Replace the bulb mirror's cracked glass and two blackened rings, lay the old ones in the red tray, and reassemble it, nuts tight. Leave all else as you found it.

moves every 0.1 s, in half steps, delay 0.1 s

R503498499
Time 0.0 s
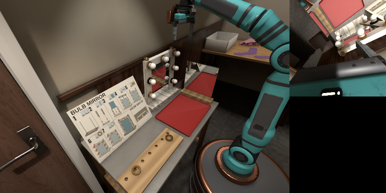C537 R554559472500600500412500453110

E493510
E475532
E456558
E446571
E453562
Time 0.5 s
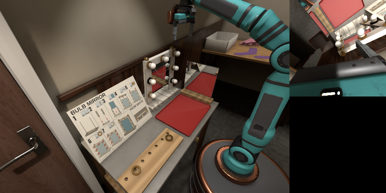C537 R554559472500600500412500453110

hold
hold
hold
hold
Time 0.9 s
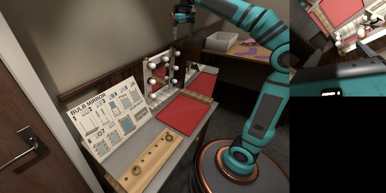C537 R554559472500600500412500453110

hold
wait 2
R503500499500518500496
R502504501500538500490
R500508504500560500500
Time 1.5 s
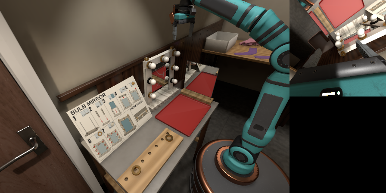C537 R554559472500600500411500454107

R499510506500574500493
R500510506500582500500
R501510506502584500494
R501510506502586500500
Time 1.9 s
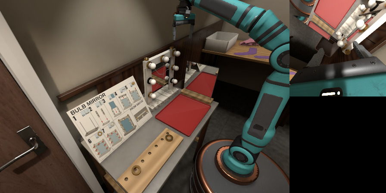C537 R554560473500600500401500488093

R502512508502586500494
R501512508500586500500
R502512508500586500494
R500512506500586500500
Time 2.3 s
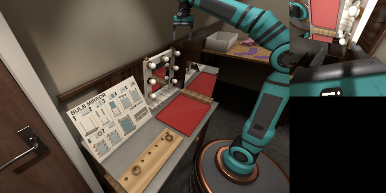C537 R554562475500600500406500534081

R501512506500586500494
R500512507500586500500
R501512507500586500494
R502512507500586500500
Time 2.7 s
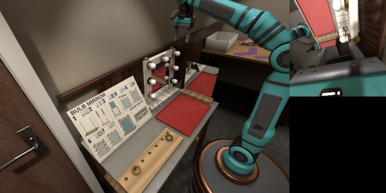C537 R554565476500600500431500573069

R502510507500586500494
R500510507500586500500
R501512507500586500494
R500512508500584500500
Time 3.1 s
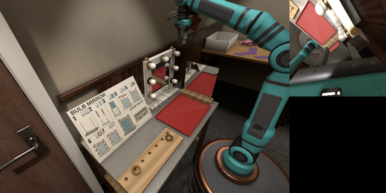C537 R554567477500600500471500596057

R496512511500584500495
R478512529500578500500
R458514546500570500500
R441512562500550500500
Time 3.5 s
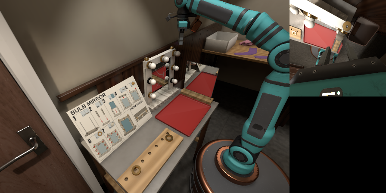C537 R553569479500600500516500599046

R438510564500530500500
R453504548
hold
hold
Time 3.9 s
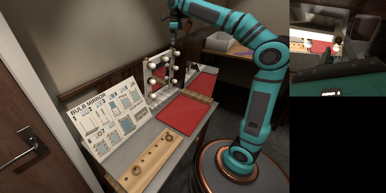C537 R543571489501600500538500593046

hold
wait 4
R503496497
R505496496
hold
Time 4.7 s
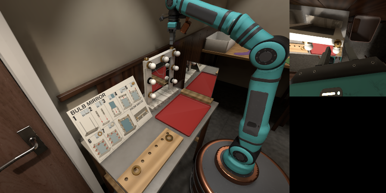C537 R542571490500600500538500593046

R504496498
hold
hold
hold
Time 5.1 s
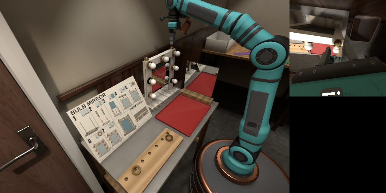C537 R542571490500600500538500593046

R502516499500506500500
R502532499500512500500
R500548500500518500500
R500550500501518502500
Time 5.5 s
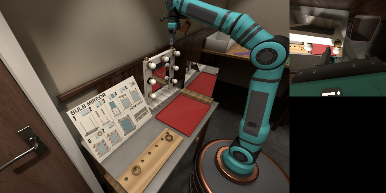C537 R542572490500600500539500592046

R500538500501514502500
hold
hold
R502500499500502500474
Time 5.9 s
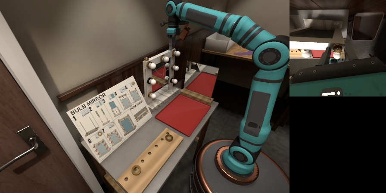C537 R542579490500600500547500588046

hold
hold
hold
hold
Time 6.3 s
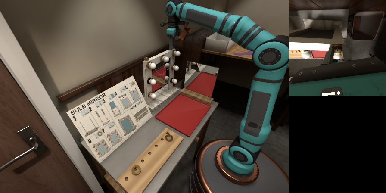C537 R542580490500600500548500588026

R502498499500500500492
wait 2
R502498499500454500500
R502498499500408500500
R502498499500368500500
R502498499500354500500
R502498498500350500500
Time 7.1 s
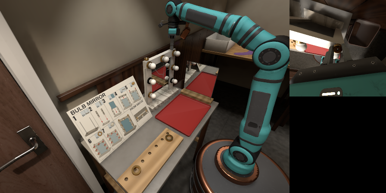C537 R542580490500600500514500599026

R502498498500348500500
R502498499500348500500
R503498499500348500500
R501498498500348500500
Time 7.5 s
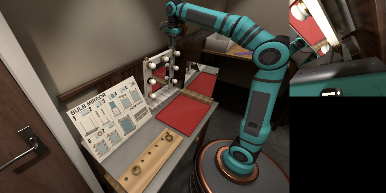C537 R542580490500600500446500584026

R502498499500348500500
R502498499500348500500
R501498498500348500500
R502498498500348500500
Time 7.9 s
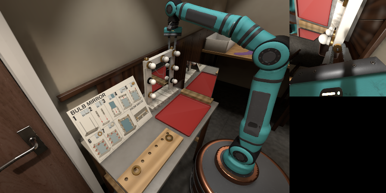C537 R542580490500600500400500508026

R502498498500348500500
R503498499500348500500
R504498498500348500500
R503498497500348500500
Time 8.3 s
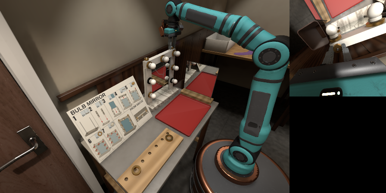C537 R542580490500600500426500433026

R503498498500348500500
R504498498500348500500
R503498497500348500500
R502498498500348500500
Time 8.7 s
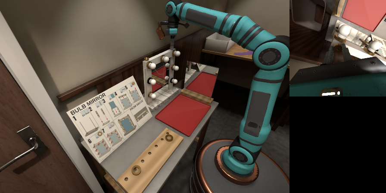C537 R542580490500600500499500400026

R502498498500348500500
R503498499500348500500
R503498499500348500500
R504498499500348500500
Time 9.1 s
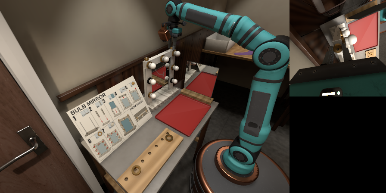C537 R542580490500600500572500431026

R503498498500348500500
R504498499500348500500
R502498498500380500500
R502498498500424500500
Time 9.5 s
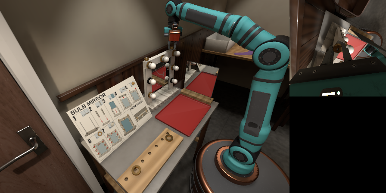C537 R542580490500600500600500506026

R502498499
hold
hold
hold
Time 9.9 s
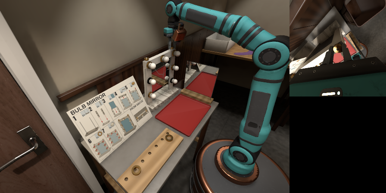C537 R542580490500600500593500537026

R503498499500500500512
hold
hold
R503498499500532500500
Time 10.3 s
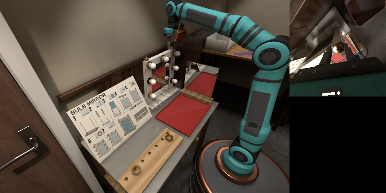C537 R542580490500600500593500538038

R503498499500576500500
R503498499500616500500
R502498499500638500500
R502496498500644500500
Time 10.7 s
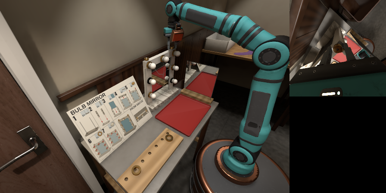C537 R542580490500600500600500509038

R502496498500648500500
R501496498500648500500
R502498499500648500500
R502498499500648500500
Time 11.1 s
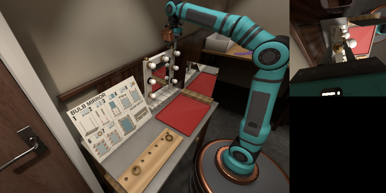C537 R542580490500600500577499436038

R503498500500648500500
R503498499502648501500
R502498499502648501500
R502498498502650500500
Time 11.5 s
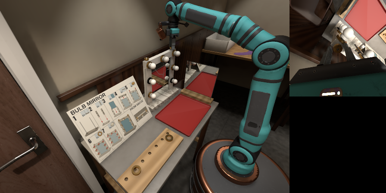C537 R542580491500600499508499400038

R502498498500650500500
R501498497500650500500
R503498498500648500500
R503496497500648500500
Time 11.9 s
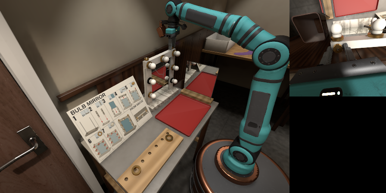C537 R542580490500600500433500426038

R503496500500648500500
R503496499500648500500
R502498499500648500500
R502498498502648500500
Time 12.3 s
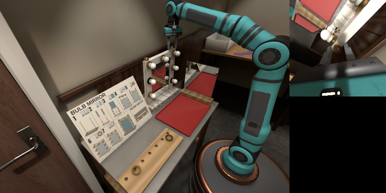C537 R542580490500600499400500496038

R502498498502648500500
R502498499500648500500
R502498499500650500500
R501498499500650500500
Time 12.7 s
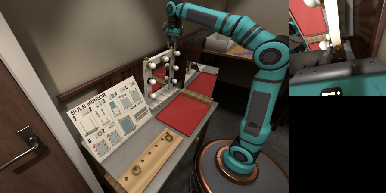C537 R542580490500600500427500569038

R501498498500638500500
R501496498500616500500
R502498498500584500482
R502498498500550500500
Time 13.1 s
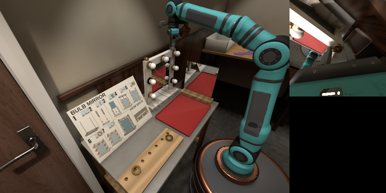C537 R542580490500600501495499600038

hold
hold
R502498498500476500500
R502498498500430500492
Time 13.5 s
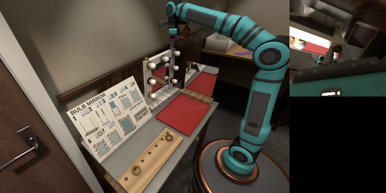C537 R542580490500600501516499599026

R502498498500388500500
R502498498500360500500
R502498498500350500500
R503498499500346500500
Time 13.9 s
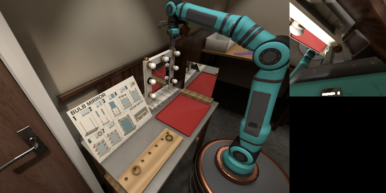C537 R542580490500600501480499598026

R503498499500346500500
R501498498500346500500
R503498498500346500500
R504498498500344500500
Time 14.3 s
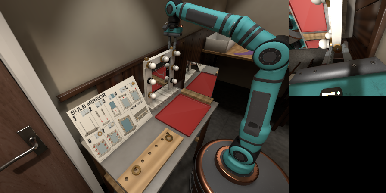C537 R542580490500600500410499543026

R501498498500344500500
R502498498500344500500
R502498498500346500500
R503498499500346500500
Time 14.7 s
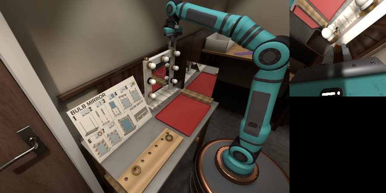C537 R542580490500600500408499461026

R503498499500346500500
R503498497500344500500
R503498498500344500500
R504498499500344500500
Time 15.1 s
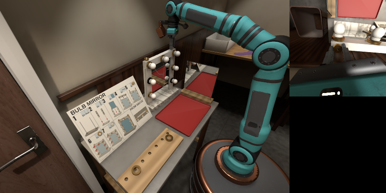C537 R542579490500600499467499406026

R502498498500346500500
R502498498500346500500
R502498499500346500500
R503498499500344500500
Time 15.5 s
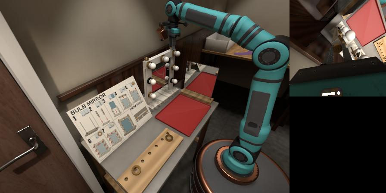C537 R542579490500600500538499408026

R503498500500344500500
R503498498500344500500
R504498498500346500500
R502498500500362500500
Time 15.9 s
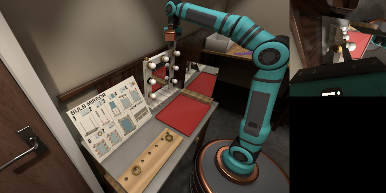C537 R542579490501600500597499476026

R502498498500406500500
R502498498
hold
R503498499500494500500
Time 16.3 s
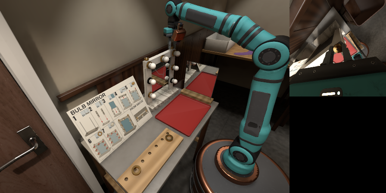C537 R542579490500600500594499535026

hold
hold
hold
R503498499500500500512
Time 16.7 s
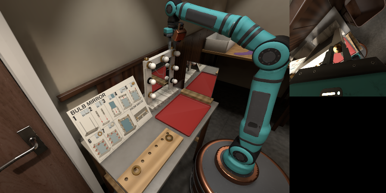C537 R542579490501600500593499538026

hold
hold
hold
R503496499499516502500
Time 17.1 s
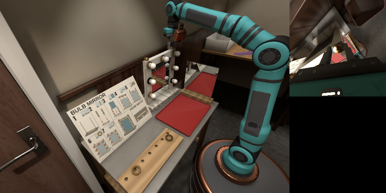C537 R542579490501600500593499538038

R503496499499558502500
R503498499500600500500
R503498499500630500500
R502498498500642500500
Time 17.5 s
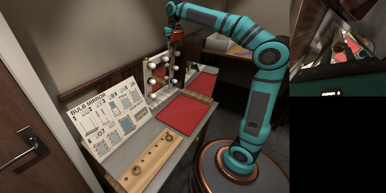C537 R542579491500600500600500507038

R502498498500648500500
R502498498500648500500
R501498497500648500500
R502498499501648502500
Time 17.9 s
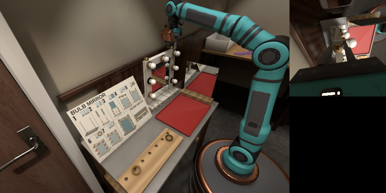C537 R542579490501600500576499434038

R503496497501648501500
R504496498502650501500
R503496499500650500500
R502498498500650500500
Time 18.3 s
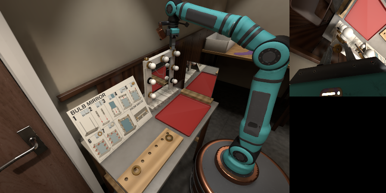C537 R542579490500600500505500400038

R502498500500648500500
R501498498500648500500
R502498499500648500500
R502498499500648500500
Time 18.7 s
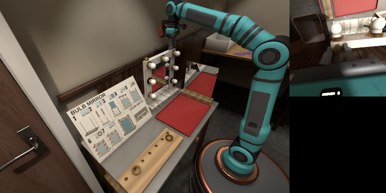C537 R542579490500600499432500427038

R501498499500648500500
R503498499502648501500
R503496499502648501500
R502496498500648500500
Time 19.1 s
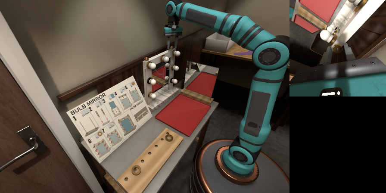C537 R542580490500600500400500498038

R502498498500650500500
R501498498500650500500
R502498499500650500500
R503496497500648500500
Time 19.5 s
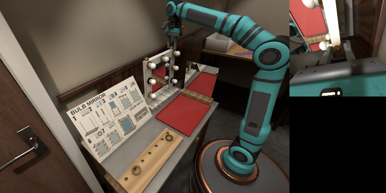C537 R542579490500600500429499571038

R503498500500644500500
R503498499498624499500
R502498499498600499482
R502498498500562500500
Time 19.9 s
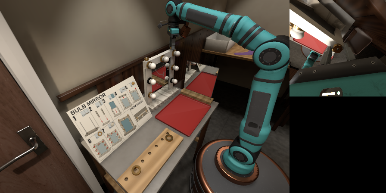C537 R542579490500600500496500600036

R502498498500532500500
hold
R502498498500494500500
R502498498500450500490
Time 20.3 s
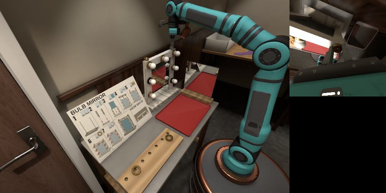C537 R542579490500600500516500599027

R502498498500404500500
R502498498500368500500
R502498498500352500500
R502498498500348500500
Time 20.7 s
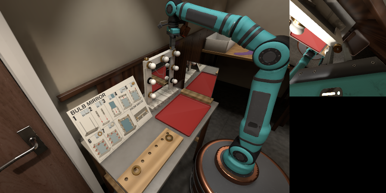C537 R542579490500600500468500595027

R503498499500346500500
R501498498500346500500
R501498499500346500500
R502498499500344500500
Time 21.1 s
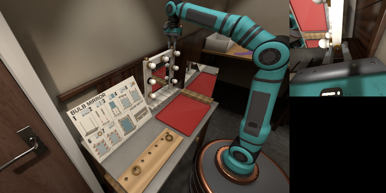C537 R542579491500600500409500541027

R501498497500344500500
R502498498500344500500
R502498498500346500500
R503498497500346500500
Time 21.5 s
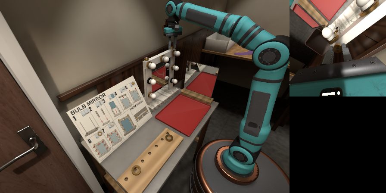C537 R542579491500600500409500459027

R504498498500346500500
R503498497500344500500
R503496498500344500500
R504498498500344500500
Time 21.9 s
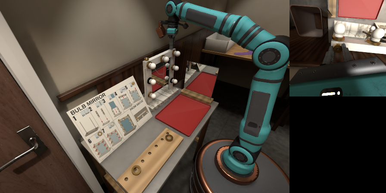C537 R542579490500600500469500405027

R503498497500346500500
R504498498500346500500
R502498498500346500500
R503498499500344500500
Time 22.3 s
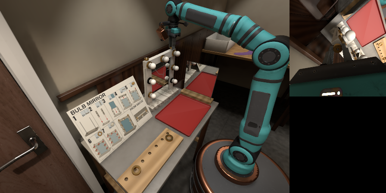C537 R542579490500600500549500413027

R503498500500344500500
R504498499500344500500
R503498498500346500500
R504498499500350500500
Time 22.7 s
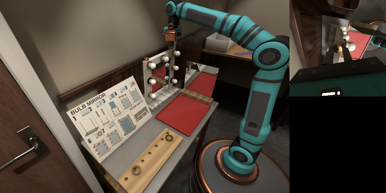C537 R542579490500600500598500479027

R502498500500388500500
R502498498500432500500
hold
R503498499
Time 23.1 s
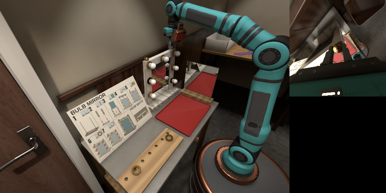C537 R542579490500600500593500536027

hold
hold
R503498499500500500511
hold
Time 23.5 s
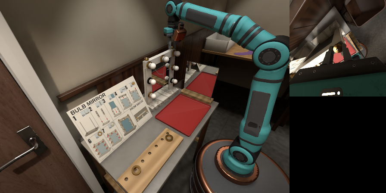C537 R542579490500600500593500538027

hold
hold
R503496499500506500500
R503496499500540500500
R503496499500584500500
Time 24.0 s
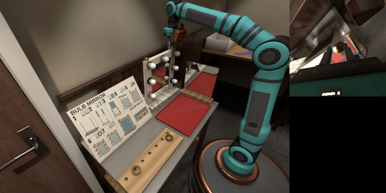C537 R542579490500600500593500537038

R503498499500620500500
R502498499500640500500
R502498498500646500500
R502498498500648500500
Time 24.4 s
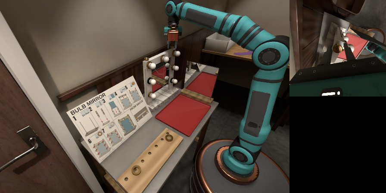C537 R542579490501600500597499477038

R501498497501648502500
R502498499501648502500
R501498499501648501500
R503496500500650500500
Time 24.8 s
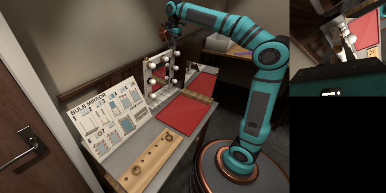C537 R542579490500600500551500414038

R503498499500650500500
R502498499500648500500
R502498498500648500500
R502496498500648500500
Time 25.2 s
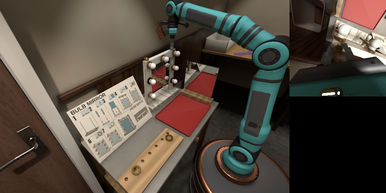C537 R542579490500600500474500404038

R501496497500648500500
R502498499500648500500
R501498499500648500500
R503498499500650500500
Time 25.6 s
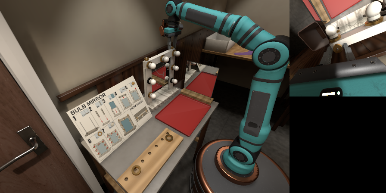C537 R542579490500600499412499452038

R503498499501650498500
R502498498500650498500
R502498498500648500500
R502496498500648500500
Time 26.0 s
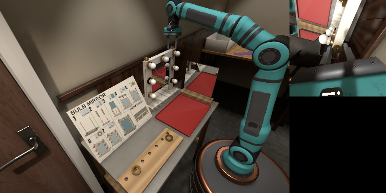C537 R542579490500600500405500530038

R504496498500648500500
R503496498500648500500
R501498499500648500500
R501498498500634500500
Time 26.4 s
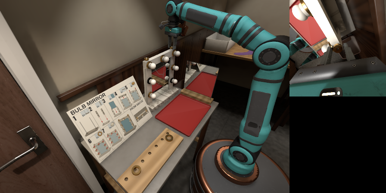C537 R542579490500600500455500589038

R503498499500612500482
R502498498500576500500
R502498498500544500500
hold
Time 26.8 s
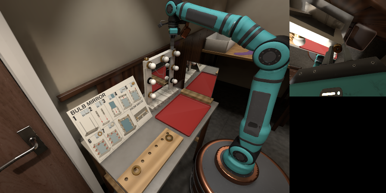C537 R542579490500600500511500599027

R502498498500504500500
R502498498500468500500
R502498498500422500490
R502498498500380500500
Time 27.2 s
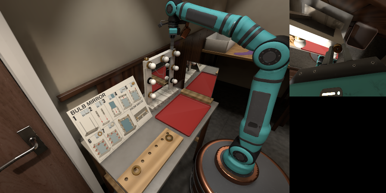C537 R542579490500600500509500600027

R502498498500356500500
R502498498500348500500
R503498499500346500500
R503498499500346500500
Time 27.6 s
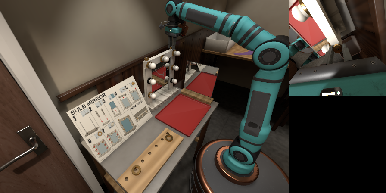C537 R542579490500600500439500579027

R501498499500346500500
R503498498500346500500
R502498499500344500500
R502498498500344500500
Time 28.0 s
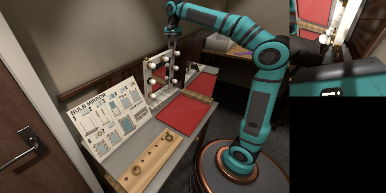C537 R542579490500600500402500519027

R502498498500344500500
R502498499500346500500
R503498499500346500500
R504498498500346500500
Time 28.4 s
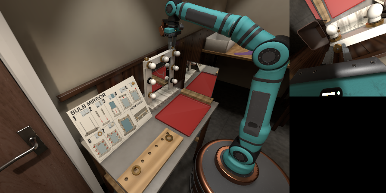C537 R542579490500600500427500432027

R503498497500344500500
R503498498500344500500
R504498499500344500500
R502498498500346500500
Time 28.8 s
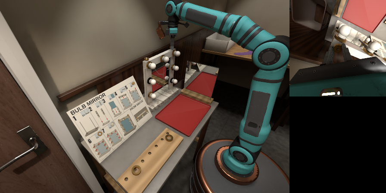C537 R542579490500600500491500400027

R502498498500346500500
R503498499500346500500
R503498499500344500500
R501498499500344500500
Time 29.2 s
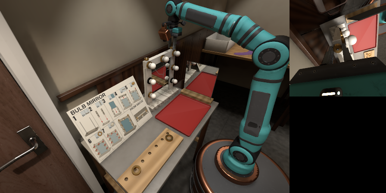C537 R542579490500600500575500434027

R503498498500344500500
R504498498500346500500
R502498500500370500500
R502498498500414500500
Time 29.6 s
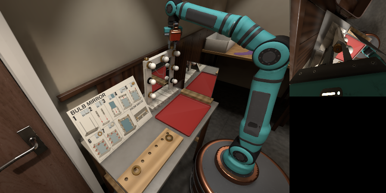C537 R542579490500600500599500511027

hold
hold
hold
hold
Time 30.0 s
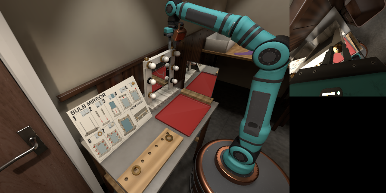C537 R542579490500600500593500538027

hold
R503498499500500500511
hold
hold
hold
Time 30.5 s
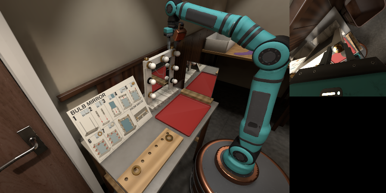C537 R542579490500600500593500538038

R503496499500524500500
R503496499500566500500
R503498499500608500500
R502498499500634500500
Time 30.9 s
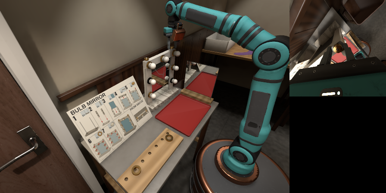C537 R542579490500600500598499521038

R502498498500644500500
R502498498500648502500
R501498498500648502500
R502498499501650502500
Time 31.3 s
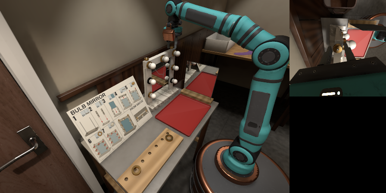C537 R542579490501600500585499447038

R503496498500648500500
R501496498500648500500
R503498499500648500500
R503498499500650500500
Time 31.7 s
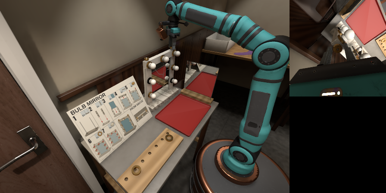C537 R542579490500600500522500402038

R502498498500650500500
R502498498500648500500
R501498498502648501500
R502498499503648501500
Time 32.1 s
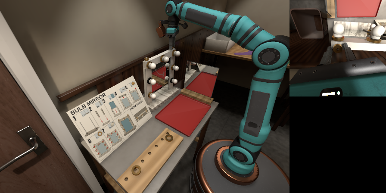C537 R542579490500600499445499417038

R503496497501648502500
R503496500500648500500
R503498499500648500500
R502498499500650500500
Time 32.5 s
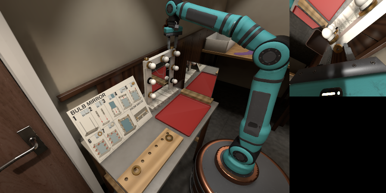C537 R542579490500600500402500482038

R502498498500650500500
R502496498500648500500
R502498499500648500500
R502498499500648500500
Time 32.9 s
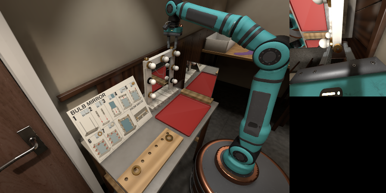C537 R542579490500600500419500558038

R502498499500648500500
R501496498500640500500
R503496499500622500500
R502498499500592500482
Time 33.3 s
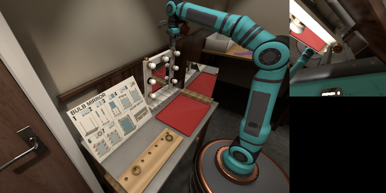C537 R542579490500600501483499599038

R502498498500556500500
R502498498500528500500
hold
R502498498500486500500
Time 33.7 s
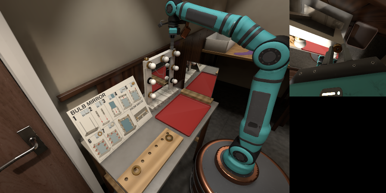C537 R542579490500600501516499599027

R502498498500440500500
R502498498500396500500
R502498498500364500500
R502498498500352500500
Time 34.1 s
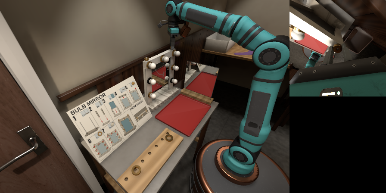C537 R542579490500600501484499599027

R502498499500346500500
R503498499500346500500
R501498498500344500500
R503498497500346500500
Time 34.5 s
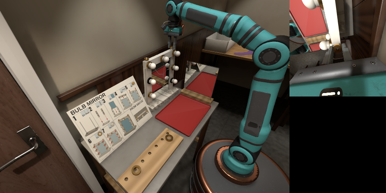C537 R542579490500600500417500555027

R504498498500344500500
R501498498500346500500
R502498498500344500500
R502498498500346500500
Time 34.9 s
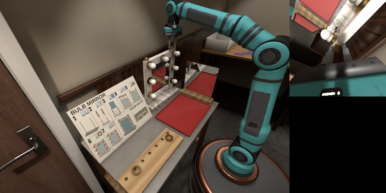C537 R542579490500600500403500475027

R503498499500344500500
R504498498500346500500
R503498497500344500500
R503498498500346500500
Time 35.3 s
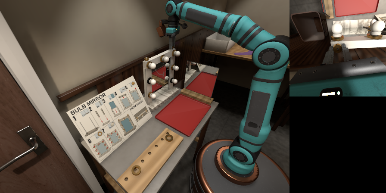C537 R542579490500600500453500412027

R504498499500344500500
R504498497500346500500
R502498498500344500500
R502498499500346500500
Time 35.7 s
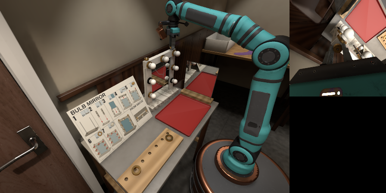C537 R542579490500600500534500406027

R503498499500344500500
R503498500500346500500
R503496497500346500500
R504492498500346500500
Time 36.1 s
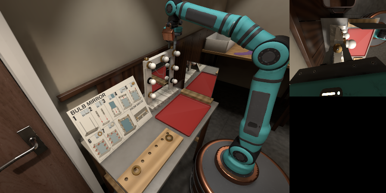C537 R542579490500600500593500462027

R502488499500356500500
R502488500500396500500
R502492498500440500500
hold
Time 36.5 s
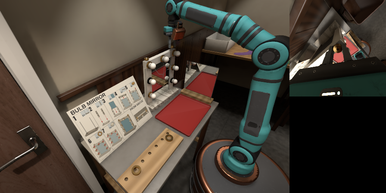C537 R542578490500600500595500532027

hold
hold
hold
R503482499500508500500
R503468499500516500500
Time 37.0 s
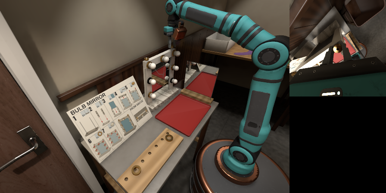C537 R542578490500600500593500538027

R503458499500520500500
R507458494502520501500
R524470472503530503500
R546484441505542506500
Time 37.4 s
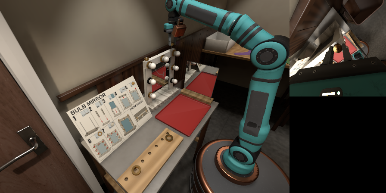C537 R542573490501600500595500530027

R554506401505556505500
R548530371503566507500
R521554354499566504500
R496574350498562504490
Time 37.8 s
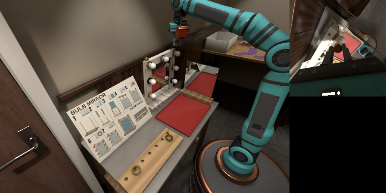C537 R549573478498600503600502504027

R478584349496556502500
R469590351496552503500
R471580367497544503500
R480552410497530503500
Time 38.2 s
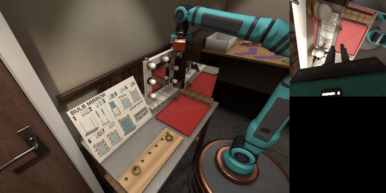C537 R547585455498600503596503472017

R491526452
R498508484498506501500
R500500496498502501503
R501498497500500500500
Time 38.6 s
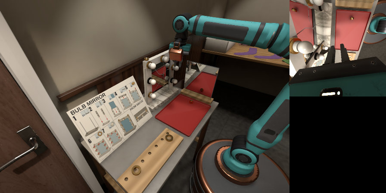C537 R544592444497600502591503459017

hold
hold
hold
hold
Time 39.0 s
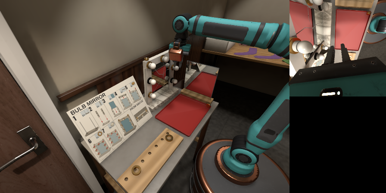C537 R544592444497600502591503459020

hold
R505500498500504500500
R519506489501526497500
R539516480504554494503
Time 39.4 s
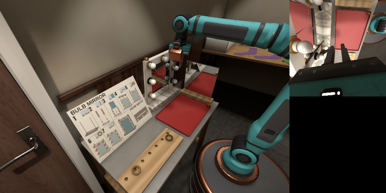C537 R544592444497600502591503459020

R559526470509584491500
R574532464513604490500
R582538459516616491500
R585540458520620494500
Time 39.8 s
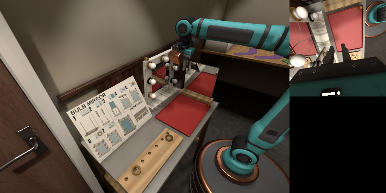C537 R551596440503600505571502429023

R584544460524622495500
R580546462529622497504
R575552467532622498500
R571556472535622499500
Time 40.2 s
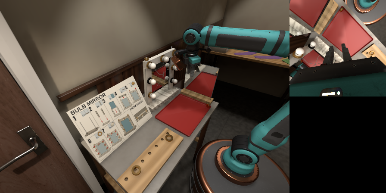C537 R564603434512599512514511402027

R565560476538620501500
R561564480541618500503
R558570483543618501500
R552574486546616499500
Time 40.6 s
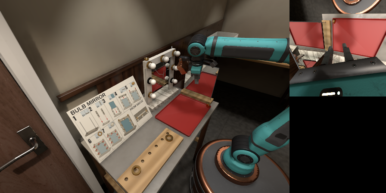C537 R575612431523595520452529417030

R548580489548616499500
R545582494552614497504
R540588498558612497500
R535590502563608497500
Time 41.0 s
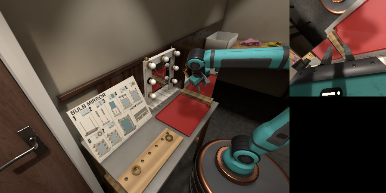C537 R582624429538589524416544470034

R532594505569604497500
R532594505574600495503
R532596507581596496500
R534594507584588497500
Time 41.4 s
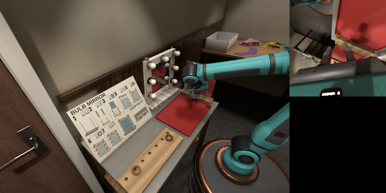C537 R588639430555579527418544536037

R540588510573568497500
R545576513555548498500
R537550513533526499500
R522526506
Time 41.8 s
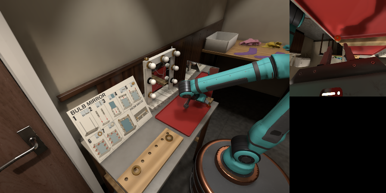C537 R593653431568566531443522579037

hold
R503502499
hold
hold
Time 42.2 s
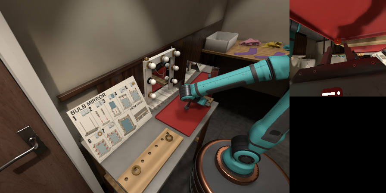C537 R596657432570564532447517583037

hold
hold
R500498500
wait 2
R516512505501502498500
R529524511502502497500
R541536517502502494500
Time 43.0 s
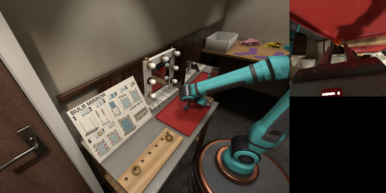C537 R597658433571563532447517583037

R543536518502500494500
R532526513
R519514507
hold
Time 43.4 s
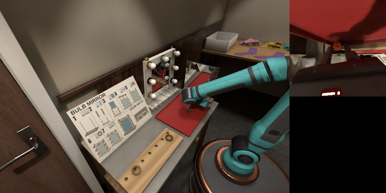C537 R602663436573561532448518584037

R503500499501500498482
hold
hold
hold
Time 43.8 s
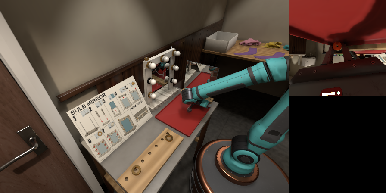C537 R603663436573560532448518584027

R501500498501500503491
hold
hold
R501500498500500500500
hold
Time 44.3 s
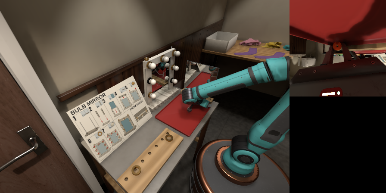C537 R603663436573561532448517584027

hold
R493480496
R483462489500498504500
R460442470498496515500
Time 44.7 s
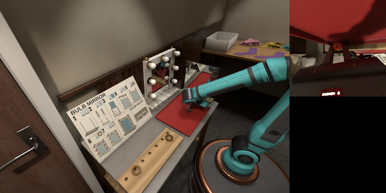C537 R603663436573560532448518584027

R436438448495490527500
R411454420487484546500
R391474397481480562500
R379490380475480570500
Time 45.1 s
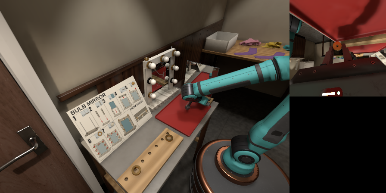C537 R596656431567566534445514582027

R373494370470482573500
R372496366466486570500
R371494363462490568500
R371492363460494564500
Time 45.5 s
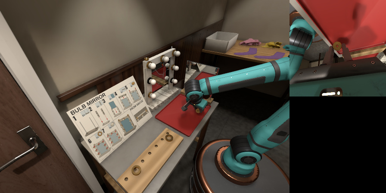C537 R575654411532591528432501574027

R371490362459496558500
R372488361457500553500
R374488360457502550500
R376486360456506546500
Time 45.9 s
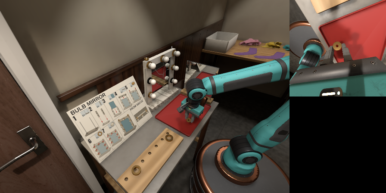C537 R555653390501600509431494572027

R378486361455508543500
R378484361454510539500
R383488367457512534500
R404508391464512527500
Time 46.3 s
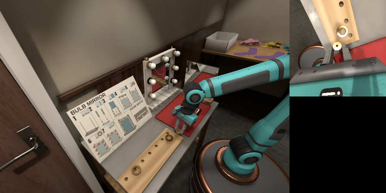C537 R536651369478597487435496576027

R430528421473510520500
R462530455
R482520478
hold
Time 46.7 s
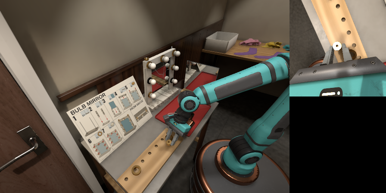C537 R523654355466590473440501580027

hold
hold
hold
R503520500
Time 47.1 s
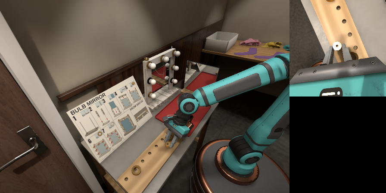C537 R522655354464589472440501580027

R504540501
R504548501
R504540501
R503524500
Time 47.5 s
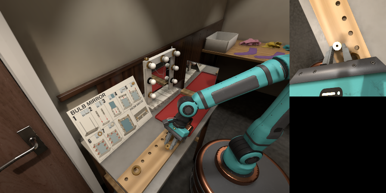C537 R522661354464589472440501580027

hold
hold
hold
R503500500500500500515
hold
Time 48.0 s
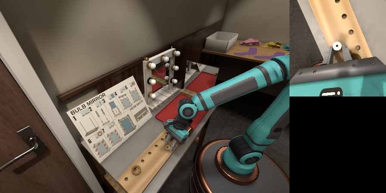C537 R523663354464589472440501580027

hold
hold
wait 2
R502468501
R500438507
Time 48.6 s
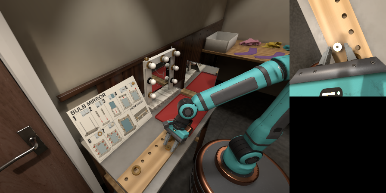C537 R523663354464589472440501580042

R496400532501506496500
R490380563502512491500
R486370592504518488500
R482370610506520485500
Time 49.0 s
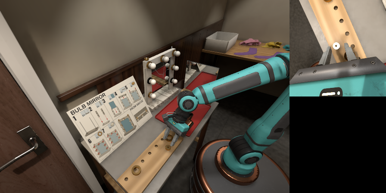C537 R522651358465590473442502581042

R480370617507522483500
R480372623507524481503
R481372624507524481500
R481372624507526479500
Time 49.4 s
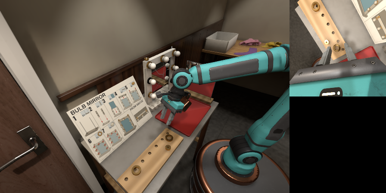C537 R519631375470593479451504587043

R481372625508526480500
R480372626508526477500
R482372625509526478500
R483372626511528478500
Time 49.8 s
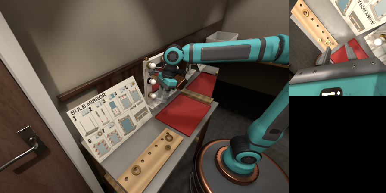C537 R516611395478597486464506593045

R482372625510530478500
R483370624511530478500
R480372625510530478500
R475378626510530480500
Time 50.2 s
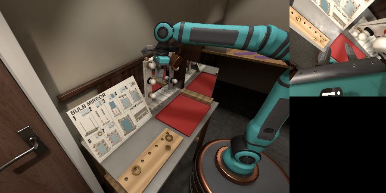C537 R513591414489599493479505598045

R462396625509526483500
R448418624508522487500
R436448611505516490500
R434472594
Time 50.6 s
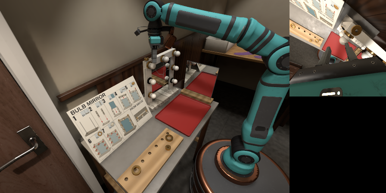C537 R507574433498600499494501600045

R452490562
R473496533
hold
hold
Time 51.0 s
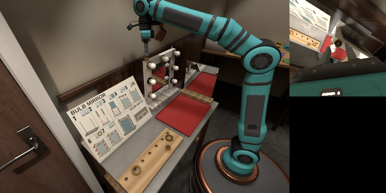C537 R499571446500600500498500600045

hold
R502514498500506500500
R502532498500514500500
R502548498500520500500
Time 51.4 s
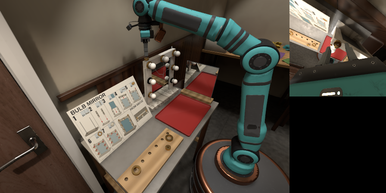C537 R498572446500600500499500600045

R502550498500522502500
R502538498500516502500
hold
hold
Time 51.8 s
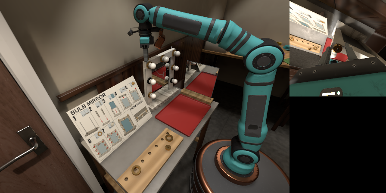C537 R498580446500600500510500600045

R504498500500502500475
hold
hold
hold
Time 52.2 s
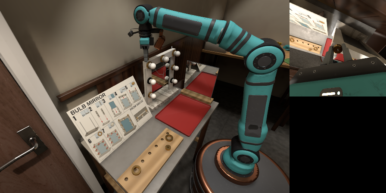C537 R498580446500600500511500599027

hold
R504496500500500500491
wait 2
R504496500500454500500
R504496500500408500500
R504496500500370500500
R502496500500354500500
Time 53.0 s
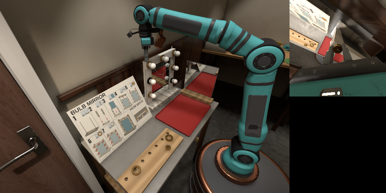C537 R498580446500600500485500599026

R502496500500350500500
R503496499500348500500
R503496500502348501500
R503496500501348502500
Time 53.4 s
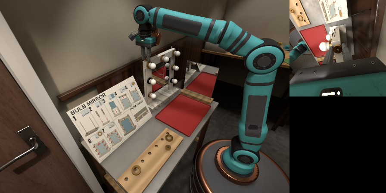C537 R498580445500600500418501558026

R503496501501348502500
R503496501500348500500
R502496502500348502500
R502496502500348502500
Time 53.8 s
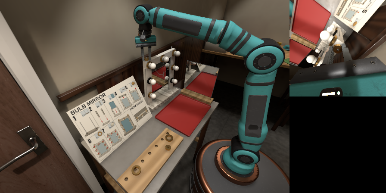C537 R498580445501600500402501480026

R502496501499348502500
R500496500500346500500
R500496500500346500500
R500496500500346500500
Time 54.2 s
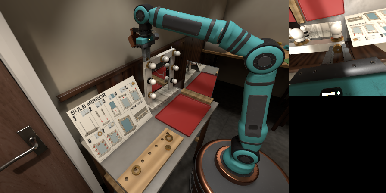C537 R499580446501600500439500421026

R500496500501348502500
R500496500499348502500
R500496500498348502500
R500496500500348502500
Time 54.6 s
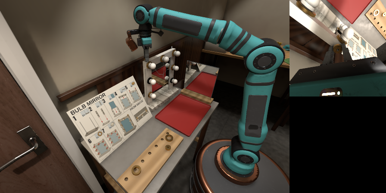C537 R498580446501600500527500404026

R500496500499348502500
R500496500500348500500
R501496499500348500500
R502496499500348500500
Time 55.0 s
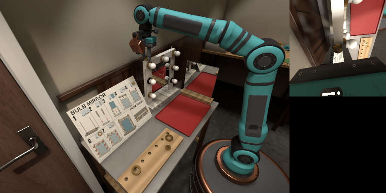C537 R498580446500600500589500454026

R502496499500348500500
R502496500500348500500
R502496498500348500500
R502496499500380500500
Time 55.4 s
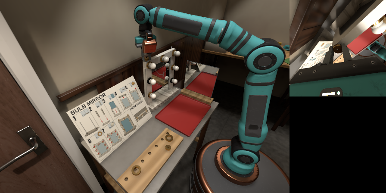C537 R498580446500600500594500533026

R501496498500424500500
hold
hold
hold
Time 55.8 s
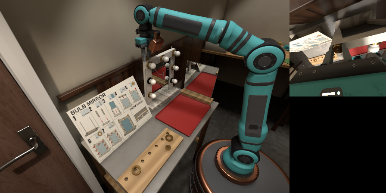C537 R498580446500600500572500569026

hold
R501496499500500500512
hold
hold
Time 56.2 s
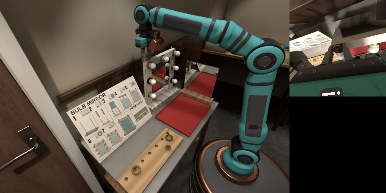C537 R498580446500600500571500570038

hold
R503498500500502500500
R503498500500532500500
R503498500500576500500
R504496498500616500500
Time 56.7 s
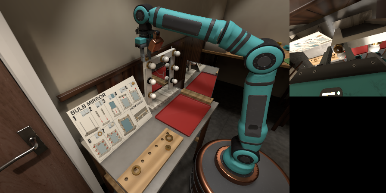C537 R498580446500600500576500565038

R504496498500638500500
R503496499500644500500
R504498499500648500500
R504498500500648500500
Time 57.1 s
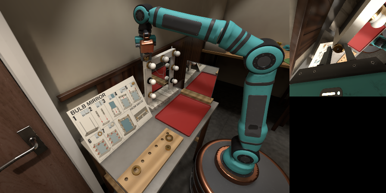C537 R498580446500600500600500499038

R504498500500648502500
R504496499501648502500
R502496499501648502500
R503496497500650500500
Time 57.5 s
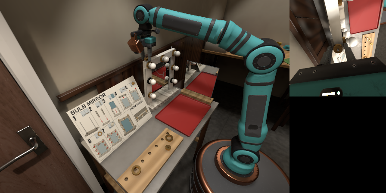C537 R498580446500600500569500428038

R503498500500650500500
R503498499500648500500
R502498499500648500500
R502498498500648500500
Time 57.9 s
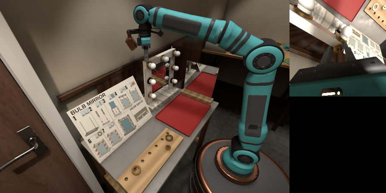C537 R498580446500600500506500400038

R504496497500648500500
R504496499502648499500
R504496500502648499500
R503498500500650500500
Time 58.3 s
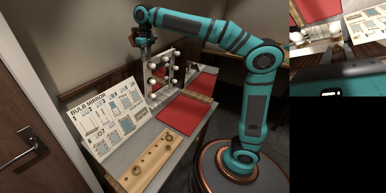C537 R498580446500600500426500433038

R503498500500650500500
R503498499500650500500
R502496499500648500500
R502496498502648500500
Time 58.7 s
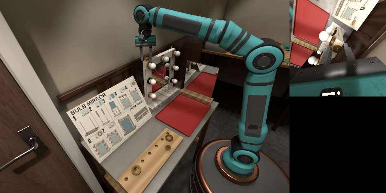C537 R498580446500600499400500508038

R504496499500648500500
R504498499500648500500
R504498500500638500500
R503498500500616500500
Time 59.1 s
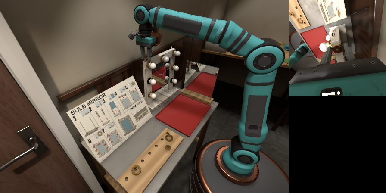C537 R498580446500600500436500577038

R503496499500584500482
R503496499500550500500
hold
hold
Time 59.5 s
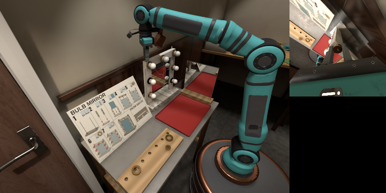C537 R498580446500600500476500597026

R502496499500476500500
R502496498500430500492
R502496499500386500500
R503496499500360500500
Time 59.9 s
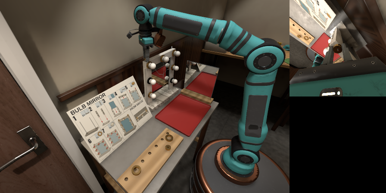C537 R498580446500600500461500592026

R503496499500348500500
R503496500500346500500
R503496500500344500500
R503496501500344500500
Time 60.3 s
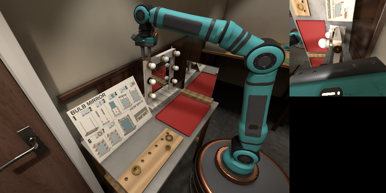C537 R498580446500600500407500536026

R502496499500344500500
R502496500500344500500
R502496500500344500500
R502496501500344500500
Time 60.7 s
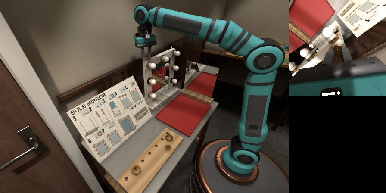C537 R498580446500600500411500455026

R500496500500346500500
R500496500500346500500
R500496500501344502500
R500496500501344502500
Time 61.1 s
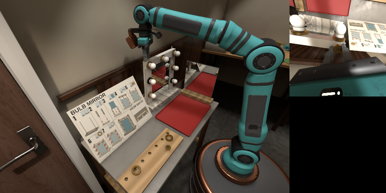C537 R499580446501600500473500404026

R500496500500344502500
R500496500500344502500
R500496500499344502500
R500496500499344502500
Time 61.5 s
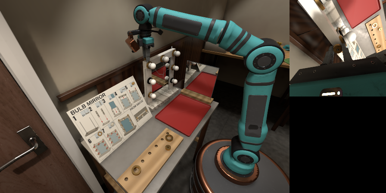C537 R498580446501600500554500416026

R501496498499344502500
R502496499498344501500
R502496499500344500500
R502496499500344500500
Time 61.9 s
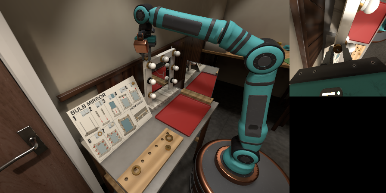C537 R498580446500600500599500483026

R502496498500344500500
R502496498500362500500
R501496498500406500500
R501496498500450500500
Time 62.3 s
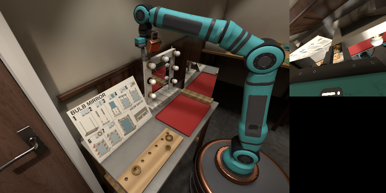C537 R498580446500600500581500559026

hold
hold
hold
hold
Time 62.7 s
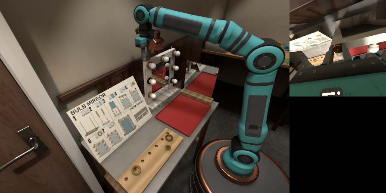C537 R498580446500600500572500570026

R501496499500500500512
hold
hold
hold
R506498500500516500500
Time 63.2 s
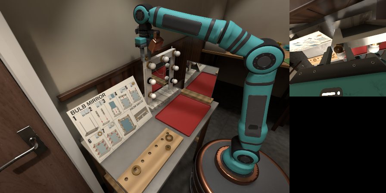C537 R498580446500600500572500570038

R503498500500556500500
R503498500500600500500
R503496500500630500500
R503496499500644500500
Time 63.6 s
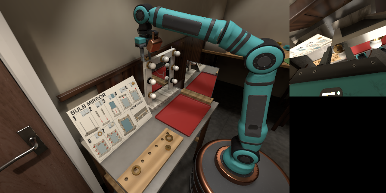C537 R498580446500600500585500552038

R504496500499648502500
R504498499500648502500
R504498498500648502500
R503498497500648500500
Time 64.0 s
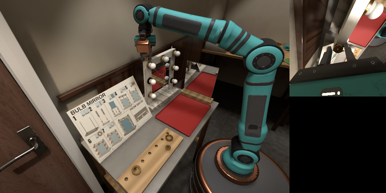C537 R498580446500600500597500477038

R502498499500648500500
R503496500500648500500
R503496500500648500500
R503496499500650500500
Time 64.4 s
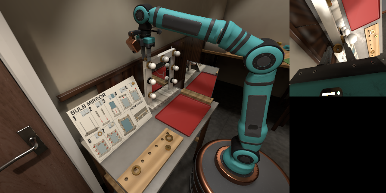C537 R498580446500600500552500414038

R503498499502650501500
R502498498502650500500
R504498498502648500500
R504496499500648500500
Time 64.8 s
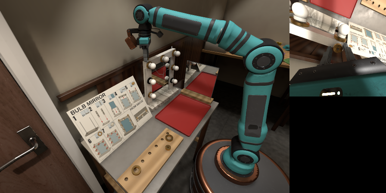C537 R498580446500600500484500401038

R504496498500648500500
R503496500500648500500
R503498500500648500500
R503498499500648500500
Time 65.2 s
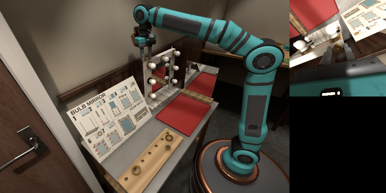C537 R498580446500600500413500451038

R503498499500648500500
R502496498500648500500
R504496498500650500500
R504496499500650500500
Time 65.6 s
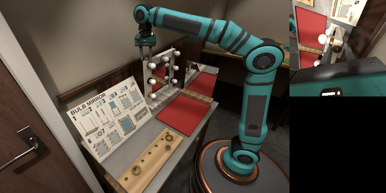C537 R498580446500600499404500529038

R504498498500644500500
R503498500500626500500
R503498500500600500482
R503496499500562500500
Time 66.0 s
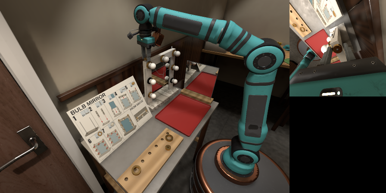C537 R498580446500600500452500588038

R503496499500532500500
hold
R502496499500492500491
R502496500500450500500
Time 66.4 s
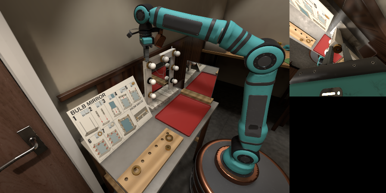C537 R498580446500600500478500597027

R502496500500404500500
R502496501500368500500
R503496499500350500500
R503496499500344500500
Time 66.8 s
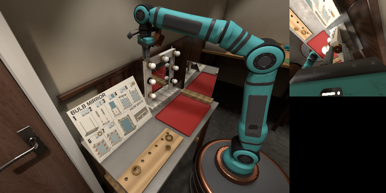C537 R498580446500600500444500583026

R503496500500342500500
R503496501500342500500
R502496499500342500500
R502496500500344500500
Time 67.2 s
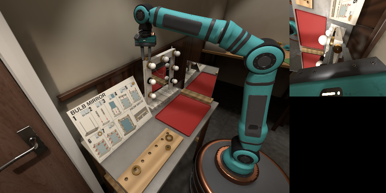C537 R498580446500600499401500514026

R502496500500342500500
R502496501502342501500
R502496501502342501500
R500496500502342501500
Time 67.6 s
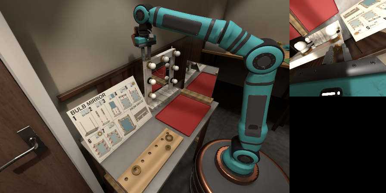C537 R498580446501600500423500436026

R500496500501342502500
R500496500501342502500
R500496500501342502500
R500496500500344502500
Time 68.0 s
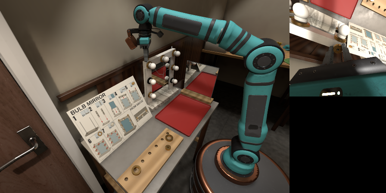C537 R499580446501600500496500400026

R500496500500344502500
R500496500499342502500
R500496500500342500500
R501496499500342500500
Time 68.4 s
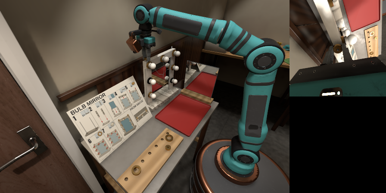C537 R498580446500600500571500429026

R502496499500342500500
R502496499500342500500
R502496498500342500500
R502496498500348500500
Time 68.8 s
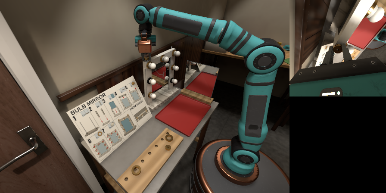C537 R498580446500600501600500505026

R502496499500384500500
R501496498500430500500
hold
hold
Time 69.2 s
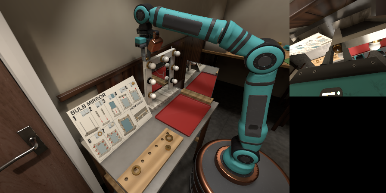C537 R498580446500600500575500566026

hold
hold
R501496499500498500511
hold
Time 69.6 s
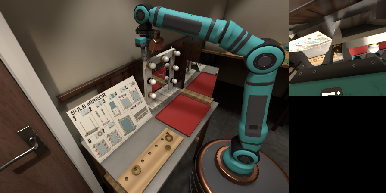C537 R498580446500600500572500569026

hold
hold
R506498500500504500500
R504498499500540500500
R503498500500584500500
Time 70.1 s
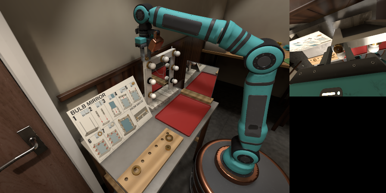C537 R498579446500600500572500570037

R503496500500620500500
R503496500500638500500
R503496499500646500500
R504498499499648502500
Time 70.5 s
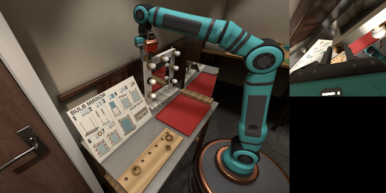C537 R498579446500600500597500525037

R504498498500650502500
R504498499500648502500
R504496499500648500500
R502496499500648500500
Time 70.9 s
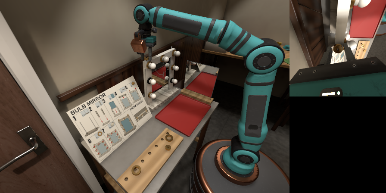C537 R498580446500600500585500448037

R501496499500648500500
R503498500500648500500
R503498499500648500500
R504498499500650500500
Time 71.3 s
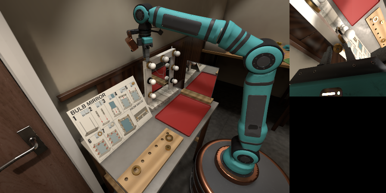C537 R498579446501600500532500405037

R504498498502650500500
R504496499502650500500
R504496499502648499500
R502496499501648502500
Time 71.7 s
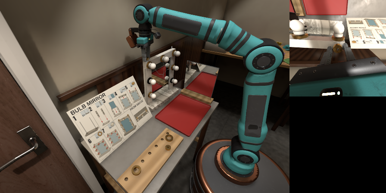C537 R498580446501600500445500417037

R501498499501648501500
R503498499500648500500
R503498499500648500500
R504496499500648500500
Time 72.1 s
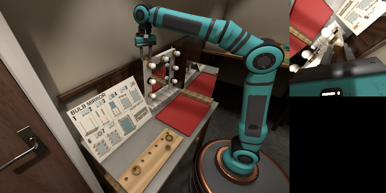C537 R498579446500600500402500481037

R504496498500648500500
R503496497500650500500
R502498499500648500500
R502498499500634500500
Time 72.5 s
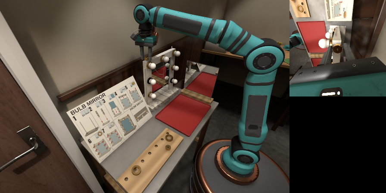C537 R498579446500600500418500558037

R503498500500612500482
R503496499500578500500
hold
hold
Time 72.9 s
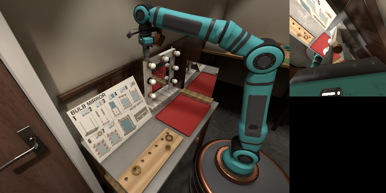C537 R498580446500600500470500595027

hold
R502496500500468500500
R504496501500422500490
R504496499500378500500
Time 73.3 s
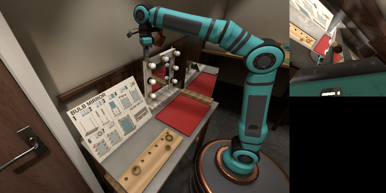C537 R498580446500600500476500597027

R503496499500356500500
R503496499500346500500
R503496500500344500500
R503496500500344500500
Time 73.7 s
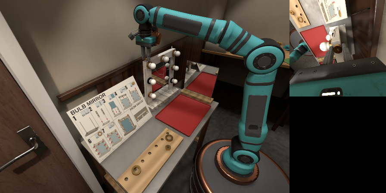C537 R498580445500600500420500560027

R503496501500344500500
R502496501500344500500
R502496502500342500500
R502496502500342500500
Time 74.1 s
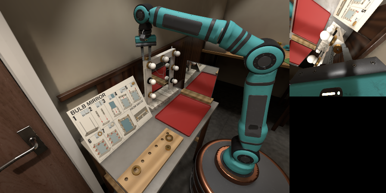C537 R498580445500600500402500481027

R502496501500342500500
R500496500500344500500
R500496500501344501500
R500496500501344502500
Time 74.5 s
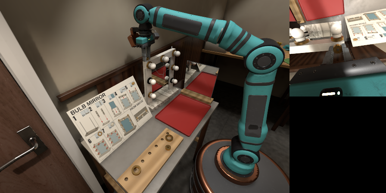C537 R499579446501600500448500414027

R500496500501344502500
R500496500500342502500
R500496500500342502500
R500496500499342502500
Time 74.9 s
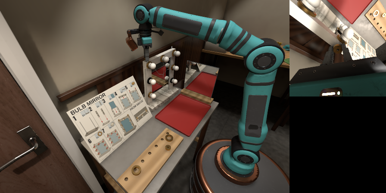C537 R499579446501600500528500404027

R500496500500344500500
R500496500500344500500
R500496497500344500500
R501496497498344501500
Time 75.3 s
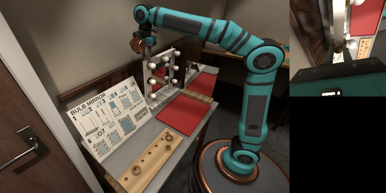C537 R499579446500600501585500448027

R501496498498342500500
R502496498500342500500
R502496498500368500500
R501496498500412500500
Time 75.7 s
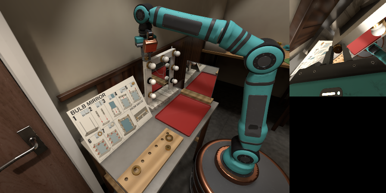C537 R498579446500600500592500538027

hold
hold
hold
hold
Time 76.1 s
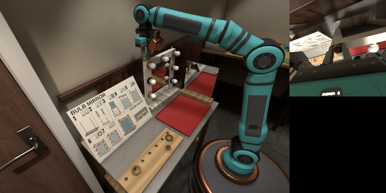C537 R498579446500600500572500569027

hold
R503496497500500500511
hold
hold
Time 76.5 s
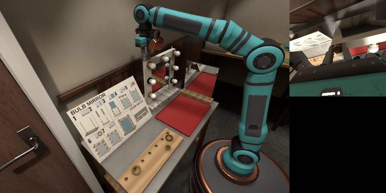C537 R498579446500600500571500570037

hold
R503498500500524500500
R503498500500566500500
R503498500500608500500
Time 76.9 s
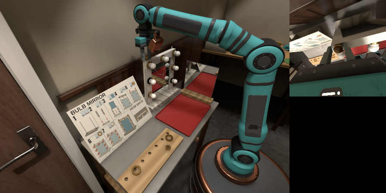C537 R498579446500600500575500566038

R503496500500634500500
R503496499500644500500
R504496499499648502500
R504498499500648502500
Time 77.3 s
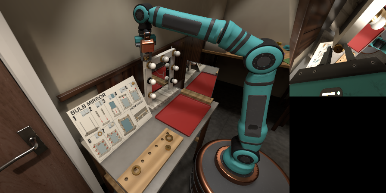C537 R498579446501600500600499503038

R504498500500648502500
R504498499500648500500
R502498499500648500500
R502496499500648500500
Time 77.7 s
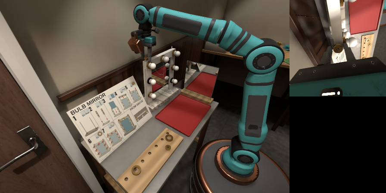C537 R498579446500600500572500431038

R504496498500648500500
R503496499500650500500
R504498499500650500500
R502498498502650500500
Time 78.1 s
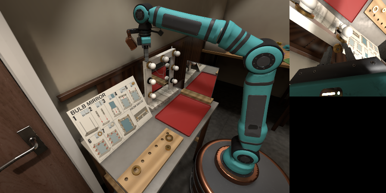C537 R498579446501600500510500401038

R504498498502648500500
R504496499502648499500
R504496498500648500500
R503496500500648500500
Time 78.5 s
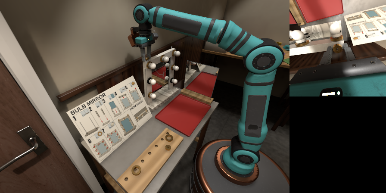C537 R498579446501600500428500431038

R503498500500648500500
R503498499502648501500
R502498499502648501500
R502496498500648500500
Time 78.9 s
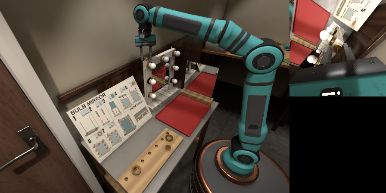C537 R498579446500600500400500503038

R502496500500650500500
R502496499500650500500
R503498498500642500500
R504498499500620500500
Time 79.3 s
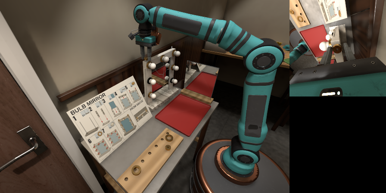C537 R498579446500600500433500574038

R504498498500592500482
R503496499500556500500
hold
hold
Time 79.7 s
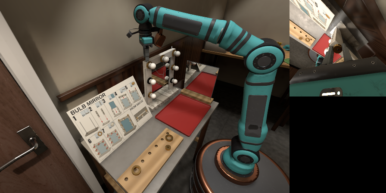C537 R498579446500600500474500596027

R502496500500484500500
R502496500500440500500
R502496500500396500490
R503496499500364500500
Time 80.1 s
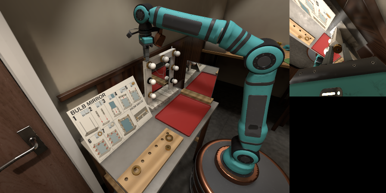C537 R498579446500600500464500593027

R503496499500350500500
R503496500500344500500
R503496500500342500500
R503496501500342500500
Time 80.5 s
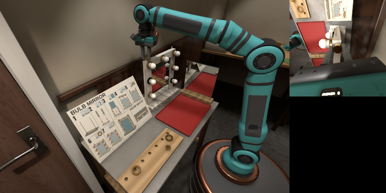C537 R498579446500600500409500541027

R502496499500342500500
R502496500500342500500
R502496500500342500500
R502496501500342500500
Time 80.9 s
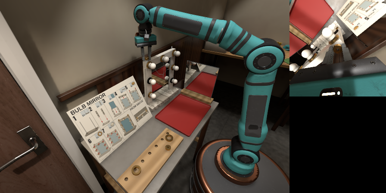C537 R498579446500600500409500460027

R502496501500342500500
R500496500500342500500
R500496500500342500500
R500496500500342500500
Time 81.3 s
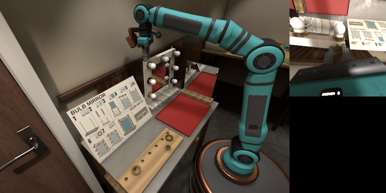C537 R499579446500600500469500405027

R500496500500342500500
R500496500500344500500
R500496500500344500500
R500496500499342502500
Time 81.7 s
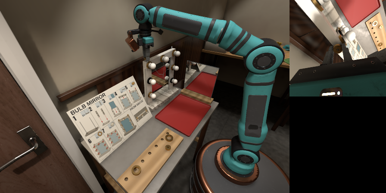C537 R499579446501600500549500413027

R500496500499342502500
R501496499500342500500
R502496499500342500500
R501494497500342500500
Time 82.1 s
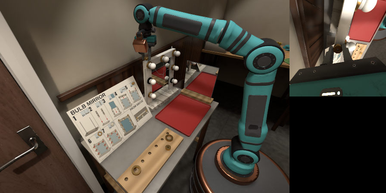C537 R498579446500600500595500468027

R502490498500342500500
R502488498500354500500
R503488499500394500500
hold
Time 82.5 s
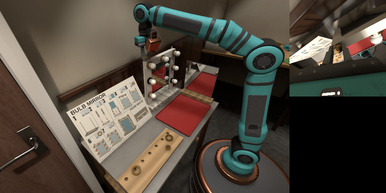C537 R498578446500600500582500557027

R503494500500476500500
hold
hold
hold
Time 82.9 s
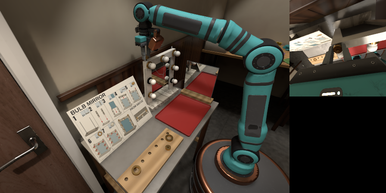C537 R498578446500600500571500570027

R503482500500510500500
R503468500500518500500
R504458499500522500500
R507458493500520500500
R527470471502514504500
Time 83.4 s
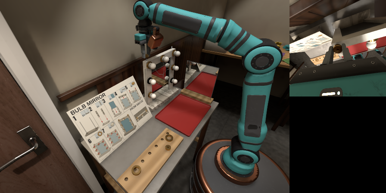C537 R498574446500600500576500565027

R549486439502510507500
R566514402
R568542373502502507500
R549576360500498503500
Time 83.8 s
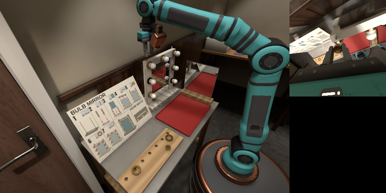C537 R503572439498600501580501559027

R530598358499496502500
R516610358498494499500
R509616359497494498500
R508618358497492498500
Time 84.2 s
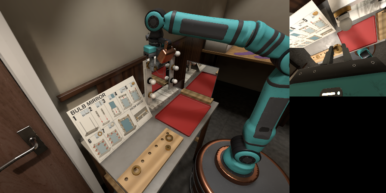C537 R509585417497600502580501561027

R506618358496492499500
R508618358497490500500
R508618357498490499500
R506618357498490499500
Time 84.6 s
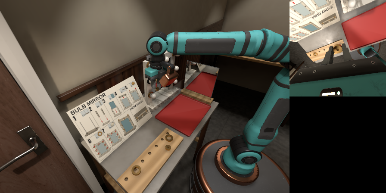C537 R510604395498600501577501564027

R507618356498490499500
R506618356498490499500
R506618358499490499500
R505618358499490499500
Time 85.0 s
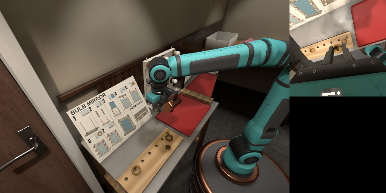C537 R511623373498600501574500568027

R506618360497490497500
R505620368499490499500
R505622384499492499500
R504620418
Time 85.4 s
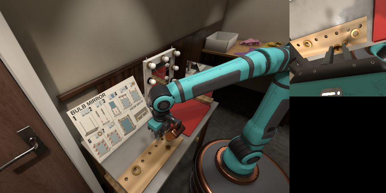C537 R511642352499600501570500571027

R504612452
R501588480497498500500
R500560492
R500532497
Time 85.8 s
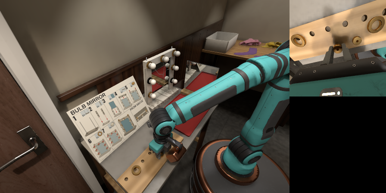C537 R512660341500600501568500573027

R501512499
hold
hold
R501500499500500500515
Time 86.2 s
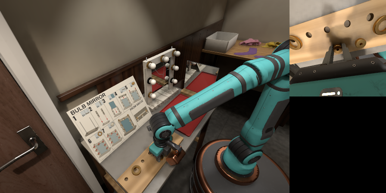C537 R512664341500600500568500573027

hold
hold
hold
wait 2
R503466503
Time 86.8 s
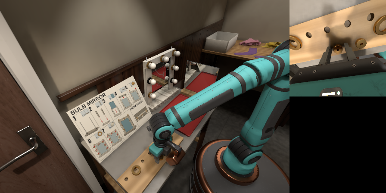C537 R511664341500600500568500573042

R505434509500504500500
R514398536500514500500
R525378565500528500500
R535370594500538500500
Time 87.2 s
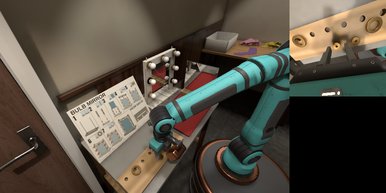C537 R512655344500600500571500571042

R540370611501546501500
R542372620502548501500
R544372624503550500500
R543374627501552498500
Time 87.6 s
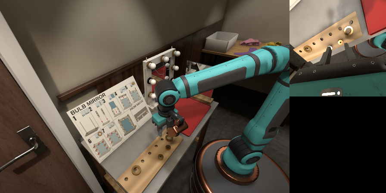C537 R518635361499600499585501552042

R541376629501552498500
R540380634500552500500
R536384639502552501500
R532388644502554501500
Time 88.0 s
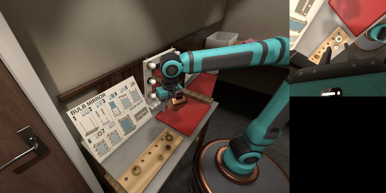C537 R524616381500600499596500527042

R528394649502554499500
R523400652502554498500
R518408656502554498503
R513414662502554500500
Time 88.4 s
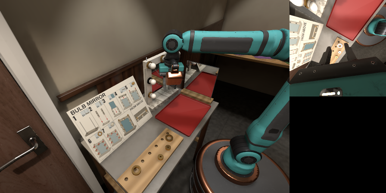C537 R528600404500600499600500498042

R509420666502552500500
R503428671502552500500
R501432671504552499500
R498438675504552499500
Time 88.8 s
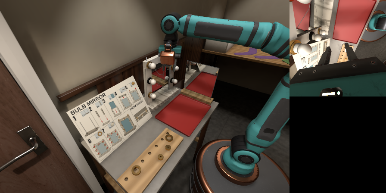C537 R529587429500600499596500470045

R497440675502552499500
R497440675502552499500
R496446671502550499500
R496466648502544499500
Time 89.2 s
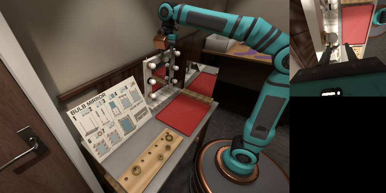C537 R528578456500600499584500445045

R497490617502534499500
R500504574502522499500
hold
hold
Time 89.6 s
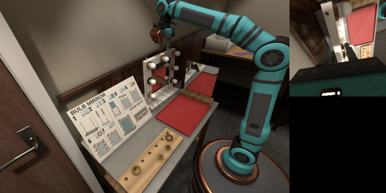C537 R527576474500600499572499431045

hold
hold
R500522500
R501544501
R503564500
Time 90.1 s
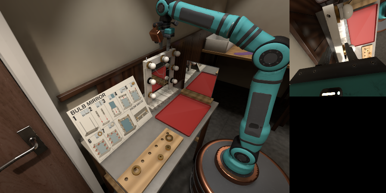C537 R527577475500600500572500430045

R503566500
R504550499
hold
hold
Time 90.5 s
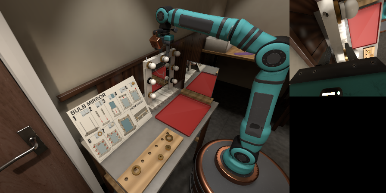C537 R527587475501600500572499430045

R501500499501500501475
R501498499
hold
hold
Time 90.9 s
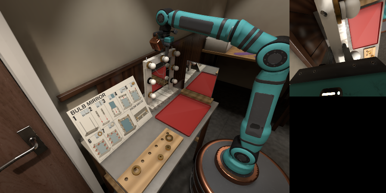C537 R527588475500600500572500430027

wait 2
R503476500500500500490
R503456500
R501428499
R501412499
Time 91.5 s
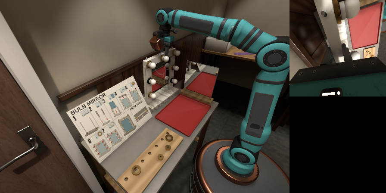C537 R527586475501600501572500430027

R501410499
R503418500
R503432500
R503450494
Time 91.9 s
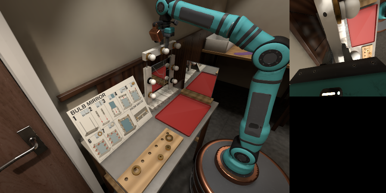C537 R527574475501600501572500430027

R499486467
R495522435
R490558398499498501500
R486582374
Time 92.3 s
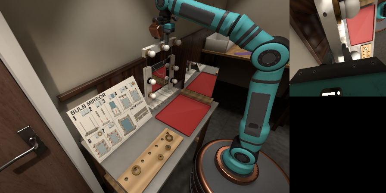C537 R527570471501600501572500430027

R485596361
R483602355499498501500
R482604354499496501500
R479606354
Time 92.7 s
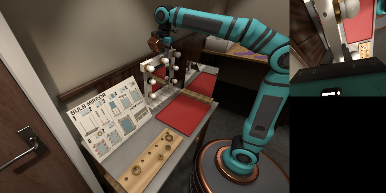C537 R524584451501600501572500431027

R473608358
R466610362
R458612367497498503500
R452614370497496500500
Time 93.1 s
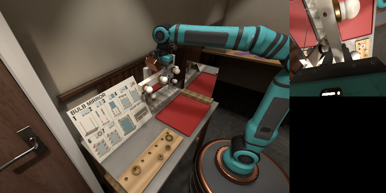C537 R520602429501600502573501432027

R444616375
R436616377497496500500
R429618383
R425618387497496503500
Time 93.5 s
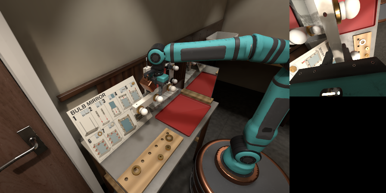C537 R511620410501600501574500433027

R421618391
R424620396
R438620414498498501500
R456622438
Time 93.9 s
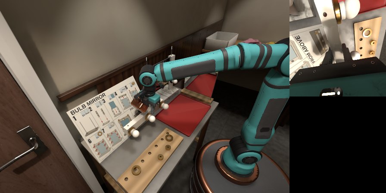C537 R501637395501600501575500434027

R474614464
R490604482
R498578494
R502552499
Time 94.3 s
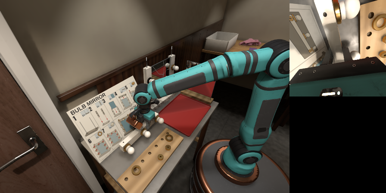C537 R493658385501600501576500435027

R502526499
hold
hold
hold
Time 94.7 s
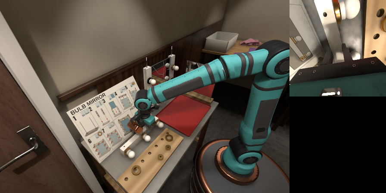C537 R493665385500600500576500435028

R500504500500500500516
hold
hold
hold
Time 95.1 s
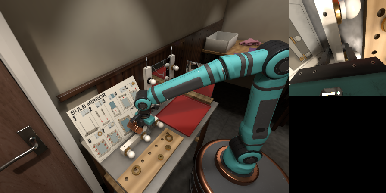C537 R493666385501600500576500435044

hold
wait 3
R503470500
R503444500
R503420500
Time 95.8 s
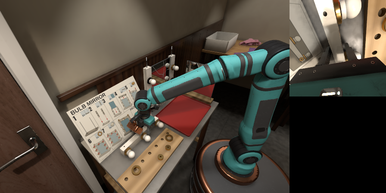C537 R493666385501600500576500435044

R504416499
R502438499
R502462499
hold
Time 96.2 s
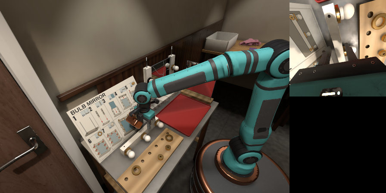C537 R493654385500600500576500435044

hold
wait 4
R504496499
hold
hold
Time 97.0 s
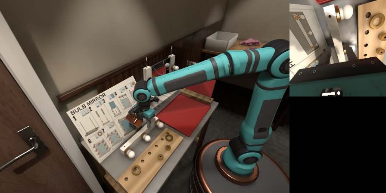C537 R493652385501600500576500435044

B501497500
B502487500
B504472500
B506457500
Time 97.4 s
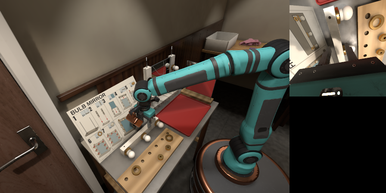C537 R494652386501600501576500435044

B508446500
B509439501
B509437501
B509439500
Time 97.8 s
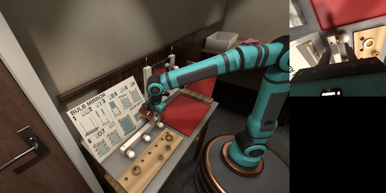C537 R511652398501600500576500435044

B508445500
B506455500
B504468500
B502484500
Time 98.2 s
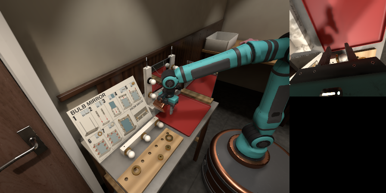C537 R530652411500600500576500435044

hold
hold
hold
hold
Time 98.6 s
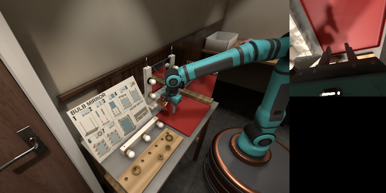C537 R533652413501600500576500435044

R497462518494500505500
R492428536486502512495
R484386558480502520500
R481360572476504524496
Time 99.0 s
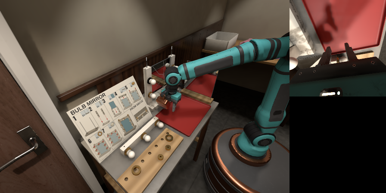C537 R532650414500600499576500435044

R477344581473504526500
R476338585473504527497
R475338589471504528500
R474342594472504528497
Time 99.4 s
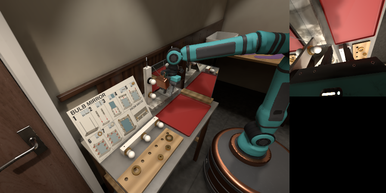C537 R528626427486598484574500433033

R474348602470504527500
R471354611471504527500
R470360618471504527500
R471370621472502526496
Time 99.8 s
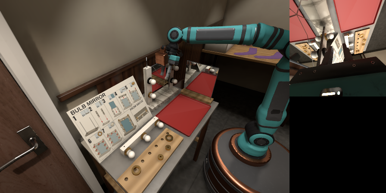C537 R524603442471591470573500431030

R475404610475502523500
R478440590480502519500
R486474558
hold
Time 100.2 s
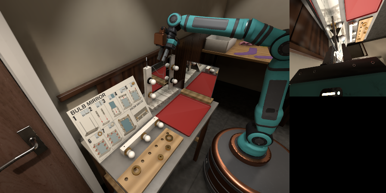C537 R520586460460581458572500430026

hold
hold
hold
R503524500
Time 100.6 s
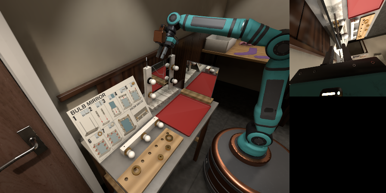C537 R518585464457579456571500430026

R503548497
R503570497
R503574497
R503556497
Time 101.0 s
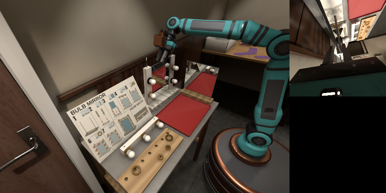C537 R518592464457579456571500430026

hold
hold
R504500499500500503474
hold
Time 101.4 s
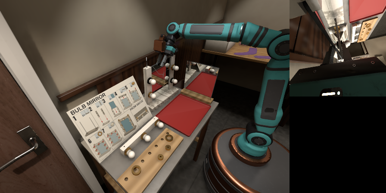C537 R518598463457579456571500430026

R503496500
R503496500500500500500
hold
hold
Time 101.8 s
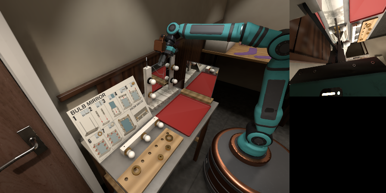C537 R518598463457579456571500430004

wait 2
R503466500
R503434500
R503396500
R504370499
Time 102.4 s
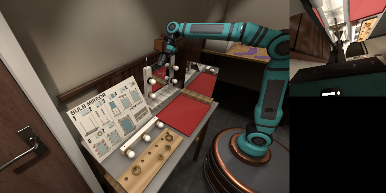C537 R518595463457579456572500430004

R504356499
R503352500
R504352499
R503352500
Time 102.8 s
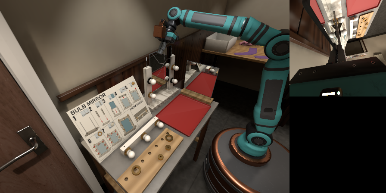C537 R518575463458579456571499430004

R504354499
R503354500
R503354500
R503356500
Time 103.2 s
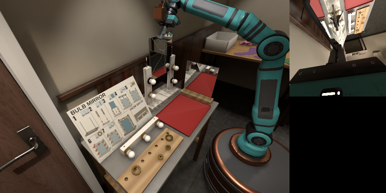C537 R519553464458579456572499430004

R503368497
R503384497
R503410497
R509434494
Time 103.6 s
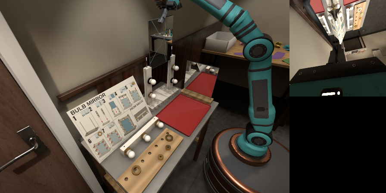C537 R518533464458579456571499430004

R530460473
R559476445
R589488416500504500500
R609494400501510501500
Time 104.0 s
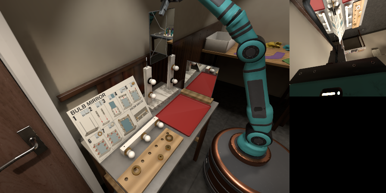C537 R520525462457579456571500430004

R606508405503526500500
R593520420506544500500
R576530442507558498500
R557536462507566498500
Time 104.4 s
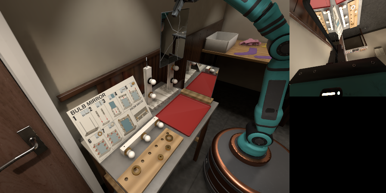C537 R536526446452579462564501423004

R546536476507570500500
R540536482507572499500
R540534483506574501500
R542534482506574500500
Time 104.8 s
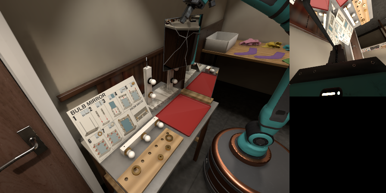C537 R544533441442580484532505405004

R541532483506574501500
R540532483508574501500
R542532483508574500500
R543534483508572501500
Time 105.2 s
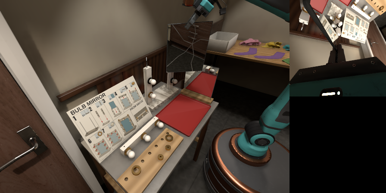C537 R549538439441580508497508400004

R543542482508572501500
R545554483508570500500
R545586489510562498500
R543620496513550495500
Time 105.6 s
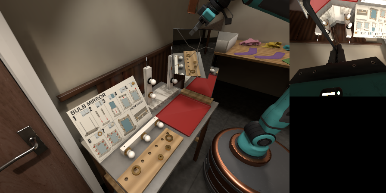C537 R556546436451579536455513412004

R538648504515534493500
R533662511515518489500
R527670514513508487500
R524670516511502485500
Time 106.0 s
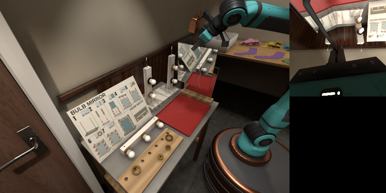C537 R562567436462576552436520425004

R522658516509502487500
R520640514508502488500
R516598510506500492500
R511554504
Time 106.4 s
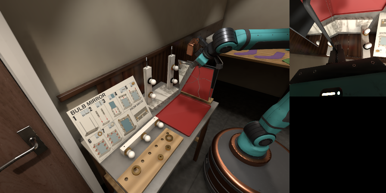C537 R564593439468575557437528428004

hold
hold
hold
hold
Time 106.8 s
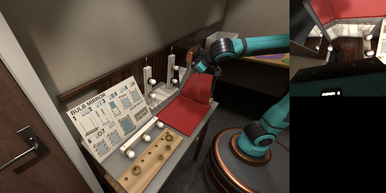C537 R566601440469575558438530428004

R503510500505500496500
R504526502505502493500
R504542502506502492500
R503546497505502490500
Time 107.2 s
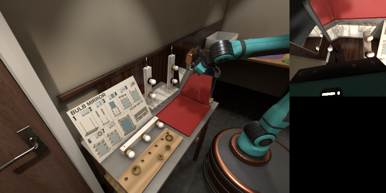C537 R566602440470575559438531428004

R493540485511500488500
R479534470515500484500
R467528459521500482500
R462528453524500479500
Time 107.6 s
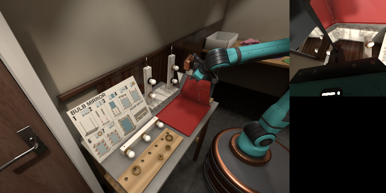C537 R564610438475573564440540431004

R461532452524500479500
R462536454521498482510
R462540454515498487507
R462546454508498493509
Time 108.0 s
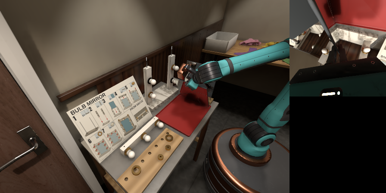C537 R558615431483567573445555437013

R462552453
R461560452500500500507
R462566453
R463570455500500500508
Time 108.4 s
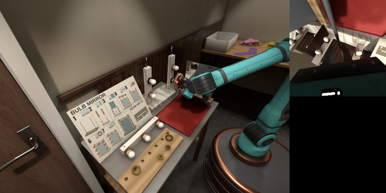C537 R551624424485565574446558438026

R469574458
R472578461500500500508
R475582466
R478584472497500500507
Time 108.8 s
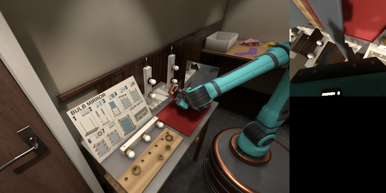C537 R546636417485565575446558439043

R482588476
R484590479
R489596481
R488594484
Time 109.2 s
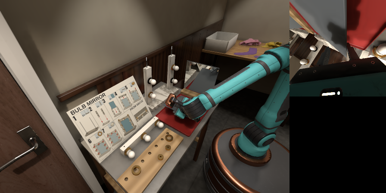C537 R542650413485565574447558438050

R489570481500500500500
R483540478
R479512473
R478500471
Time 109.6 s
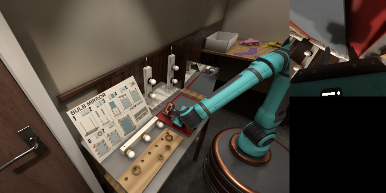C537 R540661410485565574446558438050

R486496478
R494496487
hold
hold
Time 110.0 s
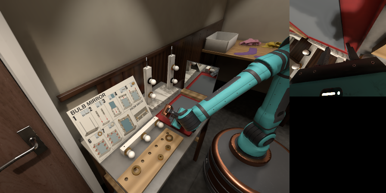C537 R537661407485565574447558438050

hold
R503468500
R504434502
R512396514497500503500
R524374527494500505495
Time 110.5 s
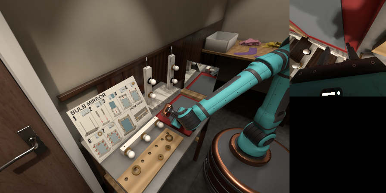C537 R537658407485565574447558438050

R546368553489500512500
R564372577485498516497
R581382597482498518500
R590388607479500521496
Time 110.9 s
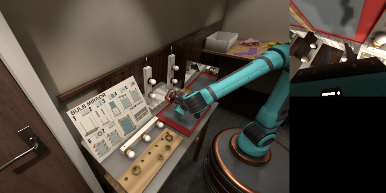C537 R542639414482568571444552435042

R594392609479500521500
R595392611477500522497
R594392612479500521500
R594390612479500521496
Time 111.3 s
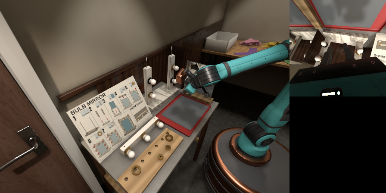C537 R556622431474574562439537430035

R592392611479500521500
R591394606479500521496
R587398602480500520500
R582402598481500521500
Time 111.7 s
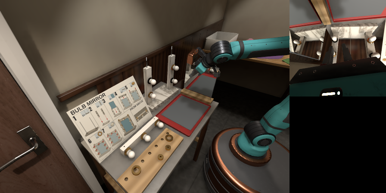C537 R570605448465578552436521426027

R574420589484500519500
R564450577487500516500
R548476556491500511500
hold
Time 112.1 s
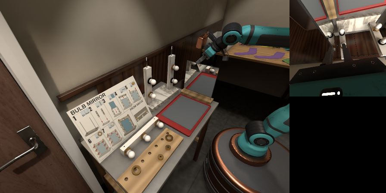C537 R582593463457579544435507424027

R515498514
hold
hold
hold
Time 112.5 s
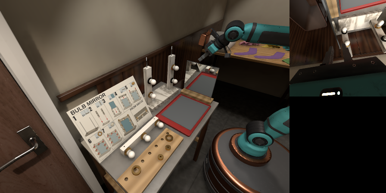C537 R586592467455579542435503424027

hold
hold
R499498498
R497500497
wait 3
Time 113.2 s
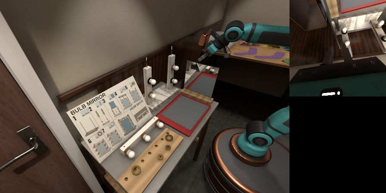C537 R585592467455579542435504424027

hold
R502522499
R502548499
R502570499
R503574497502502499500
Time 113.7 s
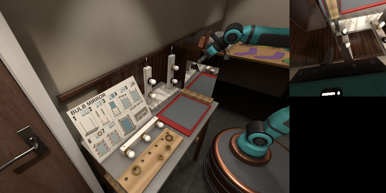C537 R585596467455579542435504424027

R503554497
R503532497
hold
R502502499500500500473
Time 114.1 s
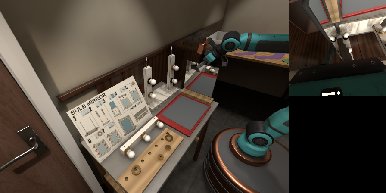C537 R585605467456579543434504425027

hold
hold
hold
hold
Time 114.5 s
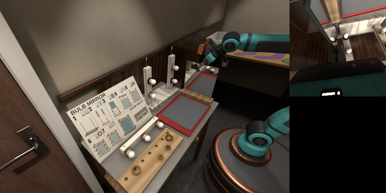C537 R585605467456579543435504425004

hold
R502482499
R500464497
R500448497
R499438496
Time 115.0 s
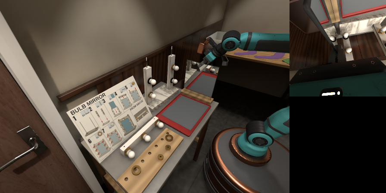C537 R585603467456579543434504425004

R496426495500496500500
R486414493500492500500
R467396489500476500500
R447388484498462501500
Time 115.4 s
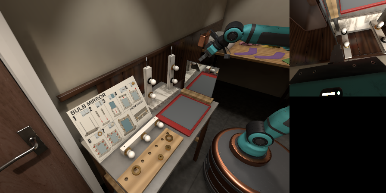C537 R584591466455579542436504423000

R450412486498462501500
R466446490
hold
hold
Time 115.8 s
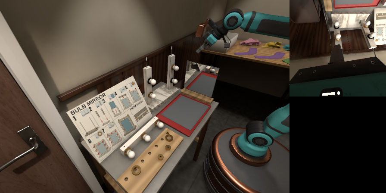C537 R578579465449579533450504414000

R501498497
R501498497500500500519
R516514500500510500500
R537540505500526500524
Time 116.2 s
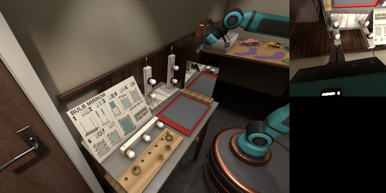C537 R577578465448579532451503413012

R548564507501534502500
R546576507501532502500
R535566505500522500500
R520542503502514499500
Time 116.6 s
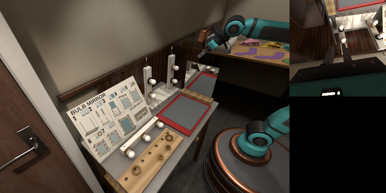C537 R583588466453579540438503422025

hold
hold
R502500499500500500500
hold
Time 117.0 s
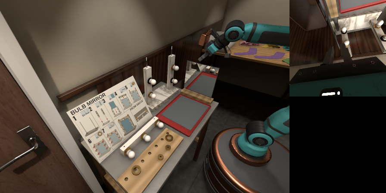C537 R585591466455579543435504424025

hold
R502502499
R502524499
R503548500502500499500
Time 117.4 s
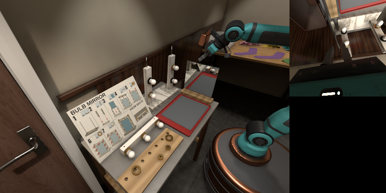C537 R585592466455579542435504424025

R504570502502502499500
R504574502
R504558502502502499500
hold
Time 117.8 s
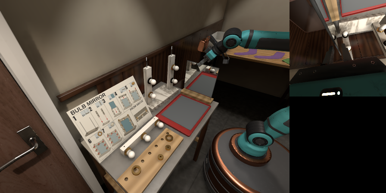C537 R585602467456579543435504425025

hold
R502502499500500500474
hold
R500498497
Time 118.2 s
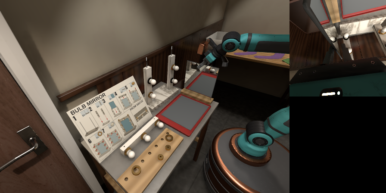C537 R586605467456579543434505425015

hold
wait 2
R502480499
R500464497
R500446497
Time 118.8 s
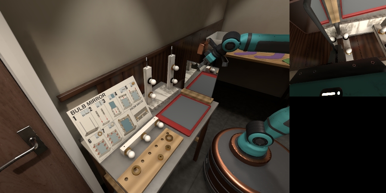C537 R585604467456579543434505425004

R499438496
R498424494501496502500
R489406491501492502500
R470390486501476502500
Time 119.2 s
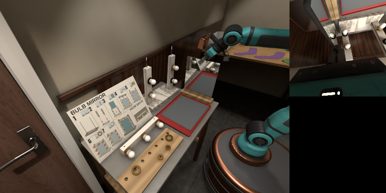C537 R585595466456579543435505424004

R448380481500460500500
R427384479498446501500
R418390478498438501500
R413396476499434503500
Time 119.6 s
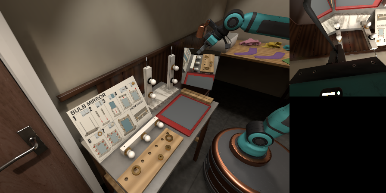C537 R577578464449580532452504413004

R413398474499432503500
R414400473499432503500
R416400474499432502500
R416400475498432502500
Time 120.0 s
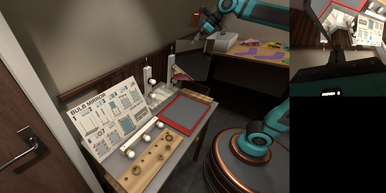C537 R564563460441580510486502401004

R417400474498432502500
R418400475498430502500
R420400473498430502500
R421400476499430504500
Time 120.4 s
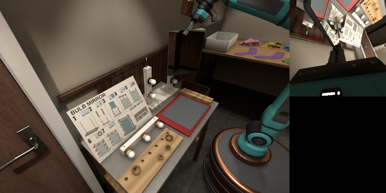C537 R551548456442580487522501403004

R422400476499432504500
R418404484499434504500
R415410492497438501500
R409428515497450501500
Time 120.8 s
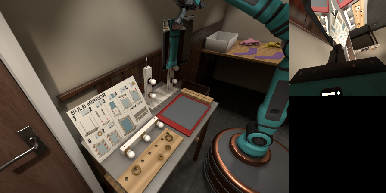C537 R538533453450580466555500417004

R407448539498462503500
R415468554
R430482558
R455490543499496501500
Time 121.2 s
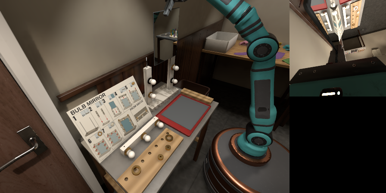C537 R523525459457579456571499430004

R476494524
hold
hold
hold
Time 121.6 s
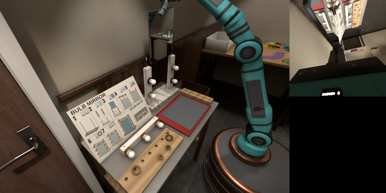C537 R519525463457579455572499430004

hold
hold
hold
R507494499
R508492500
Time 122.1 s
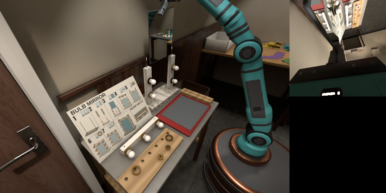C537 R518525463457579455572499430004

hold
hold
hold
hold
E493500
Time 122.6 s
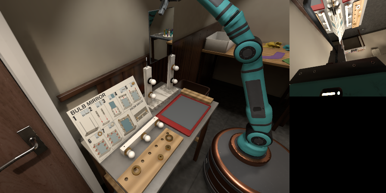C537 R519525463457579455572499430004

E471500
E443500
E424500
E426500
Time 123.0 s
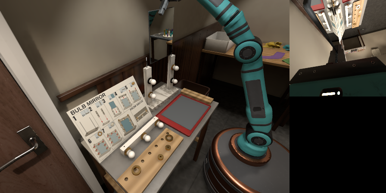C537 R519525463457579455572499430004

E448500
hold
hold
hold
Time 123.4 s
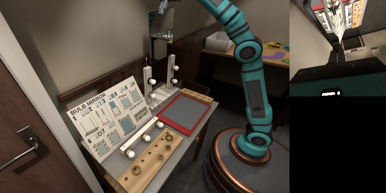C537 R519525463457579455572499430004

hold
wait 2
R502506501
R501514506
R501516506
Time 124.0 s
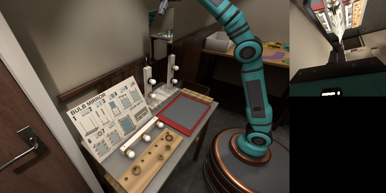C537 R519525463457579455572499430004

hold
hold
hold
hold
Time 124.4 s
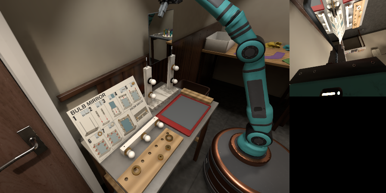C537 R518528464457579455572499430004

R506496499
R506498499
R506502499
R504504501
R503506499
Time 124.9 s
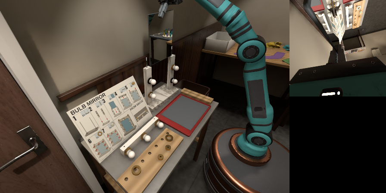C537 R519528464457579455572499430004

R503508499
hold
hold
hold
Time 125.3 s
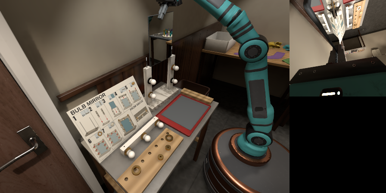C537 R518530464457579455572499430004

hold
R506508499
R506524499
R506552499
R506578499
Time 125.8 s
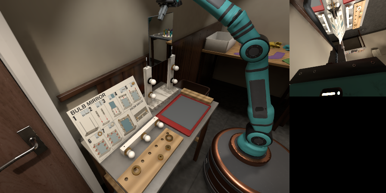C537 R518531464457579455572499430004

R507600497
R507614497
R507620497503500499500
R507620497
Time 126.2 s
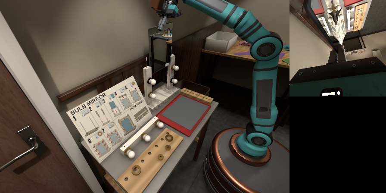C537 R518546464457578455572500430004

R507622497
R506622499
R507622500
R507622500
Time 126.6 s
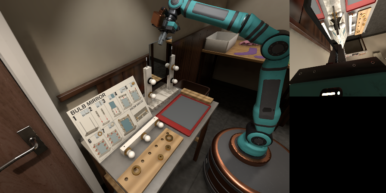C537 R518566463457579456572500430004

R506622499
R506616499
R504598501
R504574501
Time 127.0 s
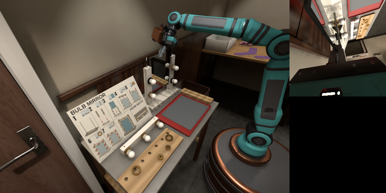C537 R519586463457579456572501430004

R504548501
R504530501500500500500
R506516499
hold
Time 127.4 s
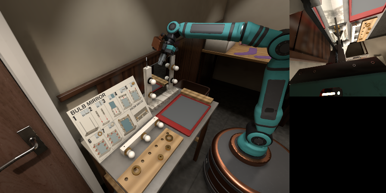C537 R519597463457579456572500430004

hold
hold
R503498499500500500522
hold
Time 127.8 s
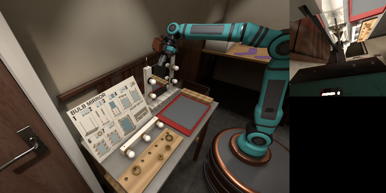C537 R519598463457579456572500430004

hold
hold
hold
hold
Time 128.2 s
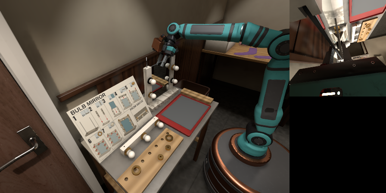C537 R519598463457579456572500430026

E509500
E532500
E560500
E578500
E573500
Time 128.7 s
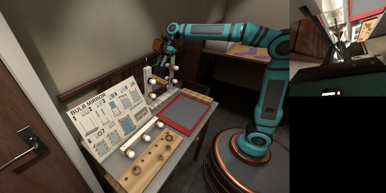C537 R519598463457579456572500430026

hold
hold
hold
hold
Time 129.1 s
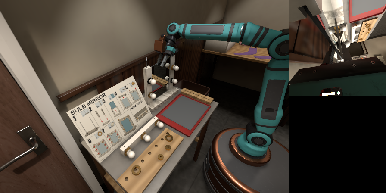C537 R519598463457579456572500430026

hold
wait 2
R503470497
R503440497
R503404497
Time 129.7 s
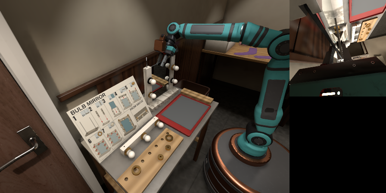C537 R519597463457579456572500430026

R503392489501500499503
R501428455507498493500
R497484414513498487500
R496542381519498485500
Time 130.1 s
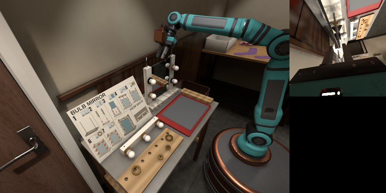C537 R519583460459580457572500431029

R495576366522498482504
R496592363522498482500
R496598363520498481500
R489602364520498481500
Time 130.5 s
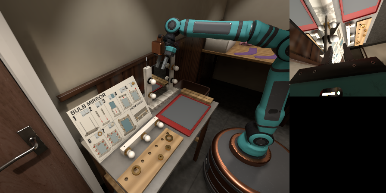C537 R517595440467588466573501431033

R484602367520496481505
R477604371522496479500
R469608376522496480500
R458610381522498480500
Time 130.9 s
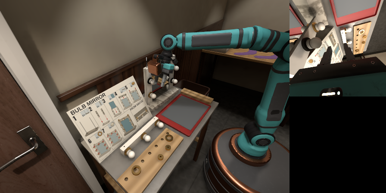C537 R514611419478595476574500432038

R450612386521498481504
R442612391521498481500
R436612393521496481500
R432614397521496481500
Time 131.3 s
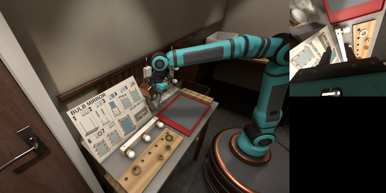C537 R506629402488599487574500433042

R432614403521498481503
R444606421517498486500
R460592442512500489500
R480562467
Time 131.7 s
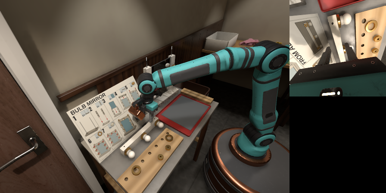C537 R496647387499600498575500434045

R491532484
hold
hold
hold
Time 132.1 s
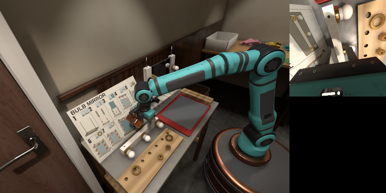C537 R494653385500600500575500434045

R503520500
R503542500
R502562499
R502566499
R502548499
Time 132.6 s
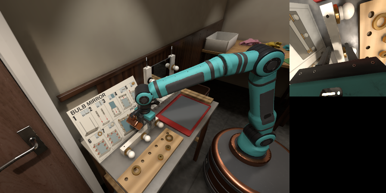C537 R494659385500600500575500434045

hold
hold
R503500500500500500475
hold
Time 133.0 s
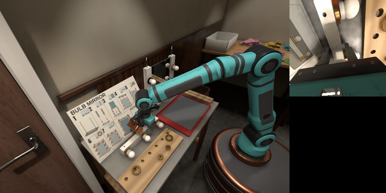C537 R493665384500600500575500434045

hold
hold
hold
hold
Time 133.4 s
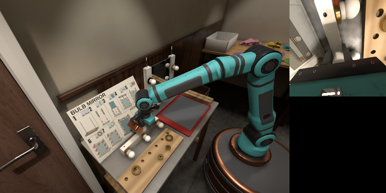C537 R493665385500600500575500434028

R502468499500500500490
R504436502
R510394515
R523368533
R541358562
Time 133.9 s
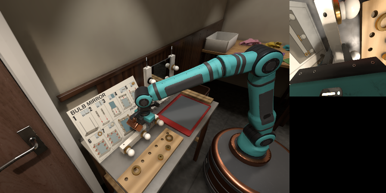C537 R494658385501600500575500434027

R556360586498502501500
R565366602
R570370611500504500500
R570372614
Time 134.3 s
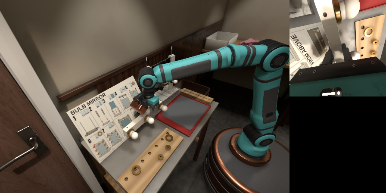C537 R501638396500600500575500434027

R572372615
R573372615501502501500
R573372615
R573372614501504501500
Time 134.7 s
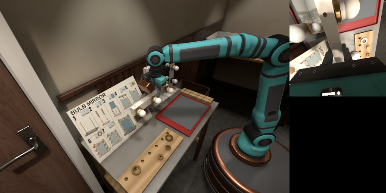C537 R511618414500600500574500433027

R573372614500504500500
R572372615
R573372615
R572372616500502500500
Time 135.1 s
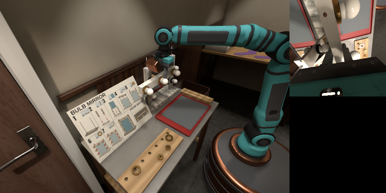C537 R522599432500600500573500432027

R571374614500504500500
R569374616
R563380614
R538408604500502500500
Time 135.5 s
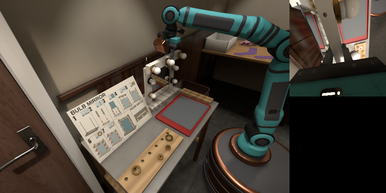C537 R533580450500600500572500431027

R508442589
R490474559
hold
hold
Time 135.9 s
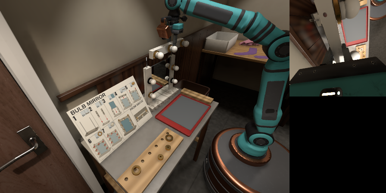C537 R536569465500600500572500430027

hold
hold
hold
hold
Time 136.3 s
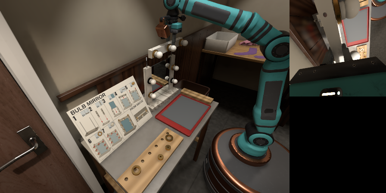C537 R536569466500600500572500430027

hold
R490494513499500501500
R476494526
R463496539
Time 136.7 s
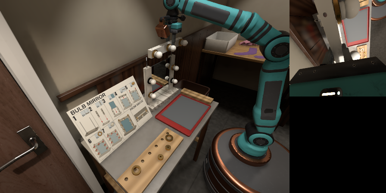C537 R535568467500600500572500430027

R460498542
R468498533
R478498524
R489506511
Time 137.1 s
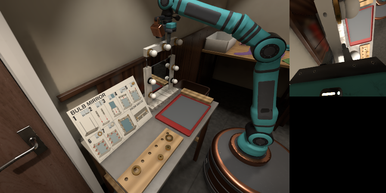C537 R529569473500600500572499430027

R496514504
R500520500
R503520500
R503514500
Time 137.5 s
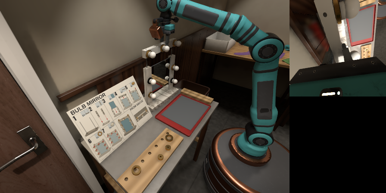C537 R527572475500600500572500430027

hold
hold
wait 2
R501500499499500499500
R499506499499500496500
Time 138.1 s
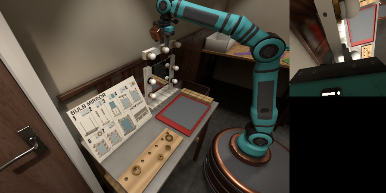C537 R527574475500600500572500430027

R499514499
R501516499
R501518499
R501516499
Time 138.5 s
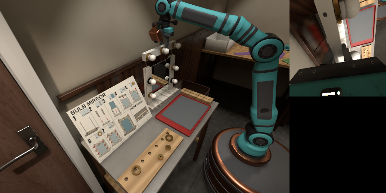C537 R527576475503600499572498430027

R503510500500500503500
R504502499500500506500
hold
hold
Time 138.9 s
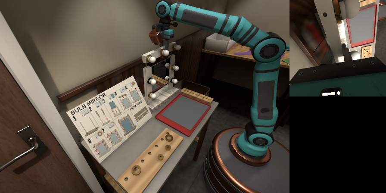C537 R527578475502600500572498430027

hold
hold
R504508499
R504524499
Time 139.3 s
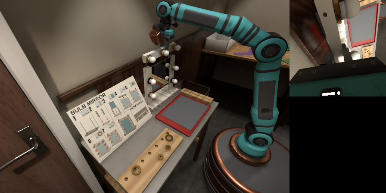C537 R527578475501600500572499430027

R501540499
R501546499
R501540499
R503530497
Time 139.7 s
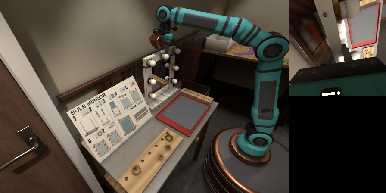C537 R527585475501600500572499430027

hold
hold
hold
R503498500
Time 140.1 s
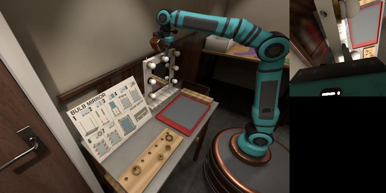C537 R527588475500600500572500430028

hold
hold
R503500500500500500520
hold
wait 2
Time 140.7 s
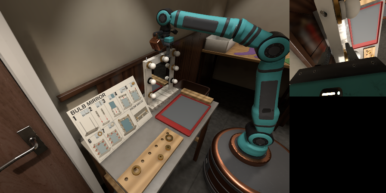C537 R527588475500600500572499430047

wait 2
R503466497
R504436496
R513400487501496501500
R526386475503492503500
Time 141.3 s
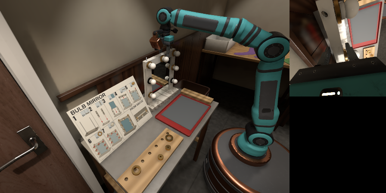C537 R527585474500600500572499430047

R553404440503480506500
R574442403504470507500
R565500372503458506500
R538548354501452502500
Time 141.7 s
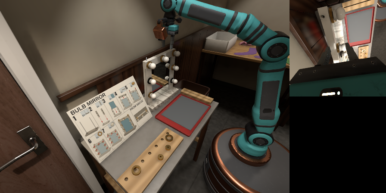C537 R533570468498600501577502436047

R506584349499446498500
R487600349498446497500
R485604349498444496500
R484604350499444498500
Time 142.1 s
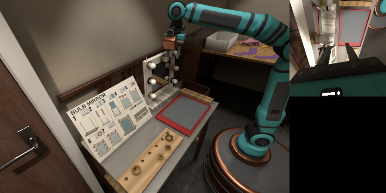C537 R536580445498600501591503459047

R482606349499444498500
R480606350499444498500
R479606349500446498500
R478606349498446498500
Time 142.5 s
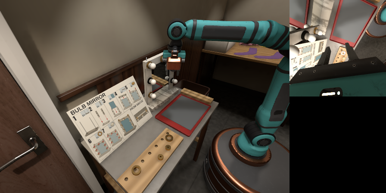C537 R533597422499600501599501488047

R478606349498446498500
R478606349498444498500
R479606349498446500500
R478606350498446500500
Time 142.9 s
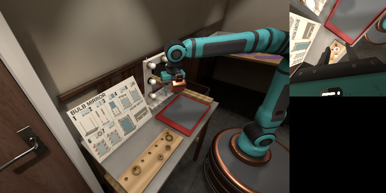C537 R530612401500600501599500514047

R479606350498446499500
R476606351498446499500
R478606352497448501500
R479608357499452502500
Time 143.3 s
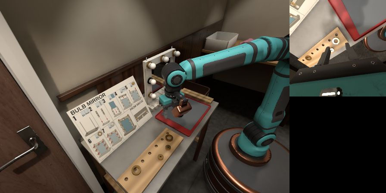C537 R526630375501600501589499545047

R483604385499462502500
R487594418499472502500
R495566455
R498536480
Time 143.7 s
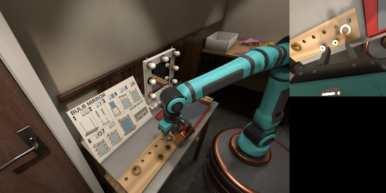C537 R523647356500600501576499564047

hold
hold
hold
R501498499
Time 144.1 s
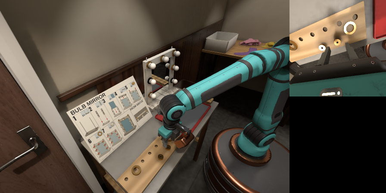C537 R523652354500600500574500567047

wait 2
R501520499
R501544501
R501566501
R501570501
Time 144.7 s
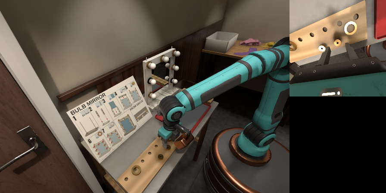C537 R523654354500600500574500567047

R503550500
R503528500
hold
R503500500500500500472
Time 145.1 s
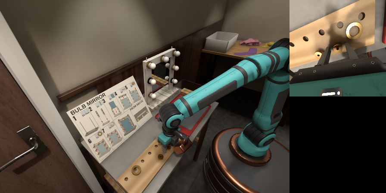C537 R522664354500600500574500567047

hold
hold
hold
hold
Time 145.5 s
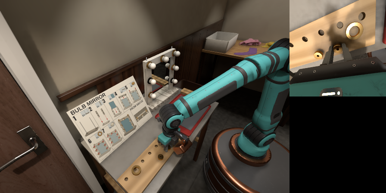C537 R522664354500600500574500567027

hold
R501484499500500500490
R501468501
R506442511
R510418528
R519402566
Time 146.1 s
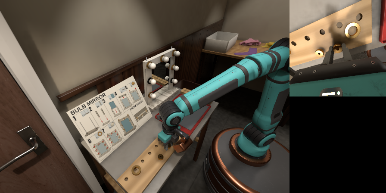C537 R523659355500600500574500567027

R527394602501502499500
R534394630
R536396642501504496500
R538396646
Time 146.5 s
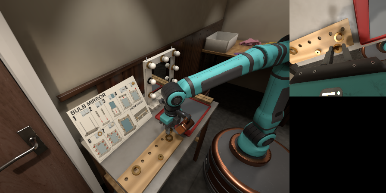C537 R526646367501600500575500566027

R539398649501506499500
R540398649501506498500
R541398649501508498500
R539398649501508498500
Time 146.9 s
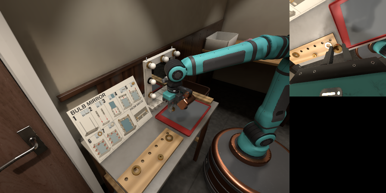C537 R532628393502600499577499564027

R539398650503508500500
R538396650503508500500
R540396649503508500500
R538396649500508500500
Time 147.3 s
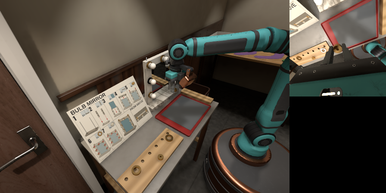C537 R538613416502600499579499561027

R540398649500508500500
R540398650502510501500
R539398650503510500500
R538398650503510500500
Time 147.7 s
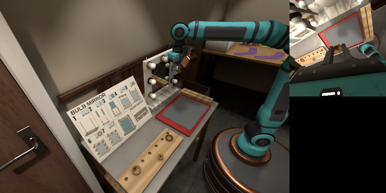C537 R543597439502600498582500557027

R537398650502508501500
R536398650502508501500
R533402651503508502500
R511414652503508502500
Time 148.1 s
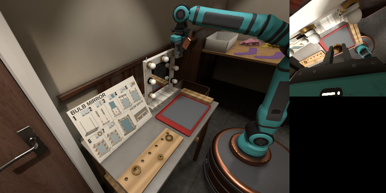C537 R549581462501600499584500554027

R487432648
R460456630
R448478606
R457490568
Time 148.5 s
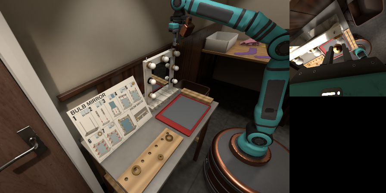C537 R548571482500600499586500551027

R476496537
R493496512
hold
hold
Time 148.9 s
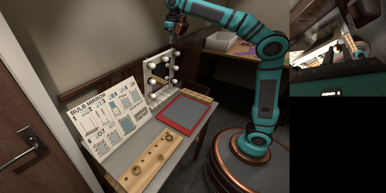C537 R542571490500600500586500551027

hold
hold
R503508499
R504518498
R504522498
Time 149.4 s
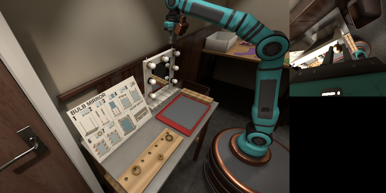C537 R542571490500600500586500551027

R503520499
R503516499
R503514499
R503510499
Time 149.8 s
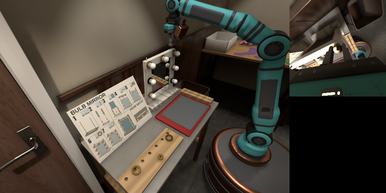C537 R542575490500600500586500551027

hold
R503500499
hold
hold
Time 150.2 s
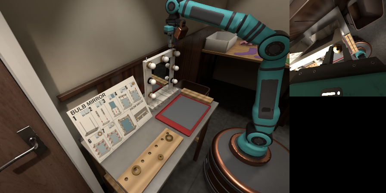C537 R542576490500600500586500551027

R503504499500492500500
R503512499500484500500
R503518499500478500500
R504516498500486500500
R504510498500530500500
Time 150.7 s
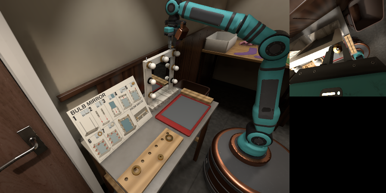C537 R542578490500600500582500558027

R503504500500582500500
R501502498500622500500
R501502498500642500500
R503502499500650500500
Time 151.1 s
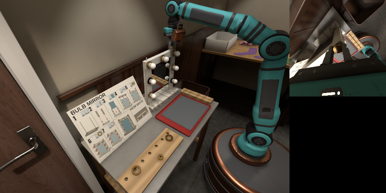C537 R542579490500600500598500522027

R502502500500652500500
R502502500500654500500
R502502499500654500500
R502502499500654500500
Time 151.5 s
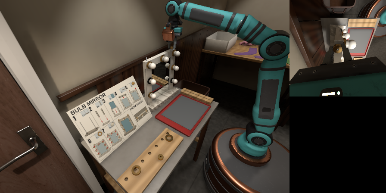C537 R542579490500600500583500444027

R502502499500652500500
R502502501500652500500
R502502501500652500500
R502502501500654500500
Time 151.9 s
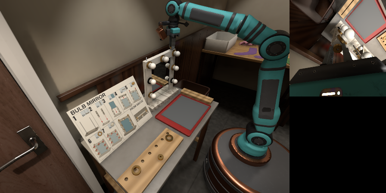C537 R542579490500600500526500404027

R502502500500654500500
R502502500500654500500
R503502501500652500500
R503502501500652500500
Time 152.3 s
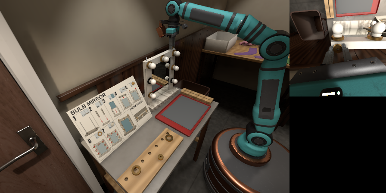C537 R542579491500600500439500421027

R503502500500652500500
R503502500500654500500
R503502499500654500500
R504502499500654500500
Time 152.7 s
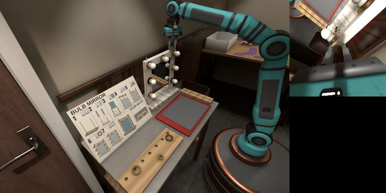C537 R542579491500600500401500490027

R504502498500652500500
R504502499500652500500
R504502498500652500500
R503502498500654500500
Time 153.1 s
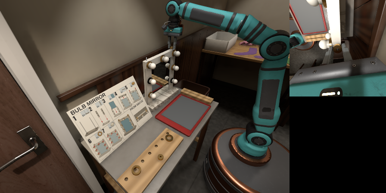C537 R542579491500600500424500565027

R504502498500654500500
R503502499499652502500
R503502499500620500500
R502502498500576500500
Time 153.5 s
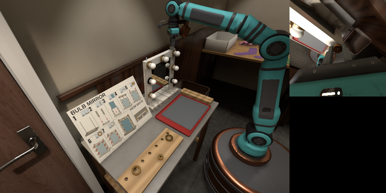C537 R542579490500600500496500600027

hold
hold
hold
hold
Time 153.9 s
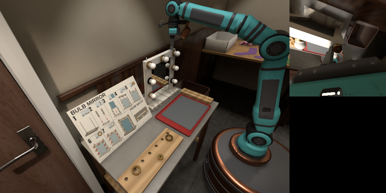C537 R542579490500600500518500598027

R504502499500502500511
hold
hold
hold
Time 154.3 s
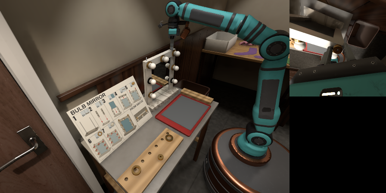C537 R542580490501600500519500598038

R504496499500498502500
R502496500500466500500
R502496498500422500500
R502496498500380500500
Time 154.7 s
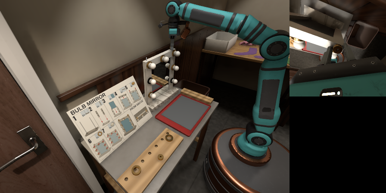C537 R542580490500600500512500599038

R502498498500358500500
R504496498500348500500
R504498499500346500500
R503496499500346500500
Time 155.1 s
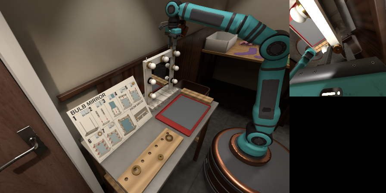C537 R542580490500600500442500581038

R503498500500346500500
R503496500500346500500
R504498498500346500500
R504496499500346502500
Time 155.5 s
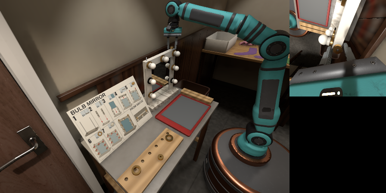C537 R542580490501600500401501512038

R504498498500346502500
R502496498500346502500
R503498499500346500500
R503496500500346500500
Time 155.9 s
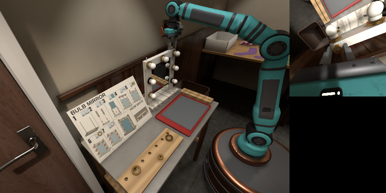C537 R542580490500600500424500435038

R503498500500344500500
R503496501500344500500
R502496499500346500500
R502496500500346500500
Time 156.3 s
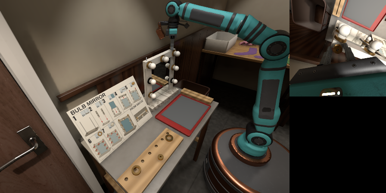C537 R542580491500600500498500400038

R504498498500346500500
R504498499500346500500
R503498499500346500500
R503496500500346500500
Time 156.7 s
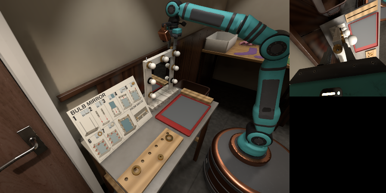C537 R542580490500600500572500431038

R502496499500346500500
R504496498500346500500
R504498499500356500500
R504498500500378498500
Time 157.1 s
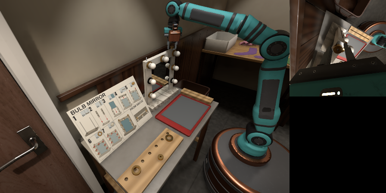C537 R542580490500600500600500507038

R502498500500412498482
R503498499500448500500
R503496499500476500500
hold
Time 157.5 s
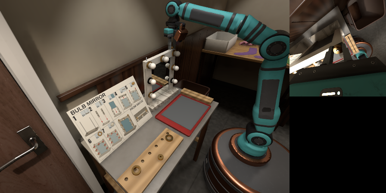C537 R542580491500600500586500550027

R503496499500522500500
R503498499500566500490
R503498499500608500500
R503498499500634500500
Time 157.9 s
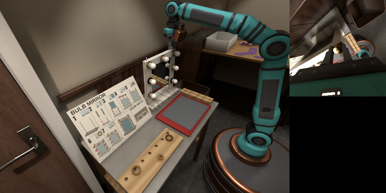C537 R542580491500600500593500538027

R503498499500644500500
R502498498500648500500
R502498498500648500500
R502498499500648500500
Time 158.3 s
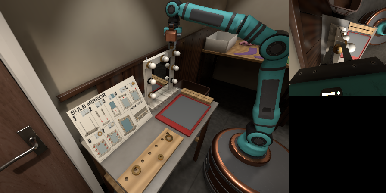C537 R542580491500600500596500473027

R502496499500648500500
R502496499500648500500
R501498498500648500500
R503496499500648500500
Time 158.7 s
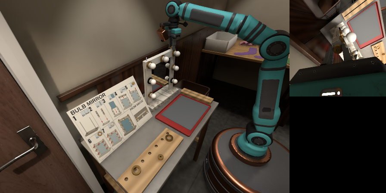C537 R542580491500600500538500408027

R502496499500650500500
R502496500500650500500
R502496500500650500500
R502496499500648500500
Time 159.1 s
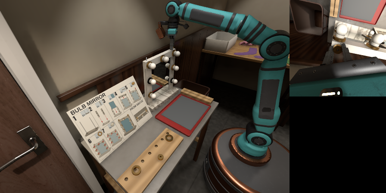C537 R542580490500600500460500408027

R502498499501648502500
R502496499501648502500
R503496500500648500500
R503496499500648500500
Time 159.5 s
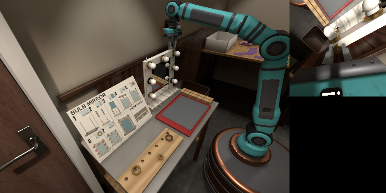C537 R542580490500600500406500465027

R502496501500648500500
R502496500500648500500
R502496500500650500500
R502496499500650500500
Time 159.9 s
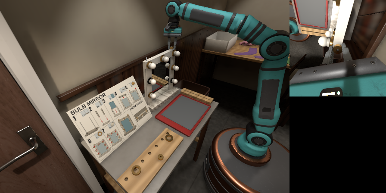C537 R542580490500600500409500542027

R503496501500650500500
R503496500500648500500
R503496500500648500500
R503496499500634500500
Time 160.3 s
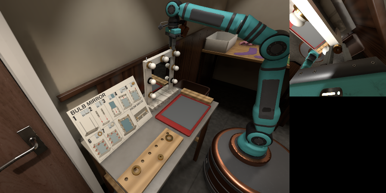C537 R542580490500600500468500595027

R502496499500596500500
hold
hold
R504496499
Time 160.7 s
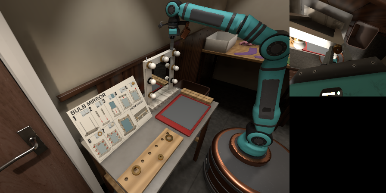C537 R542580491500600500518500598027

hold
hold
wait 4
R504496499500500500511
hold
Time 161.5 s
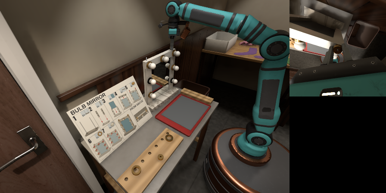C537 R542580491500600500519500598027

hold
hold
R502496500500486500500
R502496500500446500500
R504496499500400500500
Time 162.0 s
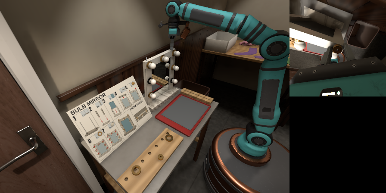C537 R542580491500600500518500598038

R504498500500368500500
R504498498500352500500
R502498498500348500500
R503496499500346500500
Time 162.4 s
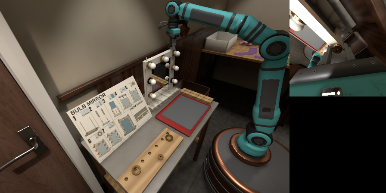C537 R542580491500600500460500592038

R503496500500346500500
R504496499501346501500
R503498498501346502500
R504498499501346502500
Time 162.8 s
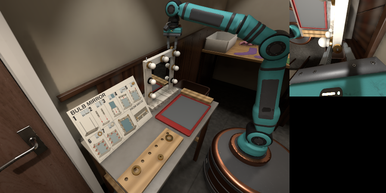C537 R542580491501600500405501532038

R502498500500344500500
R502496500500344500500
R502496499500346500500
R504496497500346500500
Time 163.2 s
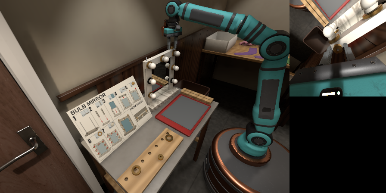C537 R542580491500600500408500461038

R504496498500346500500
R504498499500346500500
R503498501498346501500
R502498500498346500500
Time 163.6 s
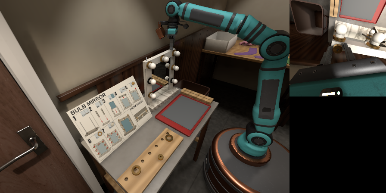C537 R542580490501600500467500406038

R502496500498346500500
R502496498500346500500
R503496499500346500500
R504498498500344500500
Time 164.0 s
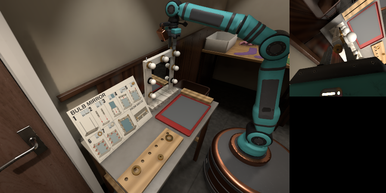C537 R542580491500600500556500417038

R504498499500344500500
R504498500500346500500
R504496499500350500500
R502496500500368500500
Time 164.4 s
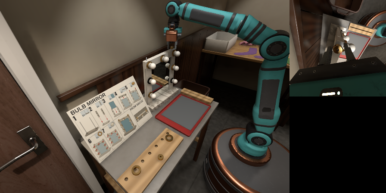C537 R542580491500600500599500487038

R502496498500392500482
R502498499500430500500
hold
hold
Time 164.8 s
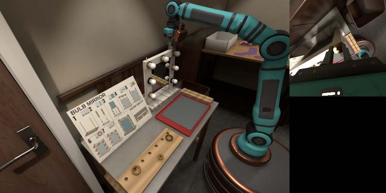C537 R542580491500600500590500544027

R503498499500504500500
R503498499500544500492
R503498499500588500500
R503498499500624500500
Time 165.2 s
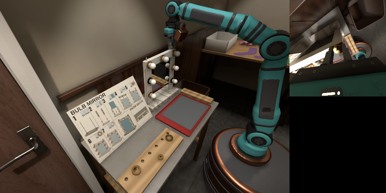C537 R542580491500600500587500549026

R503498499500640500500
R504498499500646500500
R504498500500648500500
R504498499500648500500
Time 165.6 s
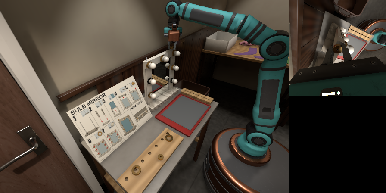C537 R542580491500600500598500482026

R504498499500648500500
R502498499500648500500
R503498500500648500500
R503498499500648500500
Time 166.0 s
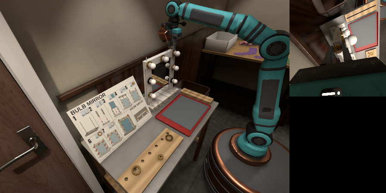C537 R542580491500600500556500417026

R503498499500648500500
R502498498500650500500
R502496500500650500500
R502496500500650500500
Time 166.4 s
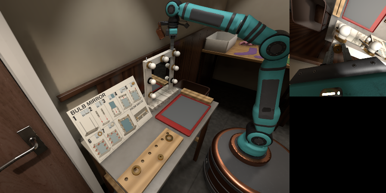C537 R542580490500600500480500402026

R502496499501648502500
R503496500501648502500
R503496500501648501500
R503496499502648501500
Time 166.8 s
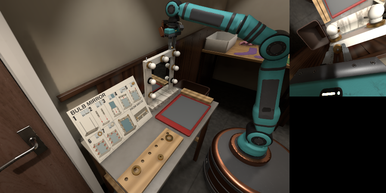C537 R542580490500600499415500447026

R503496499500648500500
R504496501500648500500
R504496500500648500500
R504496499500650500500
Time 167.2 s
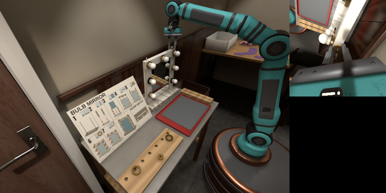C537 R542580490500600500403500523026

R503496501500650500500
R503496500500650500500
R503496500500648500500
R503496499500646500500
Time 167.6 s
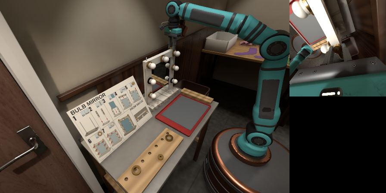C537 R542580490500600500450500586026

R504496499500616500500
R504496501500574500500
R504496500
hold
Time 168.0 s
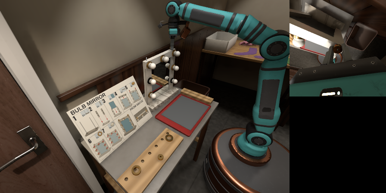C537 R542580490500600500514500599026

hold
hold
R504496499500500500512
hold
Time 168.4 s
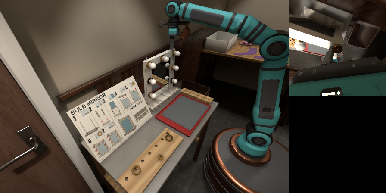C537 R542580490500600500519500598026

hold
hold
R502498500500498500500
R502498500500466500500
R502496500500420500500
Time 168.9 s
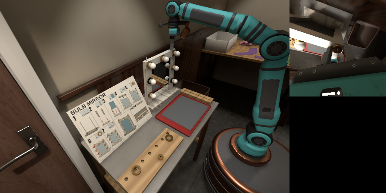C537 R542580491500600500519500598038

R504496499500380500500
R504496498500358500500
R504498498500350500500
R503498499500346500500
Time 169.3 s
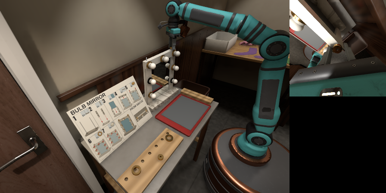C537 R542580491500600500460500592038

R503498499500346500500
R503496500501346501500
R503496498501346502500
R504496498501346502500
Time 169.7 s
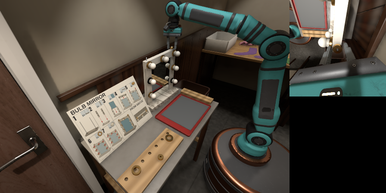C537 R542580491500600500405500532038

R504498499500344500500
R502498500500344500500
R502498498500346500500
R503496499500346500500
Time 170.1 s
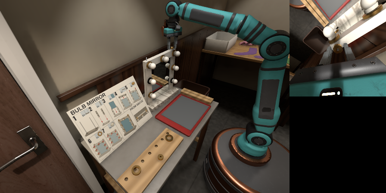C537 R542580491500600500413500451038

R504496498500346500500
R504496499500346500500
R504498500498346501500
R504498499498346501500
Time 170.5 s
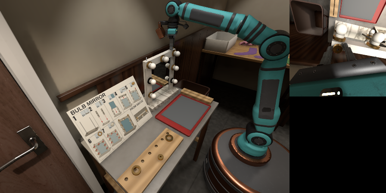C537 R542580490501600500477500403038

R502498500500346500500
R502496500500346500500
R502496499500346500500
R503496499500346500500
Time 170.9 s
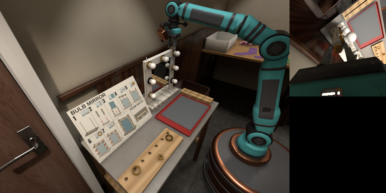C537 R542580491500600500557500417038

R503498500500344500500
R504498499500344500500
R504498498500346500500
R504496499500358500500
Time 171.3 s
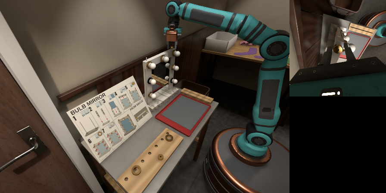C537 R542580491500600500599500487038

R502496500500378500500
R502496498500412500482
R503498499500448500500
hold
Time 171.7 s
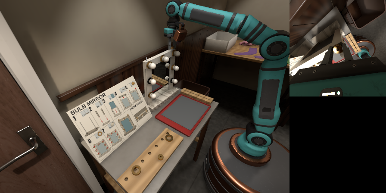C537 R542580491500600500588500548027

hold
R504498498500522500500
R504498498500566500492
R504498498500608500500
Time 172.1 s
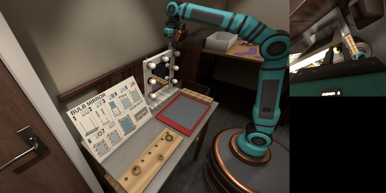C537 R542580491500600500587500549026

R503498499500634500500
R504498499498646499500
R504498499498648500500
R504498498500648500500
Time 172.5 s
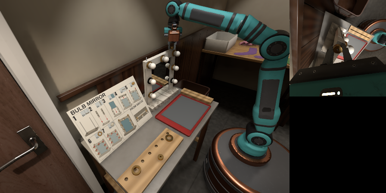C537 R542580491500600500600500492026

R504498499500648500500
R502496499500648500500
R502496499500648500500
R503496500500648500500
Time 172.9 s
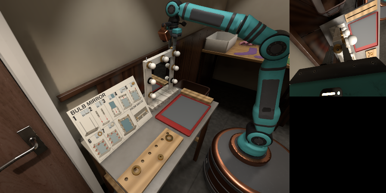C537 R542580491500600500556500417026

R503496499500650500500
R502496499500650500500
R502496500500650500500
R502496500500648500500
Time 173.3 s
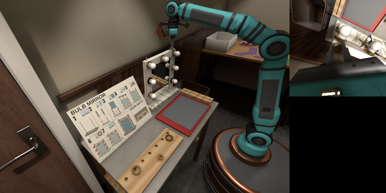C537 R542580490500600500479500402026

R502496499500648500500
R503496501502648499500
R503496500503648500500
R503496500502648501500
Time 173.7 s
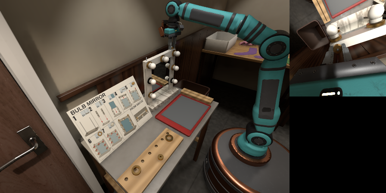C537 R542580490500600499421500439026

R503496499502648501500
R502496501500648500500
R504496500500650500500
R504496499500650500500
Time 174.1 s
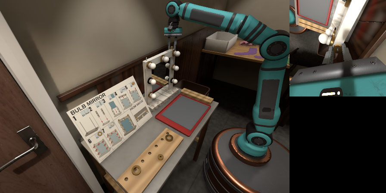C537 R542580490500600500401500514026

R504496501500650500500
R503496501500648500500
R503496500500648500500
R503496500500648500500
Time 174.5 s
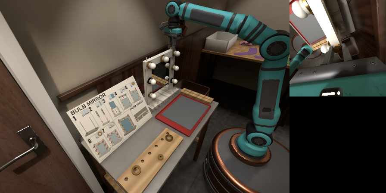C537 R542580490500600500450500586026

R503496499500636500500
R504496499500596500500
hold
R504496500
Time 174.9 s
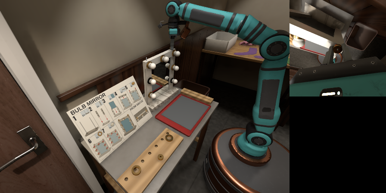C537 R542580490500600500514500599026

hold
hold
hold
R504496499500500500512
hold
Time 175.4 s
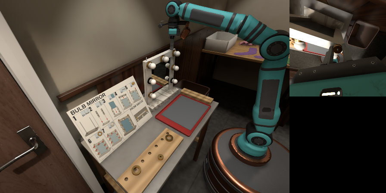C537 R542580490500600500519500598026

hold
hold
R502498500500486500500
R502496500500446500500
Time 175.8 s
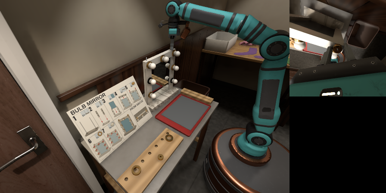C537 R542580491500600500519500598038

R502496500500400500500
R504496500500368500500
R504498498500352500500
R502498498500348500500
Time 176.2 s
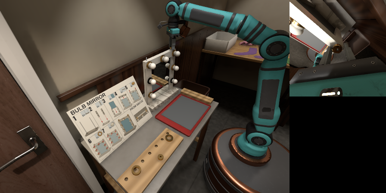C537 R542580491500600500469500595038

R503498499500346500500
R503496500500346500500
R504496499500346500500
R503496498501346502500
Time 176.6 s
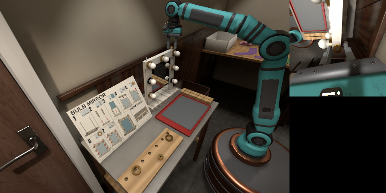C537 R542580491501600500409501542038

R504498499501346502500
R502498498500344502500
R502498498500344500500
R502496499500346500500
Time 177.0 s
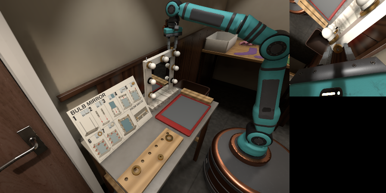C537 R542580491500600500408500461038

R503496499500346500500
R504496501500346500500
R504498499500346500500
R504498500500346500500
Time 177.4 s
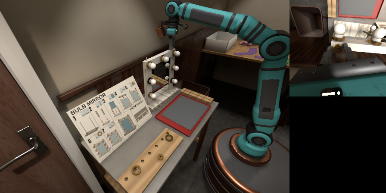C537 R542580491500600500467500406038

R504498499500346500500
R502496500500346500500
R502496498500346500500
R503496499498346499500
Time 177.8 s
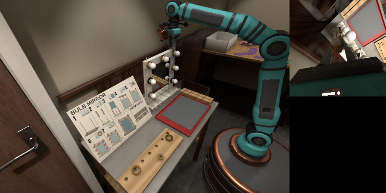C537 R542580491500600501548500412038

R504498498498344499500
R503498500500344500500
R502498499500346500500
R504496499500350500500
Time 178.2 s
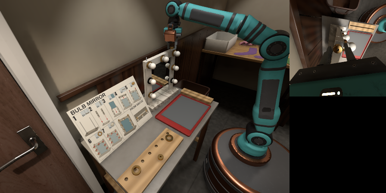C537 R542580491500600500597500477038

R504496499500368500500
R504496498500392500482
R502498499500430500500
R503498499
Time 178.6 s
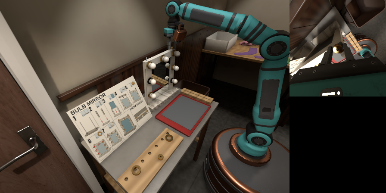C537 R542580491500600500592500539034

hold
R503498499500504500500
R503498499500544500500
R503498499500588500490
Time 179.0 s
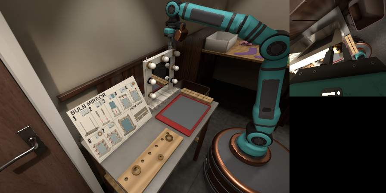C537 R542580491500600500585500552027

R503498499500624500500
R503498499500640500500
R504498499500646500500
R504498500500648500500
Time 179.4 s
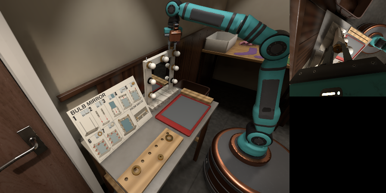C537 R542580491500600500600500492026

R504498499500648500500
R504498499500648500500
R502498499500648500500
R503498500500648500500
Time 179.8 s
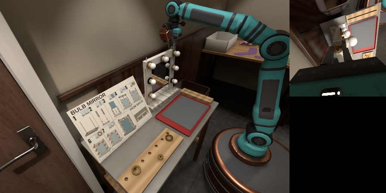C537 R542580491500600500564500423026

R503498499500648500500
R503498499500650500500
R502498498500650500500
R502496500500650500500
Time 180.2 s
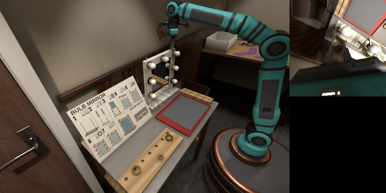C537 R542580490500600500489500401026

R502496500500648500500
R502496499501648502500
R503496500501648502500
R503496500501648501500
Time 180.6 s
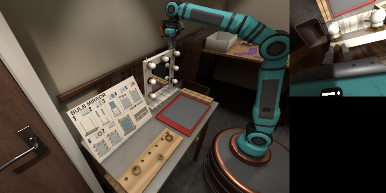C537 R542580490500600500421500439026

R503496499500648500500
R503496499500648500500
R502496500500648500500
R504496500500650500500
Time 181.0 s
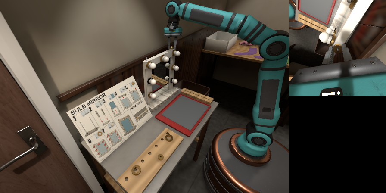C537 R542580490500600500401500513026

R504496499500650500500
R504496498500650500500
R502496499500650500500
R503496500500652500500
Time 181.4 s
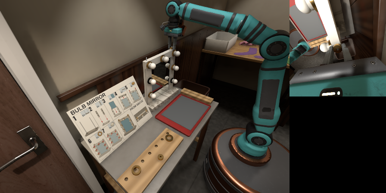C537 R542580491500600500440500580027

R503496499500650500500
R503498499500618500500
R502498500500576500500
R504498500
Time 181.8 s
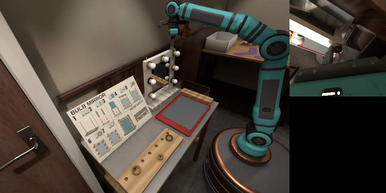C537 R542580490500600500509500600027

hold
R504498499500504500500
hold
hold
R504498499500500500518
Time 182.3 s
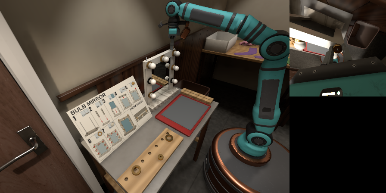C537 R542580490500600500519500598026

hold
hold
hold
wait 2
R502472500500490500500
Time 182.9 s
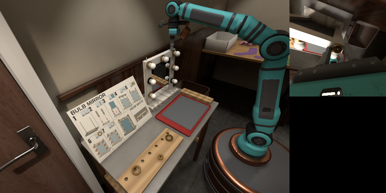C537 R542580491500600500519500598044

R502452500500482500500
R502440500500478500500
R507448495500478500500
R525466473500470502500
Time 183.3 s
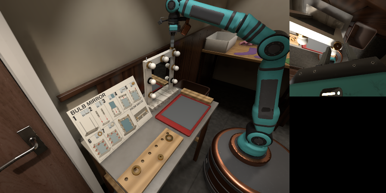C537 R542574491500600500510500599044

R545482444502458502500
R555500411502440504500
R551514390502428502500
R526534380502418500500
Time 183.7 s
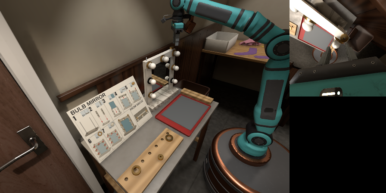C537 R548571482499600501487499599044

R501550376500416498500
R482560375499414498500
R472564374499414497500
R469564375498414499500
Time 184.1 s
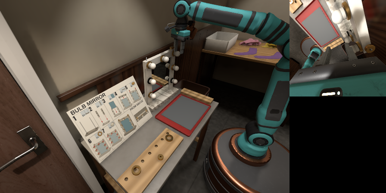C537 R548579463500600501444499583044

R467564375498414499500
R468566375499414499500
R467566375499414498500
R467566374497414499500
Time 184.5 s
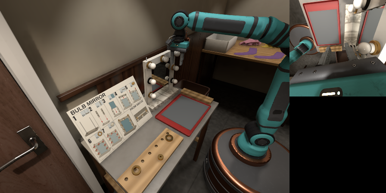C537 R542590444501600500413501549044

R467564374497414499500
R467566374497414499500
R466566374498414498500
R465566373498414500500
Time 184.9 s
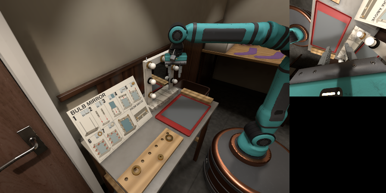C537 R537601424502600500400502504044

R464566373498414500500
R465566372498414500500
R465566373498414499500
R464568372497414501500
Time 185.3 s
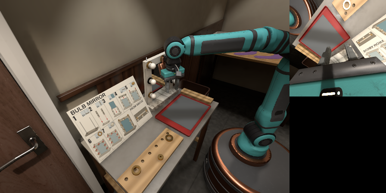C537 R531611404503600501409503458044

R464568372497414501500
R464568370497414501500
R464570369497416500500
R462570368497416500500
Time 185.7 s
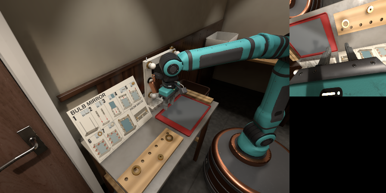C537 R526621387502600501433502426044

R463570367497416502500
R461570366496414502500
R463572366496414501500
R461574365497414503500
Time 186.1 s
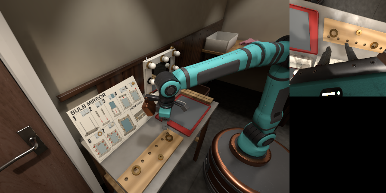C537 R519632366502600501474502404044

R462574370496418503500
R469576395498434504500
R478576426498454502500
R487556459
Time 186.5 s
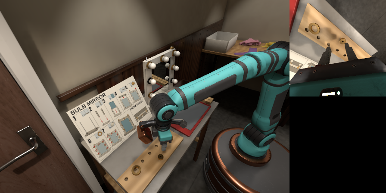C537 R513646345501600501521501402044

R497532481498488501500
hold
hold
hold
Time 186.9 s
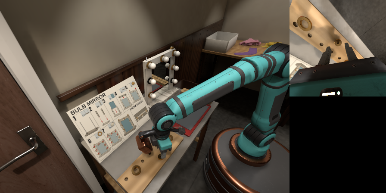C537 R512652341500600500529500404044

R500498500
hold
hold
R500498500
R500498500
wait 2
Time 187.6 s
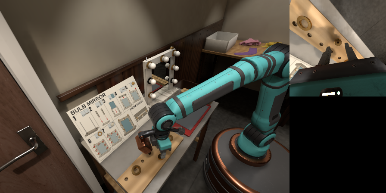C537 R511652341500600500529500404044

hold
R502520499
R502544499
R503566497
R503570497
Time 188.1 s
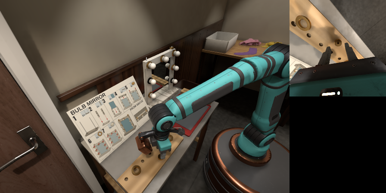C537 R511654341500600500529500404044

R503552497
hold
hold
R504498501500500500476
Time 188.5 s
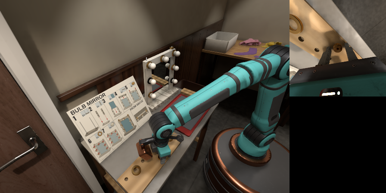C537 R511664341500600500529500404044

hold
hold
R502498499
hold
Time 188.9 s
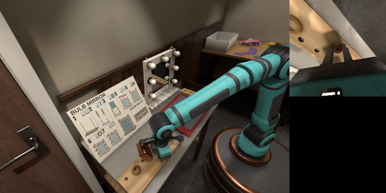C537 R512664341500600500529500404027

hold
R502498499500500500490
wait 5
R504486499
R504470499
R503440509500494500500
R503414526500484500500
R501392559501464498500
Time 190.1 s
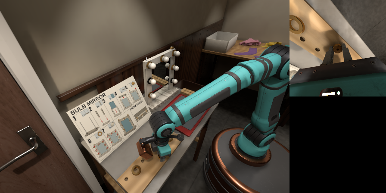C537 R512661341500600500529500404027

R499380592501444498500
R500374618501430498500
R500372631501422498500
R500374635499420497500
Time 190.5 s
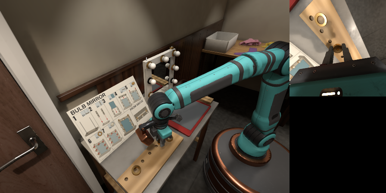C537 R511644353501600500552499414027

R500374636500418497500
R499374637500418497500
R500374636499418498500
R499374635499418498500
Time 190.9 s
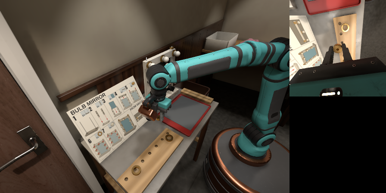C537 R511625374502600500583498444027

R500374635499418498500
R500374635500418500500
R501374636498418501500
R500374635498418502500
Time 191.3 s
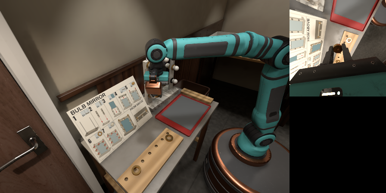C537 R511605395503600500599497485027

R499374636498420502500
R495376636500420502500
R490382637501422504500
R475398637501430504500
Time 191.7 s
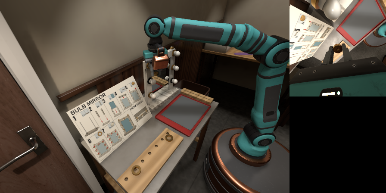C537 R510588414502600499597498524027

R458418634501444503500
R443446621501462503500
R437472600502478501500
R453490565
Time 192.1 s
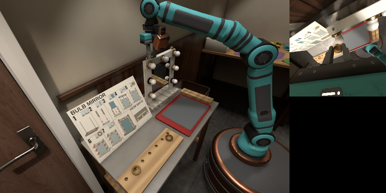C537 R505572437500600499581500559027

R473496532
hold
hold
hold
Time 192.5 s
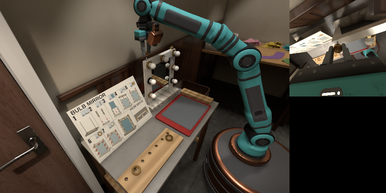C537 R498571446500600500578500562027

hold
R503508500
R503518500
R504522498
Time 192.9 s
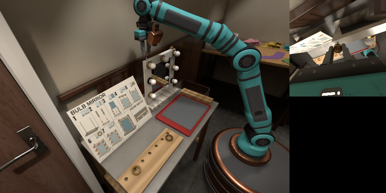C537 R498571446500600500578500562027

R504518498
R504516498
R503514500
hold
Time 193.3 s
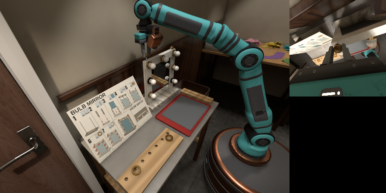C537 R498575446500600500578500562027

hold
hold
hold
R504504498500486500500
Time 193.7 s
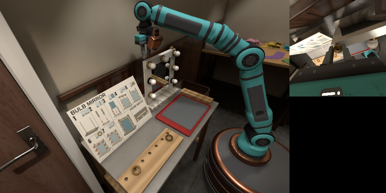C537 R498576446500600500578500562027

R503512500500472500500
R503518500500464500500
R503518500
R503510497501522501500
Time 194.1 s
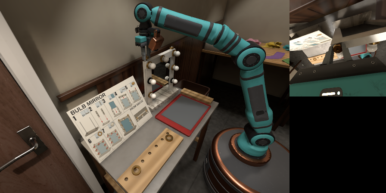C537 R498579446500600500569500572027

R503504497501576501500
R501502499500620500500
R501502498500642500500
R503502499500650500500
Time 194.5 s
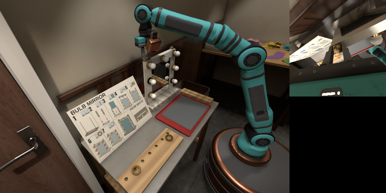C537 R498579446500600500591500542027

R503502499500652500500
R502502498500652500500
R502502500500652500500
R502502499500652500500
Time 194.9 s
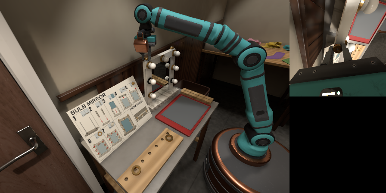C537 R498579446500600500593500464027

R502502499500652500500
R502502499500652500500
R501502498500652500500
R501502498500652500500
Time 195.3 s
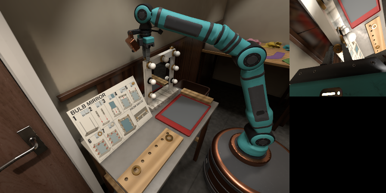C537 R498579446500600500538500408027

R502502499500652500500
R502502500500652500500
R502502500500652500500
R502502499500654500500
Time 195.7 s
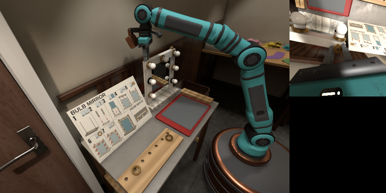C537 R498579446500600500459500409027

R502502499500654500500
R503502500500654500500
R503502500500652500500
R503502499500652500500
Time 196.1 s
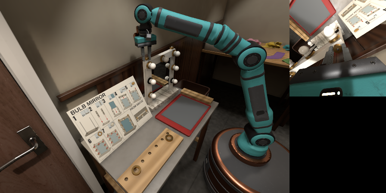C537 R498579446500600500409500458027

R502502499500652500500
R502502500500652500500
R502502500500652500500
R502502499500652500500
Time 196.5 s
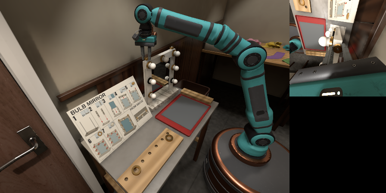C537 R498579446500600500411500546027

R502502499500652500500
R503502500500624500500
R503502499500582500500
hold
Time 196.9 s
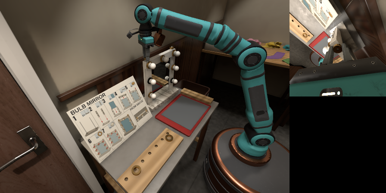C537 R498579446500600500466500594027

hold
hold
hold
R502502499500500500511
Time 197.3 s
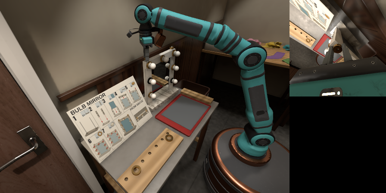C537 R498579446500600500476500597027

hold
hold
R504496499
hold
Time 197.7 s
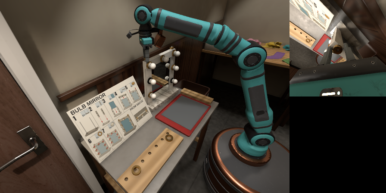C537 R498580446500600500476500597038

R504498499500472500500
R504498499500428500500
R504496499500386500500
R503496499500362500500
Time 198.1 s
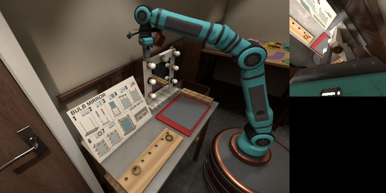C537 R498580446500600500458500591038

R503496499500354500500
R503498500500350500500
R504498499500350500500
R504496498501348502500
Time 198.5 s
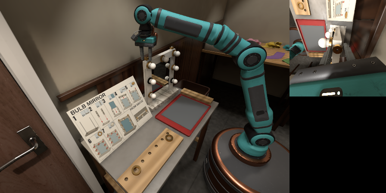C537 R498580446501600500406501535038

R504496499500348502500
R502496498500348502500
R502496500500348500500
R503498499500350500500
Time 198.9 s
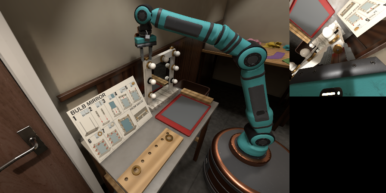C537 R498580446500600500411500455038

R503498499500350500500
R504496499500350500500
R504496499500348500500
R504496498500348500500
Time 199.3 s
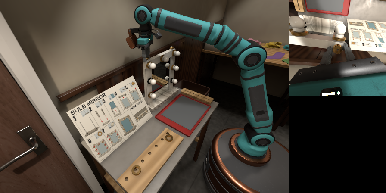C537 R498580446500600500471501404038

R504496499500348500500
R502496500498348500500
R502496500498348500500
R502498501500348500500
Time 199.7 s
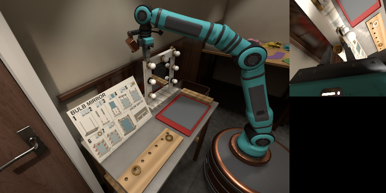C537 R498580446500600500550500414038

R503498500500350500500
R504498499500350500500
R503496498500350500500
R504496499500348500500
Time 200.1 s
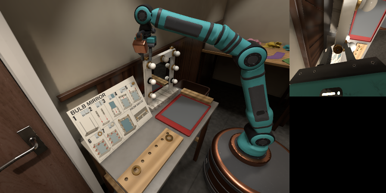C537 R498580446500600500597500477038

R502496500500348500500
R502496498500358500500
R502498499500378500500
R503498499500410500482
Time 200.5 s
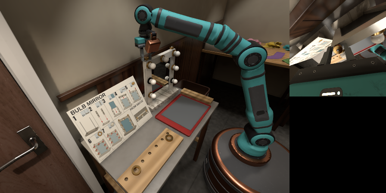C537 R498580446500600500584500554038

R504496498500446500500
hold
hold
R503496500500518500500
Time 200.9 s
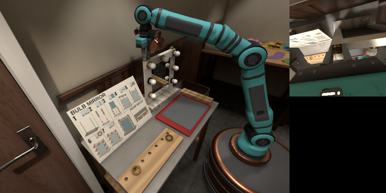C537 R498580446500600500564500577027

R503496500500562500491
R503496500500606500500
R503496500500634500500
R503496500500646500500
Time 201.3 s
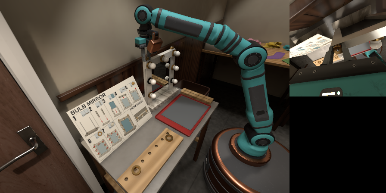C537 R498580446500600500585500552027

R503496499500648500500
R502496499500650500500
R502496498500650500500
R502496498500650500500
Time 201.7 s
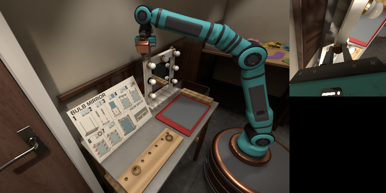C537 R498580446500600500599500485027

R502496499500650500500
R502496499500652500500
R501496499500652500500
R501496498500652500500
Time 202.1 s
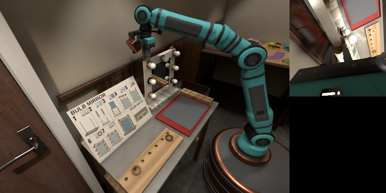C537 R498580446500600500548500413027

R503496499500650500500
R502496498500650502500
R502496500500650502500
R502496500500650500500
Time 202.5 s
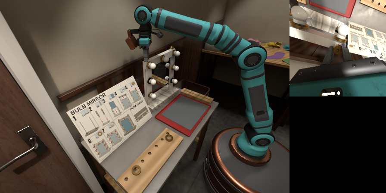C537 R498580446500600500470500405027

R502496499500650500500
R502496499500650500500
R501496499501650501500
R503496499502652501500
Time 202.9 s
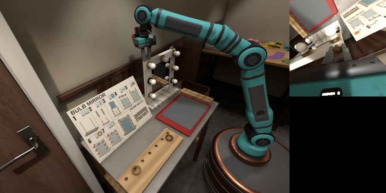C537 R498580446500600500410500456027

R502496501500652500500
R502496500500652500500
R502496500500650500500
R502496499500650500500
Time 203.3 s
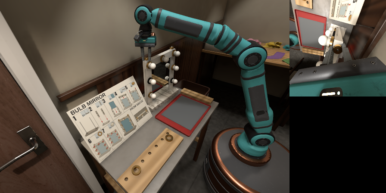C537 R498580446500600500406500535027

R502496499500650500500
R503496500500644500500
R503496500500606500500
hold
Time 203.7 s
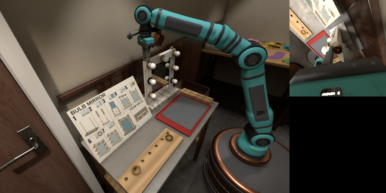C537 R498580446500600500460500591027

hold
R502496499500508500500
hold
hold
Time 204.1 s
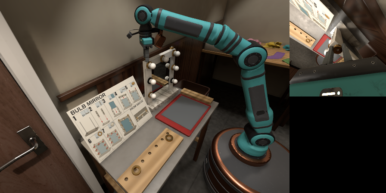C537 R498580446500600500476500597027

hold
R502496499500500500511
hold
hold
hold
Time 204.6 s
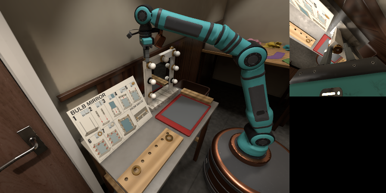C537 R498580446500600500477500597037

R504498501500492500500
R504496501500454500500
R504496499500410500500
R504496499500374500500
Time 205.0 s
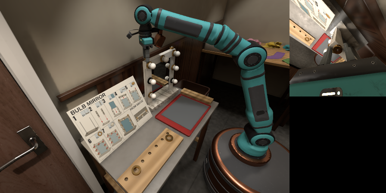C537 R498580446500600500466500594038

R503498499500358500500
R503498499500352500500
R503498500501350501500
R503496498501348502500
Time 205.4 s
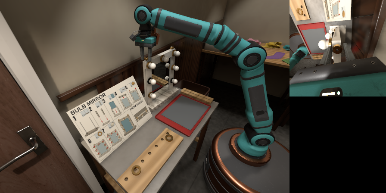C537 R498580446501600500411501546038

R504496499501348502500
R504496497500348500500
R504498500500348500500
R504498499500348500500
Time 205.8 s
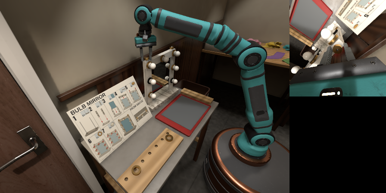C537 R498580446500600500406500467038

R504496500500348500500
R503496500500350500500
R502496499500350500500
R502498499498350501500
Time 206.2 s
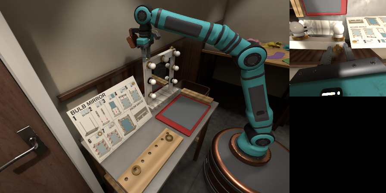C537 R498580446501600500460501408038

R504498499498348501500
R504496500500348500500
R504496500500348500500
R503496499500348500500
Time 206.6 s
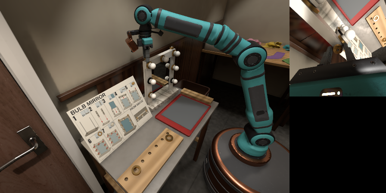C537 R498580446500600500539500408038

R503496499500350500500
R503496500500350500500
R504496499500350500500
R504498498500348500500
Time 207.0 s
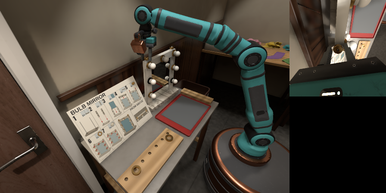C537 R498580446500600501594500465038

R504498499500348500500
R502498500500350500500
R502496498500366500500
R503496499500388500482
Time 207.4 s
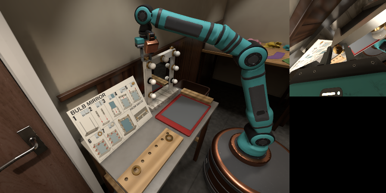C537 R498580446500600500590500544038

R503496499500426500500
R503496500500458500500
hold
R502496499500498500500
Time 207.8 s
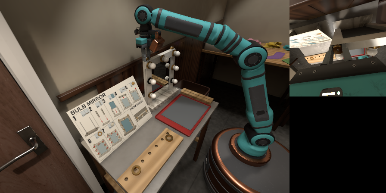C537 R498580446500600500564500577027

R503496497500536500500
R503496497500582500490
R503496497500620500500
R503496500500640500500
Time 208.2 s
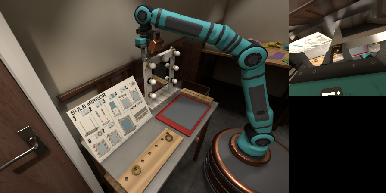C537 R498580446500600500579500561027

R503496499500646500500
R503496499500650500500
R502496498500650500500
R502496498500652500500
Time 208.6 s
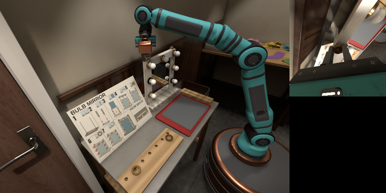C537 R498580446500600500599500487027

R502496500500650500500
R502496499500650500500
R502496499500650500500
R501496499500650500500
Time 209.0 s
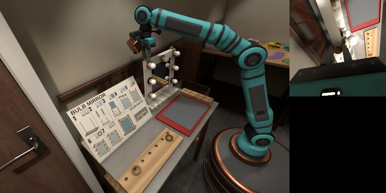C537 R498580446500600500559500419027

R501496498499652502500
R503496499499652502500
R502496498500652502500
R502496500500650502500
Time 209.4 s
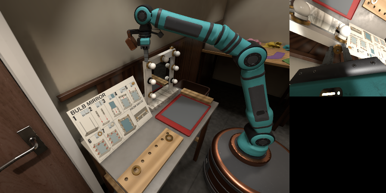C537 R498580446501600500481500402027

R502496499500650500500
R502496499500650500500
R502496499500650500500
R503496500500650500500
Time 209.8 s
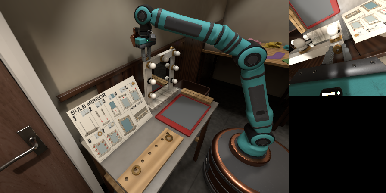C537 R498580446501600500422500437027

R503496499500650500500
R502496501500650500500
R502496500500652500500
R502496500500652500500
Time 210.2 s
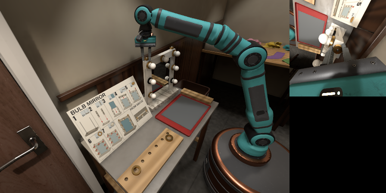C537 R498580446500600500403500523027

R502496499500652500500
R503496501500650500500
R503496500500630500500
R503496500500588500500
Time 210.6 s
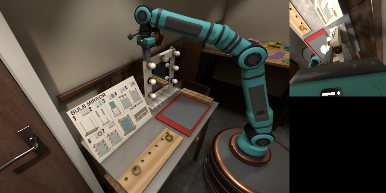C537 R498580446500600500450500587027

hold
hold
hold
hold
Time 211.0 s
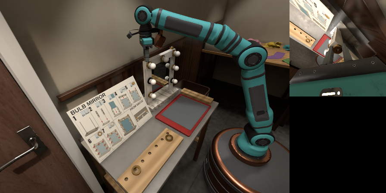C537 R498580446500600500476500597027

hold
R502496499500500500511
hold
hold
R504496499
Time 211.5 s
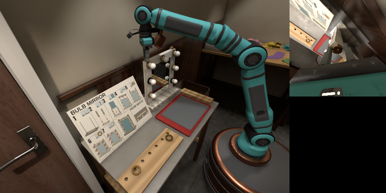C537 R498580446500600500476500597038

R504496499500480500500
R504496499500438500500
R502496499500394500500
R503498499500366500500
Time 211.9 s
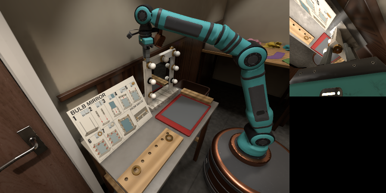C537 R498580446500600500461500592038

R503498499500354500500
R503498500500350500500
R504496499500348500500
R504496500501348502500
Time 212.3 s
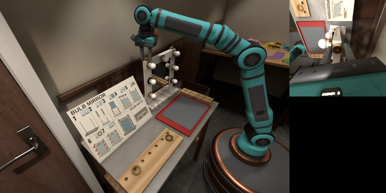C537 R498580446501600500408501539038

R504496499501348502500
R504496500500350502500
R502496498500350500500
R503498499500350500500
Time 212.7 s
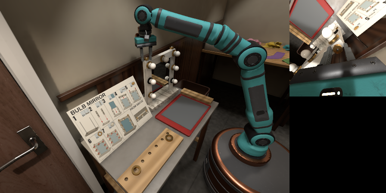C537 R498580446500600500409500459038

R503498499500348500500
R503498500500348500500
R504496499500348500500
R504496498500348500500
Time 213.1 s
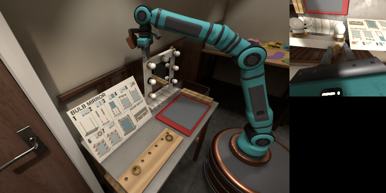C537 R498580446501600500458500409038

R504496499500348500500
R504496500498348500500
R502496500498350500500
R502498501500350500500
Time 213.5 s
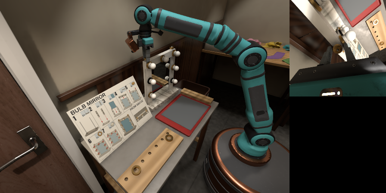C537 R498580446500600500547500412038

R503498499499350502500
R504498499500348500500
R504496499500348500500
R502496499500348500500
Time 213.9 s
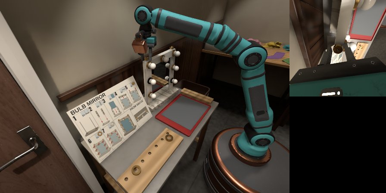C537 R498580446500600500596500473038

R502496498500348500500
R502496498500356500500
R504496499500374500500
R503496499500402500482
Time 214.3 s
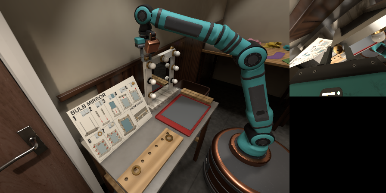C537 R498580446500600500586500551038

R503498500500440500500
R503498500500470500500
hold
R502498499500510500500
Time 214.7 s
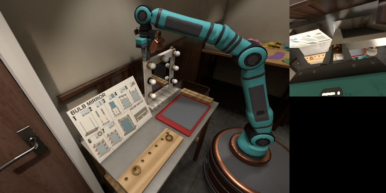C537 R498580446500600500564500577027

R502498499500554500490
R502498499500598500500
R503498500500630500500
R503498500500644500500
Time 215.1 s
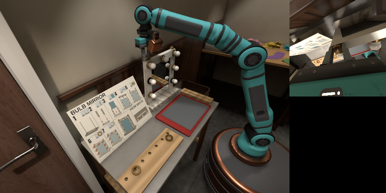C537 R498580446500600500583500555027

R503498499500650500500
R503498499500652500500
R502498498500652500500
R502498498500652500500
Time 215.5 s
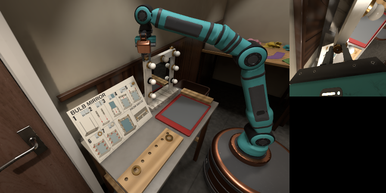C537 R498580446500600500598500480027

R502498499500652500500
R502496499500652500500
R502496499500652500500
R501496498500652500500
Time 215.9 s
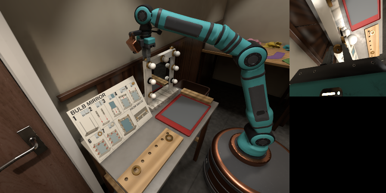C537 R498580446500600500553500415027

R503496499500652500500
R502496499500652500500
R502496500500652500500
R502496500500652500500
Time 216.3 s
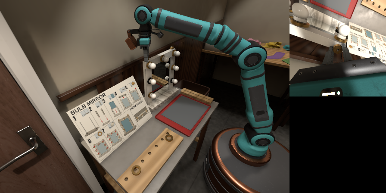C537 R498580446501600500475500403027

R502496499500654500500
R502496499500654500500
R501496499500652500500
R503496499500652500500
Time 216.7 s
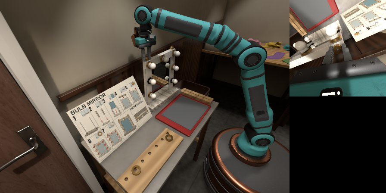C537 R498580446500600500412500452027

R503496499500652500500
R502496500500652500500
R502496500500652500500
R502496500500652500500
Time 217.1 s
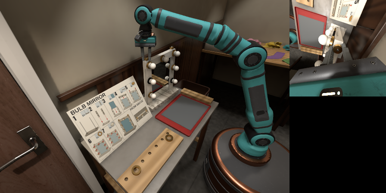C537 R498580446500600499405500531027

R502496499500652500500
R503496500500650500500
R503496500500616500500
R503496499500572500500
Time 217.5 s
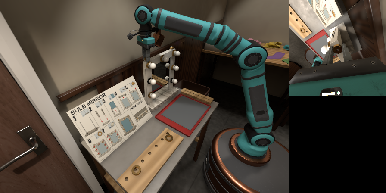C537 R498580446500600500456500590027

hold
hold
hold
hold
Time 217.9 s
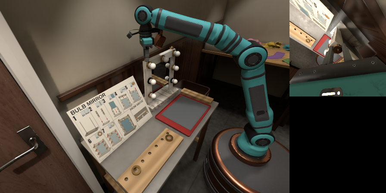C537 R498580446500600500476500597027

R502496499500500500511
hold
R502496499500496500500
R504496499500464500500
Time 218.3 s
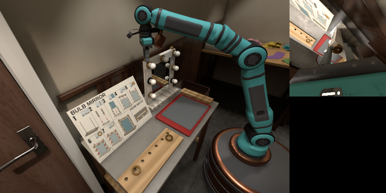C537 R498580446500600500477500597038

R504496499500420500500
R504496499500380500500
R503498499500358500500
R503498499500352500500
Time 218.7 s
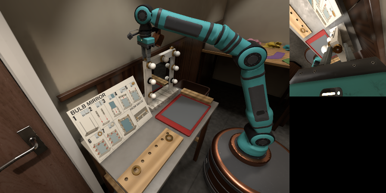C537 R498580446500600499439500580038

R503498500501350501500
R504496499501350502500
R504496498501348502500
R504496499500348500500
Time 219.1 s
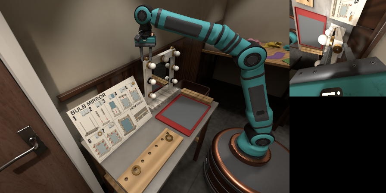C537 R498580446500600500401500511038

R502498500500348500500
R502498500500348500500
R503498499500348500500
R504496498500350500500
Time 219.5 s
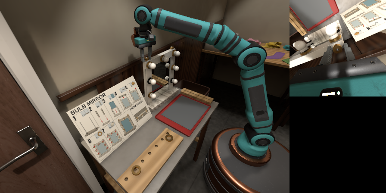C537 R498580446501600500424500435038

R504496499500350500500
R504496500498350501500
R504496500498348501500
R504498499500348500500
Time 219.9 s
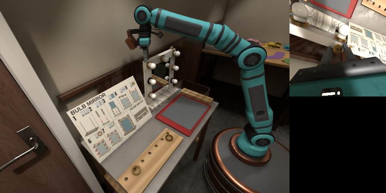C537 R498580446501600500495500400038

R502498498500348502500
R502496499499348502500
R503496499500348500500
R503496500500350500500
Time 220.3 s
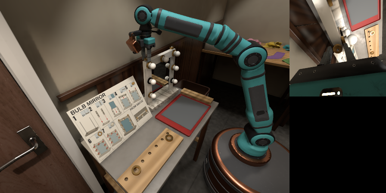C537 R498580446500600500570500428038

R503496500500350500500
R502496499500350500500
R504496499500348500500
R504498498500348500500
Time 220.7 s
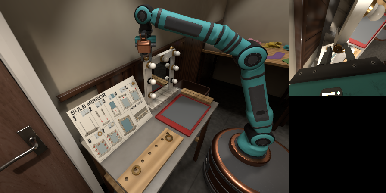C537 R498580446500600500600500501038

R504498498500362500500
R503496499500384500482
R503496499500418500500
R503496500500452500500
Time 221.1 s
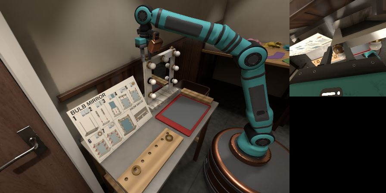C537 R498580446500600500574500567027

hold
hold
R502498499500526500500
R502498499500572500490
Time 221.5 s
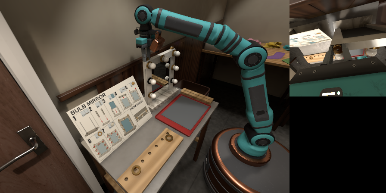C537 R498580446500600500564500577027

R502498499500614500500
R503496500500638500500
R503496499500648500500
R503496499500650500500
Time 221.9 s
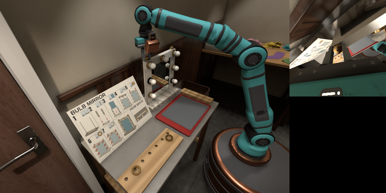C537 R498580446500600500595500531027

R502496498500652500500
R502496498500652500500
R502496500500652500500
R502496499500652500500
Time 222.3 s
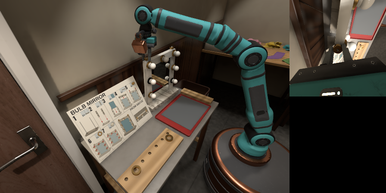C537 R498580446500600500588500452027

R502496499500650500500
R503496500500650500500
R503496499500652500500
R503496499500652500500
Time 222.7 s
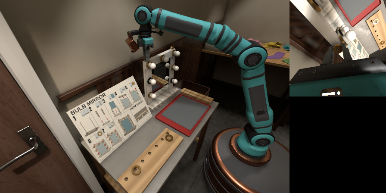C537 R498580446500600500527500404027

R502496498500652500500
R502496500500652500500
R502496500500652500500
R502496499500652500500
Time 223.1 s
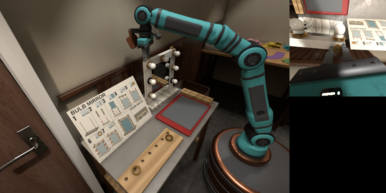C537 R498580446501600500448500415027

R502496499500652500500
R503496500500652500500
R503496499500652500500
R503496499500650500500
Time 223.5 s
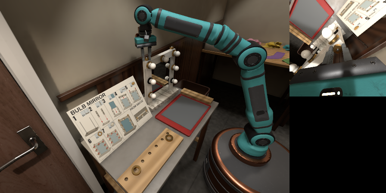C537 R498580446501600500402500479027

R502496500500650500500
R502496500500652500500
R502496499500652500500
R502496499500652500500
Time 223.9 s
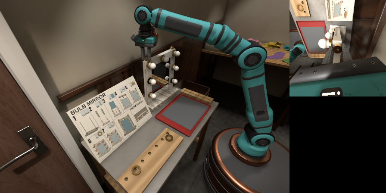C537 R498580446500600500417500556027

R503496500500638500500
R503496500500598500500
R503496499500556500500
hold
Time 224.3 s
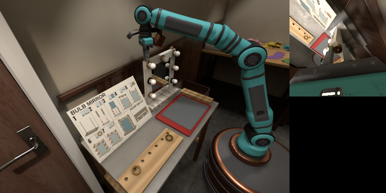C537 R498580446500600500470500595027

hold
hold
hold
R504496499500502500517
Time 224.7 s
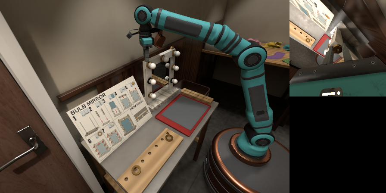C537 R498580446500600500475500597027

hold
hold
hold
hold
hold
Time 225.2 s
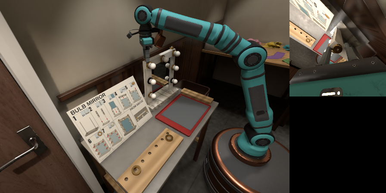C537 R498580446500600500476500597044

R502474499500486500500
R502452499500470500500
R502442499502464500500
R505448497504466501500
R519464488513470499500
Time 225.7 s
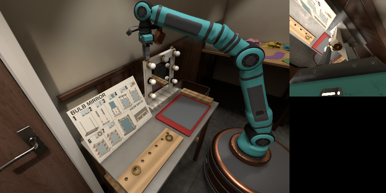C537 R498575446500600500466500594044

R539476475528468496503
R559482459544460492500
R571484446555454490500
R576482443562450490500
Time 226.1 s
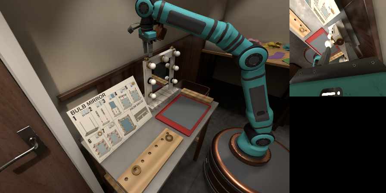C537 R502571443501599511449491586047

R577480441563448490500
R574482444564446491500
R567488448563446489503
R551508459565446489500
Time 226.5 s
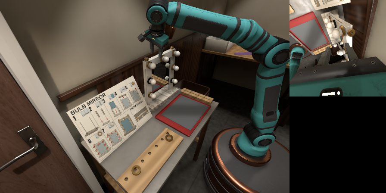C537 R513569434499590543428470562047

R538528471565448489500
R519554485565448489500
R507572495563448489500
R499584502564446490500
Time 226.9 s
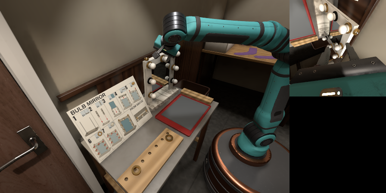C537 R520572429488571570412459526050

R494590503563446489503
R492592503563446490500
R492592502562446491500
R490594500562446489500
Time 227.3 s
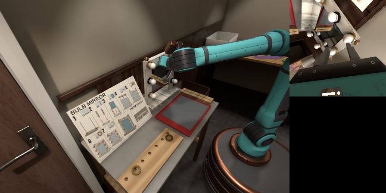C537 R519586430469545584408463486053

R490594499563446489500
R491594497564446489500
R489592495562446490500
R485580503553454492500
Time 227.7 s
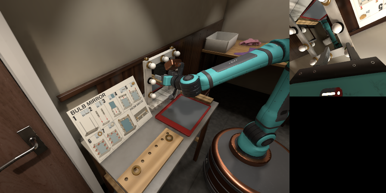C537 R517601430447518583416479450053

R477564511542464493500
R480538512525478495500
R488518508
hold
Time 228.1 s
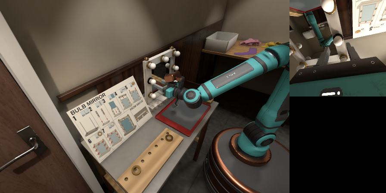C537 R514612431430501572428498430053

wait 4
R503496500
hold
hold
R487496516
R470496532
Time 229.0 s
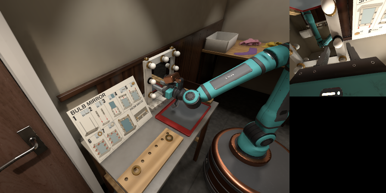C537 R513613431429500570430500429053

R456496547
R453496549
R466496537
hold
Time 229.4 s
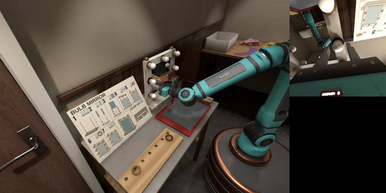C537 R507613437429500570430500429053

hold
R501496501500498500475
hold
hold
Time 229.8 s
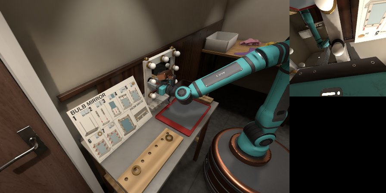C537 R505613440429500570430500429046

hold
hold
R503496500501500501494
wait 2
R503496500500500500500
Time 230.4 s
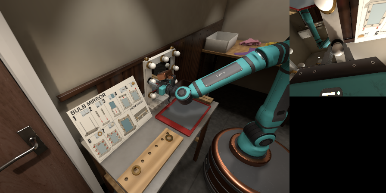C537 R505613440429500570430500429033

hold
hold
R509498494
R513498490
R514498489
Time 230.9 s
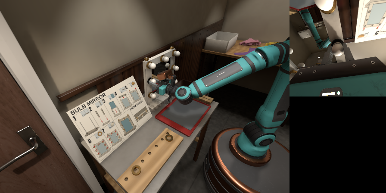C537 R505613440429500570430500429033

hold
hold
hold
hold
R513496487
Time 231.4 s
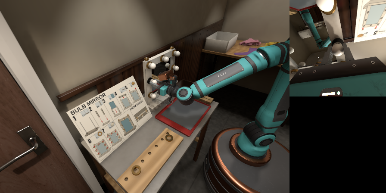C537 R506613439429500570430500429033

R526496475
R539502448494500494500
R543512427487500487500
R530532403472500469500
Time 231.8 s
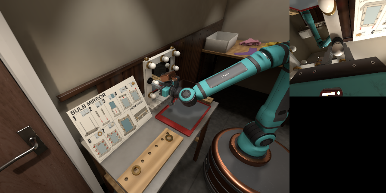C537 R510613434429502570430500429033

R511552383458498454500
R495564370447498443500
R486570361441496438500
R487570356440496436500
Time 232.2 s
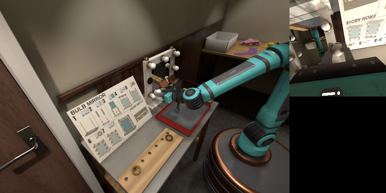C537 R511621417433532567430501429033

R488568354438496434500
R491568353437496435500
R492566353438496435500
R494564351438496435500
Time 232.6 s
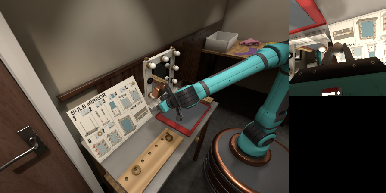C537 R509631398448568552431502427033

R494562353438496434500
R495560353438498435500
R495558358439498436500
R498564384450498448500
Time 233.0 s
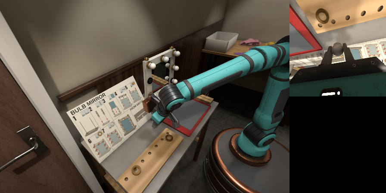C537 R508642372479596520433501426033

R499566418464498463500
R500552455479500479500
hold
hold
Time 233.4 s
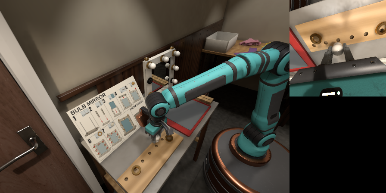C537 R507652359499600501434500425033

R503500500
hold
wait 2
R502518499
R502538499
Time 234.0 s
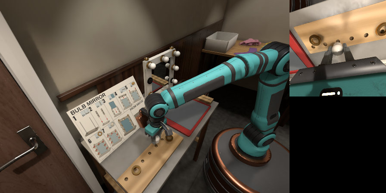C537 R507653359500600500434500425033

R502548499
R502542499
R503534500
R503528500
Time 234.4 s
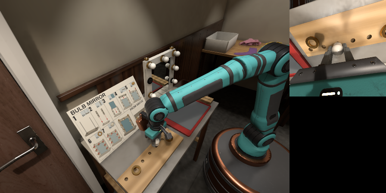C537 R507659358500600500434500425033

R503520500
hold
hold
hold
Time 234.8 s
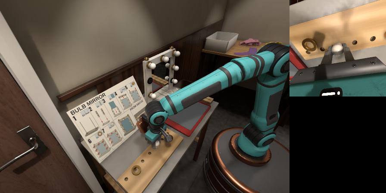C537 R507663359500600500434500425033

R502498499500500500517
hold
hold
hold
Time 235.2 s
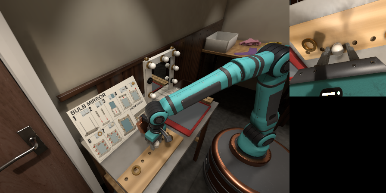C537 R507663358500600500434500425050

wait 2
R503470500
R503442503501500502500
R503408519508500509500
R503394543517500520503
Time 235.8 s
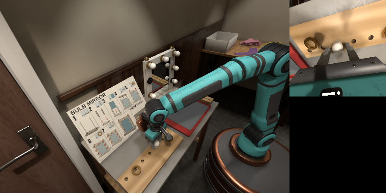C537 R507659359500600500434500425050

R505400578533502535500
R506414609545502548500
R506430631553502557500
R506434639556502560500
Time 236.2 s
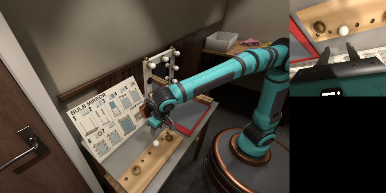C537 R507644371482597517433501426053

R507434642559502563500
R507432642559502562504
R508430639560502565500
R511428638559500563500
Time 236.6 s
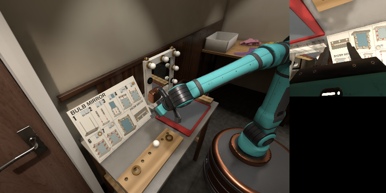C537 R508634393454577545432502427057

R512426635558500564500
R515424635558500564503
R517424633558502564500
R514426628557502562500
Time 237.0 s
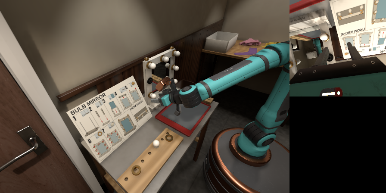C537 R510623415434541563431501428060

R505436615550500552500
R495450595539500540500
R492468564525500526500
hold
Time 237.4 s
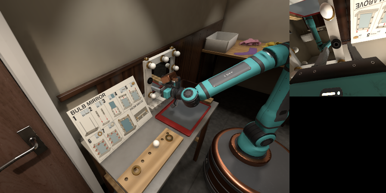C537 R510614432428506570430500428060

hold
hold
hold
hold
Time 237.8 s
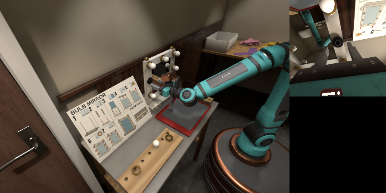C537 R509613435428500570430500428060

hold
R489498514
R471498528
R459498541
R457498542
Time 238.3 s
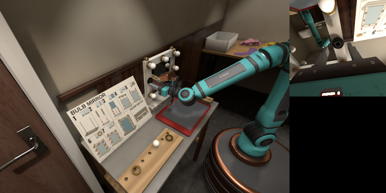C537 R507613438429500570430500429060

R471496531
R484496518
hold
R501496501500500500479
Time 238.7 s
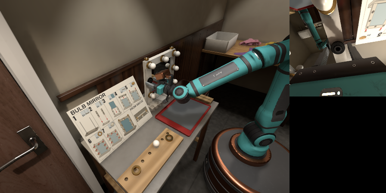C537 R502613443429500570430500429060

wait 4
R504496499500500500495
hold
hold
R519496482
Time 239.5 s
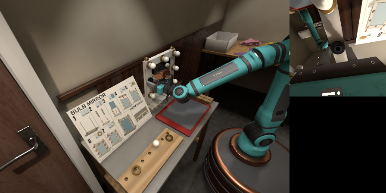C537 R502613443429500570430500429043

R536498465
R554506447493500493500
R561518440485500484500
R558538440469498469500
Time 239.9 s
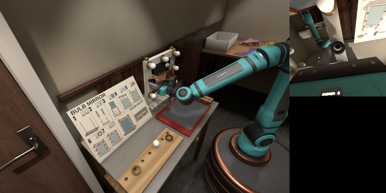C537 R507613438429502570430500429043

R553556442457498453500
R547568445447498443500
R546572444444498440500
R544572442441498440500
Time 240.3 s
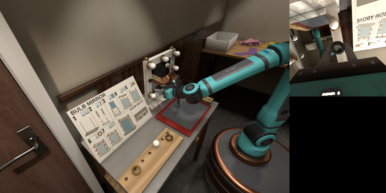C537 R515622429433534566430501428043

R545570440441496440500
R548570437440496438500
R549570436440496438500
R553570434440498436500
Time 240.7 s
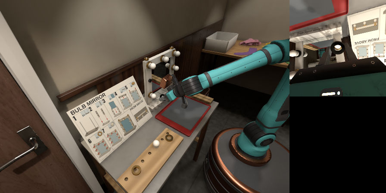C537 R522634420449571549432502427043

R555566433440498436500
R555564433437498435500
R557564434439498437500
R546566444449498447500
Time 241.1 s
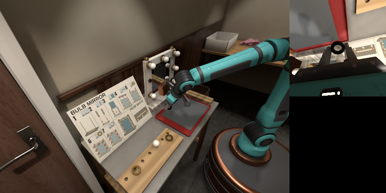C537 R530645410478595522433501426043

R538572458461498460500
R523558474477500475500
R513536488488500487500
R507514496
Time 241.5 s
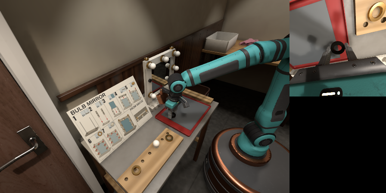C537 R535655404499600501434500425043

hold
hold
hold
hold
hold
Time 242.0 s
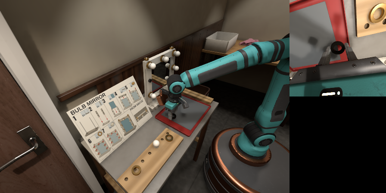C537 R535656404500600500434500425043

R504526499499500499500
R506554500
R506564500
R504550502499500499500
R503526500
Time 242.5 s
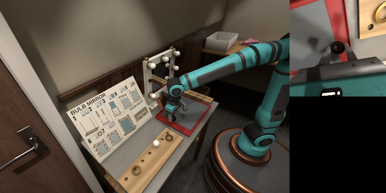C537 R535661404501600499434500425043

hold
hold
hold
hold
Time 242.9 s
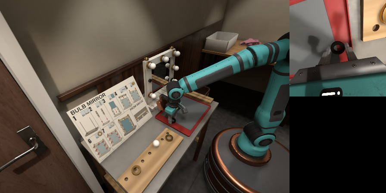C537 R536666404501600499434500425043

R503496500500500500510
R503496500500500500506
hold
hold
hold
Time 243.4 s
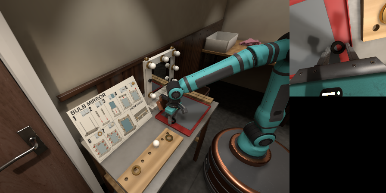C537 R536666404501600499434500425049

hold
R502474496
R499448490500500500503
R491428463501500501500
R483424430501500501505
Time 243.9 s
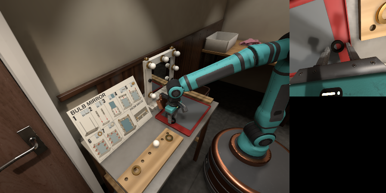C537 R535662403501600499434500425052

R474434398
R467448375501500501504
R463458365
R463468365
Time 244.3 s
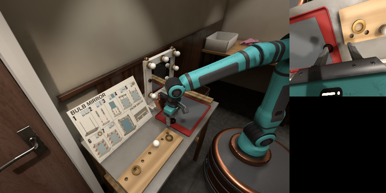C537 R531652388501600500434500425061

R471494386
R481518418499498501500
R490524453
hold
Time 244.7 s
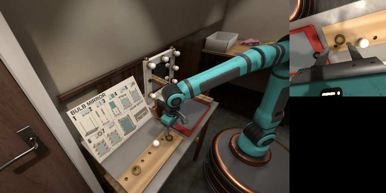C537 R526652371500600500434501425061

hold
hold
hold
R503518500
R503538500
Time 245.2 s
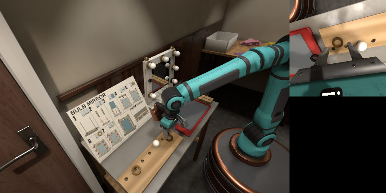C537 R526653370500600500434500425061

R503558500
R502560499
R503544500
R503524500
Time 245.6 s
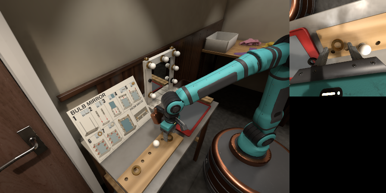C537 R526661370500600500434500425061

R503508500
R502500499500500500478
hold
R502498499
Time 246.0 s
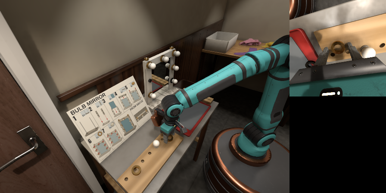C537 R526664370500600500434500425050

hold
hold
R503498500500500500495
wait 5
R502500499
hold
hold
R502486499
R501472502501500502500
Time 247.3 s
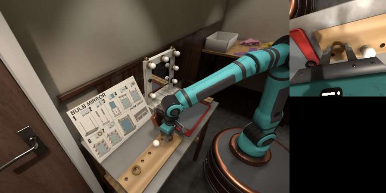C537 R526664370500600500434500425042

R499444511507500508500
R497422527513502515500
R489414557526502530500
R480414587541502544500
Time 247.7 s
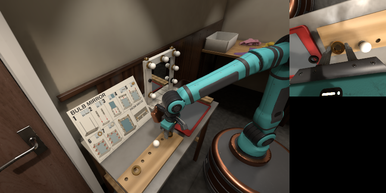C537 R525656372496600503434500425042

R475420610552502556500
R470420620559502563500
R470420623560502564500
R471418623562502565500
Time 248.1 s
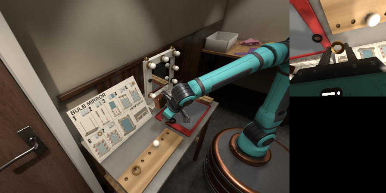C537 R521644388469591529433501426042

R473416622561502567500
R475414621561502566500
R476412618559502566500
R478410617560500564500
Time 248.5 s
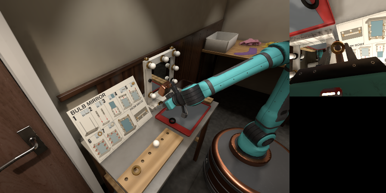C537 R517632408443562554431501427042

R479410614559500565500
R481412610558500563500
R477426597550500555500
R473442584539500543500
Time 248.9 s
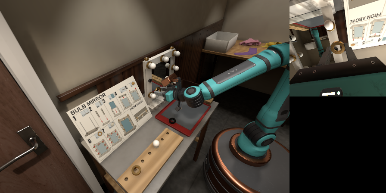C537 R513618426430521568431500428042

R478464558525500526500
R487480532514500514500
R497490511
hold
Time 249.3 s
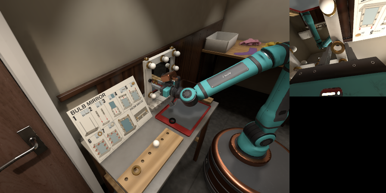C537 R510613435428501569431500428042

hold
hold
R487498515
R473498529499500499500
R467498535
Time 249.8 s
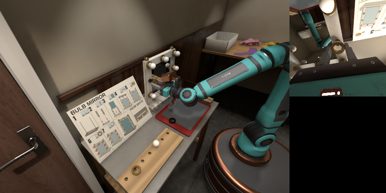C537 R509613435428500569431500428042

R470498532
R476496524
R481496521
R487496515
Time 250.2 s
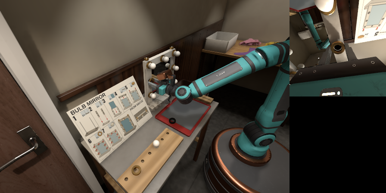C537 R504613440428502569431500428042

hold
hold
hold
R501498499
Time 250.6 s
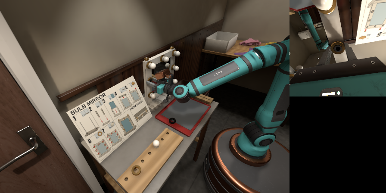C537 R502613442428501569431500428042

hold
R501498499500500500513
hold
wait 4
R522496479
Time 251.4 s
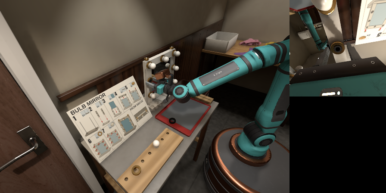C537 R502613442428502569431500428055

R539500457497500497500
R549512422487500487500
R543526395474500473500
R526544377462498458500
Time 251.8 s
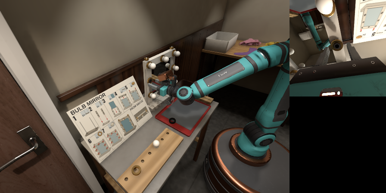C537 R507614435428506569431500428055

R509556369453498448500
R498562363447496443500
R494562361444498440500
R496562357442496440500
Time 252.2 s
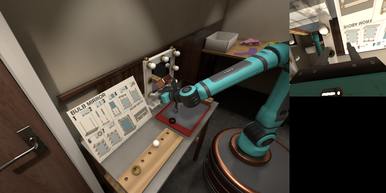C537 R508623416434540564431501428055

R496560357442496439500
R499558354442496439500
R499558353442496439500
R500556353443498438500
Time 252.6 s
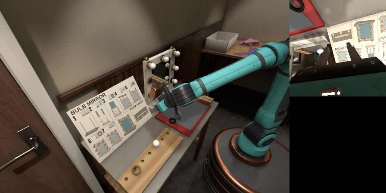C537 R507633394453576545432501427055

R501554353443498438500
R501552356442498439500
R503552363444498440500
R503558390455498452500
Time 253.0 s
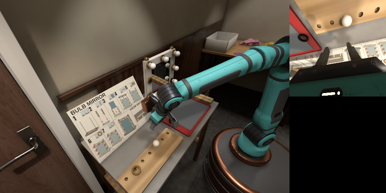C537 R507642371481596518433501425055

R503562422467500465500
R503550458
hold
R502510496496500495500
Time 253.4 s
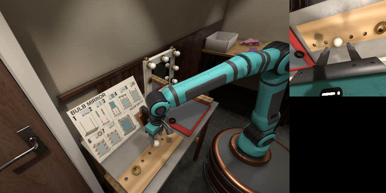C537 R507651358499600501434500425055

R502500499499500498500
hold
hold
R503520500
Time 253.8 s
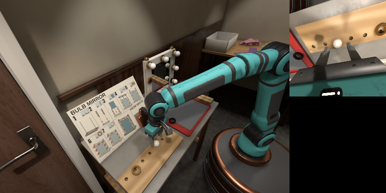C537 R507651358500600500434500425055

R503544500
R503564500
R503568500
R503550500
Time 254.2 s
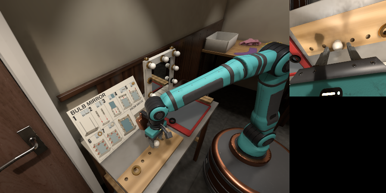C537 R507658358500600500434500425055

hold
R503508500
R503500500500500500472
hold
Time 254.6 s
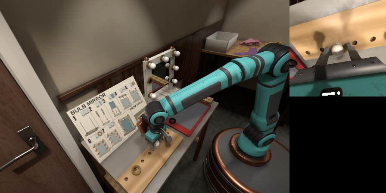C537 R507663358500600500434500425055

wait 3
R503498500500500500494
hold
hold
R502476499
R501452502501500502500
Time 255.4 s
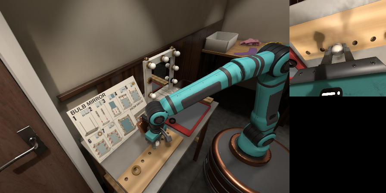C537 R507663358500600500434500425033

R503424513505500506500
R505412530513500515500
R507412566526500530500
R509418598542502545500
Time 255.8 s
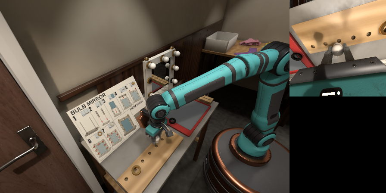C537 R507653361496600503434500425033

R512424623552502556500
R513426635558502563500
R514426638560502564500
R514426638562502565500
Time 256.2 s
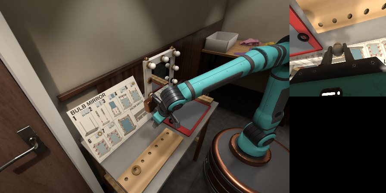C537 R509642380469591529433501426033

R514424637559502565500
R516422635560502565500
R518420634560502564500
R520418632560502564500
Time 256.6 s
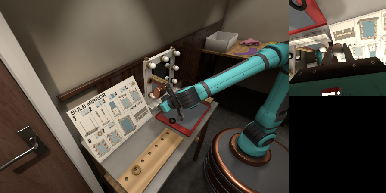C537 R511630401444562554431501427033

R521418629561500567500
R520420625558500563500
R513430610550500554500
R500446592539500543500
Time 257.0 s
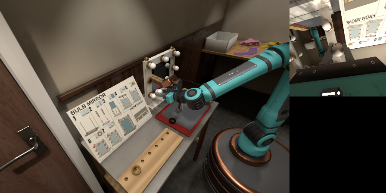C537 R514618422430521568430500428033

R495466561525500526500
hold
R500492511506500506500
hold
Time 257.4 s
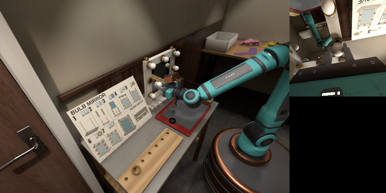C537 R513613431428501570430500428033

hold
hold
R483498520
R467498535501500501500
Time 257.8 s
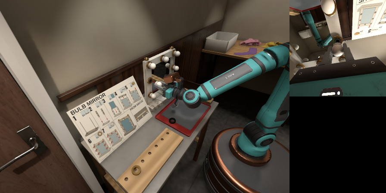C537 R513613432428500570430500428033

R461498540
R471498531
R483496520
R488496514
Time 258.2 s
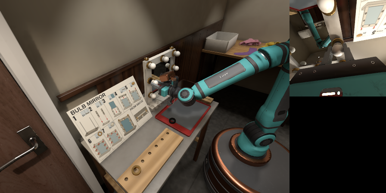C537 R507613437428500570430500428033

R493496510
hold
hold
hold
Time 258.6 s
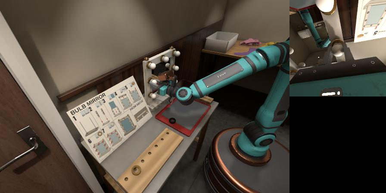C537 R506613439428500570430500428033

R490496510
R481496518
hold
R496498507
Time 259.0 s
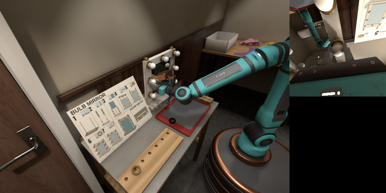C537 R504613440428500570430500428033

R503500500
R509500494
R507498496
hold
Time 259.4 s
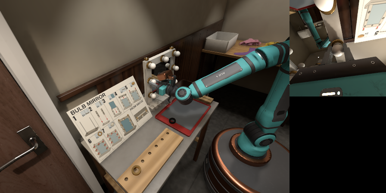C537 R505613440428499570430500428033

hold
R509496494
R510498493
R510498493
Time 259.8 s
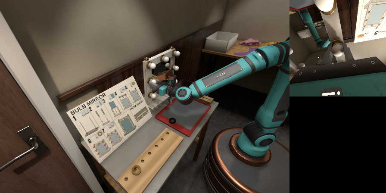C537 R505613439428500569431500428033

R504496499
R487496515
R471496531
R477498525
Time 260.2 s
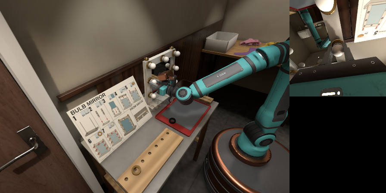C537 R505613440428500569431500428033

R493498510
R504500496
R513502487
R510500490
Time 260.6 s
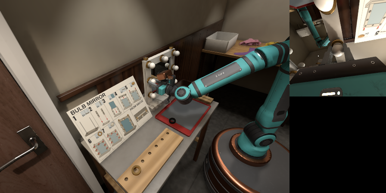C537 R504613440428500570430500428033

R507498496
hold
hold
hold
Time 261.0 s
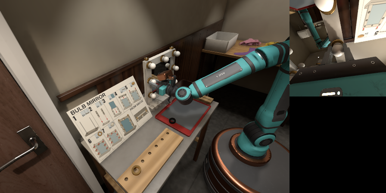C537 R505613440428499569431500428033

hold
R499498504
R496496507
hold
R501496501
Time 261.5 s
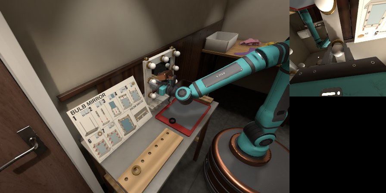C537 R505613440428500569431500428033

hold
R503498500500500500517
hold
hold
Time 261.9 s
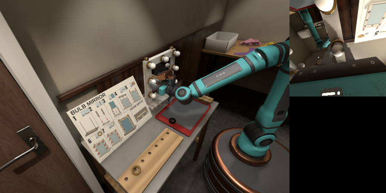C537 R505613440428500570430500428045

R501496499
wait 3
R506498497
R506498494500500500478
hold
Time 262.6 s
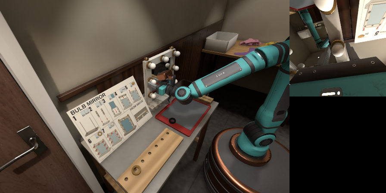C537 R504613440428500570430500428050

R504498496
hold
hold
R503498500501500501494
hold
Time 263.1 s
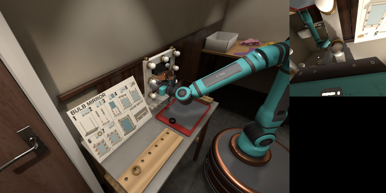C537 R505613440428500570430500428033

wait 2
R504496499
R506496497
R501496499
R496496504
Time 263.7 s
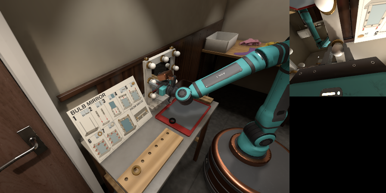C537 R505613440428499570430500428033

R491496508
R493496510
R494496508
R494498508
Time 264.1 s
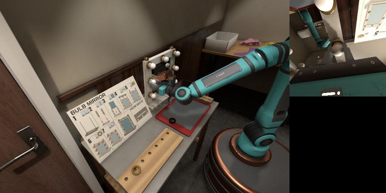C537 R504613440428499570430500428033

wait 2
R499498501
R503498500
R504498499
R504498499500500500517
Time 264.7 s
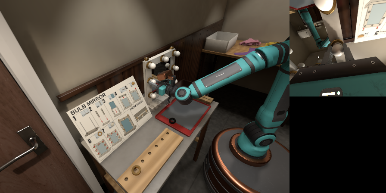C537 R504613440428499570430500428033

hold
hold
hold
hold
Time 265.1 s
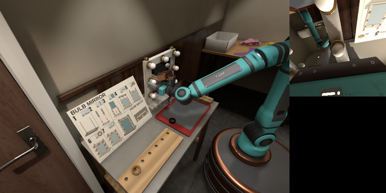C537 R504613440428499570430500428050

hold
hold
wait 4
R524496479
R546496458
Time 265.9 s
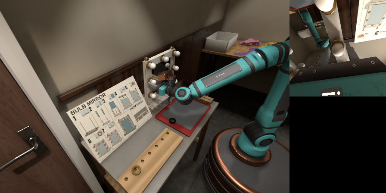C537 R505613440428499570430500428050

R566494439
R570494434
R551498453
R531498472
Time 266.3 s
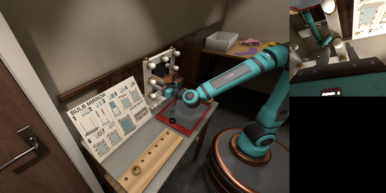C537 R514613431428499570430500428050

hold
R504498496
hold
hold
B497503500
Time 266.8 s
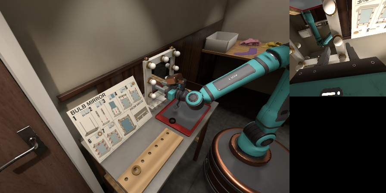C537 R516613429428499570430500428050

B490512500
B480525500
B471536500
R500498497500500500500 B465543500
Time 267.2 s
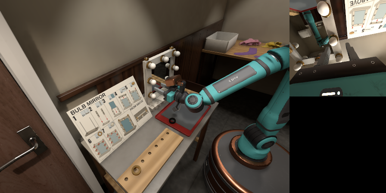C537 R513613422428499570430500428050

B464545500
B467541500
B473533501
B482521501
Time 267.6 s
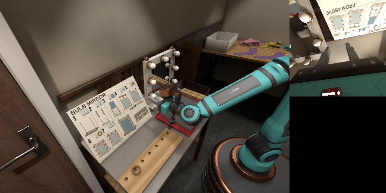C537 R504613401428499570430500428050

hold
hold
hold
hold
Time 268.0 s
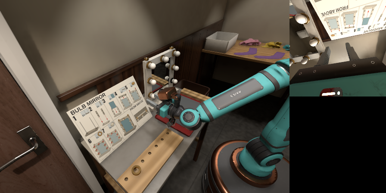C537 R503613397428499570430500428050

hold
hold
hold
R498498507500494483503
R493500515501488463508
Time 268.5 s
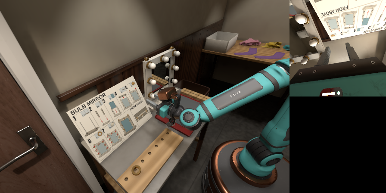C537 R502613396428499570430500428050

R488500525502484442500
R488500528502480432504
R487500530504478429500
R489500527503478432503
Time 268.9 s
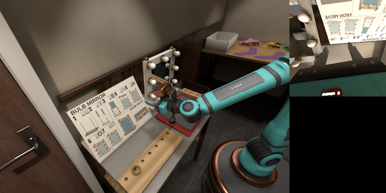C537 R501613400426517565437517424062

R491498527503478435500
R491498526504478434500
R492498529501478433504
R493498529501478431500
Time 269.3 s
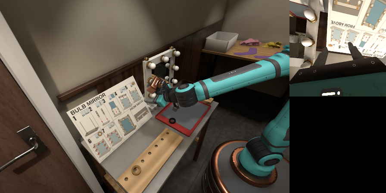C537 R498614405430542557456538419065

R494498529502476428505
R494500530503474424500
R497498532503472420504
R497498535504472416500
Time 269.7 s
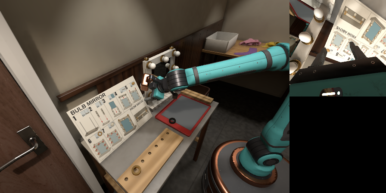C537 R497614410444566551483551416074

R498494538504474413505
R500494538503474412500
R501492540503474414504
R501490541504474413500
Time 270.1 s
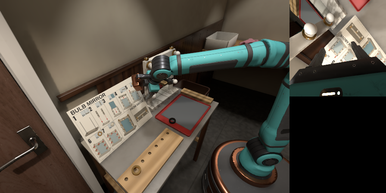C537 R496614416472584546519552417083

R502486543504474415505
R500486544505474412500
R500484544504476412504
R500482546507476412500
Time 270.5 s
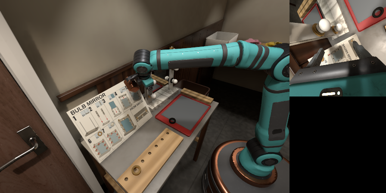C537 R496613422506589546552536423092

R502482545505476417500
R513488549506480430500
R518494547504486448500
R518496535504492469500
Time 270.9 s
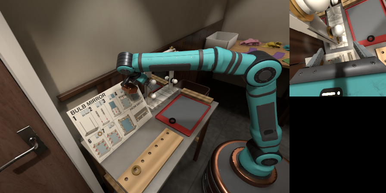C537 R496611429537578550573509432096

R512496519502496485503
hold
hold
hold
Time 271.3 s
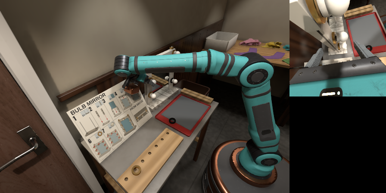C537 R497611434545572553576500435099

hold
hold
R517504517
R532512531
R543518545502502499500
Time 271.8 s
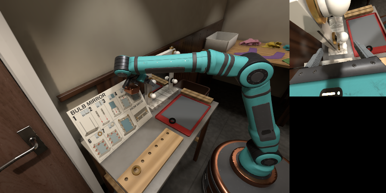C537 R498611435545571553576500435099

R545518546
R531514534
R520506520500500500469
R509502508
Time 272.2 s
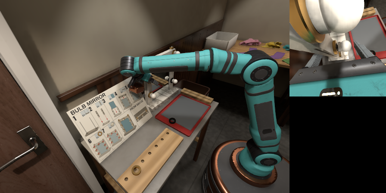C537 R504614441546571553575500434098

R505500503
R506500500
hold
hold
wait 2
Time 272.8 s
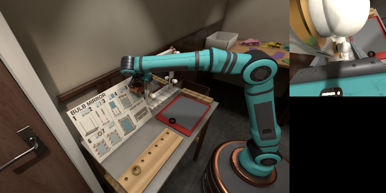C537 R504614442547571553575499434078

R506500500503500503519
hold
R503496497
R500496497
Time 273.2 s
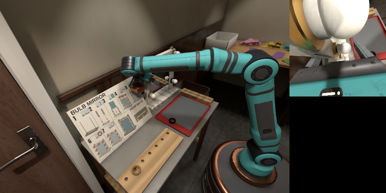C537 R505614442547571553575500434097

hold
hold
hold
R486488478
R468478457498498501500
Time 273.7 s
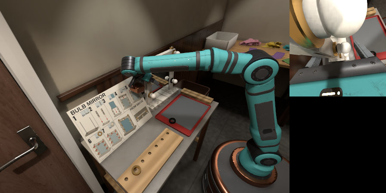C537 R505614442546571553575500434097

R453466427498496507500
R456462409496492514496
R487468401490484532500
R525478399486478548495
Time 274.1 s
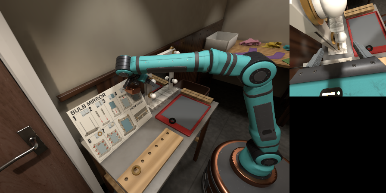C537 R498610431542573554577502436093

R557486405480476565500
R573492412477478575496
R575502429472486581500
R574510449469494582497
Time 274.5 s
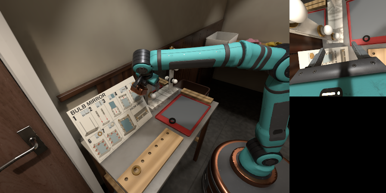C537 R505608417510586549580523445085

R574518480468502583500
R573526509467512581496
R572534540468520579500
R570540564469528576496
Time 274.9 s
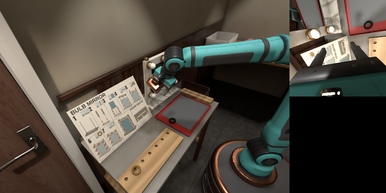C537 R515612414471589535564545438078

R567544580469536573500
R568544589472540572497
R568544595473544570500
R569544597476546570496
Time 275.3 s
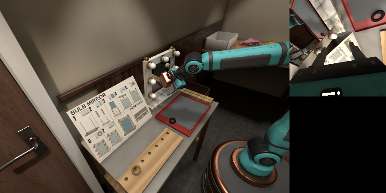C537 R525619426444578529532552421071

R571544597477548568500
R572544600480550569496
R572544602481552569500
R576544605483552569496
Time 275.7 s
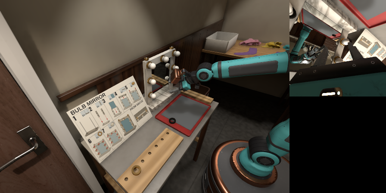C537 R535626441427558537492546412063

R579546607482550568500
R583548608483548569496
R586548613484546570500
R587548613486546571500
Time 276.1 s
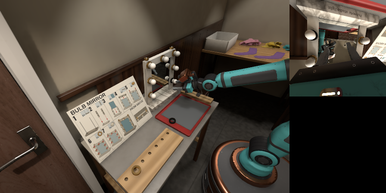C537 R545632454422537551458530414055

R570542607490542562500
R547534596494536548500
R526522569498524530500
hold
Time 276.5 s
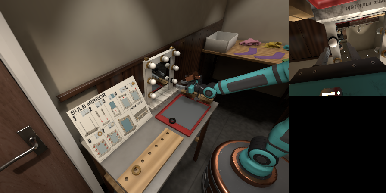C537 R556639473427513567433503426055

hold
R504498504500502503500
hold
hold
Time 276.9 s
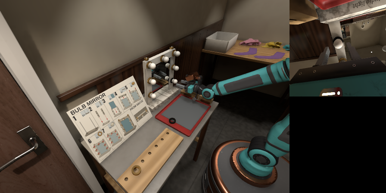C537 R557640476429510570430500429055

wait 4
R499498499
hold
hold
hold
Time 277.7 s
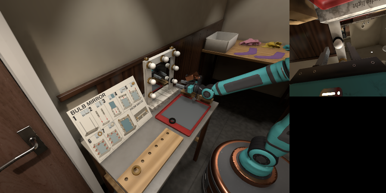C537 R557641476429510570430500429055

hold
R484498515
R469498531
R453500546
R450500549
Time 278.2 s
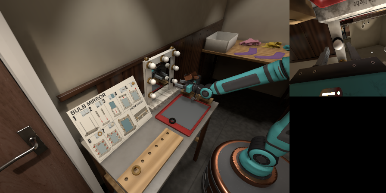C537 R554641479429510570430500429055

R464498535
R480498520
hold
R500496500500500500473
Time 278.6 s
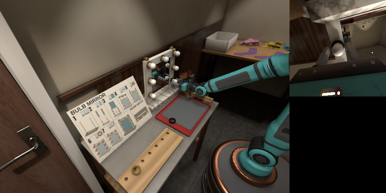C537 R548641484429510570430500429055

hold
hold
R501498499
hold
R501498499500500500494
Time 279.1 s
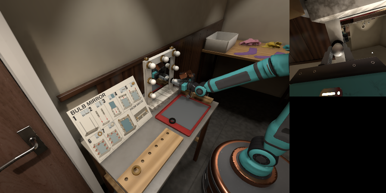C537 R548641484429511570430500429033

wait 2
R507496493
R511498489
hold
R511498489
hold
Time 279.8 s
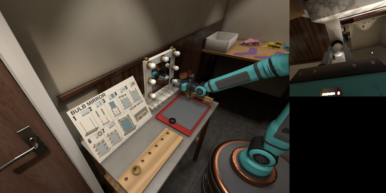C537 R548641484429510570430500429033

hold
hold
hold
hold
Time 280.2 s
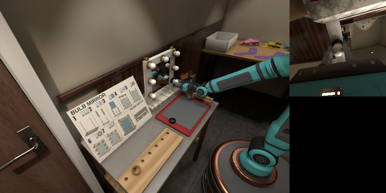C537 R550641483429511570430500429033

hold
R513496487
R524496473
R534498449496498499500
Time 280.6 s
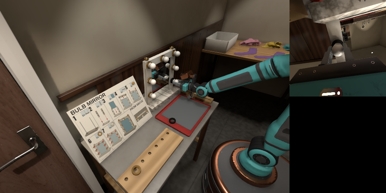C537 R550641483429511570430500429033

R533500422487494496500
R507504387469486488500
R475508357452478482500
R451512337440474474500
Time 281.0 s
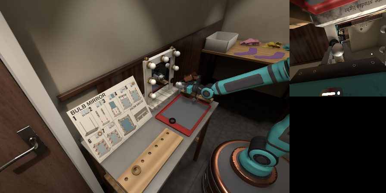C537 R554641470427518566433496426033

R440514328434472468500
R441514328434474462500
R443510330438478458500
R444510329441480449500
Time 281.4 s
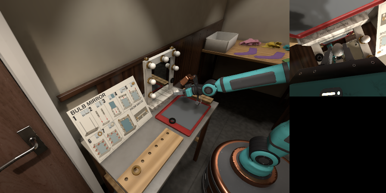C537 R545644445425550544441480422033

R445510326444482445500
R447510325446484438500
R449510326448488431500
R452506328456490426500
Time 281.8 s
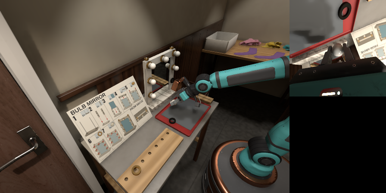C537 R536646419441579519441474424033

R455506332461492421500
R458504338470492419500
R461504345476494418500
R470516370484496429500
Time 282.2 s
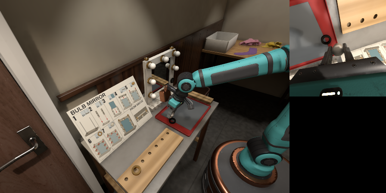C537 R529647394478598499435485425033

R477534403490498445500
R488536444495498467500
R495524473
R501510489499500493500
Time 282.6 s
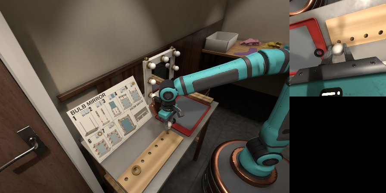C537 R525652379507600494434500425033

hold
hold
hold
R500520500
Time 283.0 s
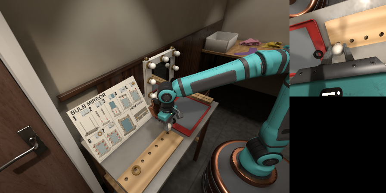C537 R526653378509599494434501425033

R500538500501500502500
R500548500
R502544499
R502534499
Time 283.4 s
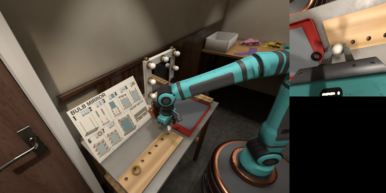C537 R525659378508599494434501425033

R503528500
R503520500
hold
hold
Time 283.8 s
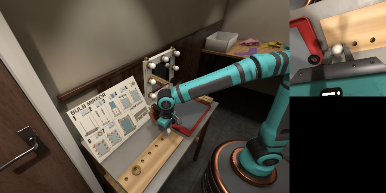C537 R525663378508599494434501425033

hold
R502500499500500500517
hold
hold
hold
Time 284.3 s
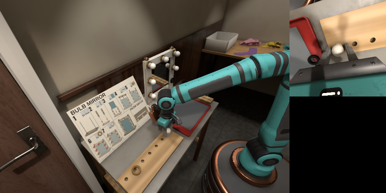C537 R525663378508599494434501425050

hold
hold
R503498500
hold
hold
R503498500
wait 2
R503470500
R505444503500500503500
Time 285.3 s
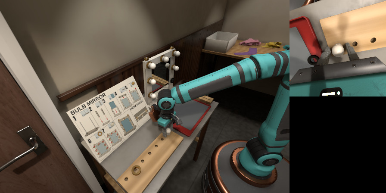C537 R525664378508599494434501425050

R507416520501500513500
R515410545502500527503
R521428582508502546500
R530454614511504562500
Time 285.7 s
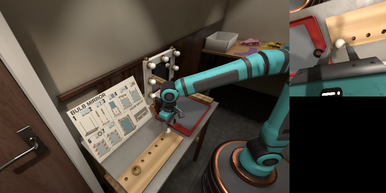C537 R526652382500600494434496425053

R536476639519506571500
R539486652526506576500
R542488659534508576500
R547486663539508574503
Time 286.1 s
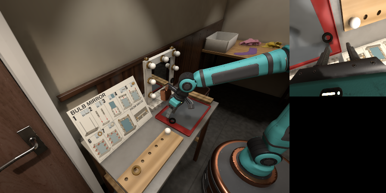C537 R531648403465593504437479425053

R550484664547510570500
R552482666551512564500
R553482666555516558500
R555480666558518554500
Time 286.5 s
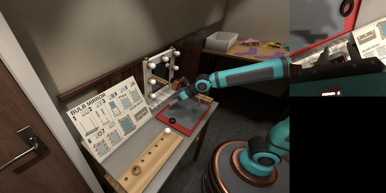C537 R537646425437574522442474423056

R560480667562520546500
R564480669565522541504
R567482672566526535500
R568484672566528530500
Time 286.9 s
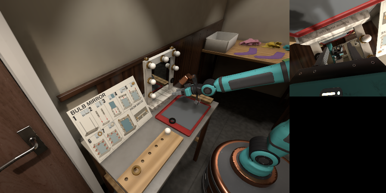C537 R546643453424541550440484422060

R550484651556526522500
R530488624544520515500
R512492580528514510500
R504496543
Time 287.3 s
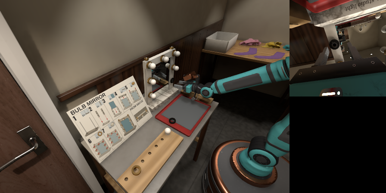C537 R553641476428514567432498427060

hold
hold
hold
hold
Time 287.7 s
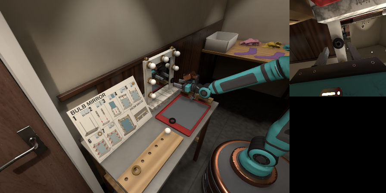C537 R553641480429510570430500429060

hold
hold
R499498499
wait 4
R487496513
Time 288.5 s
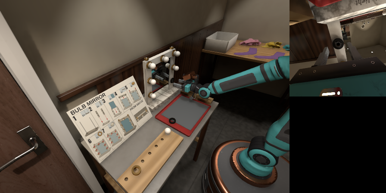C537 R553641480429510570430500429060

R473496527
R460496539
R457496542
R470496530
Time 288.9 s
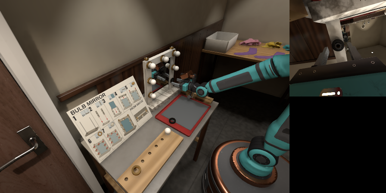C537 R549641484429510570430500429060

R483496517
hold
R500498500500500500479
hold
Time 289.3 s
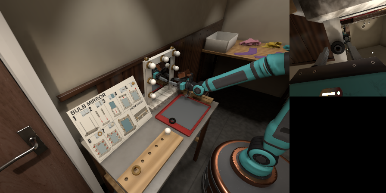C537 R546641487429510570430500429060

R501498499
hold
hold
R501498499500500500495
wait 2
R517498483
R534498463
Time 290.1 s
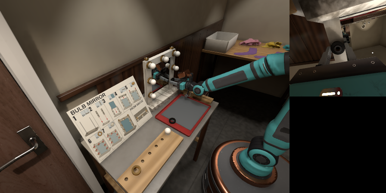C537 R546641487429510570430500429043

R546500435492496497500
R543504407480492491500
R521510376461486483500
R499516346443480472500
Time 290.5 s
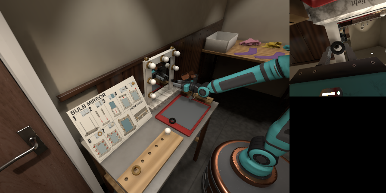C537 R551641477428515568431498427043

R483520330432478462500
R480522325427478455500
R481522324429480448500
R483520322432482442500
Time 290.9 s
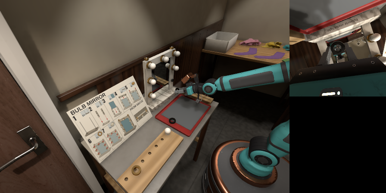C537 R550645453428550548438484423043

R486520321434484435500
R491518327439486431500
R494516335445488424500
R497512341452490420500
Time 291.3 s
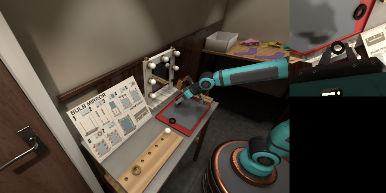C537 R547649426448583520437479425043

R498510347458492417500
R502510356466492415500
R502524381475494426500
R502538412483494442500
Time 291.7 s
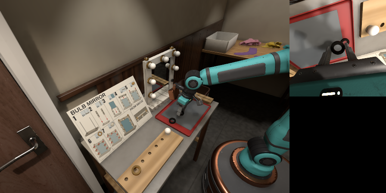C537 R547651402488599499434491426043

R502538448489498464500
hold
hold
hold
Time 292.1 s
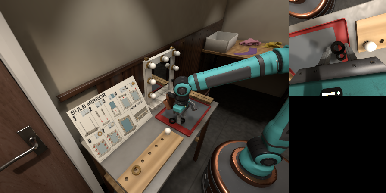C537 R547656394508599493434500425043

hold
R500528500
R500554500
R501564499499500499500
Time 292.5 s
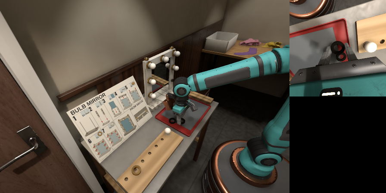C537 R547658394508599493434500425043

R503550500
R503528500
hold
hold
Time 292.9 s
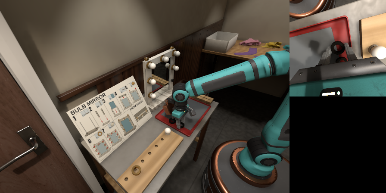C537 R547666394509599492434500425043

hold
R501498499500500500510
R501498499500500500506
hold
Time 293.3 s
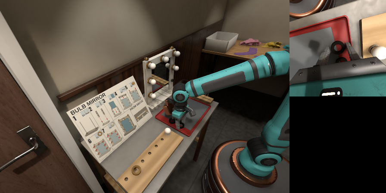C537 R547666394509599492434500425053

hold
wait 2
R500470497
R495444491
R471420467
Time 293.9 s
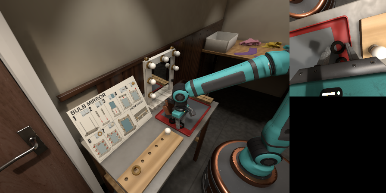C537 R547665394509599492434500425049

R446416439501498501503
R417422413
R402432398
R394442388
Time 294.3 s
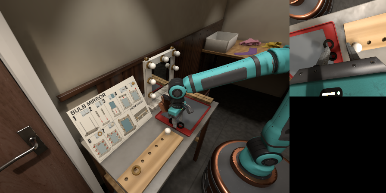C537 R538652385509599493434501425052

R392450385498500501504
R389460382
R388470380
R387482379
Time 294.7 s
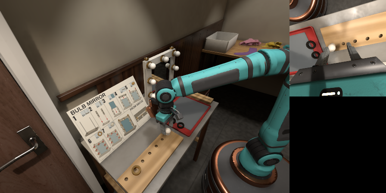C537 R521645367509599493434501425056

R385492380498500501504
R385504380
R385512380
R388520380
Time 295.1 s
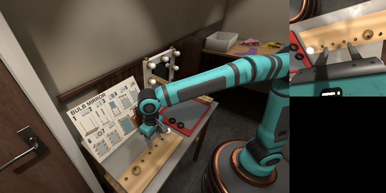C537 R502644348509599493434500424060

R392526384
R413540409
R438550435500500503500
R469544464
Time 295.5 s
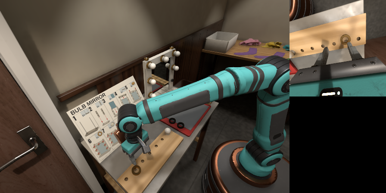C537 R486649331509599493435500424060

hold
R498508494
hold
hold
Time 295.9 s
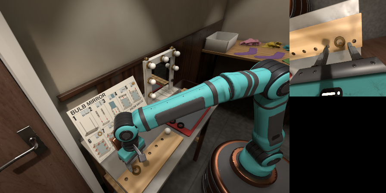C537 R483654328508599493434500424060

R499500493
R498504486
R497520484
R499536490
R502550496
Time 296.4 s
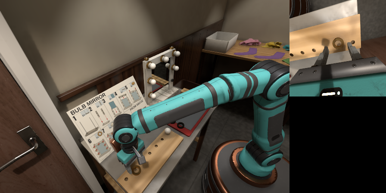C537 R482655327508599493435500424060

R502552499
R502540499
hold
hold
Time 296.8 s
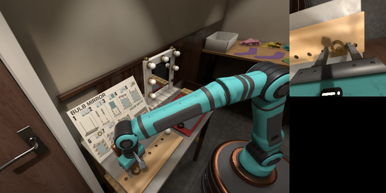C537 R482663326508599493434500424060

R504500499500500500479
hold
hold
hold
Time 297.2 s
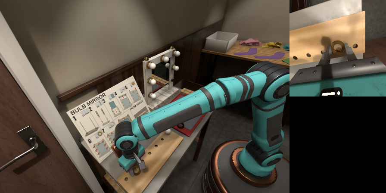C537 R482664326508599493434500424042

hold
R503496500500500500496
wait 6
R502484499
R504468502
R510446515500500506500
R520434535499500511500
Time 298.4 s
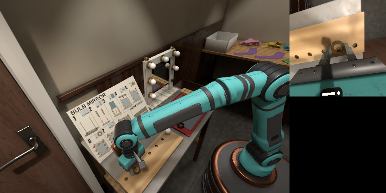C537 R483661327508599493434500424042

R539442575497498524500
R556458613497498537500
R569476641499498545500
R574482655502498551500
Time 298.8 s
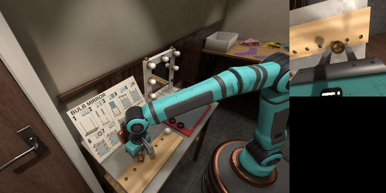C537 R488654338495600491436490424042

R576486658505498553500
R577486660509500552500
R577486661514502553500
R577484661518504552500
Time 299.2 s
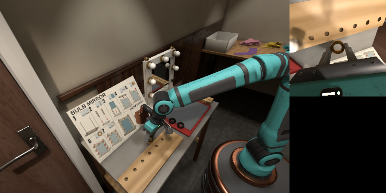C537 R499652363468595493441474423042

R577484662520506553500
R576482662523506552500
R578482663527508549500
R579480662530510547500
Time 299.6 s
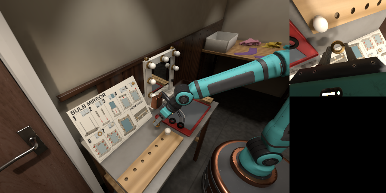C537 R509650385446584501447467422042

R580480663534512545500
R581480664537514543500
R582480668540518541500
R585480671542522538500
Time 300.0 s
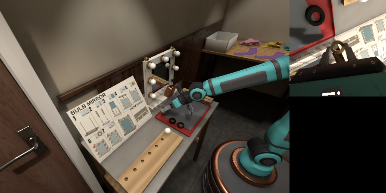C537 R523647413426564519451468419042

R587480672544524534500
R587480674547524530500
R591480676549526526500
R593480678551528524500
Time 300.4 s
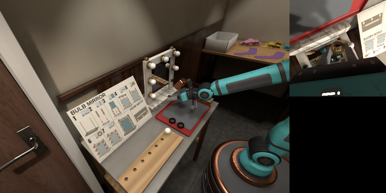C537 R535644439419543540447477418042

R596480678554532520500
R592480675552534515500
R571482657546530511500
R545486630535524508500
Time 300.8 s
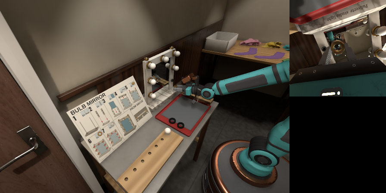C537 R549641466424521561437493423042

R522492587
R509494546511508503500
hold
R501496504
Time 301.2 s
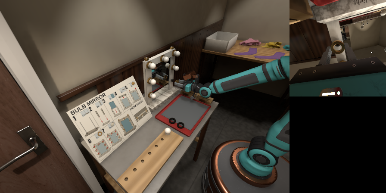C537 R553640479428511569431500428042

hold
hold
hold
hold
R499498499
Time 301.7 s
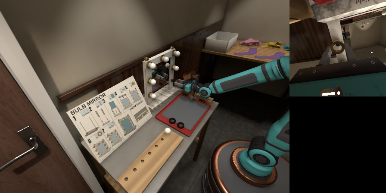C537 R553640480429511569430500428042

hold
hold
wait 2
R486496514
R473496527
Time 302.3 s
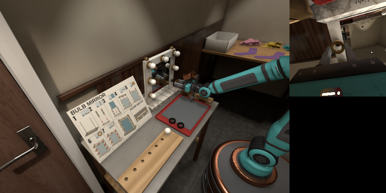C537 R553640480429511569430500428042

R468498531
R474498525
R481496518
R484496515
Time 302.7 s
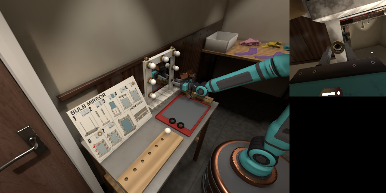C537 R549640484429511569430500428042

R484498515
R487498513
hold
R496496504
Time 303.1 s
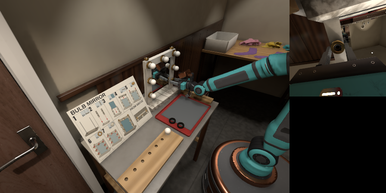C537 R546640486429511569430500428042

hold
hold
hold
R501498499500500500514
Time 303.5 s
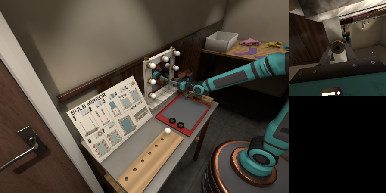C537 R546640487429511569430500428042

hold
hold
hold
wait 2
R522498476
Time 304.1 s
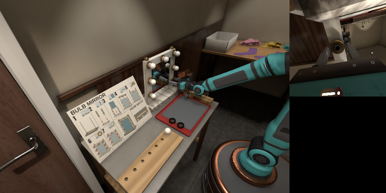C537 R546640487429511569430500428056

R539498448497498500500
R534500403483492494500
R513504364465484487500
R481508335447478479500
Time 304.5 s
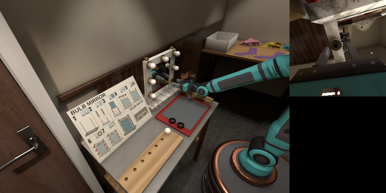C537 R550640478428514567432498427056

R460512320436474472500
R446512313432474464500
R443512311430476456500
R444510308434478448500
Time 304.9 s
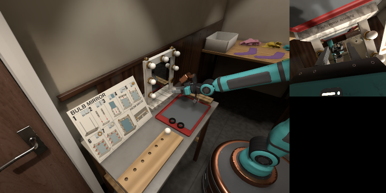C537 R544642452424544548440483422056

R445508303436480443500
R449508303440482435500
R452508308444486429500
R456506312450488422500
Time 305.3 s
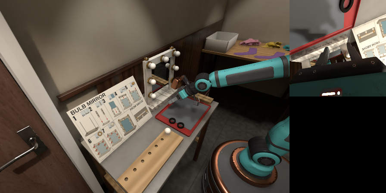C537 R535644423440577521441475424056

R458504314459490418500
R462502320466492414500
R464504329473494415500
R471520362482496426500
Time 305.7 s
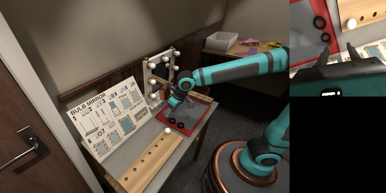C537 R529646394477597500435485425056

R481536399490496445500
R490534443494498466500
R496522471
hold
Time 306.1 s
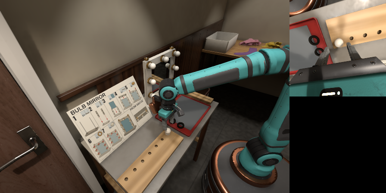C537 R525650379505600494434499425056

hold
R502498499
hold
hold
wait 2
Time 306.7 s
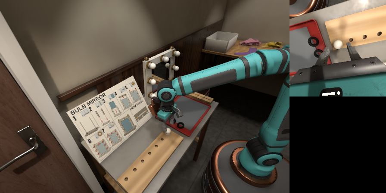C537 R525651378508599493434500425056

R503498500
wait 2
R504520499
R504544499
R502566499
R502570499
R502550499
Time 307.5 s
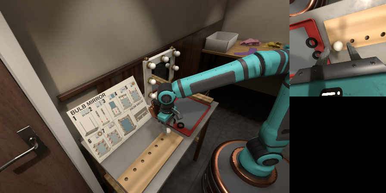C537 R525656378508599493434500425056

R504526499
hold
R503500500501500502472
hold
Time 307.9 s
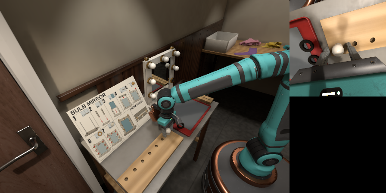C537 R525663378508599493434500425056

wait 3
R502498499500500500494
hold
hold
R502476499
R504452502498500501500
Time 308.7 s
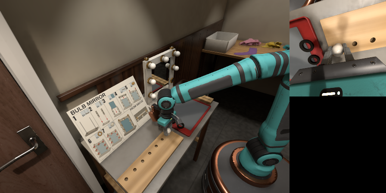C537 R525663378508599494434501425033

R506430513499500508500
R513424534501500520500
R522440568506502540500
R531458603510502560500
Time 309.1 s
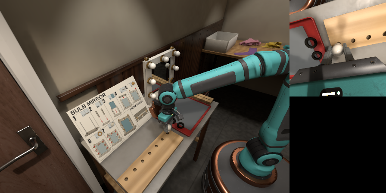C537 R526655380505600493434498425033

R540474632518504572500
R545480646523504578500
R548484654532508578500
R551482656539510574500
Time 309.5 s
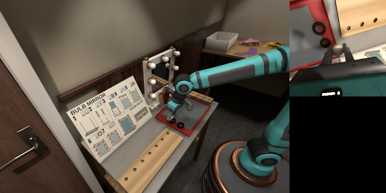C537 R531650397472596499437481425033

R554482660545512571500
R557478662551514567500
R562478665558516561500
R565478666561518557500
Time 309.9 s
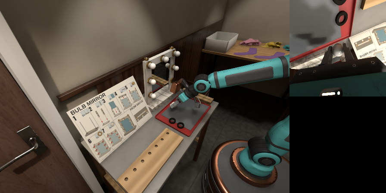C537 R537648419442579517442473423033

R566478666564520550500
R567478665564524543500
R572476668566526536500
R576476668566530531500
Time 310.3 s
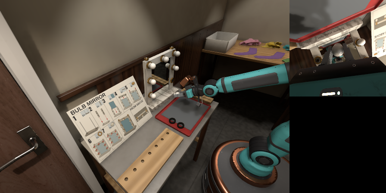C537 R547644446424545546441481421033

R559480651560528525500
R536486626548524518500
R516490585
hold
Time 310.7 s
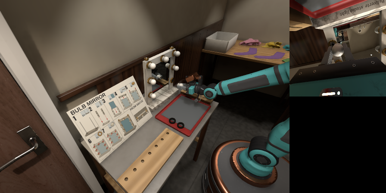C537 R556641468426519565433495426033

hold
hold
R501498501
hold
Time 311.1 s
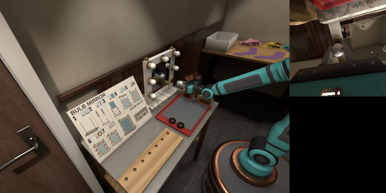C537 R557641476429511570430500429033

R500498503501500501500
R484498515
R467498532503502503500
R460500539
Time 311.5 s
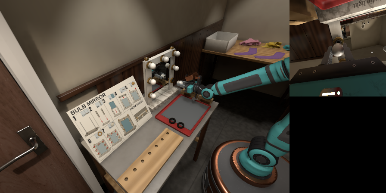C537 R556641477429510570430500429033

R465500535
R473498527
R479494521
R486496514
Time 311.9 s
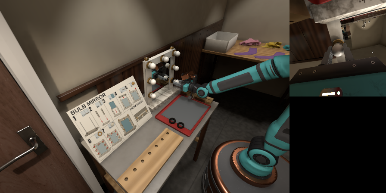C537 R550641483430509571429500429033

hold
R497498503
hold
hold
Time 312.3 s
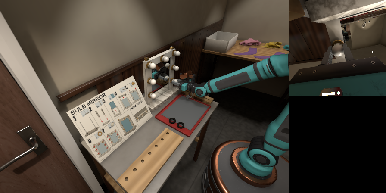C537 R548641484430509571429500429033

hold
hold
R501498499
hold
R501498499500500500517
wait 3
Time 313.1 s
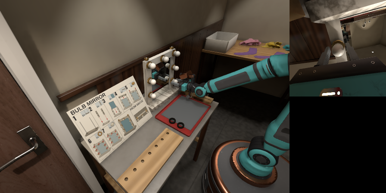C537 R548641484430509571429500429050

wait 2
R523494480
R544490459500498500503
R561482445500490500500
R561478445501480501505
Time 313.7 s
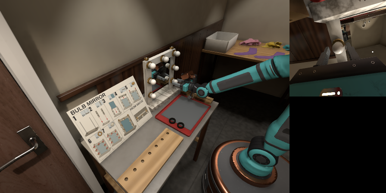C537 R552640481429509570429500429053

R541474468500468503500
R522476491500462503500
R503476510500456503507
R496476521500450503500
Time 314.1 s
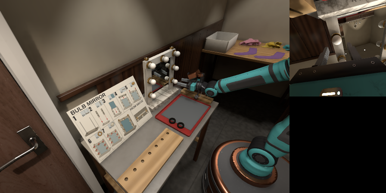C537 R558637476419508558442499419065

R491474523499444503507
R491476528499436503500
R491478531499424503508
R492486535500416504500
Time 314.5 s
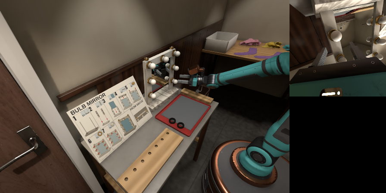C537 R556632481405506532468499405079

R496496537499410504507
R500510536501408506500
R504522538500408506508
R505532539500408506500
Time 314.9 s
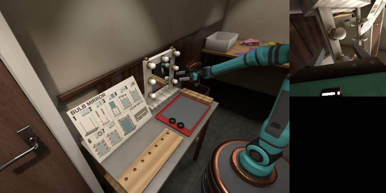C537 R555632487401504486514499401094

R509540538499408506503
R501538528500416506500
R490532513499430506500
R484520499499452506500
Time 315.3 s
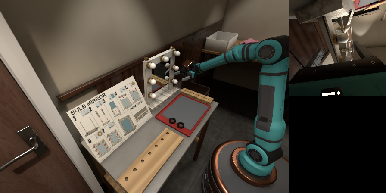C537 R556638492418502443557499418098

R486510495499472504500
hold
hold
R500498497
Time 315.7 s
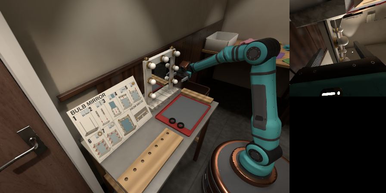C537 R554640492428500430570500428098

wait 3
R500498497
R499498496
hold
hold
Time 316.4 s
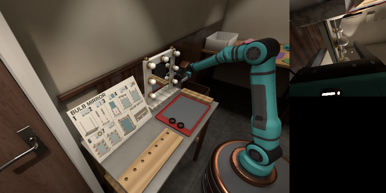C537 R554640492429500430570500429098

hold
R499496496
R484496482
R469496466
R454498455
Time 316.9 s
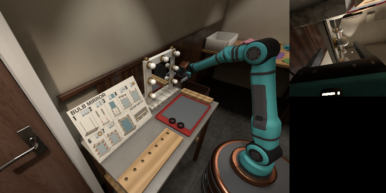C537 R553640491429499430570500429098

R451498452
R464498465
R481498479500500500470
R493498490
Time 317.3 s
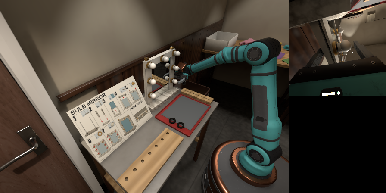C537 R546640485429500430570500429098

hold
R499498496
hold
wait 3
R499498496504502501520
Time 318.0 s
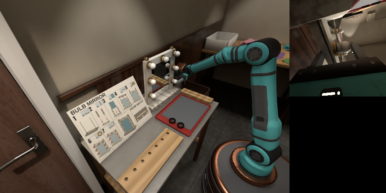C537 R546640484429499430570499429078

R500498497
hold
R503498500
R503498500500500500500
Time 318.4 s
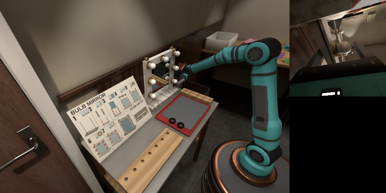C537 R545640484428500430570500428098

hold
hold
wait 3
R520498517
R540498536
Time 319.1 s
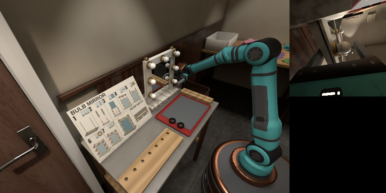C537 R546640484429500430570500429098

R569492556499504501500
R584482557499510504500
R589456520497528509500
R586428473496544513500
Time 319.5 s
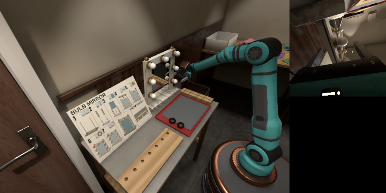C537 R555639492427499432568500427098

R578408433494558516500
R573400415492562517500
R570402415492564516500
R568406416491562516500
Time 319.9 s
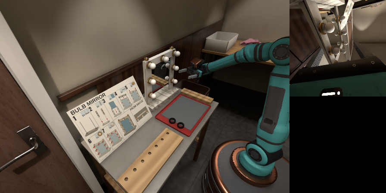C537 R568626483411490456544502410098

R566412422493558517500
R562418428493554515500
R546440445495540511500
R528462466
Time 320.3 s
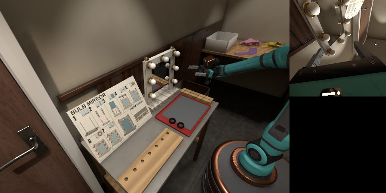C537 R578612471403481487514501401098

hold
hold
R502498498500502500500
R502498496
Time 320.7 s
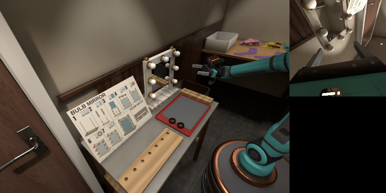C537 R580609469402479494507500400098

hold
hold
R500498498
hold
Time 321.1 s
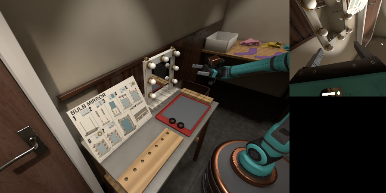C537 R580609469402479494506500400098

hold
hold
hold
hold
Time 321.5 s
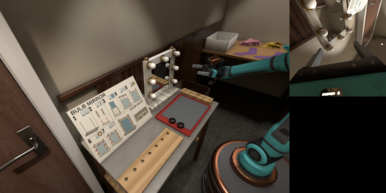C537 R580609469402479494506500400098

hold
hold
hold
hold
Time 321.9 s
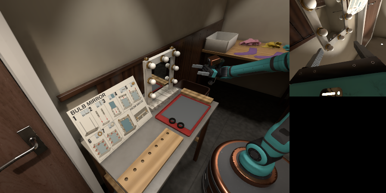C537 R580609468402479494506500400098

done
